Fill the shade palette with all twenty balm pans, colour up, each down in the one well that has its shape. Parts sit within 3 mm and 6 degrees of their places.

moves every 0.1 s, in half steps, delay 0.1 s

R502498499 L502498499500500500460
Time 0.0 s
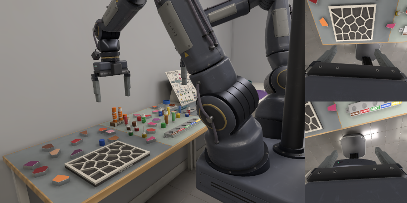C513 R541532471500600500574500567110e615451461 L462537431500600500574500567110e503455369

R516498507 L492498494500506500460
R540500519 L477498485500514500460
R568500534 L459498477500524500460
R590498544 L444498468500534500470
R602498550 L435500463501538502500
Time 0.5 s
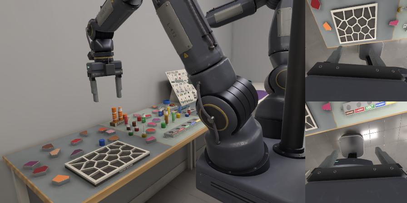C513 R553532478500600500574500567110e626451459 L454537427500600500584500554063e501456368

R605500550 L435500463501538502500
R605500553 L432500463500540500500
R604500551 L433500465500540500500
R605498553 L432508463498540501500
R604498551 L435518463500540503500
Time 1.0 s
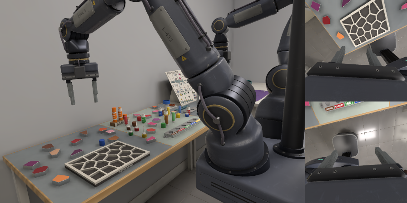C513 R580532492499600500574501567110e643452449 L436538417500600500598500521062e494460368

R605498553 L435540463501538502500
R604500551 L436562465500536500500
R602500553 L446582470500532500500
R602502553 L457596476501526502500
R605504553 L469604482500520503500
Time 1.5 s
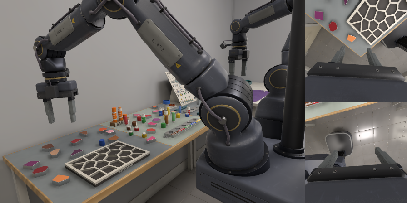C513 R607533506500600500574501567110e648453442 L420556409501600500600499491062e482469370

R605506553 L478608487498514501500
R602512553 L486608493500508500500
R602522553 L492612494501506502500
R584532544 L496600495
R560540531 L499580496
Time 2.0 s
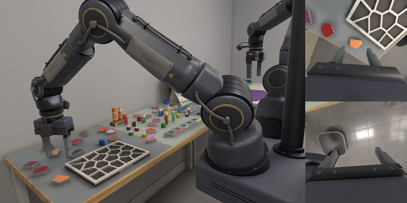C513 R632537520500600500574501567110e642452447 L417584407500600500598500482062e472482373

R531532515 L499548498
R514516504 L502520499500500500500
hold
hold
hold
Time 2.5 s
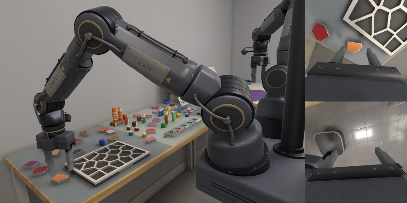C513 R637542522500600500574500567110e639451450 L416591407500600500598500482062e470485374

L500498500
hold
L491498511
L475498526
L464500538500498500500
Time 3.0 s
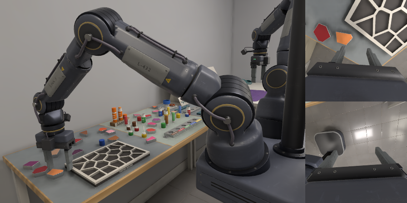C513 R636542522500600500574500567110e639451450 L414591409500600500598500482062e469487376

L460500542
L470498533
hold
hold
hold
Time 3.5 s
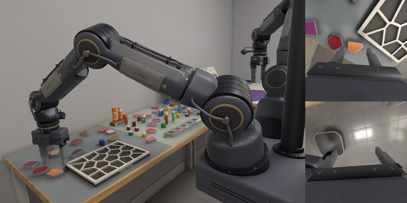C513 R636542522500600500574500567110e639451450 L408591416500600500599500483062e466493381

hold
hold
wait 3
L498518501
L497536503
L498540501
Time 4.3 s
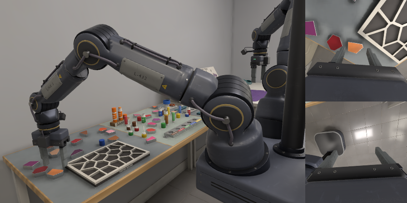C513 R636542522500600500574500567110e639451450 L407595416500600500599500483062e465496381

L500528500
L502516499
L502508499
hold
hold
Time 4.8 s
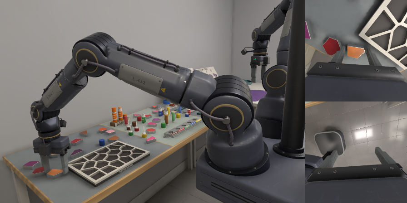C513 R636542522500600500574500567110e639451450 L407599416500600500599500483062e464498382

L502498499500498500482
hold
hold
hold
hold
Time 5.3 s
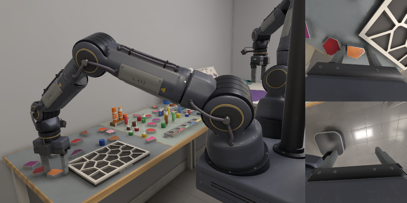C513 R636542522500600500574500567110e639451450 L407599416500600500599500484052e464498382

hold
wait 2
L506474500500494500500
L513452502500486500500
L529450507501466502500
L545464509500446500500
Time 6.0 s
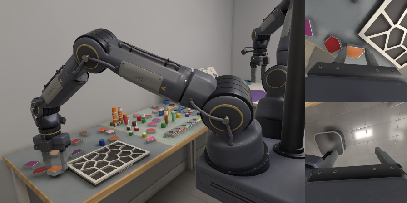C513 R636542522500600500574500567110e639451450 L409593417500600500600500491051e467492382

L556478513500432500500
L557492512500430500500
L560498512499426498500
L558498513499428498500
L558498513500426500500
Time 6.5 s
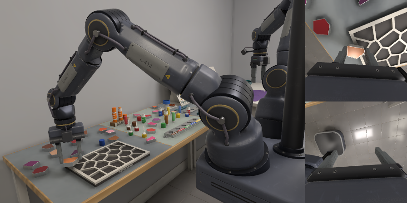C513 R636542522500600500574500567110e639451450 L423590420500600500586500551051e475481387

L558498513500426500500
L560498515502424499500
L558500513502426499500
L560500512500426500500
L560498512500426500500
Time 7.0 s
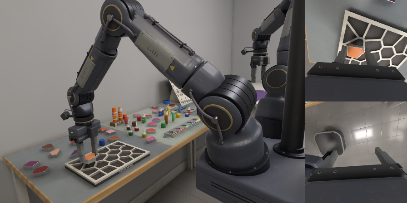C513 R636542522500600500574500567110e639451450 L438590424500600500535500594051e484474394

L558498513500426500500
L558498513500426500500
L558500513500426500500
L558500513500426500500
L558500513500426500500
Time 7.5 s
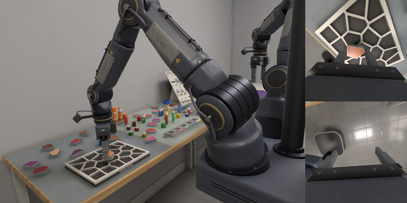C513 R636542522500600500574500567110e639451450 L454590428499600500470500595051e495469402

L558500513500426500500
L547504510502440499500
L536504506502454499500
L518502503500476500500
L507500499
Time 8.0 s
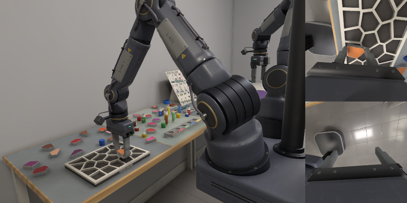C513 R636542522500600500574500567110e639451450 L466591431500600500425500566051e504467408

hold
L500500497500500500500
hold
hold
L500502494
L502506490
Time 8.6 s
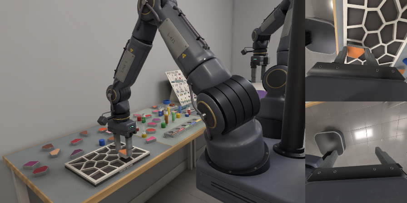C513 R637542522500600500574500567110e639451450 L466591431499600500424500565051e504467409

L502510490
L502514493
L502516496
L500516497
L499512498
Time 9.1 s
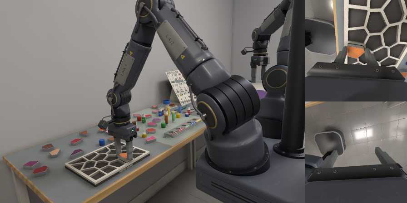C513 R636542522500600500574500567110e639451450 L466595430499600500424500565051e502469410

L500508500502500499510
L502502499502500499507
hold
hold
hold
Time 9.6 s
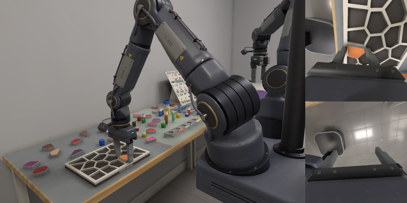C513 R636542522500600500574500567110e639451450 L466596430500600500424500565058e501470410

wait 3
L499482498
L493466501500506500513
L466470513500524500500
L438484523500546500500
L416496531500562500500
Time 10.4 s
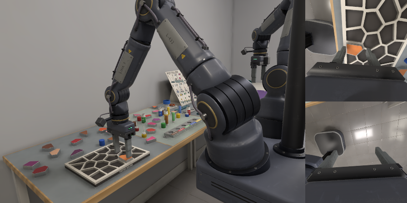C513 R637542522500600500574500567110e639451450 L462591432500600500432500573060e499469408

L408498536500568500500
L403498537500572500500
L405498539501574502500
L405498539501574502500
L406500538501570502500
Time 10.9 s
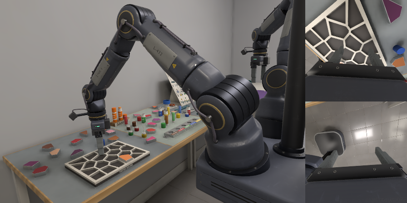C513 R636542522500600500574500567110e639451450 L437591442500600500489500599071e484483407

L405500539501570502500
L406502538501570502500
L424502531501558502500
L443504522501544502500
L468502512501524502500
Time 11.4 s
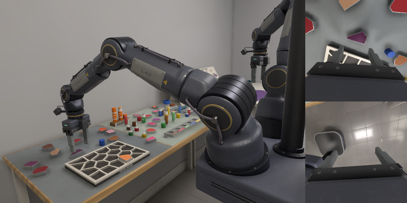C513 R636542522500600500574500567110e639451450 L415592451500600500546500589071e473503409

hold
hold
hold
L500498500500500500500
hold
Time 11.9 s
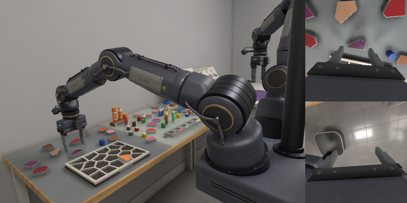C513 R636542522500600500574500567110e639451450 L412592452500600500552500586071e472506409

L502508499
L502522496
L502530496
L500528497
L502520499
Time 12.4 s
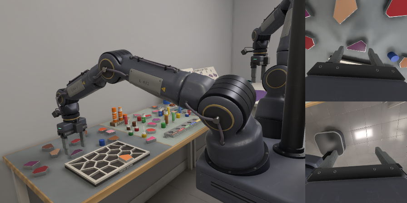C513 R636542522500600500574500567110e639451450 L412597452500600500552500585071e471509410

L502510499
L500504497500500500481
hold
hold
L502498499
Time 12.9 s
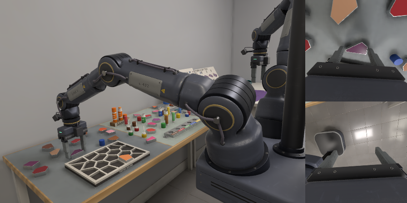C513 R636542522500600500574500567110e639451450 L412599452500600500552500585065e471510410

hold
hold
L504488499501498502500
L512468498501494502504
L536456496500478500500
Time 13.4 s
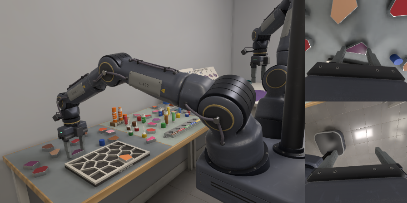C513 R636542522500600500574500567110e639451450 L412598452500600500551500586060e472507409

L573460493499454498500
L600474491500438500500
L612486489500430500500
L616494488499428498500
L614500490499428498500
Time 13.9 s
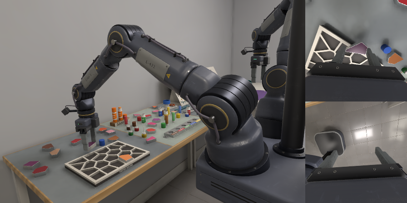C513 R637542522500600500574500567110e639451450 L434591451499600500506500600060e485484410

L617500490500426500500
L613498488500428500500
L616498488500426497500
L613500488500428497500
L603500489500434500500
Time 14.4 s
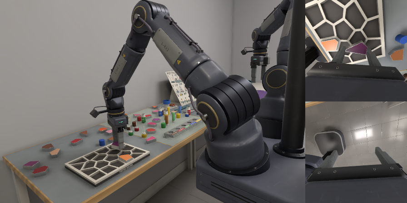C513 R637542522500600500574500567110e639451450 L465591448500600500442500582060e504471415

L584498491500446500500
L557498493500464500500
L522500495499484498500
hold
hold
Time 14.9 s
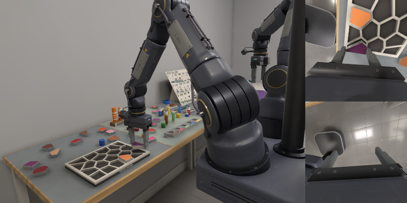C513 R637542522500600500574500567110e639451450 L480591447500600500418500557060e514468417

hold
L500508500
L500518500
L499522498
L500520497
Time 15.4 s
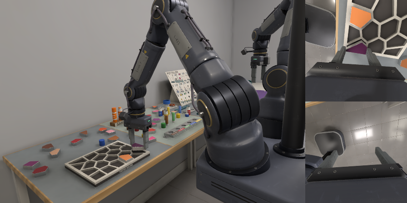C513 R637542522500600500574500567110e639451450 L480593448500600500418500558060e512470419

L500514497
L500506497501500502510
L499502498501500502507
hold
hold
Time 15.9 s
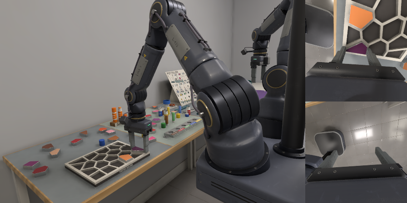C513 R637542522500600500574500567110e639451450 L480596447499600500418500558062e512471420

L502494499
L501474502500502500500
L503452510500506500488
L508440540500516500500
L515444571500528500500
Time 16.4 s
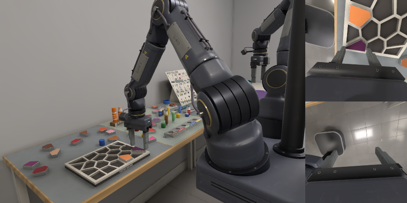C513 R637542522500600500574500567110e639451450 L480590449500600500420500560055e515468417

L519460594500536500500
L520478601500538500500
L521492603500538500500
R500498497 L521496603502538499500
L521498603502540499500
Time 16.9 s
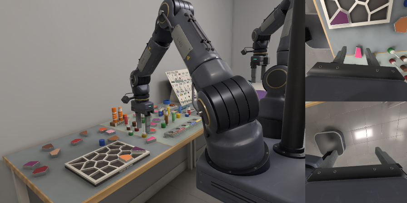C513 R637542522500600500574500567110e639451450 L485582475500600500444500583055e518475426

L520500601500540500500
L520500601500538500500
L519500599503536500500
L516510584503532500500
L512522561502524499500
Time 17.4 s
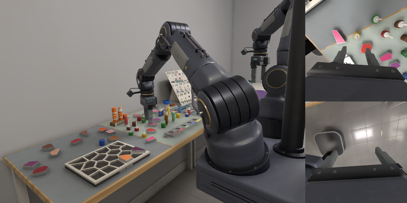C513 R637542522500600500574500567110e639451450 L490583502500600500476500597055e518492438

L506540535502514499500
L503548516
L501536504501502502500
hold
hold
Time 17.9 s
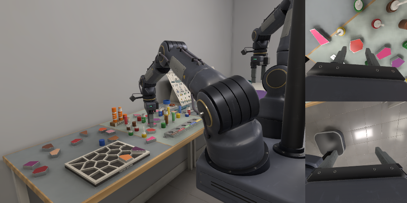C513 R637542522500600500574500567110e640451450 L491592509500600500485500599055e517501442

hold
hold
hold
L499498496
hold
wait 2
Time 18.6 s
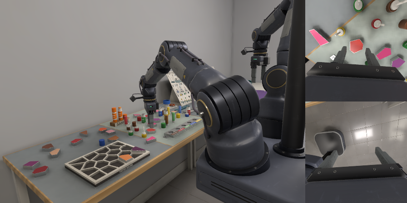C513 R637542522500600500574500567110e639451450 L491592509500600500485500599055e517501442

L499514498
L496530498
L496534498
L499524498
L500514497
L500506497502500499481
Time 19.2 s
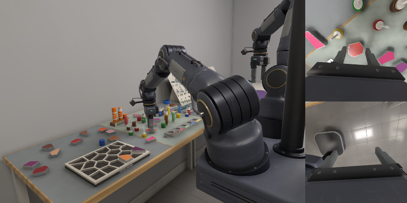C513 R637542522500600500574500567110e639451450 L491598509500600500485500599055e517505444

hold
L500500497500500500500
hold
hold
hold
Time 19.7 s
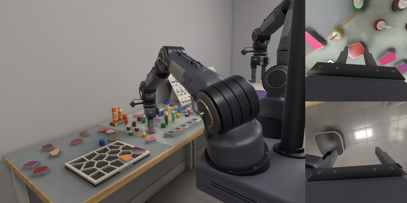C513 R637542522500600500574500567110e639451450 L491599509500600500485500599044e516505444

L500494497
L500474497
L499448496
L496420493500504500500
L496410485500510500500
L492430475500520500500
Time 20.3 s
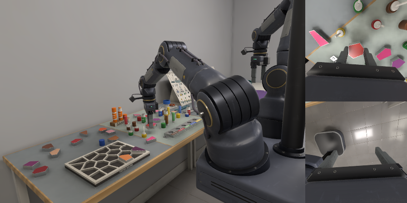C513 R637542522500600500574500567110e639451450 L490587509500600500487500599044e517496440

L486462462500532500500
L478486443500548500500
L471494428500564500500
L470498418500572500500
L470498418500572500500
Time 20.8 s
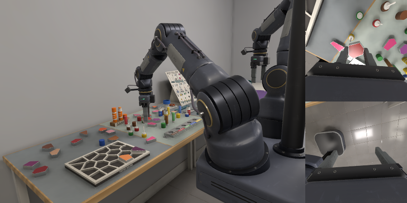C513 R637542522500600500574500567110e639451450 L485580496500600500527500596044e511483430

L469498416500572500500
L468498419499572498500
L468498419497572500500
L469500416498574501500
L469502416500574500500
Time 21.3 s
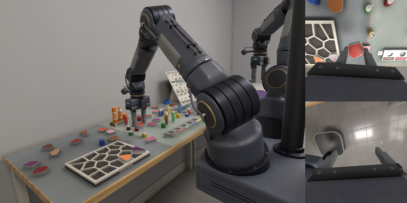C513 R637542522500600500574500567110e639451450 L477580474500600500581500559044e501474415

L468504419500572500500
L467506418500574500500
L468510419500572500500
L468520419500572500500
L471528422500568500500
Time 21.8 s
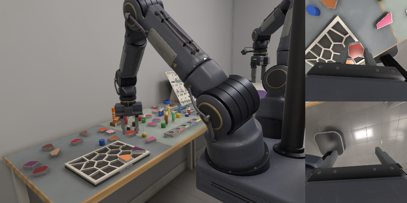C513 R637542522500600500574500567110e639451450 L469582453500600500600500496044e491470399

L478538440500552500500
L487542463500532500500
L494530481500518500500
L499510493500506500500
hold
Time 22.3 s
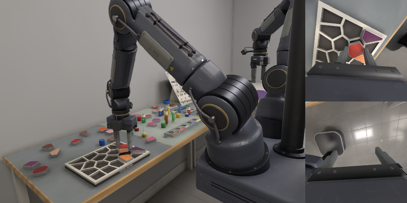C513 R636542522500600500574500567110e639451450 L465591442500600500593500462044e485473395

hold
L502508499
L502520499
L502522499
L502518499
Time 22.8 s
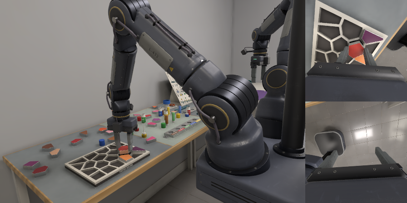C513 R636542522500600500574500567110e639451450 L465593442500600500593500462044e485475396

L502512499
L500508497500500500510
L499502498500500500507
hold
L502500499
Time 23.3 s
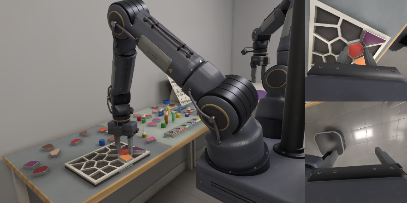C513 R637542522500600500574500567110e639451450 L465596442500600500593500463054e484476397

L502496499
L503476500500498500500
L508456506500494500511
L525448529501478502500
L541452552500462500500
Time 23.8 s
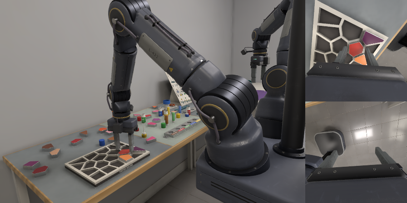C513 R636542522500600500574500567110e639451450 L466590444500600500594500466051e488472396

L552468568500450500500
L562484579500442500500
L564494582500440500500
L565498584500438500500
L560508577500440500500
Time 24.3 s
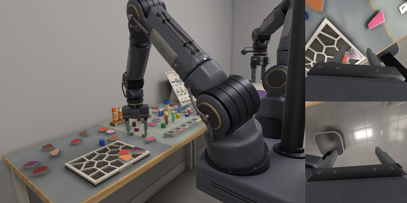C513 R637542522500600500574500567110e639451450 L481584463500600500599500514062e500472411

L558518574502444499500
L540532550502462499500
L520538527500478500500
L508526509
hold
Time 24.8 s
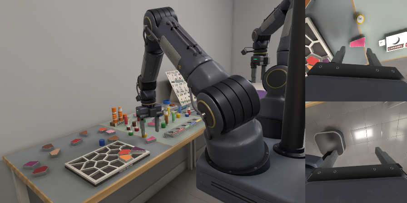C513 R637542522500600500574500567110e639451450 L492592478500600499587500548062e506479424

L500500497503500500500
hold
hold
L499512498
L499528498
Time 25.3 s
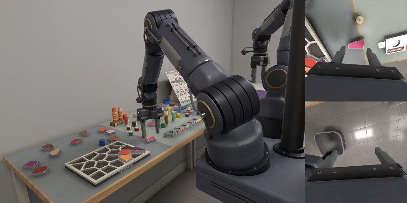C513 R637542522500600500574500567110e639451450 L492592478500600500587500549062e506479424

L499532498
L499524498
L500514497
L500508497500500500482
hold
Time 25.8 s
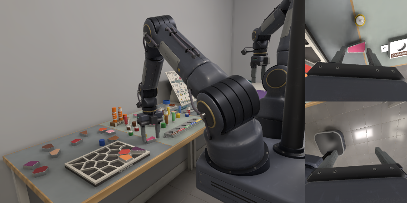C513 R637542522500600500574500567110e639451450 L492599478500600500587500549062e506483427

hold
hold
hold
hold
L500496497
L499476496500498500500
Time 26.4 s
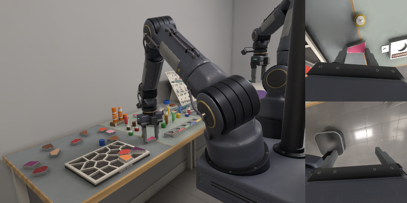C513 R637542522500600500574500567110e639451450 L491599478500600500587500549051e505483427

L493454495500490500504
L481436493500472500500
L467430489500452500500
L457440486500438500500
L456462485500434500500
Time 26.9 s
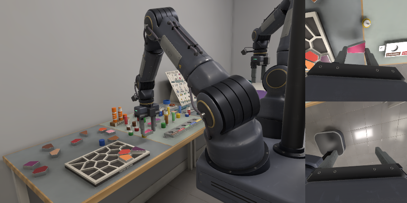C513 R637542522500600500574500567110e639451450 L487585477500600500572500569051e507475421

L454478486500432500500
L453486485500432500500
L453492485500434500500
L453496485500432500500
L456500485500432500500
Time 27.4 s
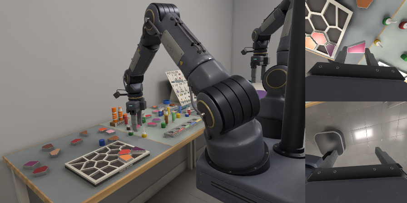C513 R637542522500600500574500567110e639451450 L474581473500600500518500598051e507475420

L454502486501432502500
L453506485501432502500
L454510486500434500500
L456518485500434500500
L459528485500436500500
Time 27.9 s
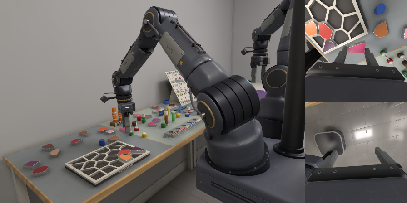C513 R637542522500600500574500567110e639451450 L462583470500600500458500591051e505479423

L467536489501452502500
L481538493501470502500
L490524495500486500500
L497508497
hold
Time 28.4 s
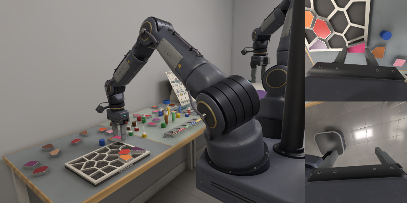C513 R637542522500600500574500567110e639451450 L456591468500600500431500573051e503484426

hold
hold
L500508497
L499518496
L499524496
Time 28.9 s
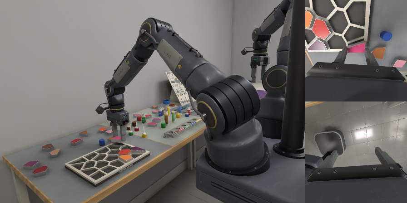C513 R637542522500600500574500567110e639451450 L456593468500600500432500573051e502485427

L499520496
L500512497
L500506497500500500510
L500502497500500500507
hold
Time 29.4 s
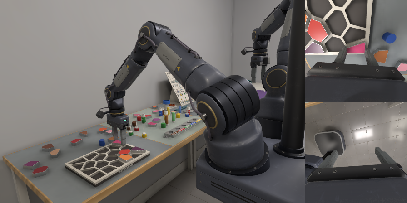C513 R637542522500600500574500567110e639451450 L456596468500600500432500573051e501487428

hold
hold
hold
L500496497
L502478499
L506458500
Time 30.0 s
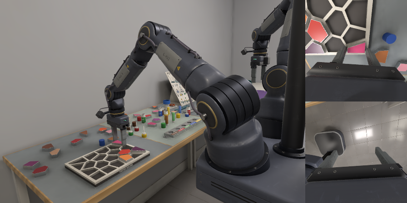C513 R637542522500600500574500567110e639451450 L456595468500600500432500573058e502486427

L522440505502502499500
L543438511500506500500
L565450518500508500500
L582472522500510500500
L592486525500512500500
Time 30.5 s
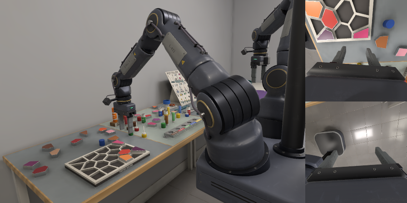C513 R637542522500600500574500567110e639451450 L469582472500600500436500577058e511477425

L589494524500510500500
L575498520500508500500
L554500512500506500500
L527500504
hold
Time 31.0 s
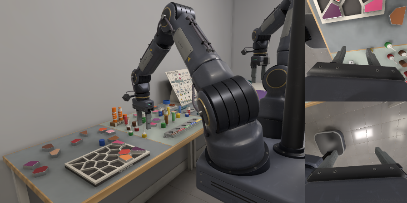C513 R637542522500600500574500567110e639451450 L486582477499600500441500581058e521474426

hold
L499498498
hold
R500494497 L500494497
R500480497e501482502 L500480497e505484503
R500464497e500464503 L500464497e504466505
R500456497e498454504 L502456499e501458504
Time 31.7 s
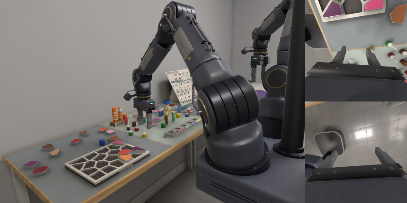C513 R637539522500600500574500567110e640448450 L486579477500600500441500581058e521470426

R500462497e497460503 L500464497e498464504
R500474497e497474503 L499476498e498478501
Le498492501
L500498497
R497498497
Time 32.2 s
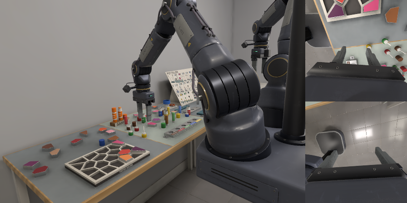C513 R637533522500600500574500567110e639442450 L486573477500600500441500581058e521465427

hold
hold
B503499500
B510495500
B521489499
B533484499
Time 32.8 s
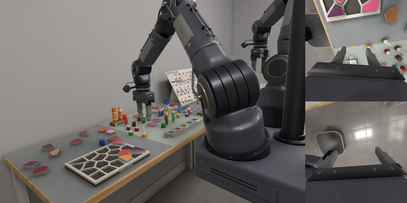C513 R636532524500600500574500567110e638442455 L485572479500600500441500581058e520465431

B543479499
B549476499
B555472498
B559471498
B559471499
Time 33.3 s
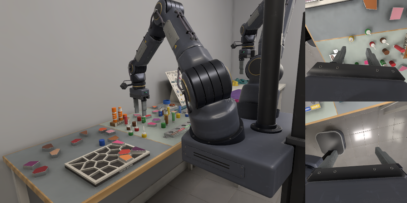C513 R629533551500600500575500567110e631442483 L478573507500600500441500581058e512465460

B559472499
B554474499
B547476498
B539480499
B529486499
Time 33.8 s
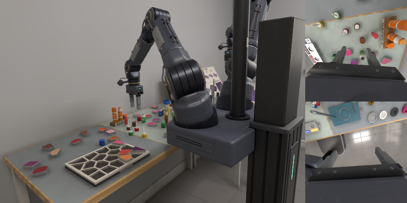C513 R621533582500600500575500566110e623442511 L470573538500600500442500581058e505465489

B519491500
hold
hold
hold
hold
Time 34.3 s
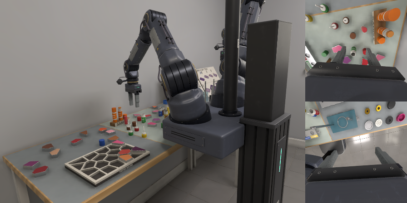C513 R619533588500600500575500566110e622442516 L468572544500600500442500581058e503465493

hold
hold
hold
L503498497500500500503
L521498503500502500500
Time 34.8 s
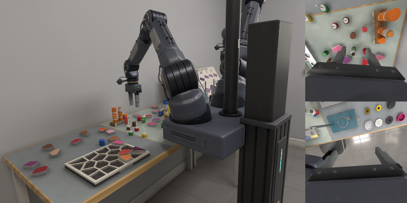C513 R619533588500600500575500566110e621442516 L468573544500600500442500581058e503465494

L543500510500506500500
L571500518502510499500
L589502523502512499500
L592512524500510500500
L588530522500510500500
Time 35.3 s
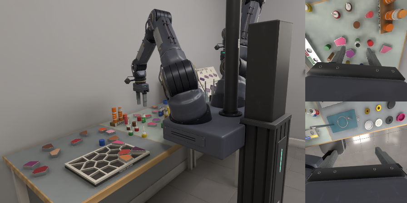C513 R619533588500600500575500566110e621442516 L484573549500600500448500585061e513465496

L571558518500508500500
L546576510500506500500
L525574505
L508554501
L502530499
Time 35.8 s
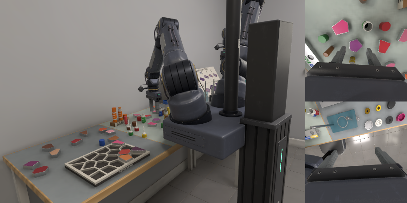C513 R619533588500600500575500566110e622442516 L498589553500600499452500588061e518474504

hold
hold
hold
L499514498500502500500
L499530498
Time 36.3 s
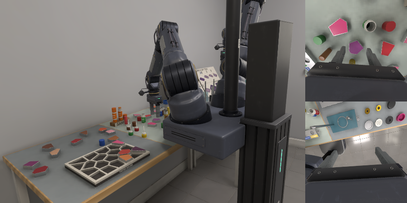C513 R619533588500600500575500566110e622442516 L498592553500600500452500588061e517476505

L499532498
L499524498
L500514497
L500508497
L500502497
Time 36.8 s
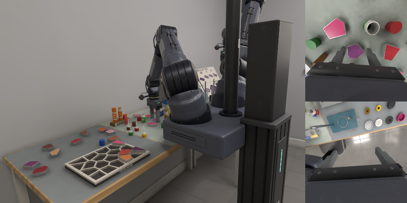C513 R619533588500600500575500566110e622442516 L497599554500600500453500588061e516480507

hold
L500498497502500499481
hold
hold
hold
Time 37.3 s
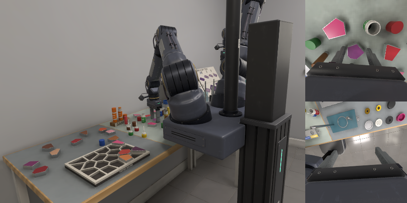C513 R619533588500600500575500566110e622442516 L497599554501600500453500588061e516480507

hold
hold
L500494497
L498474494
L495448488
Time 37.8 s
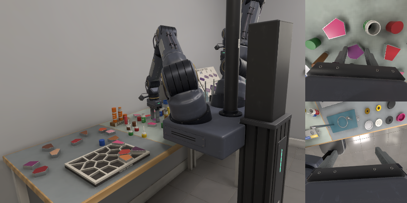C513 R619533588500600500575500566110e622442516 L497598553501600500453500588050e516478506

L488428468
L480420443
L468434420498498501500
L463456405
L459478398500498500500
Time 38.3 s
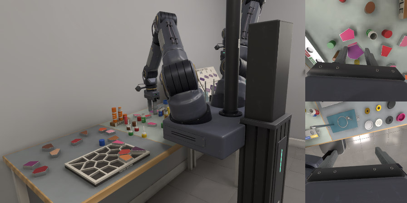C513 R619533588500600500575500566110e621442516 L492582540500600500452500588050e513462493

L459490395500498500500
L459498395
L458500393498498501500
L458500393500496500500
L459498395
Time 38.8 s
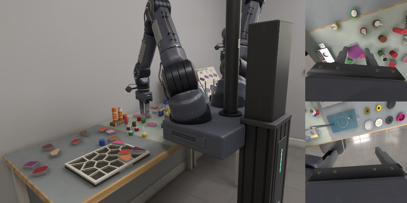C513 R619533588500600500575500566110e621442516 L482580513500600500451500587050e504453479

L458498393500498500500
L458500396498498501500
L458500393
L459500395500498500500
L458498393500496500500
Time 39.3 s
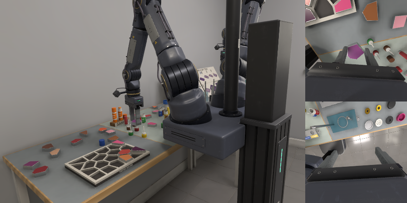C513 R619533588500600500575500566110e621442516 L471580486500600501449499586050e492448464

L458500393
L458500393
L458502393498498501500
L459506395
L461512396500498500500
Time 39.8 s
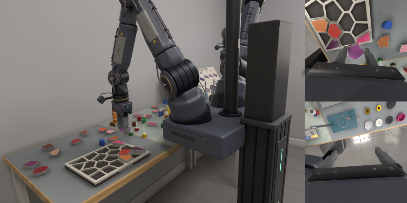C513 R619533588500600500575500566110e621442516 L460580458500600501447499585050e482448446

L459522398500496500500
L463532405
L473540429
L483544456
L493528480
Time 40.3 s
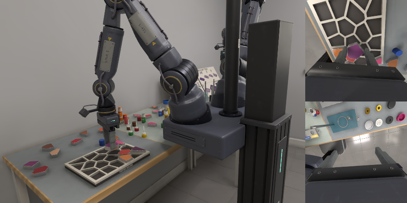C513 R619533588500600500575500566110e621442516 L451588436500600501446499584050e470455434

L499510493
hold
hold
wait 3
L503498500
hold
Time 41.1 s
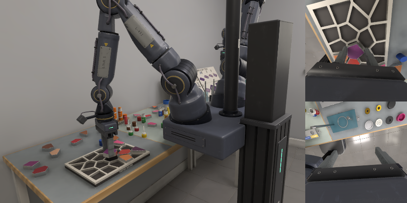C513 R619533588500600500575500566110e621442516 L451591435500600500446499584050e468456434

hold
hold
L502510499
L503522497
L503524497
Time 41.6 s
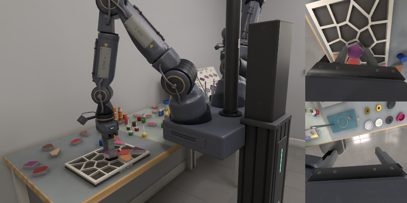C513 R619533588500600500575500566110e621442516 L451593435500600500446499584050e466458434

L502520499
L500512500
L502506499500500500510
L500502497500500500507
hold
hold
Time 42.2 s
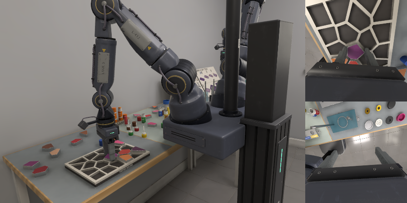C513 R619533588500600500575500566110e621442516 L451596435500600500446500584050e464460434

hold
hold
L500496500
L498476501
L490456504500500500515
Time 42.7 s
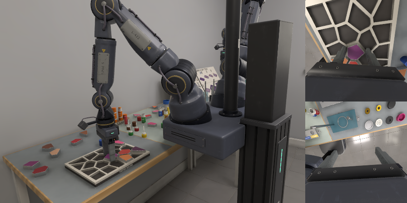C513 R619533588500600500575500566110e621442516 L451595435500600500446500584057e465459434

L464448513500504500500
L436454524500510500500
L417468529500512500500
L407484533500514500500
L403494534500514500500
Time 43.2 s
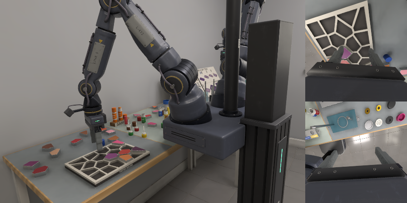C513 R619533588500600500575500566110e621442516 L434585441500600500453500588072e468456438

L401498535500514500500
L401500535500514500500
L404500536500514500500
L401500535501514502500
L403500534501514502500
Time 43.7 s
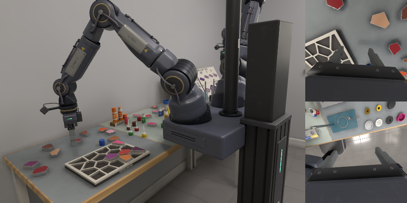C513 R619533588500600500575500566110e621442516 L408585450501600500465500593072e458467444

L403508534501514502500
L410518533500512503500
L439532521500508503500
L465538512
L487524503501502502500
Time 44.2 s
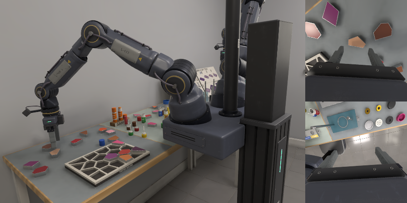C513 R619533588500600500575500566110e621442516 L388591457500600500473500596072e448482448

hold
L502498499
L502498499500500500500
hold
hold
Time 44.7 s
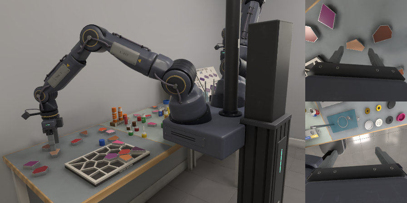C513 R619533588500600500575500566110e621442516 L388592457500600500474500596072e448484448

L503514497
L503530497
L503532497
L502524499
L502514499
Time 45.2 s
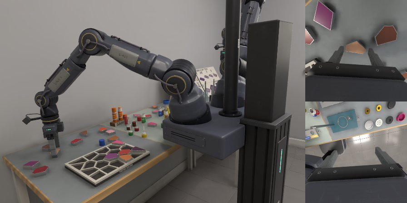C513 R619533588500600500575500566110e621442516 L388598457500600500474500596072e446487449

L502508499
hold
hold
L502498499500498500482
hold
hold
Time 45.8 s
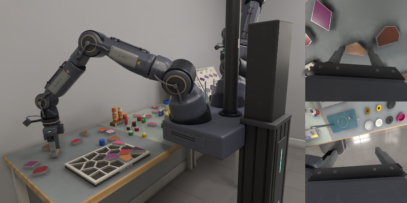C513 R619533588500600500575500566110e621442516 L388599457500600500473500596072e446488449

hold
hold
hold
L503494500
L503474500
L510448499500496500500
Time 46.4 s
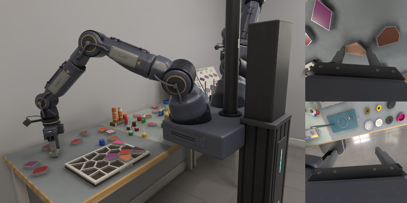C513 R619533588500600500575500566110e621442516 L388599457500600500473500596061e446487449

L533430501500486500500
L557426501500476500500
L574440503500466500500
L579464503500462500500
L582482503499462498500
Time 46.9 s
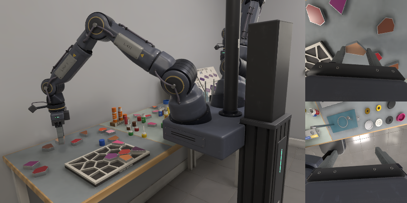C513 R619533588500600500575500566110e621442516 L400583458500600500455499589061e457469449

L585490503499462498500
L585494503500462500500
L584496502500462500500
L584500502500462500500
L582502503500462500500
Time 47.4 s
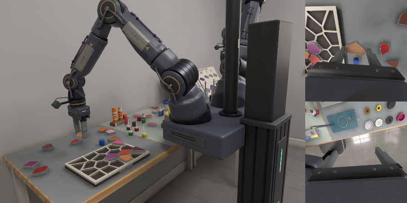C513 R619533588500600500575500566110e621442516 L422581459500600500427500568061e468458452

L581506502500462500500
L582510503500462497500
L584516502500462497500
L578524501500464500500
L561536500500472500500
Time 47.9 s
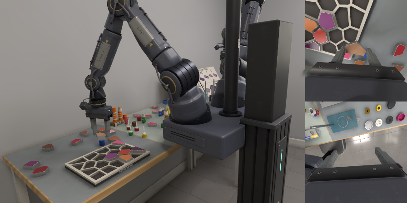C513 R619533588500600500575500566110e621442516 L443584460500600500408500539061e475454456

L543542500500480500500
L520528499
hold
hold
hold
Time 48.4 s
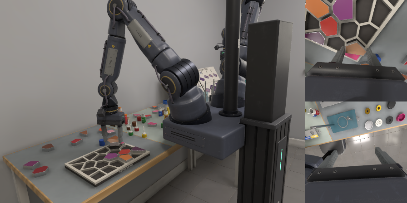C513 R619533588500600500575500566110e621442516 L451591460500600500404500527061e473457458

L500510500
L500520500
L500522497
L500518497
L502512499
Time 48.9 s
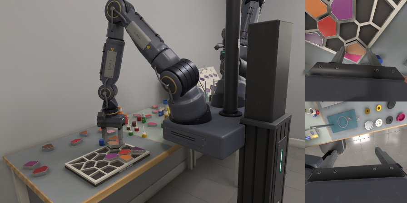C513 R619533588500600500575500566110e621442516 L451595461500600500404500528061e469460459

L500508500500500500510
L500502500500500500507
hold
hold
hold
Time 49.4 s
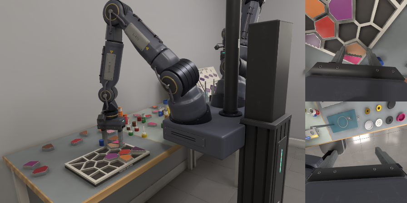C513 R619533588500600500575500566110e621442516 L450596461500600500404500528066e468461460

hold
L500496497
L497476500
L493452504500500500477
L469438516500502500500
L443438528
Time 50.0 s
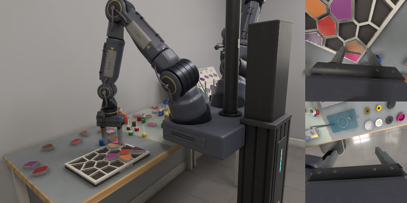C513 R619533588500600500575500566110e621442516 L449590461500600500404500528047e475456459

L419454541500504500500e507498508
L409474544500504500500e483518514
L406492547500504500500e470534526
L403498550500504500500e464544531
L403504550501504502500e459550532
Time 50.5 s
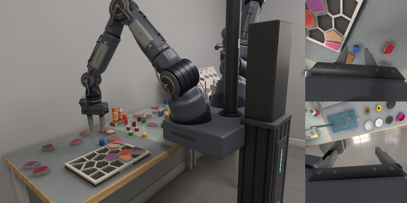C513 R619533588500600500575500566110e621442516 L427582473500600499405500531045e471461464

L406508547501504502500
L409520547501506502500
L414532545
L440542531501504502500
L465544517
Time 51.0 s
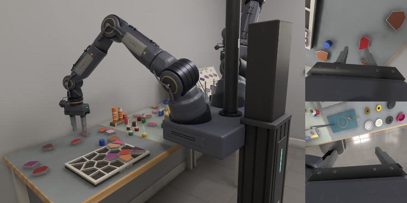C513 R619533588500600500575500566110e621442516 L403587485500600500406500535045e460478472

L485530505
L496510501
hold
hold
L500514497
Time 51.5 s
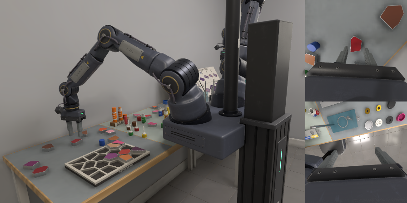C513 R619533588500600500575500566110e621442516 L400592487500600500407500536045e458482472

L502528496
L502532496
L500524497
L502514499
L502508499500500500482
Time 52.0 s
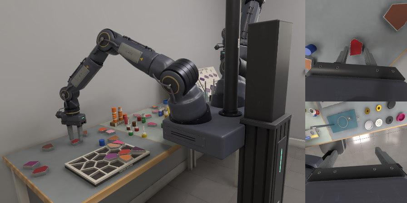C513 R619533588500600500575500566110e621442516 L400599486500600500407500535045e456486473

hold
hold
hold
hold
hold
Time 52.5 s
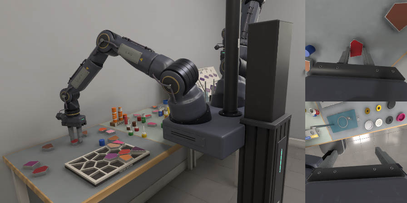C513 R619533588500600500575500566110e621442516 L400599486500600500407500535035e455487473

L502494499
L503474497502504499500
L505450490500510500500
L515432474500530500500
L523428456500550500500
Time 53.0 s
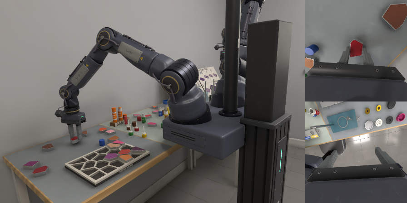C513 R619533588500600500575500566110e621442516 L401593485500600500409500541034e458479470

L530440443500564500500
L533464440499570498500
L533482440499572498500
L531488441500572500500
L533494440500572500500
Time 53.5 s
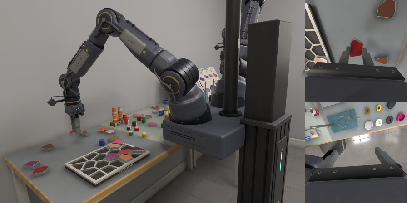C513 R619533588500600500575500566110e621442516 L408582471500600500448500585034e462466455

L533498440500572500500
L531498441500572500500
L533498440499572498500
L534498439499572498500
L531500441500572500500
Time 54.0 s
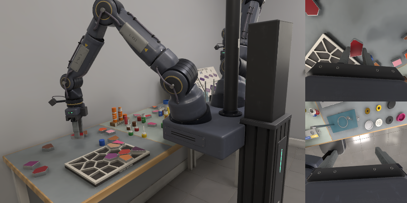C513 R619533588500600500575500566110e621442516 L417581455500600500511500599034e464460440

L533500440502572499500
L531500441500570500500
L531500441500570500500
L533502440500572500500
L533506440500572500500
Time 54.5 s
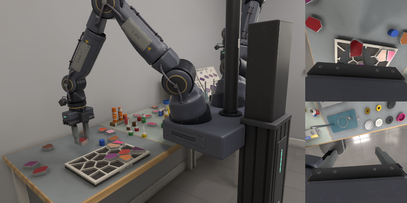C513 R619533588500600500575500566110e621442516 L425582440500600500569500572034e467457427

L533510440500574500500
L531516441500572500500
L531524441500570500500
L525534455500554500500
L516540470500536500500
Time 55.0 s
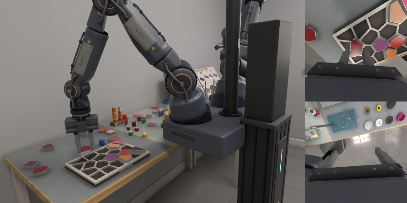C513 R619533588500600500575500566110e621442516 L433586425500600500599500516034e468459416

L509528487500518500500
hold
hold
hold
L502508499500500500500
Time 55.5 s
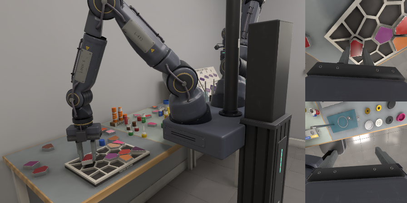C513 R619533588500600500575500566110e621442516 L435591422500600500600500505034e466461415

L502518499500502500500
L502522499
L502520499
L502512499
L502506499500500500510
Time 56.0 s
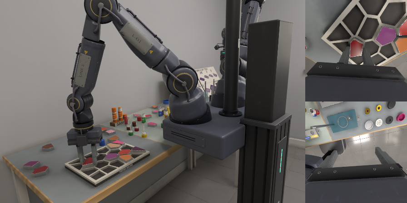C513 R619533588500600500575500566110e621442516 L435596422500600500600500504034e462464415

L502502499500500500507
hold
hold
L500496500
L497476500500498500500
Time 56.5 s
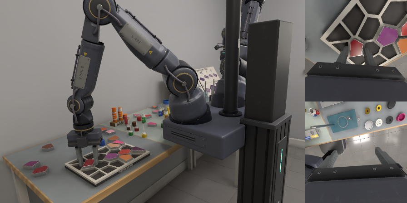C513 R619533588500600500575500566110e621442516 L435596422500600500600500504041e462464415

L490456501500492500524
L462448499500474500500
L434452497500454500500
L408468495500440500500
L398484495500434500500
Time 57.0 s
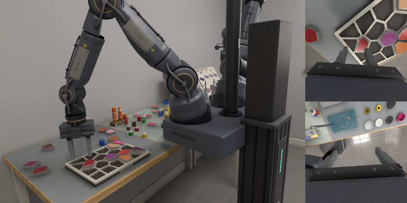C513 R619533588500600500575500566110e621442516 L425586422500600500596500527062e465461417

L394496497500432500500
L393500495500428500500
L397508497500430503500
L405518495500438503500
L431530496498454501500
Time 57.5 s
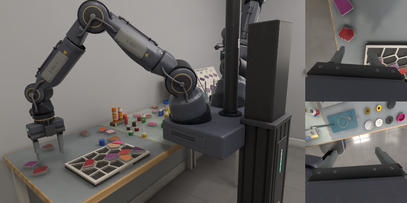C513 R619533588500600500575500566110e621442516 L397586421500600500562500578065e452475422

L461538497500474500500
L486526499501488502500
hold
hold
hold
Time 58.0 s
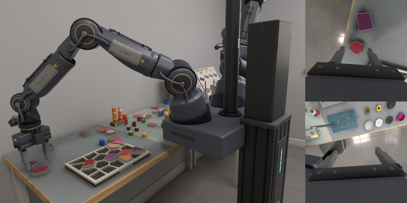C513 R619533588500600500575500566110e621442516 L389592420500600500547499588065e448481424

hold
hold
L502514499500502500500
L502528499
L502532499
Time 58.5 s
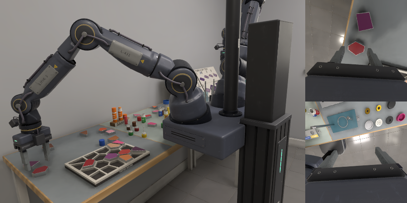C513 R619533588500600500575500566110e621442516 L389595421500600500548499588065e447484424

L500524500
L502514499
L502506499
hold
hold
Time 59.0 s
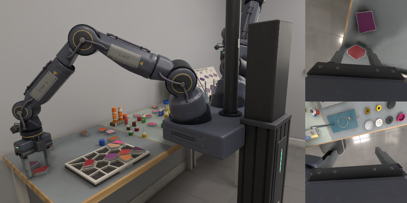C513 R619533588500600500575500566110e621442516 L389599421500600500548500588065e445486424

L502498499498500501481
hold
hold
hold
hold
hold
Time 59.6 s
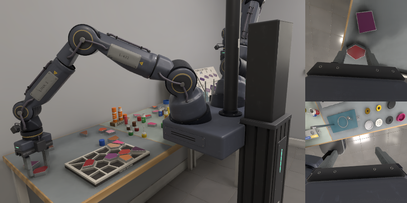C513 R619533588500600500575500566110e621442516 L389599420500600500548500588054e446486424

L503494500
L504474502
L510448502500502500500
L528426511500506500500
L551420519502512499500
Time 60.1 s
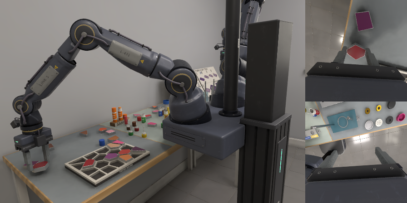C513 R619533588500600500575500566110e621442516 L392590422500600500550500587054e450478424

L574442531502516499500
L592470539500520500500
L603490543500522500500
L606496543500524500500
L605498542499524498500
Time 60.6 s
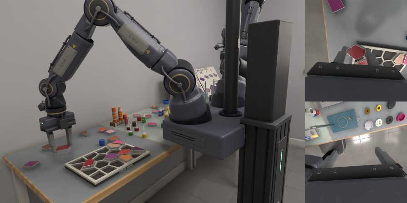C513 R619533588500600500575500566110e621442516 L414582432499600500564500576054e463462425

L605500542499524498500
L606504543502522499500
L606506543502522499500
L601514540500522500500
L596524538500522500500
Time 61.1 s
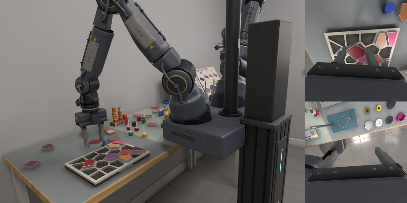C513 R619533588500600500575500566110e621442516 L442584443499600500579501561054e471454429

L573534529502516499500
L548538519500510497500
L522526507
L506508500500502500500
hold
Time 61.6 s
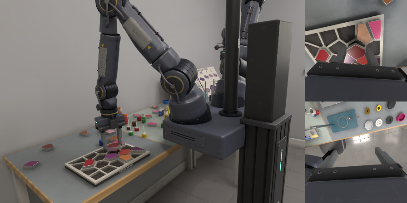C513 R619533588500600500575500566110e621442516 L452591448500600500584500554054e468456436

L502498499
L502500499
L502510499
L500520500
L499522498
L499518498
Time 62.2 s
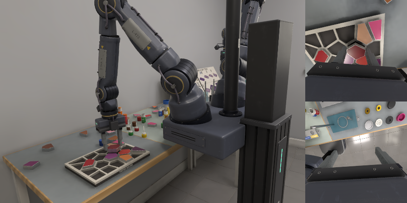C513 R619533588500600500575500566110e621442516 L452594448500600500584500554054e465459438

L500512500
L502508499500500500510
L502502499500500500507
hold
hold
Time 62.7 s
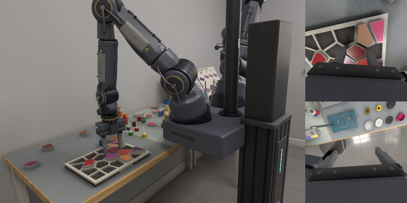C513 R619533588500600500575500566110e621442516 L452596448500600500584500554061e463461440

L502496499
L500478500
L498456510500500500488
L493444535501498502500
L487444561500496500500
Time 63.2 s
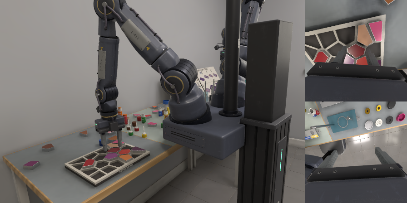C513 R619533588500600500575500566110e621442516 L452590450500600500584500554049e469455437

L481458582500494500500
L478476593500494500500
L477490602500494500500
L477496602500494500500
L479498601500494500500
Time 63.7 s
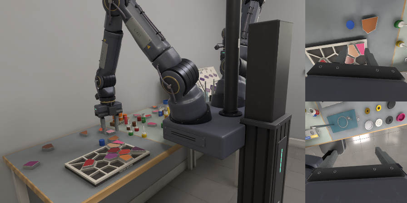C513 R619533588500600500575500566110e621442516 L446583473500600500581500559049e471455449

L477498599501494502500
L477500599501494502500
L477504599500494500500
L479518595502494499500
L478530588503496500500
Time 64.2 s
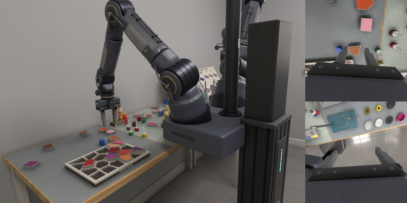C513 R619533588500600500575500566110e621442516 L440583500500600499577500563049e469463465

L486540560501496502500
L492542531
L498528510
L498510501
hold
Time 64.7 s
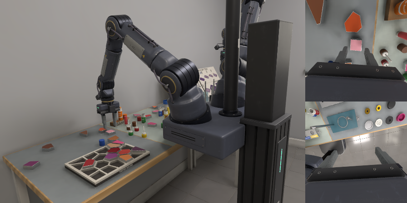C513 R619533588500600500575500566110e621442516 L437592511500600500576500565049e466471473

hold
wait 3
L499498496
hold
hold
hold
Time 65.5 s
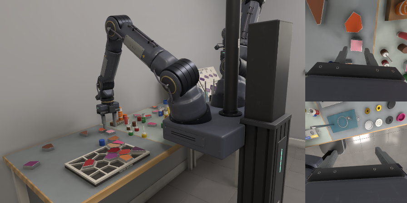C513 R619533588500600500575500566110e621442516 L437592511500600500576500565049e466471473

L502516499
L502530499500502500500
L502532499
L502522499
L500514497
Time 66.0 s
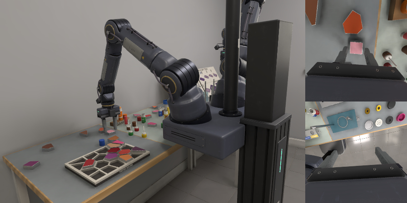C513 R619533588500600500575500566110e621442516 L437598511500600500577500564049e464475475

L499508498502500499482
hold
L502500499500500500500
L502498499
hold
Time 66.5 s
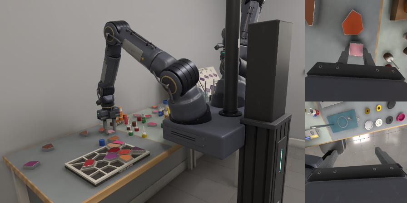C513 R619533588500600500575500566110e621442516 L437599511500600500577500564038e464476475

hold
L500494497
L500472494500498500500
L501448489500494500500
L504426468500486500500
L507418444500474500500
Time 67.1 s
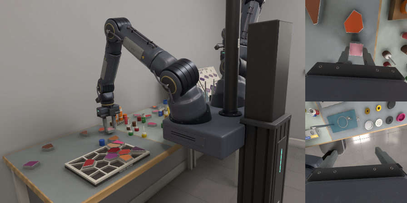C513 R619533588500600500575500566110e621442516 L437592510500600500575500567038e467469471

L507434417500462500500
L510460399500454500500
L511482387499448498500
L511494387499448498500
L510498386500448500500
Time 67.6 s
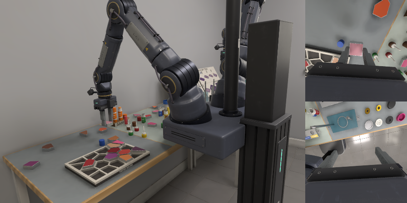C513 R619533588500600500575500566110e621442516 L440580486500600500544500590038e473456455

L511500385500446500500
L511500385500446500500
L510500386500446500500
L510498386500448500500
L513498386499448498500
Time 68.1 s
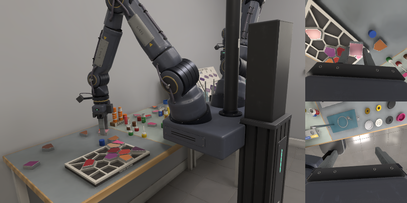C513 R619533588500600500575500566110e621442516 L442580456500600501496499600038e475451441

L511500387499448498500
L511504385500446500500
L511508387498448501500
L511512385498446501500
L511520387500448500500
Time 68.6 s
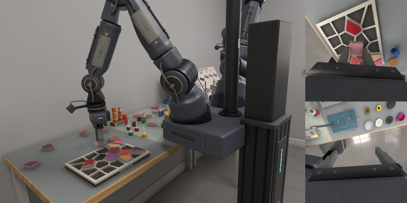C513 R619533588500600500575500566110e621442516 L445581426500600500450500587038e475451429

L510528396500452500500
L507540423499464498500
L506544452499478498500
L503528479498490501500
hold
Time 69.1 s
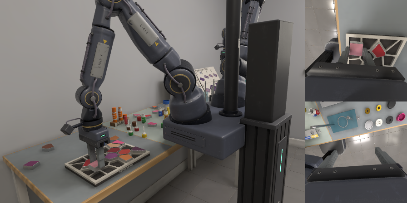C513 R619533588500600500575500566110e621442516 L448590406501600500425500566038e468458420

hold
L500498500
L500502500
L502510499502498499500
L503518500
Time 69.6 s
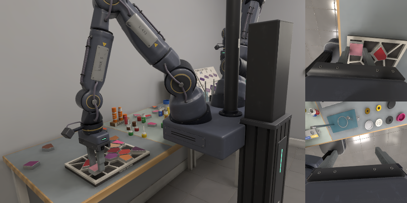C513 R619533588500600500575500566110e621442516 L447591406500600500424500565038e467459420

L503522500500498500500
L503520500
L502514499
L502506499500500500510
L500502500500500500507
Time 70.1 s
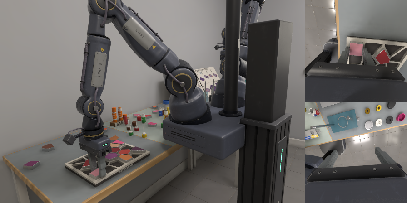C513 R619533588500600500575500566110e621442516 L448596406500600500423500564038e464462418

hold
hold
L502494499
L496474501
L483454504500496500508
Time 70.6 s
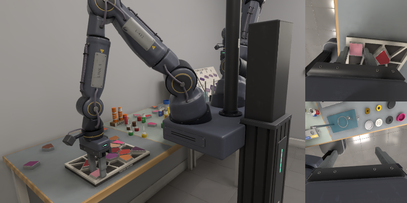C513 R619533588500600500575500566110e621442516 L448595406500600500423500564045e465460420

L452448515500492500500
L422452525500488500500
L401466533500486500500
L393482535500484500500
L391492536500484500500
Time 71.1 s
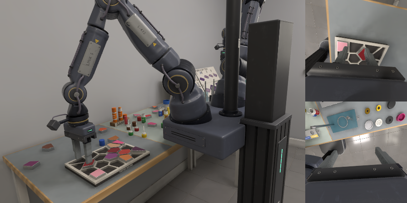C513 R619533588500600500575500566110e621442516 L430584412500600500418500557053e464459430

L391496536501484502500
L393500535501484502500
L393500535501482502500
L390502534500484500500
L390504535498484501500
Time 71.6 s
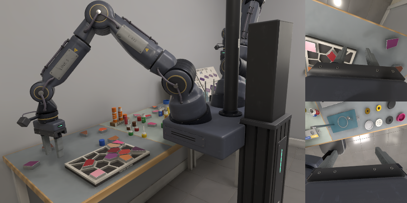C513 R619533588500600500575500566110e621442516 L401584421501600500410500543053e453473440

L391512533500484503500
L398520532501484502500
L422534525501488502500
L448540516500492503500
L476526505
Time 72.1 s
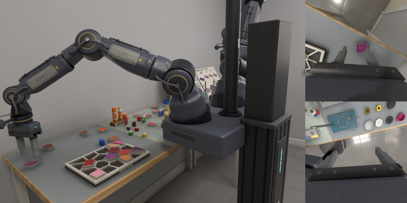C513 R619533588500600500575500566110e621442516 L376590429501600500405501532053e442495443

hold
hold
L502498499
hold
hold
L502514499
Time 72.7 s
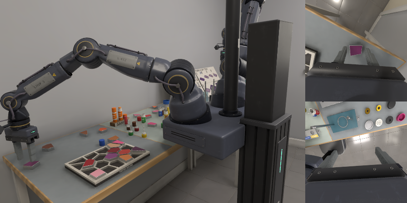C513 R619533588500600500575500566110e621442516 L374592430500600500405500531053e441496443

L503528497
L503532497
L502522499
L500514500500502500500
L501508502
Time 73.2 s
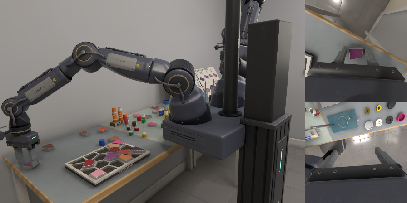C513 R619533588500600500575500566110e621442516 L374599429500600500405500531053e440501443

hold
hold
L502496499500500500482
hold
L502498499
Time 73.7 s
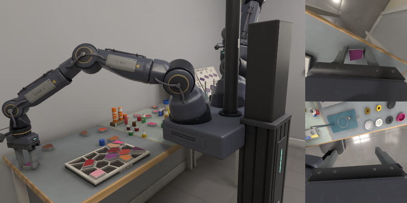C513 R619533588500600500575500566110e621442516 L374599429500600500405500531053e440501443

hold
hold
hold
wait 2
L502494499
L504474499
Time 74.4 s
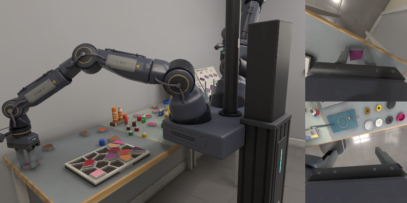C513 R619533588500600500575500566110e621442516 L374599429500600500405500531042e440501443

L510448496
L533428492501506502500
L558422484500510500500
L584438481500514500500
L598460476500518500500
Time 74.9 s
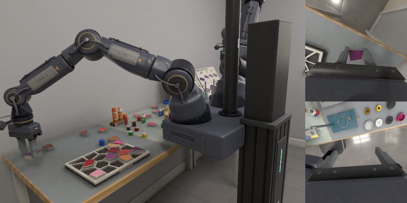C513 R619533588500600500575500566110e621442516 L382585428499600500407499536042e448481442

L608480475502520499500
L610492474500520497500
L611498473499520498500
L611500473499520498500
L611500473500520500500
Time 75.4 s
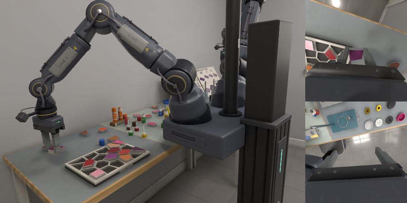C513 R619533588500600500575500566110e621442516 L410581421499600500415499552042e461463436

L608502472502520499500
L607506474500520497500
L610510474499520498500
L605516475500518500500
L598526476500516500500
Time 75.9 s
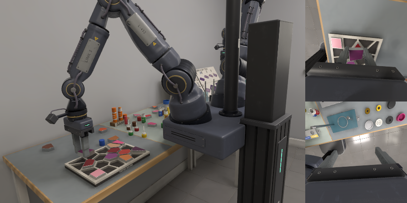C513 R619533588500600500575500566110e621442516 L438583415500600500426500567042e471454427

L574536481499514498500
L548540488
L523526493502504499500
hold
hold
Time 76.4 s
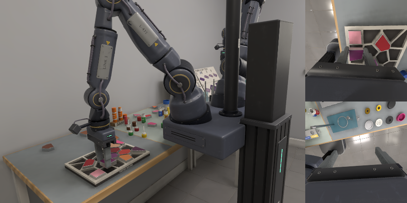C513 R619533588500600500575500566110e621442516 L452591411500600500432500573042e469456421

hold
L500500500
hold
L500506500
L500514500
L499522498
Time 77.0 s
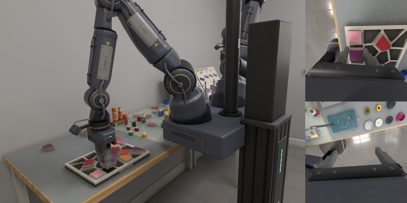C513 R619533588500600500575500566110e621442516 L452592412500600500432500573042e468458421

L500522497
L500516500
L500510500
L500510500500500500510
L500510500501500502507
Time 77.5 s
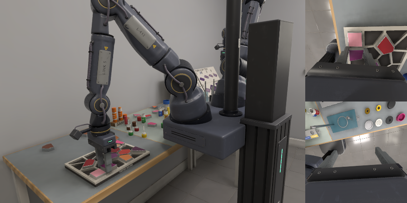C513 R619533588500600500575500566110e621442516 L452595411500600499432501573042e465460421

hold
hold
hold
hold
L498484501
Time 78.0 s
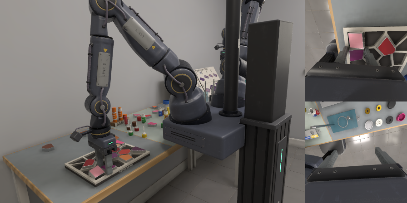C513 R619533588500600500575500566110e621442516 L452596411500600500432500573049e465461419

L494462505
L477448520500500500517
L450448540
L426462558
L413480567
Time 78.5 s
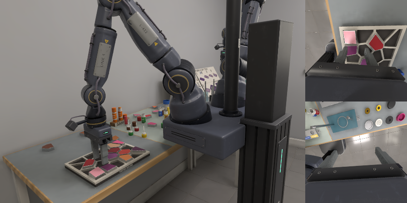C513 R619533588500600500575500566110e621442516 L444586417500600500432500573049e470455429

L410494570
L408498571
L410498573
L411500572
L408500571
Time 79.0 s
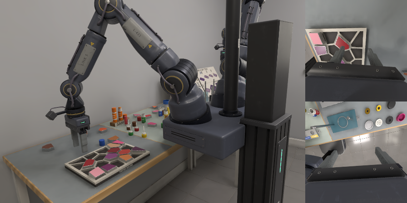C513 R619533588500600500575500566110e621442516 L420585436500600500432501573066e463462444

L408500571501498502500
L410498573
L413498570
L410498570
L410500570
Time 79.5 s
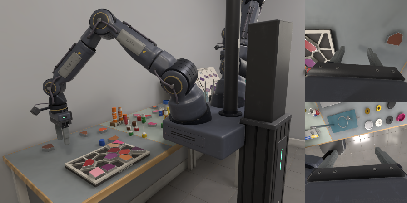C513 R619533588500600500575500566110e621442516 L396585455500600500431500572066e454476455

L410504570
L410510567
L425522557
L452536536
L476536518
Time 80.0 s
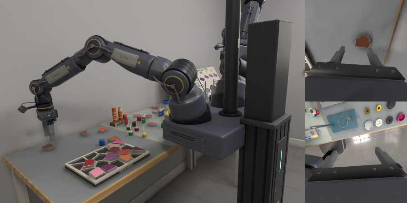C513 R619533588500600500575500566110e621442516 L375588472501600500431501572066e445499461

hold
hold
hold
L502498499500500500500
hold
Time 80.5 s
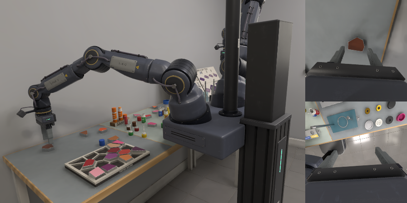C513 R619533588500600500575500566110e621442516 L373592473500600500431500572066e444502461

hold
L500514500500498500500
L500528500
L502530499500498500500
L502520499
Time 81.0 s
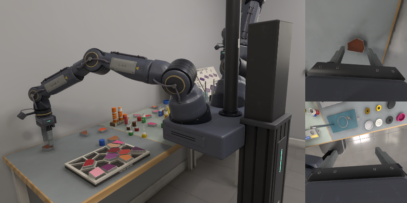C513 R619533588500600500575500566110e621442516 L373596473500600500430500572066e443506461

L502512499
L502506499
hold
hold
L502498499500500500481
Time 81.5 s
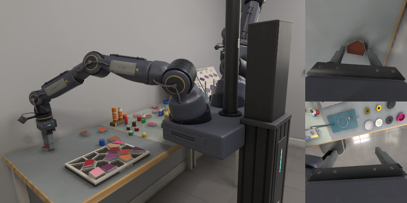C513 R619533588500600500575500566110e621442516 L373599473500600500430500571066e443507461

hold
hold
hold
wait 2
L502496499
L503476497
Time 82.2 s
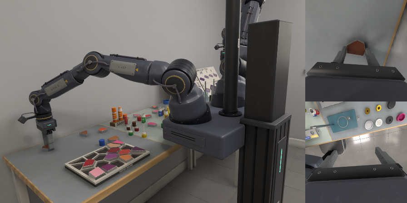C513 R619533588500600500575500566110e621442516 L373599473500600500430500571054e443507461

L506452492501500502504
L517430477501498502500
L534422460500496500500
L548430440499494498500
L558452429499492498500
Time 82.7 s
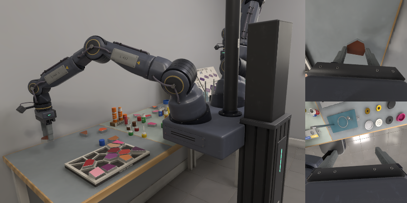C513 R619533588500600500575500566110e621442516 L379583465500600500428500570055e448487458

L562472422500492500500
L564482418500492500500
L566492417499492498500
L567498416499492498500
L566500417500492500500
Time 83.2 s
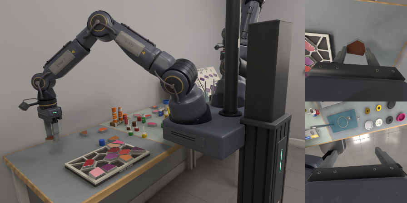C513 R619533588500600500575500566110e621442516 L396579444500600500423500564055e456470449

L563498419500492500500
L553498433499494498500
L541498449499496498500
L522498473
L508498491500498500500
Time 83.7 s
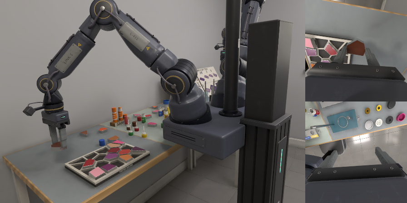C513 R619533588500600500575500566110e621442516 L407579429500600500420500560055e460464441

hold
hold
hold
hold
B503494498
B507483494
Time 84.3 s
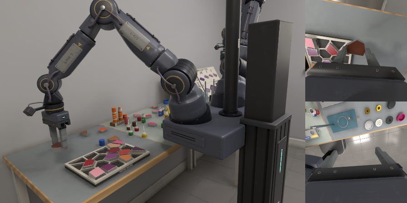C513 R619532588500600500575500566110e622442517 L408579430500600500420500560055e461464442

B512470491
B516459487
B519450484
B522443482
B523441482
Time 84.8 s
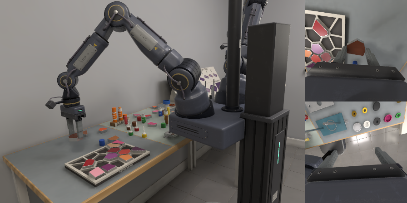C513 R637533607500600500578500562110e635442535 L418579459500600499423500564055e471463468

B524438480
B522443481
B521447483
B517455486
B514464489
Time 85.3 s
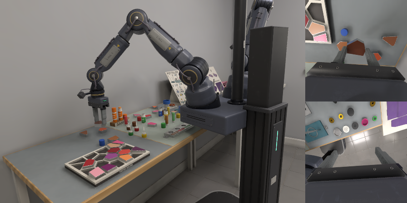C513 R662533630500600500582500557110e655442558 L433579497500600499427500569055e487464502

B509476492
B505489496
hold
hold
hold
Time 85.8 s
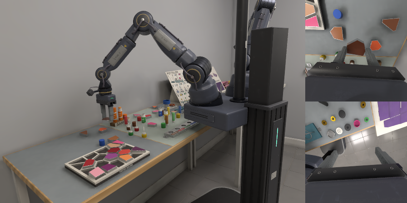C513 R667532634500600500583500556110e660442563 L436579504500600500428500570055e490464509

hold
L517498478500498500500
L530498452500496500500
L547498424501492501500
L556498410500492500500
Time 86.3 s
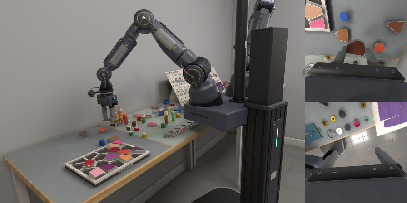C513 R667533634500600500583500556110e660442563 L442579496500600500426500568055e492461504

L562498403500492500500
L562500400500492500500
L560504403500490500500
L561508402499490499500
L558520407499492499500
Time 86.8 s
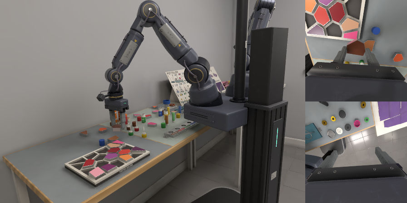C513 R667533634500600500583500556110e660442563 L458580471500600500421500561055e497456491

L555534415500492500500
L540546437500494500500
L522548463
L510532485
L503510497
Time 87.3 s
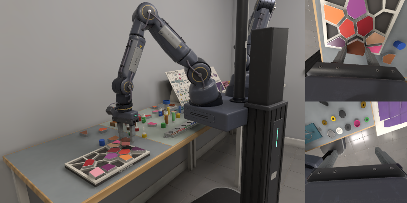C513 R667533634500600500583500556110e660442563 L467590457500600500419500558055e492462482

hold
L500498500
L500500500
L499510499
L499518499
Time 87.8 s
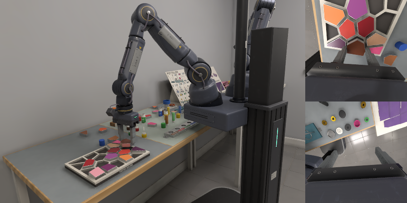C513 R667533634500600500583500556110e660442563 L467591457500600500419500558055e491462482

L499518499
L501512499
L501506499
L501504501500500500510
L500502500500500500507
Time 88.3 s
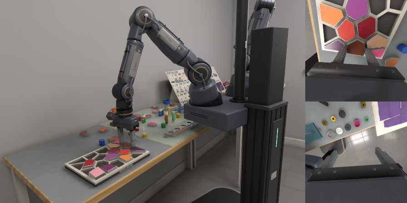C513 R667533634500600500583500556110e660442563 L466594457500600500419500558055e489465481

hold
hold
hold
hold
L501496501
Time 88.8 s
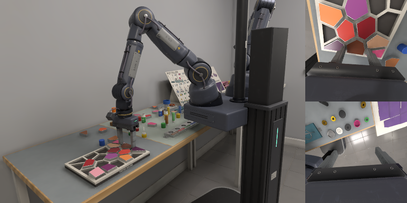C513 R667533634500600500583500556110e660442563 L466594457500600500419500558062e489465481

L506478508
L508458521500502500500
L517450547501506501503
L527454575500508500500
L534466594500510500500
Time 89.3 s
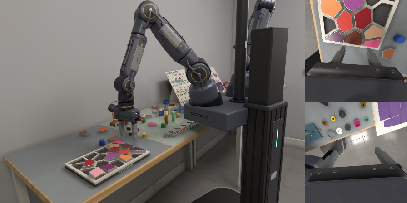C513 R667533634500600500583500556110e660442563 L470585466500600500421500561062e497456486

L534480600500512500500
L536490601500512500500
L534494600501512499500
L533496602501512499500
L534498603500512500500
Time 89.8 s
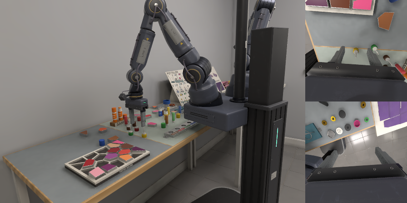C513 R667533634500600500583500556110e660442563 L478582493500600500428500569065e505450498

L534500600500512500500
L535500601500512500500
L534500600500512500500
L534502603503512500500
L534514597503512500500
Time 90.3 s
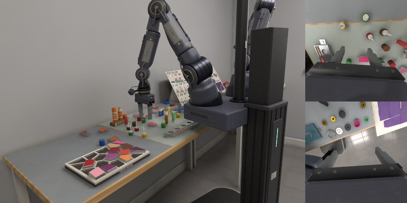C513 R667533634500600500583500556110e660442563 L487583520500600499436500576065e511450515

L531530589501510499500
L522542560500506500500
L512544532
L505530510503502500500
L500510500
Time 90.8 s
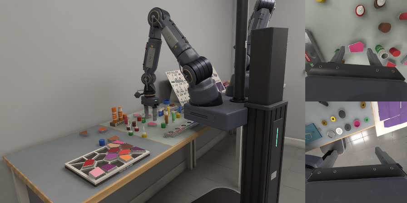C513 R667533634500600500583500556110e660442563 L491592534500600500440500580065e508457528

hold
hold
L500514497
L500528497
L500530497
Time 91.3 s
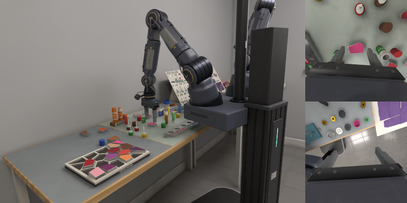C513 R667533634500600500583500556110e660442563 L491595534500600500440500580065e505459529

L500520497500500500500
L500512497
L501506499
hold
hold
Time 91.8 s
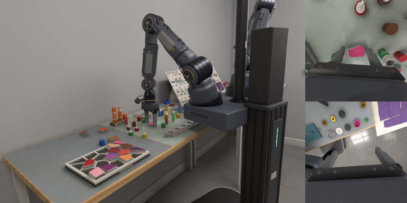C513 R667533634500600500583500556110e660442563 L491598534500600500440500580065e502462530

L499500499500500500480
hold
hold
hold
hold
hold
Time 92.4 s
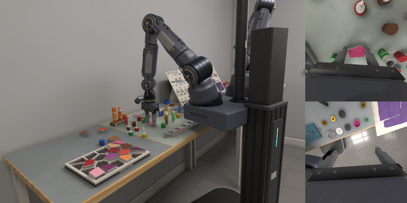C513 R667533634500600500583500556110e660442563 L491598534500600500440500580052e502462530

L501494499
L501474496
L498450487
L491428468
L486420444
L477436421500502500500
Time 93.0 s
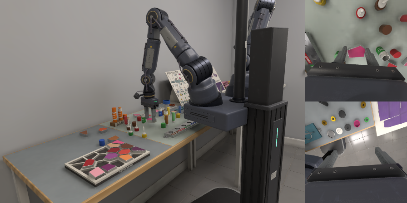C513 R667533634500600500583500556110e660442563 L490587530500600500440500580052e511451520

L472458402
L470480393
L468492391497502500500
L468498391
L467500390500502500500
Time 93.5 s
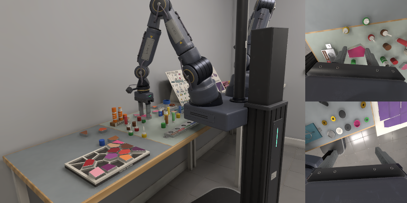C513 R667533634500600500583500556110e660442563 L483579504500600500441500581052e510448501

L470500390500502500500
L470500390
L468500391499502501500
L468500391
L470500393500502500500
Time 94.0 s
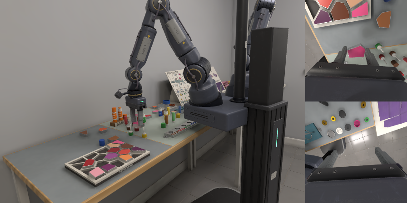C513 R667533634500600500583500556110e660442563 L475579475500600500442500582052e505450488

L468500391
L470502393500502500500
L470504393
L470508393499502501500
L468512391
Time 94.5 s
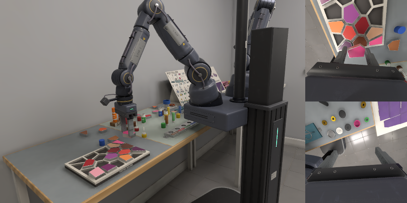C513 R667533634500600500583500556110e660442563 L466580447500600500444500583052e496458478

L471520397500502500500
L472530400500502500500
L479538425
L487540454
L495526482
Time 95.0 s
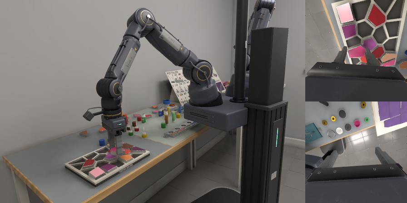C513 R667532634500600500583500556110e660442563 L460588423500600501445500583052e487472467

hold
hold
hold
hold
hold
L503498503
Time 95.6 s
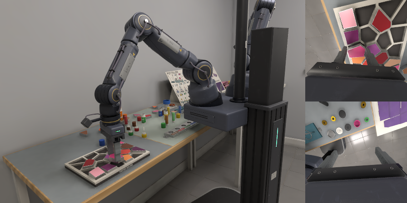C513 R667533634500600500583500556110e660442563 L459590422500600500445500583052e487473466

hold
hold
hold
L501510499
L501520499
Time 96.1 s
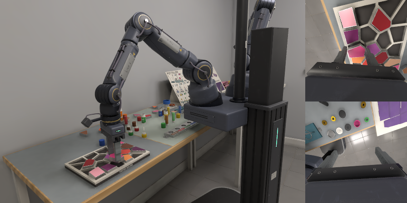C513 R667533634500600500583500556110e660442563 L459591422500600500445500583052e487474466

L501520499
L500512500
L500508500
L500504500500502500510
L500502500500502500507
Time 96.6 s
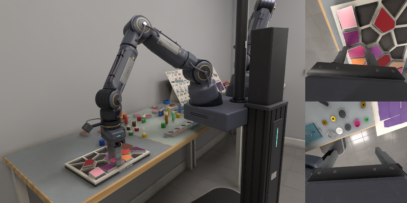C513 R667533634500600500583500556110e660442563 L459594422500600500445500584052e485476465

hold
L503498500
hold
hold
L501494501
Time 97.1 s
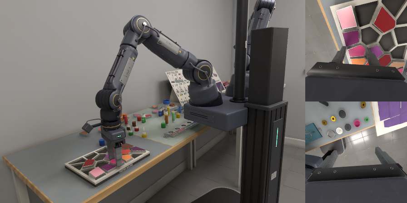C513 R667533634500600500583500556110e660442563 L459594422500600500446500584059e485476465

L505476510
L511454523500502500491
L524446554500504500500
L537450581500506500500
L544466598500508500500
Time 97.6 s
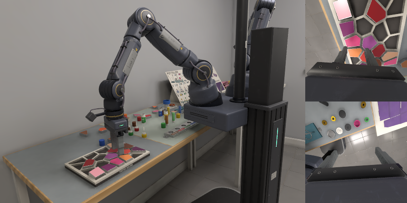C513 R667533634500600500583500556110e660442563 L464585432500600500448500585050e492465472

L546478605500508500500
L547488606500510500500
L547494606500510500500
L547498604501508499500
L547498604501508499500
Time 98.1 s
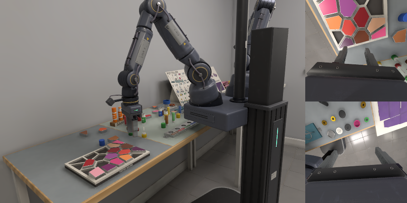C513 R667533634500600500583500556110e660442563 L476581460500600500455500589050e503453482

L546498605500510500500
L546500605500510500500
L547500604501508499500
L547500604501508499500
L547498606500510500500
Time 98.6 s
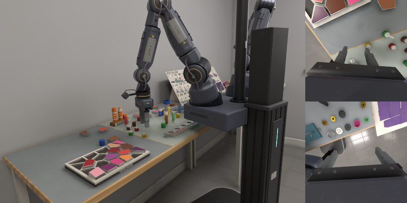C513 R667533634500600500583500556110e660442563 L488582488500600500462500593050e509448492

L546498605500510500500
L546498608501510499500
L546500608503510500500
L546500605501508501500
L546498605500508500500
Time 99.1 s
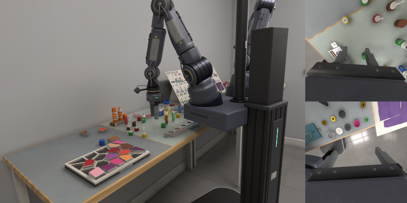C513 R667533634500600500583500556110e660442563 L499582516499600499470501596050e515446512

L546498605501510499500
L547500609503510500500
L547500606503510500500
L547498606501510499500
L547498606501510499500
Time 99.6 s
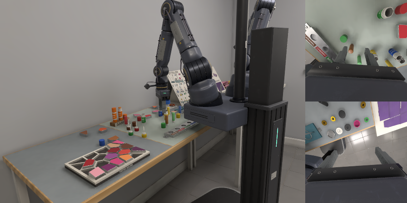C513 R667533634500600500583500556110e660442563 L511581544499600499479501598050e529448530

L546500605501508499500
L546500608501508499500
L546500605501510499500
L546498605503510500500
L544500601503508500500e552528544
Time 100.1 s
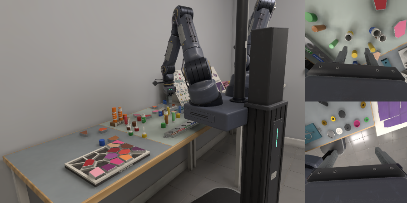C513 R667533635500600500583500556110e660442563 L523582573500600499487501599050e544453544

L544514598501508499500
L539532588501508499500
L524548557500506500500
L510552528
L503534508
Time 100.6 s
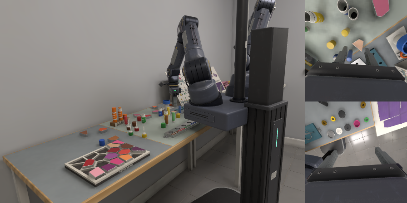C513 R667533635500600500583500556110e660442563 L531590592500600499493501600050e551465557

L500512500503500500500
hold
hold
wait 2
L497498497
hold
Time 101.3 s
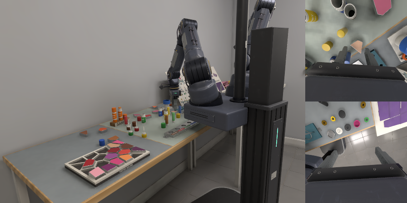C513 R667533634500600500583500556110e660442563 L531592592500600500493500600050e551466558

L498498496
hold
hold
hold
L499516499
L499530499
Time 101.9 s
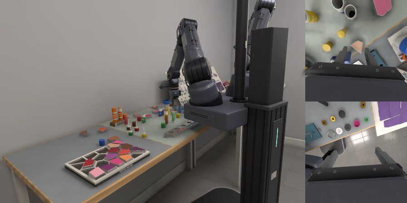C513 R667533634500600500583500556110e660442563 L531592592500600500493500600050e550466558

L500530497
L500520497
L498512496
L500506497
L500502497
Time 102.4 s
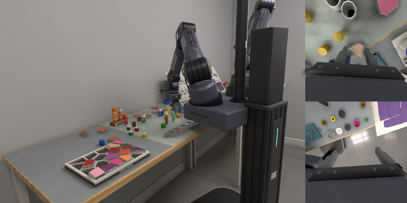C513 R667533634500600500583500556110e660442563 L531598592500600500493500600050e549470561

hold
L500498497501498499482
hold
L499498499500500500500
L499500499
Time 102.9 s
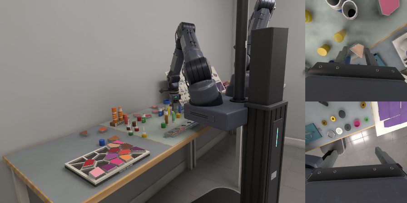C513 R667533634500600500583500556110e660442563 L531599592500600500492500600050e548470561

hold
hold
L500496497
L501472496
L498444493
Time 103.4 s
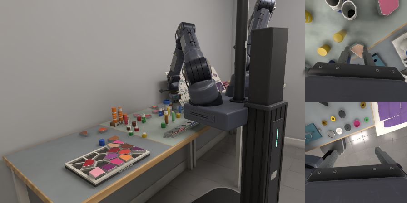C513 R667533635500600500583500556110e660442563 L531597592500600500492500600040e549469560

L495416485
L490410469
L481434446500502500500
L473470425
L466492408500502500500
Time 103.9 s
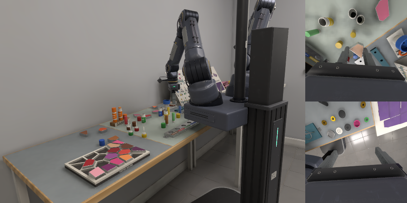C513 R667533634500600500583500556110e660442563 L528580582500600500493500600040e548455546

L461496393500502500500
L459500383500504500500
L461500387
L460500389499502501500
L460498386499504501500
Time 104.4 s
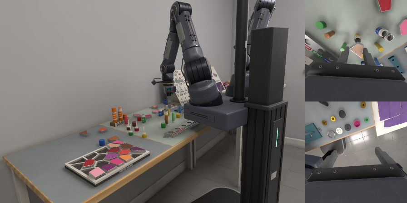C513 R667533634500600500583500556110e660442563 L517579553500600501496499600040e535447532

L461500387
L461500387
L461500390499502499500
L461498387499504499500
L460500386499504501500
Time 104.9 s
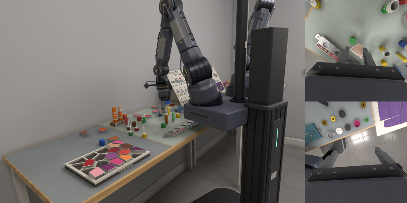C513 R667533634500600500583500556110e660442563 L507579524501600501499499600040e521444513

L461500387499504501500
L460500389
L458500388499502501500
L458500388499502501500
L460500389499504501500
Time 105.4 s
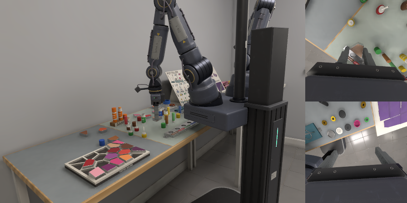C513 R667533634500600500583500556110e660442563 L498579495500600501501499600040e515445491

L460500389
L460502392499502499500
L458504390499504499500
L461504390
L461506387499504501500
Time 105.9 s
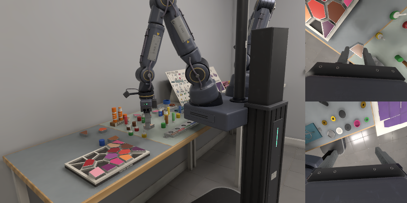C513 R667533634500600500583500556110e660442563 L487580467501600500504500600040e511448481

L461510387
L461518390500504500500
L463526394500504500500
L471536415
L481544443e457548470
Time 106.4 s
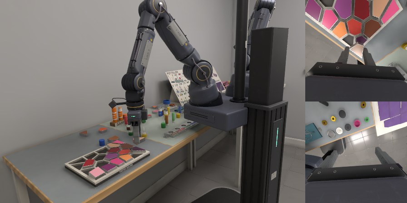C513 R667533634500600500583500556110e660442563 L478586439501600501507499600040e499459471

L491532471
L498512490
hold
hold
hold
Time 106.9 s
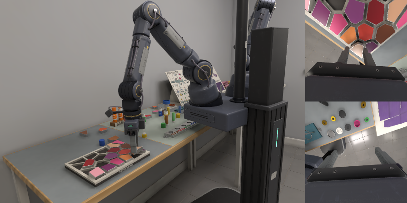C513 R667533634500600500583500556110e660442563 L477590436500600500507500600040e495463468

hold
hold
L503498503
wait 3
L501512499
L501522499
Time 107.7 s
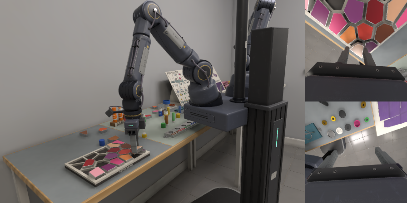C513 R667533634500600500583500556110e660442563 L477590436500600500507500600040e495463468

L501522499
L499512499
L500508500
L501504501500502500510
L501502501500502500507
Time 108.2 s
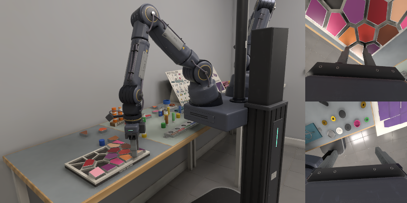C513 R667533634500600500583500556110e660442563 L477594436500600500507500600040e493466467

hold
hold
L500496500
L502476507
L505456521500500500516
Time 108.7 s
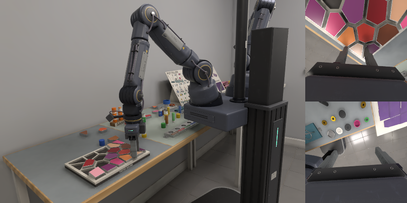C513 R667533634500600500583500556110e660442563 L477594436500600500508500600047e494464468

L509446553500502500500
L515450583500504500500
L516464600500504500500
L517478607500504500500
L516490608500506500500
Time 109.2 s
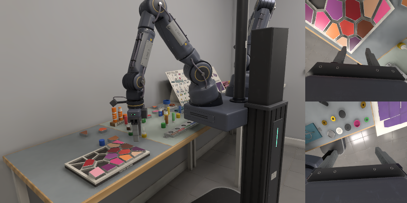C513 R667533634500600500583500556110e660442563 L480583455500600500510500599063e504452479

L516494611500506500500
L516498608500506500500
L518498612501506499500
L518500612503506500500
L518500612501506501500
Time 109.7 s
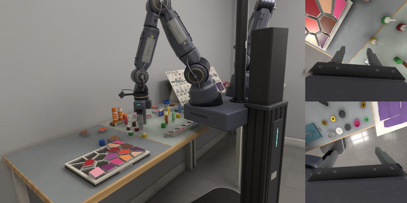C513 R667533634500600500583500556110e660442563 L484582484500600500516500599063e508449490

L518500612500504500500
L515498610500504500500
L518498612501506499500
L519498611503506500500
L518498609503506500500
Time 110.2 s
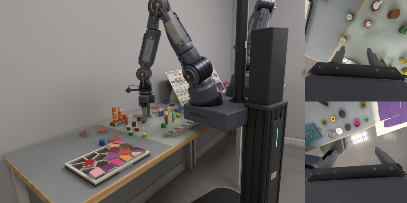C513 R667533634500600500583500556110e660442563 L488582513500600499520501598063e511448509

L516498611501506501500
L516500611500506500500e530510578
L516500608e531512573
L518500609501506499500e531514568
L517498607503506500500
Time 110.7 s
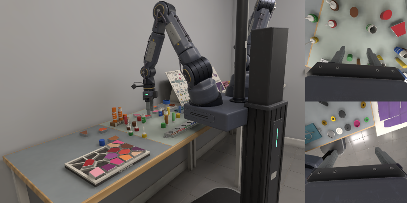C513 R667533634500600500583500556110e660442563 L492582543500600499525501597063e519451529

L516498608503506500500
L516498608500506500500
L516500608500506500500
L517502607503506500500
L518504609503506500500
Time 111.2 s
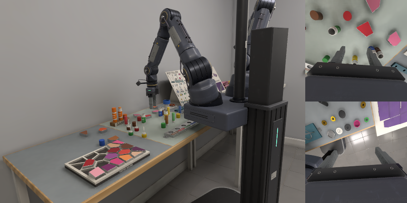C513 R667533634500600500583500556110e660442563 L496582572500600499530501595063e526458544

L516510608500506500500
L515520607500504500500
L514530598503504500500
L510540570503504500500
L505544539
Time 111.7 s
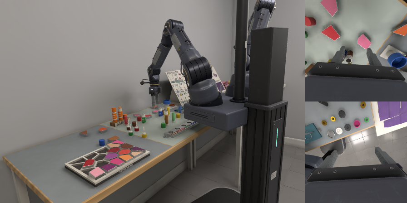C513 R667533635500600500583500556110e660442563 L500587599500600500534500594063e530471559

L501530514
hold
hold
hold
hold
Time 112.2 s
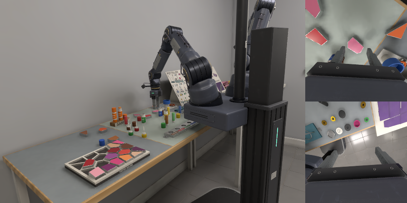C513 R667533634500600500583500556110e660442563 L501592603500600500535500594063e530474561

hold
L498498496
L497498495
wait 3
L499514499
L499528499500498500500
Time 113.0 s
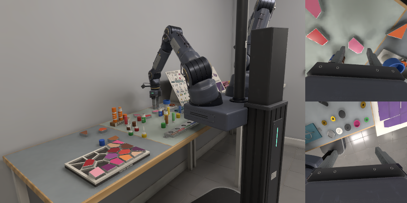C513 R667533634500600500583500556110e660442563 L500592602500600500535500594063e529474561

L499532499
L500524497
L500516497
L500508497
hold
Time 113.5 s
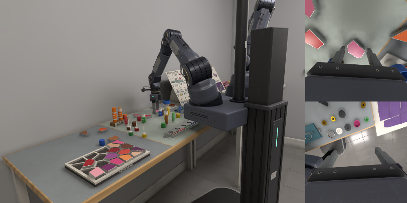C513 R667533634500600500583500556110e660442563 L500599603500600500534500594063e528478563

hold
L500498497500500500482
hold
hold
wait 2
L500500500
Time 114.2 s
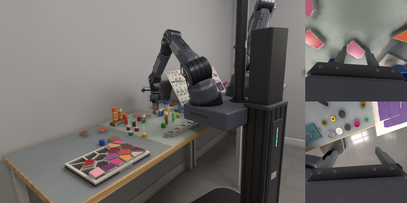C513 R667533634500600500583500556110e660442563 L500599602500600500534500594052e528478563

L499486499
L500462497
L495438482500498500500
L485426457500496500500
L475430429500492500500
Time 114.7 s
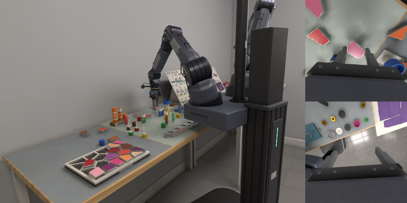C513 R667533635500600500583500556110e660442563 L499588599500600500533500594052e529470558

L468450410500490500500
L463470400500488500500
L460482395499488499500
L460490392499488499500
L461496390500488500500
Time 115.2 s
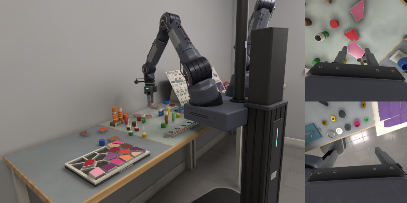C513 R667533634500600500583500556110e660442563 L490580574500600500523500597052e523458542

L461498390500486500500
L463498392499486501500
L461500393499488501500
L463500394500488500500e470490452
L461498393500488500500e469492451
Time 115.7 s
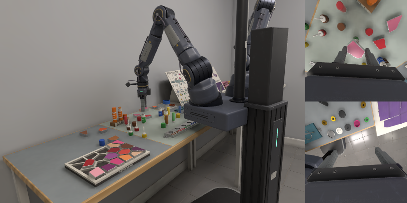C513 R667533634500600500583500556110e660442563 L480580545500600500511500599052e514453528

L461498393500488500500e467494447
L460500392500486500500e467496444
L461500393499486499500e470500444
L461498393497488500500e471500445
L461498393499488501500e473502446
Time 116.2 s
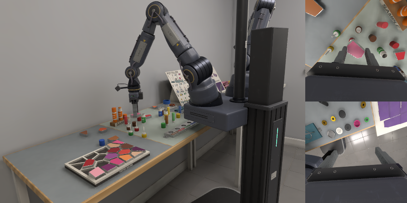C513 R667533634500600500583500556110e660442563 L470580518500600500500500600052e506452513

L463498392500488500500e474506448
L463500394500488500500
L463500394500486500500
L463498394499486501500
L463498394499488501500
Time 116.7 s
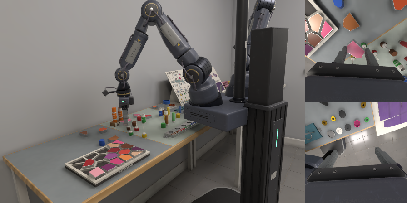C513 R667533634500600500583500556110e660442563 L460580489500600500488500599052e499455500

L462498396500488500500
L463500394500488500500
L461500393500488500500
L461504393500488500500
L464506396499488501500
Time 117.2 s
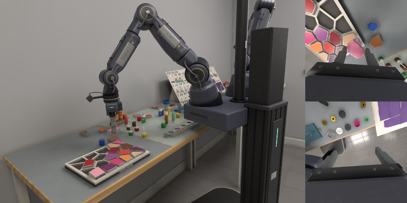C513 R667533634500600500583500556110e660442563 L449580462501600500477500597052e491462489

L463514394499486501500
L465524399500488500500
L471536415500490500500
L481544443500494503500
L491536471500496503500
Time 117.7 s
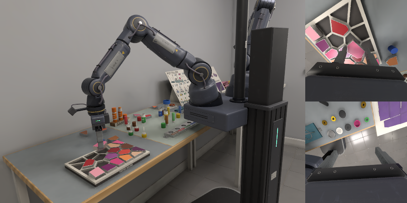C513 R667532634500600500583500556110e660442563 L441588439500600500468500595052e481475479

L497518489
hold
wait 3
L503498500
L504498501
L503498503
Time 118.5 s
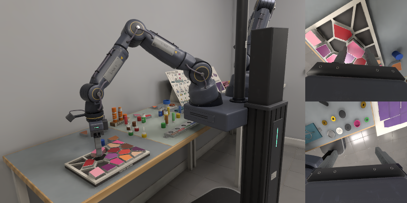C513 R667533634500600500583500556110e660442563 L441590437500600500467500594052e480477477

hold
hold
L503498500
L503500500
L503510500
L503520500
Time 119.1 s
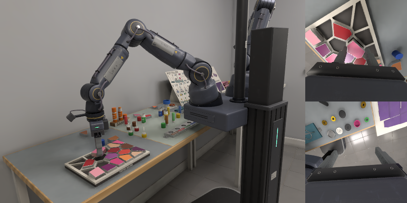C513 R667533634500600500583500556110e660442563 L441591438500600500467500594052e480478477

L503524500
L501520499
L501512499
L500506500500500500510
L501502501500500500507
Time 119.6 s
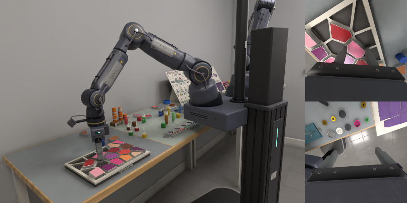C513 R667533634500600500583500556110e660442563 L441596437500600500467500594052e478481477

hold
hold
hold
hold
L501496499
L501480499
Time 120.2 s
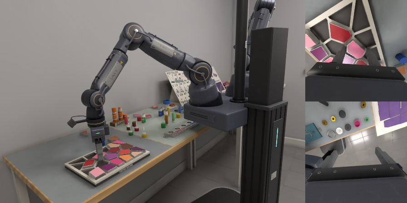C513 R667533634500600500583500556110e660442563 L441596438500600500467500594059e478481477

L503464494500498500500
L507466477500488500500
L510476456500476500500
L513488437500468500500
L513494431500464500500
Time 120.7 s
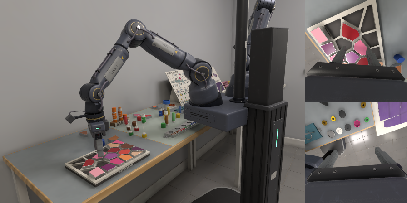C513 R667533634500600500583500556110e660442563 L443589429500600500454500589059e480479474

L516498428500462500500
L514498427500462500500
L516498428500462500500
L515500433500464500500e493532472
L512500444500470500500
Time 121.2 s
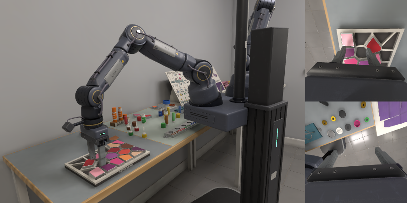C513 R667532634500600500583500556110e660442563 L447589411500600500426500568059e479486466

L509498457500478500500
L504498477499488501500
hold
hold
hold
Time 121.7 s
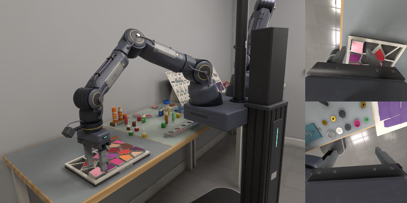C513 R667533634500600500583500556110e660442563 L447589405500600500420500559059e479488463

L503510500
L503524500
L503528500
L503522500
L503516500
L503510500
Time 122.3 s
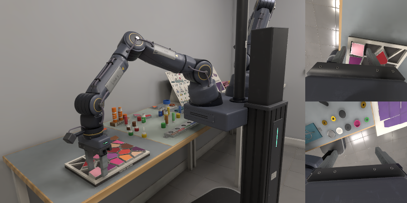C513 R667532634500600500583500556110e660442563 L448595405500600500420500560059e478492462

L504502498
L507498495
L508498494
L507498495
L505498497
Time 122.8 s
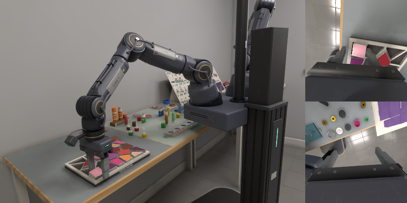C513 R667532634500600500583500556110e660442563 L449596404500600500420500560059e478492461

L505498497
hold
hold
L499498501
L496498504
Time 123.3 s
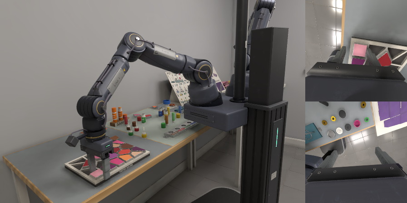C513 R667532634500600500583500556110e660442563 L449596404500600500420500559059e478492461

hold
hold
hold
L501480501
L500462506500502500511
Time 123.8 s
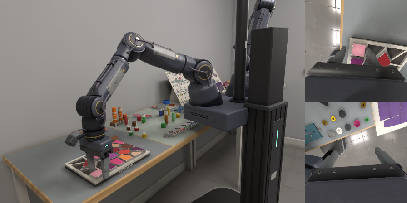C513 R667532634500600500583500556110e660442563 L449595404500600500420500560059e478491461

L500462530500508500500
L502478558501518499500
L499490585500526500500
L499496603500532500500
L499498612500534500500
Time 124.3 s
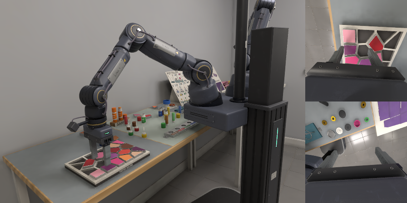C513 R667533634500600500583500556110e660442563 L448589420500600500431500573070e480480471

L499498615500534500500
L499498609500534500500
L499498612501534499500
L499500612501534499500
L498500613500534500500
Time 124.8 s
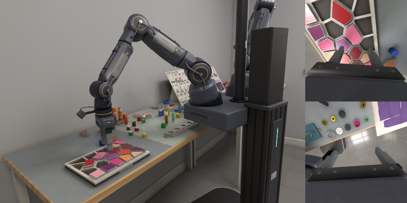C513 R667533634500600500583500556110e660442563 L448589450500600500457500590070e484470485

L499500612500534500500
L499500612500534500500
L500502608500534500500
L499506609501534499500
L501510586501526499500e500504545
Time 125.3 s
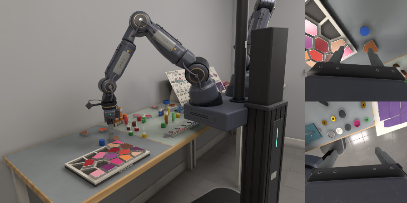C513 R667533634500600500583500556110e660442563 L447590479500600500487500599070e486466497

L498512565500520500500
L499508534500512500500
L501502511
hold
hold
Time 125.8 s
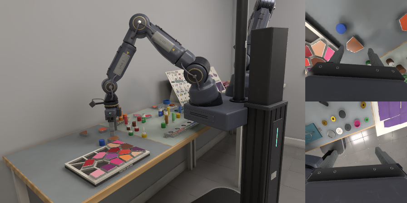C513 R667533634500600500583500556110e660442563 L447592489500600500497500600070e486467502

hold
hold
hold
L501500496
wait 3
L501514499
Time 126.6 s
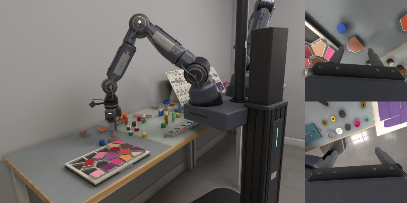C513 R667533634500600500583500556110e660442563 L447592488500600500497500600070e486467502

L501528499501498501500
L501528499
L500518500
L501512501
L503508500
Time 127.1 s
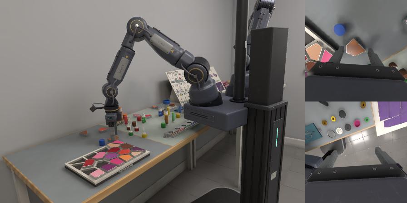C513 R667533634500600500583500556110e660442563 L446598488500600500496500600070e483471502

L501502499
hold
L501498499500500500481
hold
hold
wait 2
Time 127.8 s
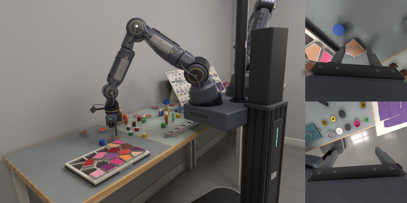C513 R667533634500600500583500556110e660442563 L447599488500600500496500600059e482472502

hold
L501496499
L501478499
L500454497
L501428493
L501414487
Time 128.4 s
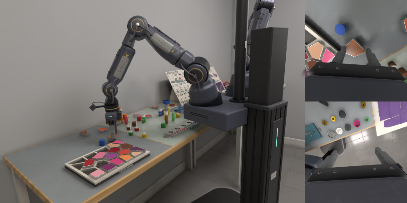C513 R667533634500600500583500556110e660442563 L446592488500600500496500600059e487466501

L499430477
L495454463
L492480440500502500500
L488494417
L488502406500502500500
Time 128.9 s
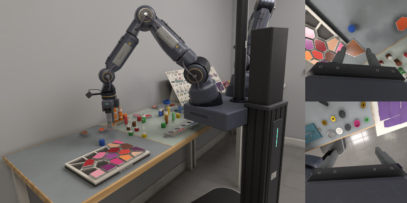C513 R667533634500600500583500556110e660442563 L445579478500600500497500600059e491461495

L486508402
L488522406500502500500
L490538418499502501500
L494546444499502501500
L497544473
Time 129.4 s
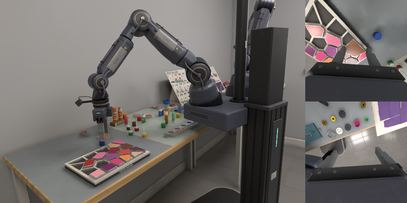C513 R667533634500600500583500556110e660442563 L442586455500600500498500600059e484470485

L500526492
hold
hold
hold
hold
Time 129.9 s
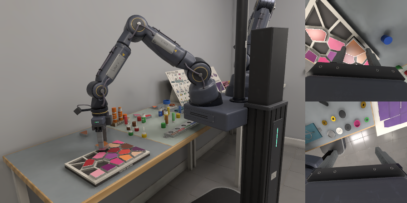C513 R667533634500600500583500556110e660442563 L442590453500600500498500600059e482472484

L500510500
L501518501
L503518500
L501510499
L501506499
L500504500500500500510
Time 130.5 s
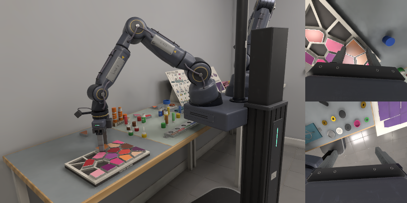C513 R667533634500600500583500556110e660442563 L442594453500600500498500600059e481475483

L501502501500500500507
hold
hold
L501496499
L503474503
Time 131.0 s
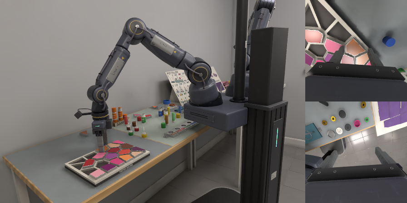C513 R667533634500600500583500556110e660442563 L442595453500600500498500600066e481475483

L506450514500502500493
L517444547
L529452579500504500500
L534468600500506500500
L536484607500506500500
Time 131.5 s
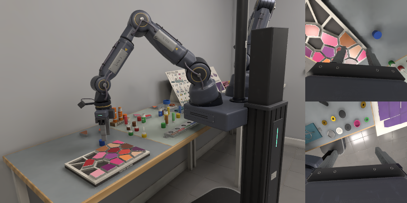C513 R667533634500600500583500556110e660442563 L445584465500600500501500600059e489463491

L536494610501506499500e527476554
L537498608501506499500e524480554
L537498611500506500500
L536500610500504500500
L536500610500506500500
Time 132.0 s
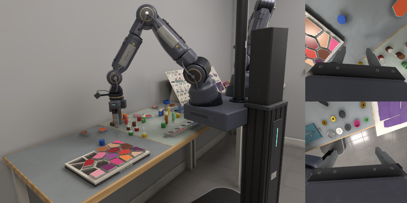C513 R667533634500600500583500556110e660442563 L455582494500600500506500600059e496457505

L537500611500506500500
L537498608500506500500
L539498613501506499500
L537500611501506499500
L536500610
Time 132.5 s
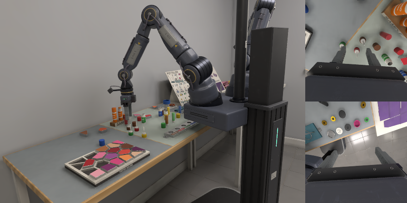C513 R667533634500600500583500556110e660442563 L464582524500600499511500599059e503456520

L537498611501506501500
L536498610501506501500
L536500607501506499500
L537500608501506499500
L537498608500506500500
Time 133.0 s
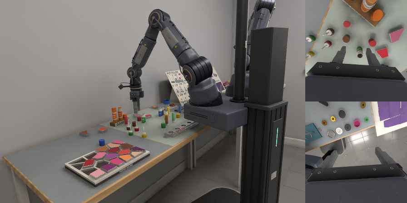C513 R667533634500600500583500556110e660442563 L473583553500600500516500599059e513459536

L537498611500506500500
L535500611500506500500
L534500609503506500500
L536498607503506500500
L537498608500506500500e538538553
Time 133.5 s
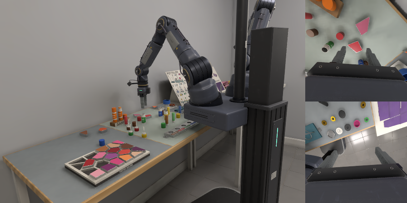C513 R667533634500600500583500556110e660442563 L482583583500600500522500598059e522465551

L536500610500506500500e537544555
L536502610503506500500
L534504609503506500500
L536508610500506500500
L534516606500506500500
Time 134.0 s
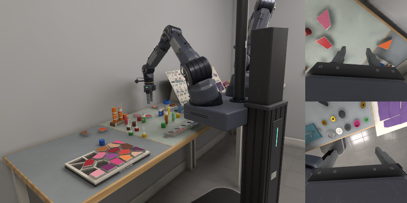C513 R667533634500600500583500556110e660442563 L492583613500600500527500596059e530479564

L533524599
L524536575503504500500
L516542549
L505528521
L500508506
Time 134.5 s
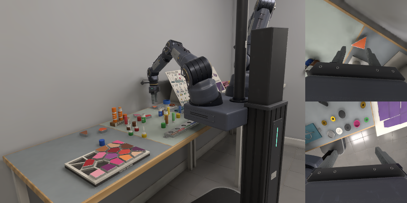C513 R667533635500600500583500556110e660442563 L498592633500600499530501595059e531496572

hold
hold
hold
hold
L497498497
hold
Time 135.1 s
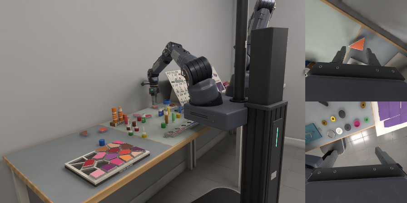C513 R667533634500600500583500556110e660442563 L498592633500600500530500595059e531496572

L497498497
hold
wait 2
L500514497
L500528497
L498532496
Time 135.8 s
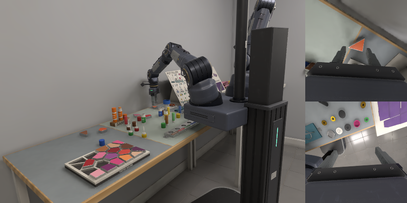C513 R667533634500600500583500556110e660442563 L498595633500600500530500595059e530498573

L497524497
L500516497
L501508499
hold
hold
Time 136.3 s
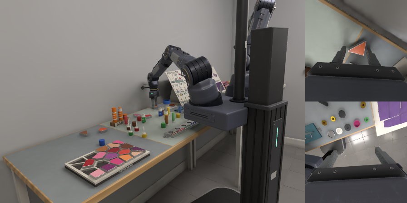C513 R667533634500600500583500556110e660442563 L498599633500600500530500595059e530501573

L500498497500500500482
hold
hold
hold
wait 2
L498494496
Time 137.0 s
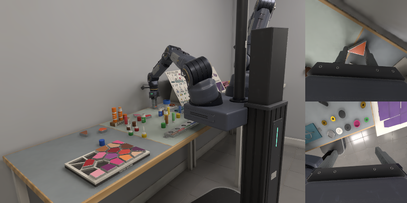C513 R667533634500600500583500556110e660442563 L498599633500600500530500595048e530501573

L497472495
L495448488
L488428465500498500500
L481424440500496500500
L471434418500494500500e501414460
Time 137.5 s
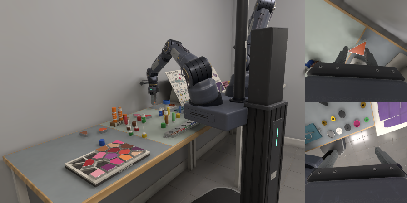C513 R667533634500600500583500556110e660442563 L496586627500600500529500596048e530487568

L466458403499492499500
L464478396499492499500
L463490392500492500500
L463496392500492500500
L463498389500492500500
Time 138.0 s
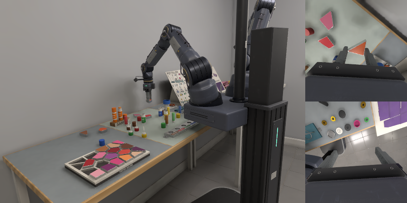C513 R667533634500600500583500556110e660442563 L487580600500600501522499598048e526470556

L464500390499492501500
L463500389499492501500
L463498392499492499500
L464498393499492499500
L464498393500492500500
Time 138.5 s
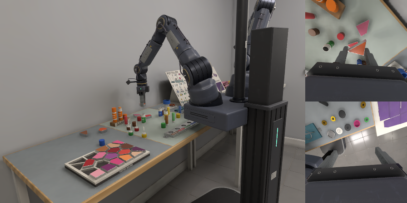C513 R667533634500600500583500556110e660442563 L477580572500600500515500599048e518461544

L461498390500492500500
L461498390500492500500
L463500394500492500500
L464500390499492501500e470490452
L464500393499492501500e472494453
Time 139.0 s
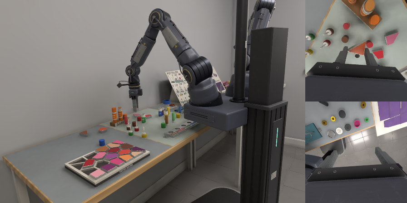C513 R667533634500600500583500556110e660442563 L468580544500600500508500600048e509456529

L464498390500492500500e470496449
L464498393500492500500e469498448
L463498394500492500500
L463500394500492500500
L464500393500492500500
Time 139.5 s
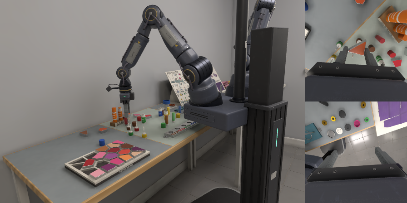C513 R667533634500600500583500556110e660442563 L458580516500600501500499600048e501456515

L464498390499492501500
L466498394499492501500
L464498396500492500500
L466500394500492500500
L464500390500492500500
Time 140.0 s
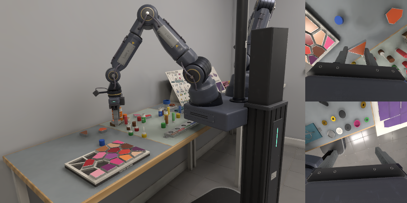C513 R667533634500600500583500556110e660442563 L449580488500600500493500600048e494459501

L464500393500492500500
L466498394500492500500
L464498393499492501500
L464500393499492501500
L466502394500494500500
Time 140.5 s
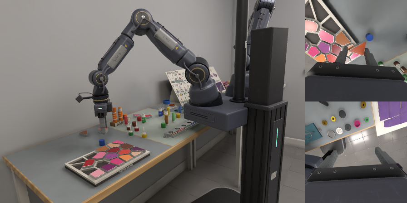C513 R667533634500600500583500556110e660442563 L439580460500600500486500599048e486467490

L466502391500492500500
L466506394499492501500
L464510396499492501500
L466518397500492500500
L466528400500492500500
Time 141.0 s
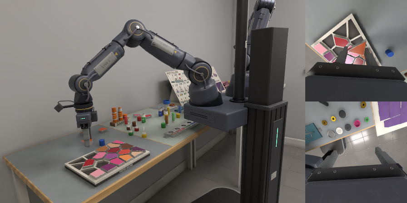C513 R667533634500600500583500556110e660442563 L430583432501600500479500598048e478482476

L476538425
L486540455500498503500
L493524481
L498508493
hold
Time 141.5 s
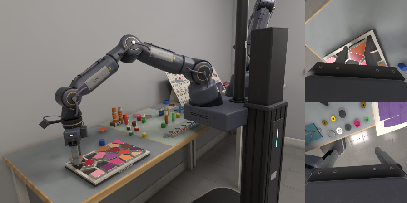C513 R667532634500600500583500556110e660442563 L426590420500600500476500597048e475494468

hold
hold
hold
L503498503
L504498504
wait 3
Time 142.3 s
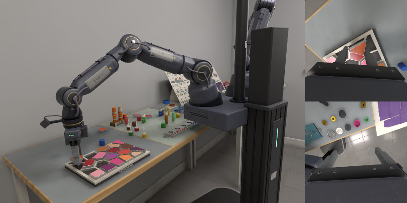C513 R667532634500600500583500556110e660442563 L426590421500600500477500597048e475493468

L501510499
L504522498
L504528498
L503520500
L501512501e495512506
L501506501500500500510
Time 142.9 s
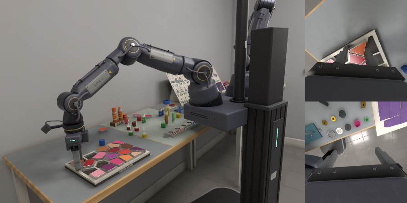C513 R667532634500600500583500556110e660442563 L427595421500600500476500597048e474496468

L501502501500500500507
hold
hold
L501494499
L503478500
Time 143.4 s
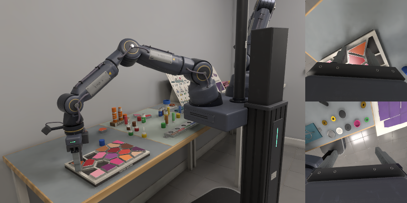C513 R667532634500600500583500556110e660442563 L427596421500600500476500597055e474497468

L500458506500498500514
L493450532500494500500
L484454560500488500500
L478466588500482500500
L476478596500480500500
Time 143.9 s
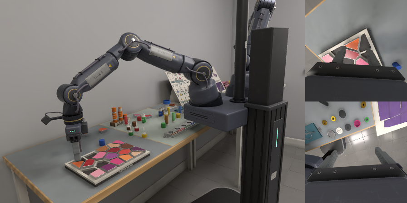C513 R667533634500600500583500556110e660442563 L424586429500600500471500596069e475488476

L472486606500478500500
L472490606500478500500
L473494605500478500500
L472496606500478500500
L474498608500478500500
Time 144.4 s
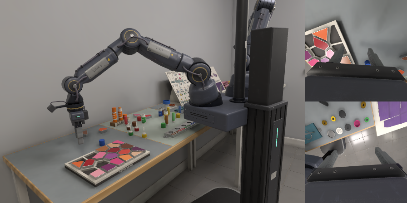C513 R667533634500600500583500556110e660442563 L416584457500600500452500588069e474485492

L473498605500480500500
L473498605500478500500e497514564
L474498608500478500500
L472500606500478500500
L472504604500478500500
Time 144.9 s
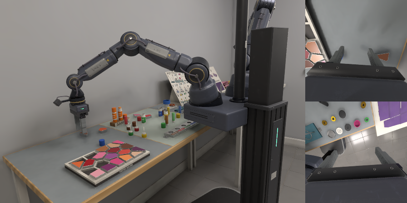C513 R667533634500600500583500556110e660442563 L409584485500600499436501577069e474488508

L473514602501478501500
L476524599501480501500
L482534575501486501500
L490538544500492500500
L497526519500496500500
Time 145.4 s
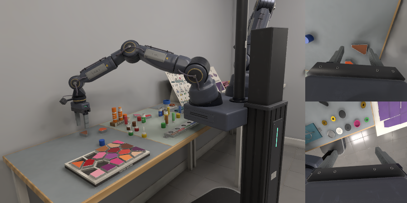C513 R667533634500600500583500556110e660442563 L402590508500600500424500565069e472499517

hold
hold
hold
hold
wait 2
L500498497
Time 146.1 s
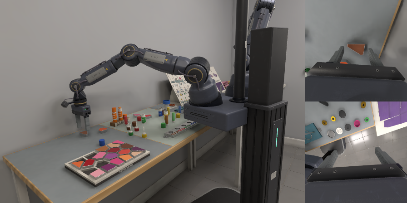C513 R667533634500600500583500556110e660442563 L402592510500600500423500564069e472499518

hold
hold
hold
L504514498500498500500
L504528498500496500500
L503532497
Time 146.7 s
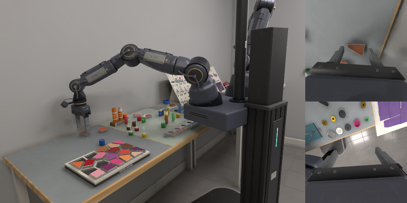C513 R667533634500600500583500556110e660442563 L402594510500600500423501564069e471501517

L501524499
L501514499
L501508499501500501481
L501502499
hold
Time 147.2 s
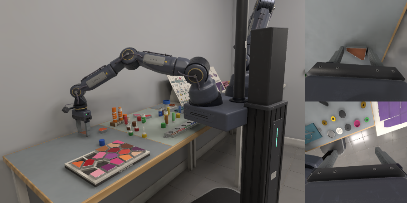C513 R667533634500600500583500556110e660442563 L402599509500600500422500563069e471504517

hold
hold
hold
L501494499
L503474494500502500500
L504448487500508500500
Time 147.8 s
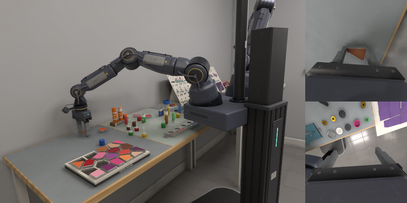C513 R667533634500600500583500556110e660442563 L402599509500600500422500563057e471502517

L509428465500522500500
L515422441500536500500
L521436417500550500500e512442462
L524454401500558500500
L525474394499562499500
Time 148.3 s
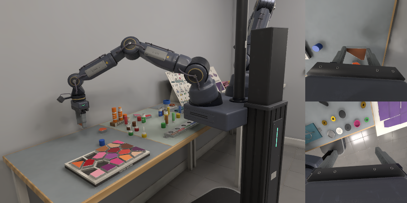C513 R667533634500600500583500556110e660442563 L405582496500600500444500583057e474488509

L525484391499566499500
L525494394500566500500
L526498392500566500500
L525500391500568500500
L526502389500568500500
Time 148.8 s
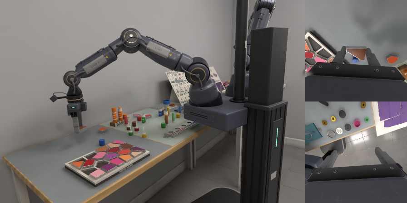C513 R667533634500600500583500556110e660442563 L412580467500600500501500600057e475483491

L525506391500566500500
L525512394500566500500
L525522397500564500500
L524532401499562501500
L517540430499544501500
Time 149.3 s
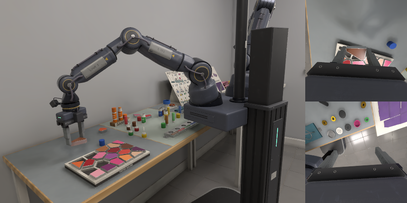C513 R667533634500600500583500556110e660442563 L418584439501600500556499583057e476487473

L513542455499528501500
L505528483500512500500
hold
L501498501
hold
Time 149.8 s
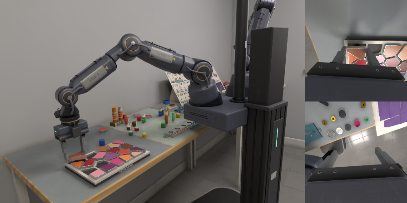C513 R667532634500600500583500556110e660442563 L420591431500600500571500571057e475492469

hold
hold
hold
L501498501
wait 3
L501508501e495508506
L501518501
L501522501
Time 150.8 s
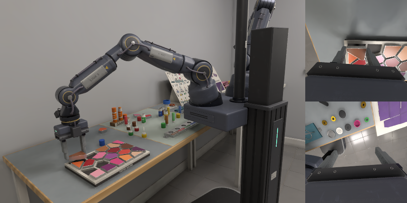C513 R667532634500600500583500556110e660442563 L420592432500600500570500571057e474493470

L501518499
L501512499
L501506501500500500510
L501502501500500500507
hold
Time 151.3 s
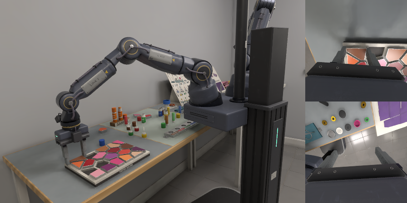C513 R667533634500600500583500556110e660442563 L420596432500600500570500571057e474495470

hold
hold
hold
L503492500
L504470501
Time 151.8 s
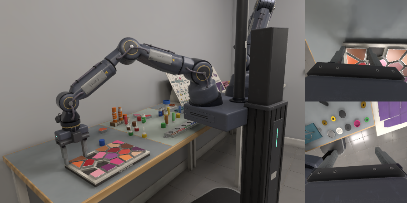C513 R667533634500600500583500556110e660442563 L420596432500600500570500571064e474495470

L505442507500502500488
L508416524
L517408544500504500500
L525416571500506500500
L532432590500508500500
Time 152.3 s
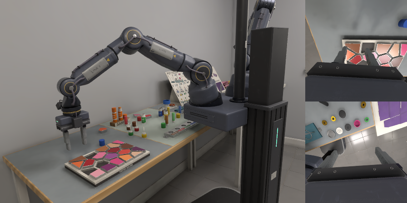C513 R667532634500600500583500556110e660442563 L422579438500600500572500569052e480478476

L536452601500508500500
L536464607500508500500
L537478608501508499500
L537486611501510499500
L537492611500510500500
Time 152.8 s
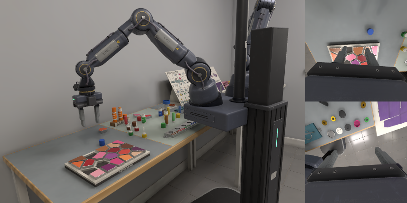C513 R667533634500600500583500556110e660442563 L431569466500600500577500564052e490462488

L537496611500510500500
L539498610501510499500
L537498608501508499500
L539498610500508500500e523482540
L539498613500510500500e521486543
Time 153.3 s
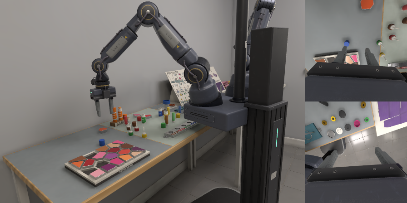C513 R667533634500600500583500556110e660442563 L440568495500600500582500557052e498455497

L537498608500510500500
L536500610503510500500
L537500611501508499500
L539500610500508500500
L537498608500510500500
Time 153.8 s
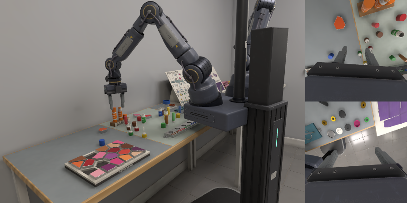C513 R667533634500600500583500556110e660442563 L450568525500600500587500550052e502454508

L537498608500510500500
L537498611500510500500
L539500610503508500500
L539504610503508500500
L536512610500510500500
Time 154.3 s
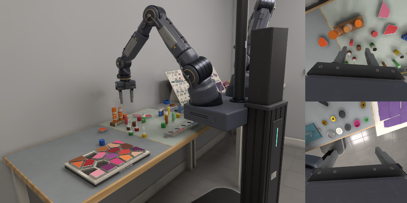C513 R667533634500600500583500556110e660442563 L459568554500600500590500543052e505456522

L534526606500510500500
L533542599500508500500
L529566582503506500500
L522584562503506500500
L512582535e490556556
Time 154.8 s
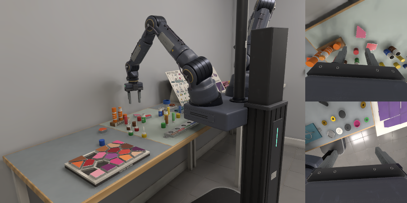C513 R667533634500600500583500556110e660442563 L467580580500600500593500536052e504468540

L505570515e491546540
L503540503
hold
L500498497
hold
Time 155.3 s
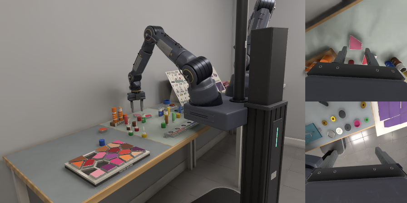C513 R667533634500600500583500556110e660442563 L468592583500600500594500535052e503474545

hold
hold
L500500497
L498500496
hold
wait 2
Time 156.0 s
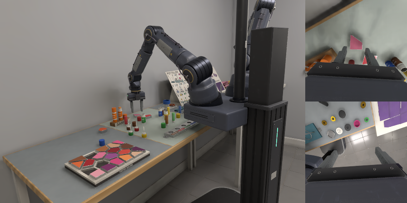C513 R667533634500600500583500556110e660442563 L468592583500600500594500535052e502474545

L501514499
L501528499500502500500
L500532497
L499524499
L500516497
L501508499
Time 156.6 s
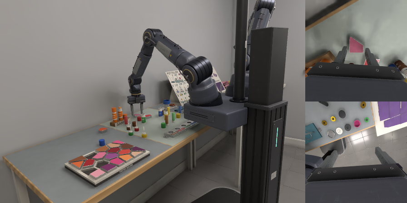C513 R667533634500600500583500556110e660442563 L468598583500600500594500534052e500478547

hold
hold
L501498499500500500482
hold
hold
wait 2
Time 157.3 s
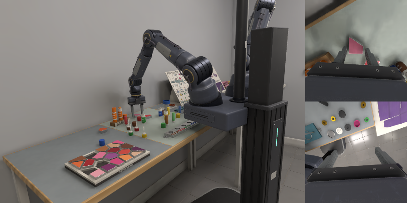C513 R667533634500600500583500556110e660442563 L468599583500600500594500534043e500478547

hold
L499494499
L498474496
L500448492
L497420476500498500500
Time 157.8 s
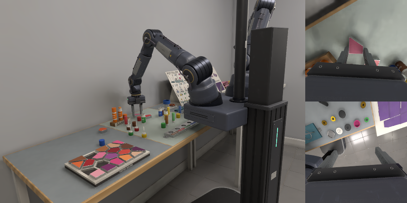C513 R667533634500600500583500556110e660442563 L468596583500600500594500534042e502475545

L493412456500496500500
L488434430500494500500
L485464406500492500500
L483488393499490499500
L481496386499490499500
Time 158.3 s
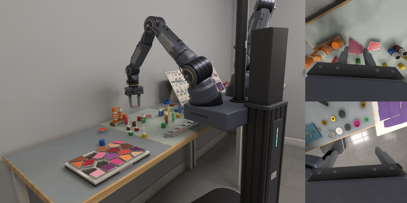C513 R667533634500600500583500556110e660442563 L465580566500600500592500539042e503461530

L481498386500492500500
L481498386500492500500
L482498388500490500500
L481500389500490500500
L481500386499490501500
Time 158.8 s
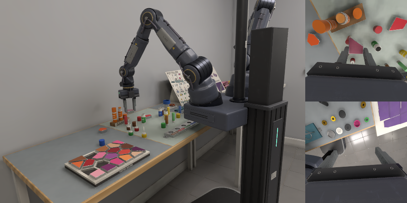C513 R667533634500600500583500556110e660442563 L461580537500600500588500547042e499457513

L482498388499490501500
L482498388500490500500
L481498389500490500500
L481500386499490499500
L482500388500492500500
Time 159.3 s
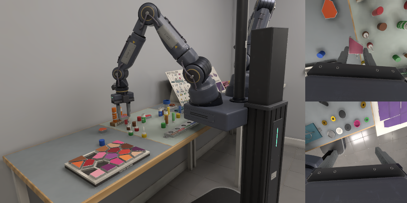C513 R667533634500600500583500556110e660442563 L456580507500600500584500554042e497456498

L482500388500492500500
L481498389499490501500
L482498388499490501500
L484498386500490500500
L482498388500490500500
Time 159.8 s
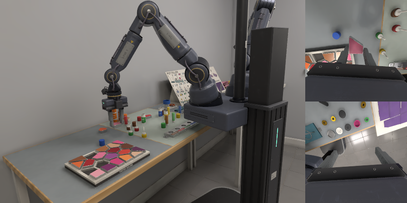C513 R667533634500600500583500556110e660442563 L451580478500600500579500561042e495458486

L482500391500490500500
L481500389499490501500
L482498388499490501500
L482500388500492500500e478532464
L482500391500492500500
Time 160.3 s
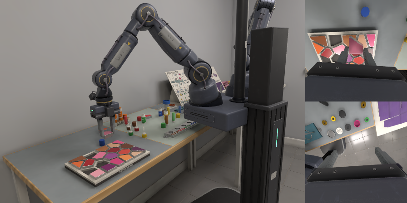C513 R667533634500600500583500556110e660442563 L446580449500600500573500568042e490465476

L482504388500490500500
L482510388499490501500
L484520392499490501500
L484530397499492501500
L489540426500494500500
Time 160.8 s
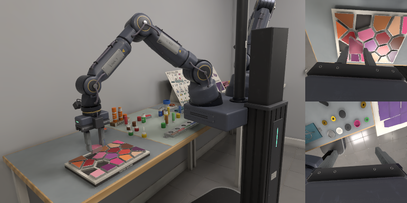C513 R667533634500600500583500556110e660442563 L442583420500600500567500574042e485479463

L493544454
L498528482499498501500
hold
hold
hold
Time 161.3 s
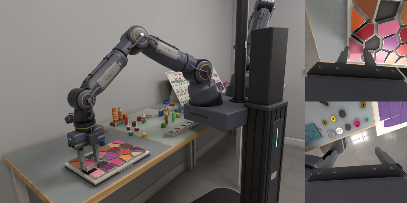C513 R667532634500600500583500556110e660442563 L440591411500600500566500576042e483486458

hold
hold
L501498501
hold
L501498501
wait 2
L503510500
L503520500
L503524500
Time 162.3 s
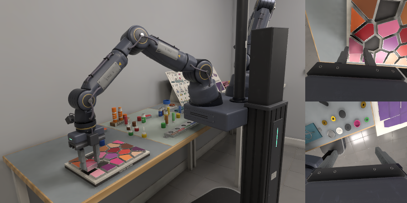C513 R667533634500600500583500556110e660442563 L440593411500600500566500576042e482487458

L501520501
L501514501
L503506500500500500510
L503502500500500500507
hold
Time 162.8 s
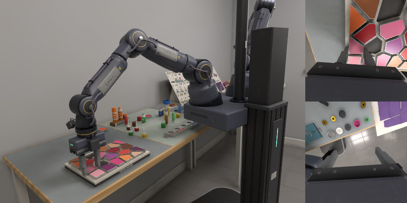C513 R667532634500600500583500556110e660442563 L440596411500600500566500576042e481489457

hold
hold
L500498500
hold
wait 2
L501474501
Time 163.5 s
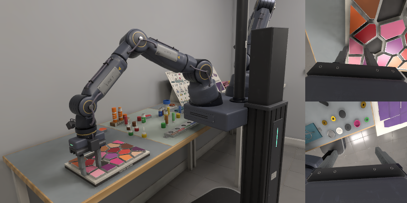C513 R667532634500600500583500556110e660442563 L440596411500600500566500576049e481489457

L505452507500500500510
L512440535500504500500
L521448567500506500500
L525460592500508500500
L531474603500508500500
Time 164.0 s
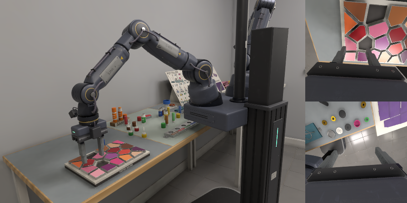C513 R667532634500600500583500556110e660442563 L443585421500600500568501574059e486475465

L532486609501510499500
L532494609501510499500
L532498609500510500500
L533498610500510500500
L533498610501510499500
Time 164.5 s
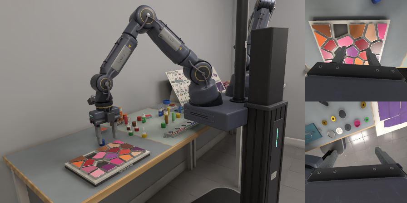C513 R667533634500600500583500556110e660442563 L451583449500600499574501567059e493462478

L532498609501510499500
L532498609500510500500
L532498609500510500500
L533500610501510499500
L533500607501510499500
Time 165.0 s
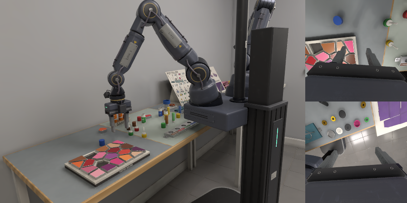C513 R667533634500600500583500556110e660442563 L459582479500600499580500560059e497456488

L533498610501510501500e514488553
L533498610501510501500e514490556
L532498612500510500500
L532500609500510500500
L533500610501510499500
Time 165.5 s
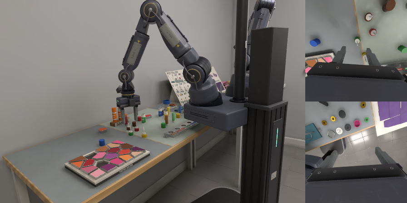C513 R667533634500600500583500556110e660442563 L467582508500600500585501553059e501453503

L532500609501510499500
L530498607500510500500
L532498612501510501500
L533498610501510501500
L532498609501510499500
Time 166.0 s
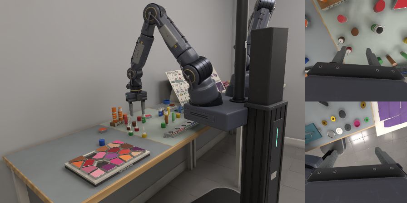C513 R667533634500600500583500556110e660442563 L475582537500600500589500545059e506454520

L533498607501510499500
L531500606500510500500
L530500605500510500500
L530500599501510499500
L523510579503508500500
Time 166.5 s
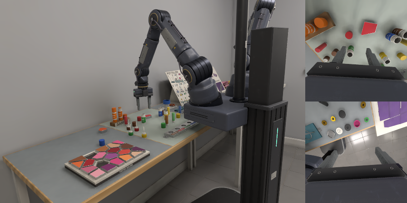C513 R667533634500600500583500556110e660442563 L483582565500600499593500537059e512459535

L516524554501506501500
L510540531
L505550512
L500534500
L499512499
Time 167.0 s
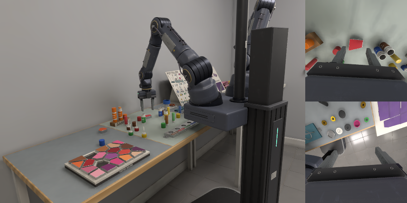C513 R667533634500600500583500556110e660442563 L486591576500600499594500533059e511466544

hold
L500498497
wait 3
L498500496
hold
hold
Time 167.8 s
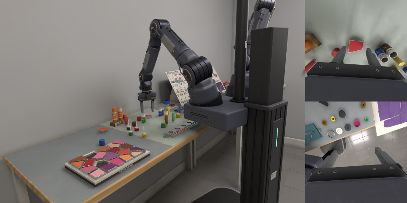C513 R667533634500600500583500556110e660442563 L486592576500600500594500533059e510466544

hold
L500514497
L500528497
L499530499
L500520500
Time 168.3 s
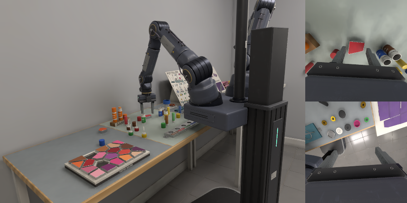C513 R667533634500600500583500556110e660442563 L485596576500600500594500533059e509469546

L501512499
L500506497
L500502497
hold
L501498499500500500481
hold
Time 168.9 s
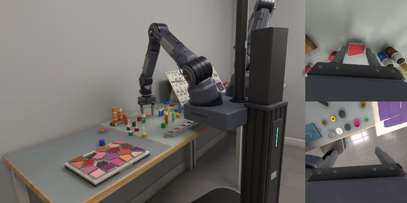C513 R667533634500600500583500556110e660442563 L486598576500600500594500533059e508470547

hold
hold
hold
hold
L500496497
L500474497
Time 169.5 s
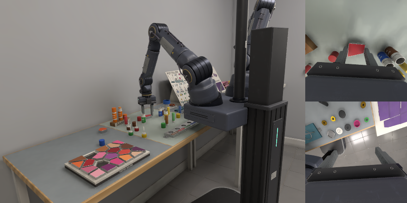C513 R667533634500600500583500556110e660442563 L486598576500600500594500533047e509470547

L498448493
L495422482
L488410468500498500500
L479430446500494500500e511450440
L469458424500490500500e497466444
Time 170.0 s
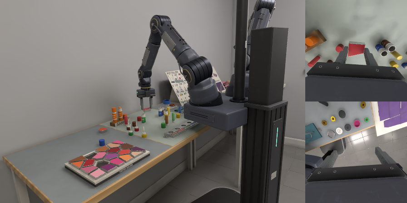C513 R667533634500600500583500556110e660442563 L484581571499600500594500534047e512458535

L462484407499490499500e484480446
L459494396500488500500e476486443
L459500393500488500500e474490445
L459500396500488500500
L457500395500488500500
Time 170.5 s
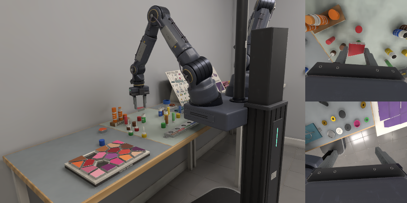C513 R667533634500600500583500556110e660442563 L474578546500600500590500544047e507453519

L460498397500490500500
L459498393500488500500
L459500396500488500500
L457500398499488501500
L457498395499488501500
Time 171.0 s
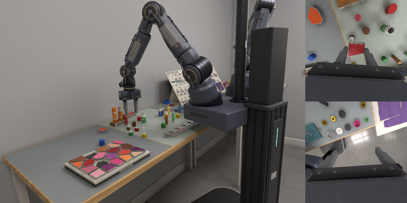C513 R667533634500600500583500556110e660442563 L463578519500600501585500553047e501453505

L459498396500488500500
L459498393500488500500
L459500396500490500500
L459500393500488500500
L459500396500488500500
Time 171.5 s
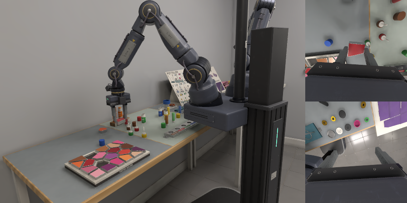C513 R667533634500600500583500556110e660442563 L452578492500600501579500562047e496456493

L459500396499488501500
L459502396499488501500
L460504395500488500500
L460508395500488500500
L460512397500488500500e463546470
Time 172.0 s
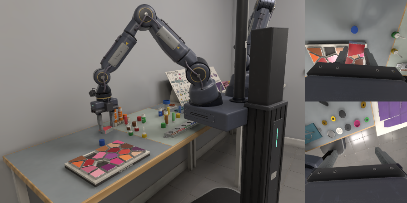C513 R667533634500600500583500556110e660442563 L441579464500600501571499570047e489464484

L460522400499490501500
L462532404499490501500
L475542432499492501500
L486542461
L493528483499498501500
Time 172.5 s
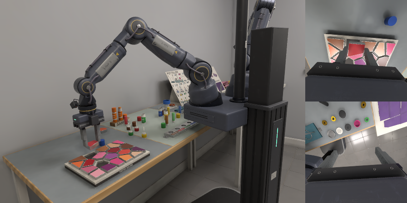C513 R667532634500600500583500556110e660442563 L432588442501600500565500576047e480478476

hold
hold
hold
hold
hold
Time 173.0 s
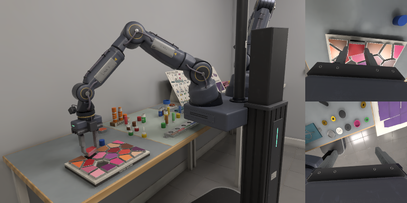C513 R667533634500600500583500556110e660442563 L431590441500600500565500576047e479480475

L504498501
hold
hold
L501498501
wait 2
L501510499
L501520499500502500500
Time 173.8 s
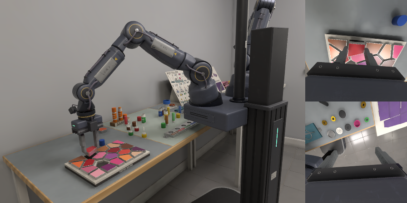C513 R667533634500600500583500556110e660442563 L432591441500600500565500576047e479480475

L500520500
L500512500
L503506500
L503504500501500501510
L503502500500500500507
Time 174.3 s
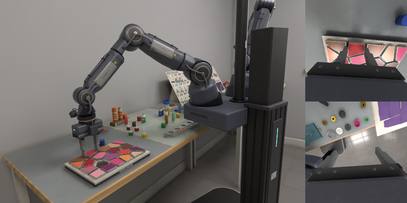C513 R667533634500600500583500556110e660442563 L432594441500600500565500576047e478482474

L500498500500500500500
hold
hold
hold
L503496500
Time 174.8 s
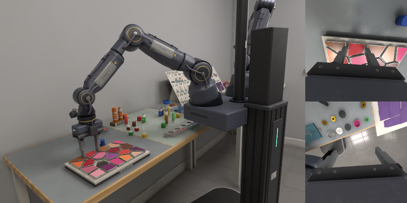C513 R667533634500600500583500556110e660442563 L432594441500600500565500576054e478482475

L502478504
L501458514500500500503
L497448543500498500500
L497452572
L494464594500496500500
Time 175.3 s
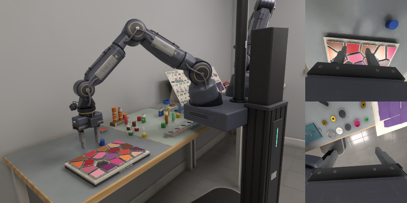C513 R667533634500600500583500556110e660442563 L431585450500600500565500576054e481475480

L493476601
L493486604500496500500
L493490607501496499500
L493494604
L493498604500496500500
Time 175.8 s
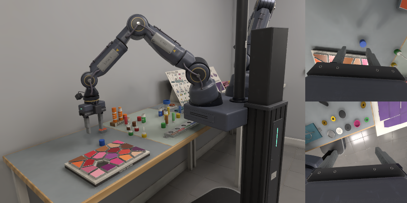C513 R667533634500600500583500556110e660442563 L428581477500600500562500578057e484470493

L492500605
L492502605500496500500e501506559
L492506605e499512561
L492512605500496500500
L493520598501496501500
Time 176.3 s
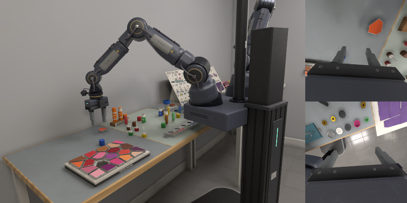C513 R667533634500600500583500556110e660442563 L426583505500600499559500580057e483472508

L494528594
L497538570500498500500
L498540541500498500500
L499526516
L502510504
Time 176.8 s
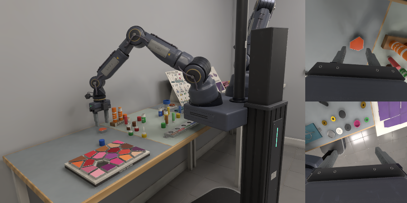C513 R667533634500600500583500556110e660442563 L424592521500600500558500582057e481479517

hold
L501498499
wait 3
L500498497
hold
hold
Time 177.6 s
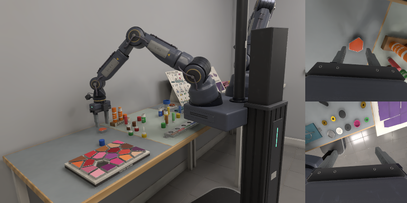C513 R667533634500600500583500556110e660442563 L424592521500600500558500582057e481479517

hold
L501514499
L501528499
L503530500
L503520500
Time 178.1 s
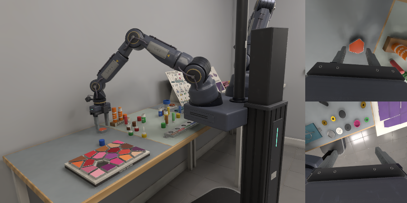C513 R667533634500600500583500556110e660442563 L424596521500600500558500582057e479482517

L501512499
L500506497
hold
L501500499
L501498499500498500482
hold
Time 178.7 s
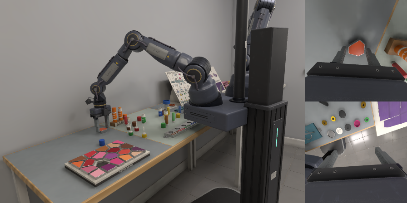C513 R667533634500600500583500556110e660442563 L424598521500600500558500582057e479483517

hold
hold
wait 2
L501496499
L503476497500500500504
L505452488
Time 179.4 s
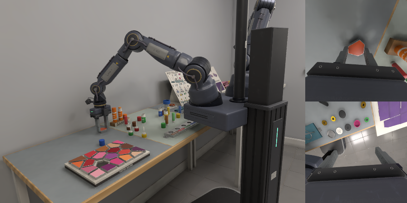C513 R667533634500600500583500556110e660442563 L424598521500600500557500582046e479482517

L509430465
L514424443
L518436420
L522458407
L524474395
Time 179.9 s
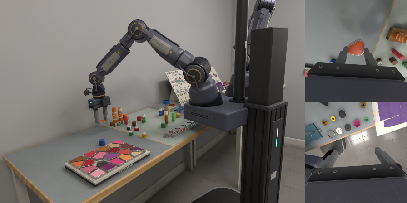C513 R667533634500600500583500556110e660442563 L428582507500600500557500582046e485469507

L524486395
L525494394e506488454
L525498394e502492456
L524500395e502496453
L522498394e501498450
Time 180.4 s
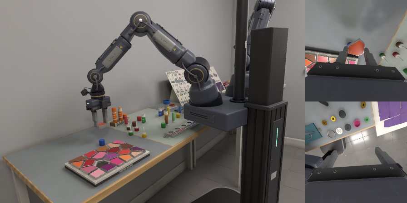C513 R667532634500600500583500556110e660442563 L434579480500600500557500582046e487465494

L525498394e502502453
L524498395
L524502395500498500500
L525504394
L526506392
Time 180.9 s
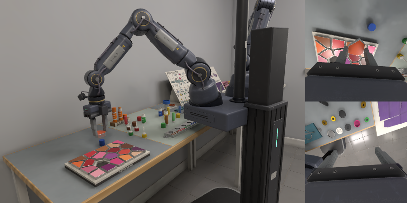C513 R667533634500600500583500556110e660442563 L440580452500600500557500582046e487467481

L524512395
L522520397
L521530404
L517538430
L512540460
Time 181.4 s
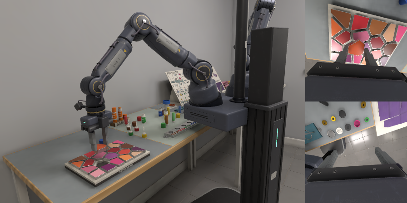C513 R667532634500600500583500556110e660442563 L446585426501600500557499582046e485475468

L505528483
hold
hold
L503498500
L503498500
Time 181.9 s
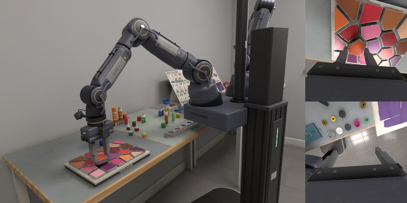C513 R667533634500600500583500556110e660442563 L447590422500600500557500583046e484478466

hold
L503498503
hold
hold
hold
L501510501500498500500
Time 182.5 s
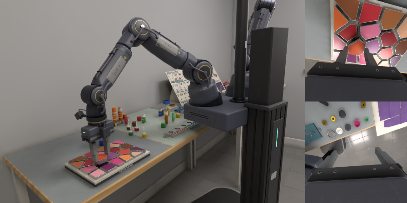C513 R667533634500600500583500556110e660442563 L447590423500600500556500583046e484478466

L503520500500496500500
L501518499
L500512500
L501508501
L501504501500500500510
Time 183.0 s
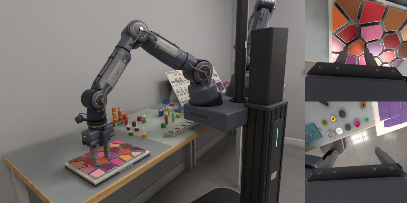C513 R667532634500600500583500556110e660442563 L447594423500600500555500583046e482480465

L501502501500500500507
hold
hold
L501496499
L501478499
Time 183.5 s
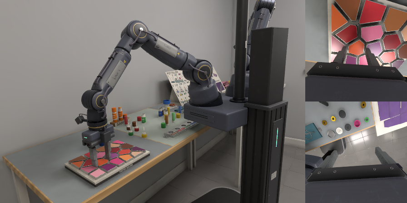C513 R667533634500600500583500556110e660442563 L447594423500600500555500583053e482480465

L501454499501500501540
L501430501501500501540
L504412501500500500540
L507408504500500500540
L509416508500500500540
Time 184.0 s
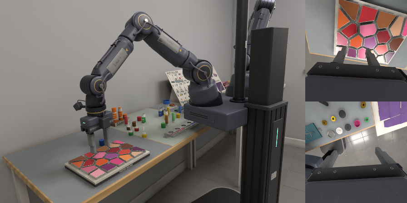C513 R667533634500600500583500556110e660442563 L447577423500600500555500583070e489469468

L518444513500500500540
L519474517
L515492513
hold
hold
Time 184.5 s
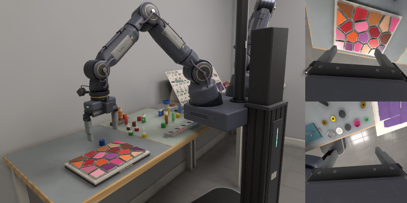C513 R667533634500600500583500556110e660442563 L451569426500600500555500584110e494463471

hold
hold
hold
hold
hold
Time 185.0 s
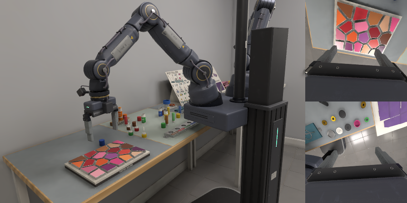C513 R667533634500600500583500556110e660442563 L451569426500600500555500583110e494463471

hold
hold
hold
hold
hold
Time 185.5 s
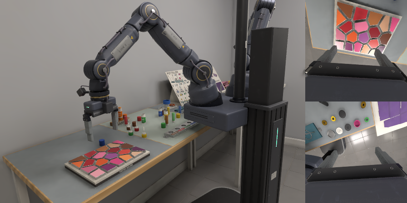C513 R667533634500600500583500556110e660442563 L451569426500600500555500583110e494463471

done
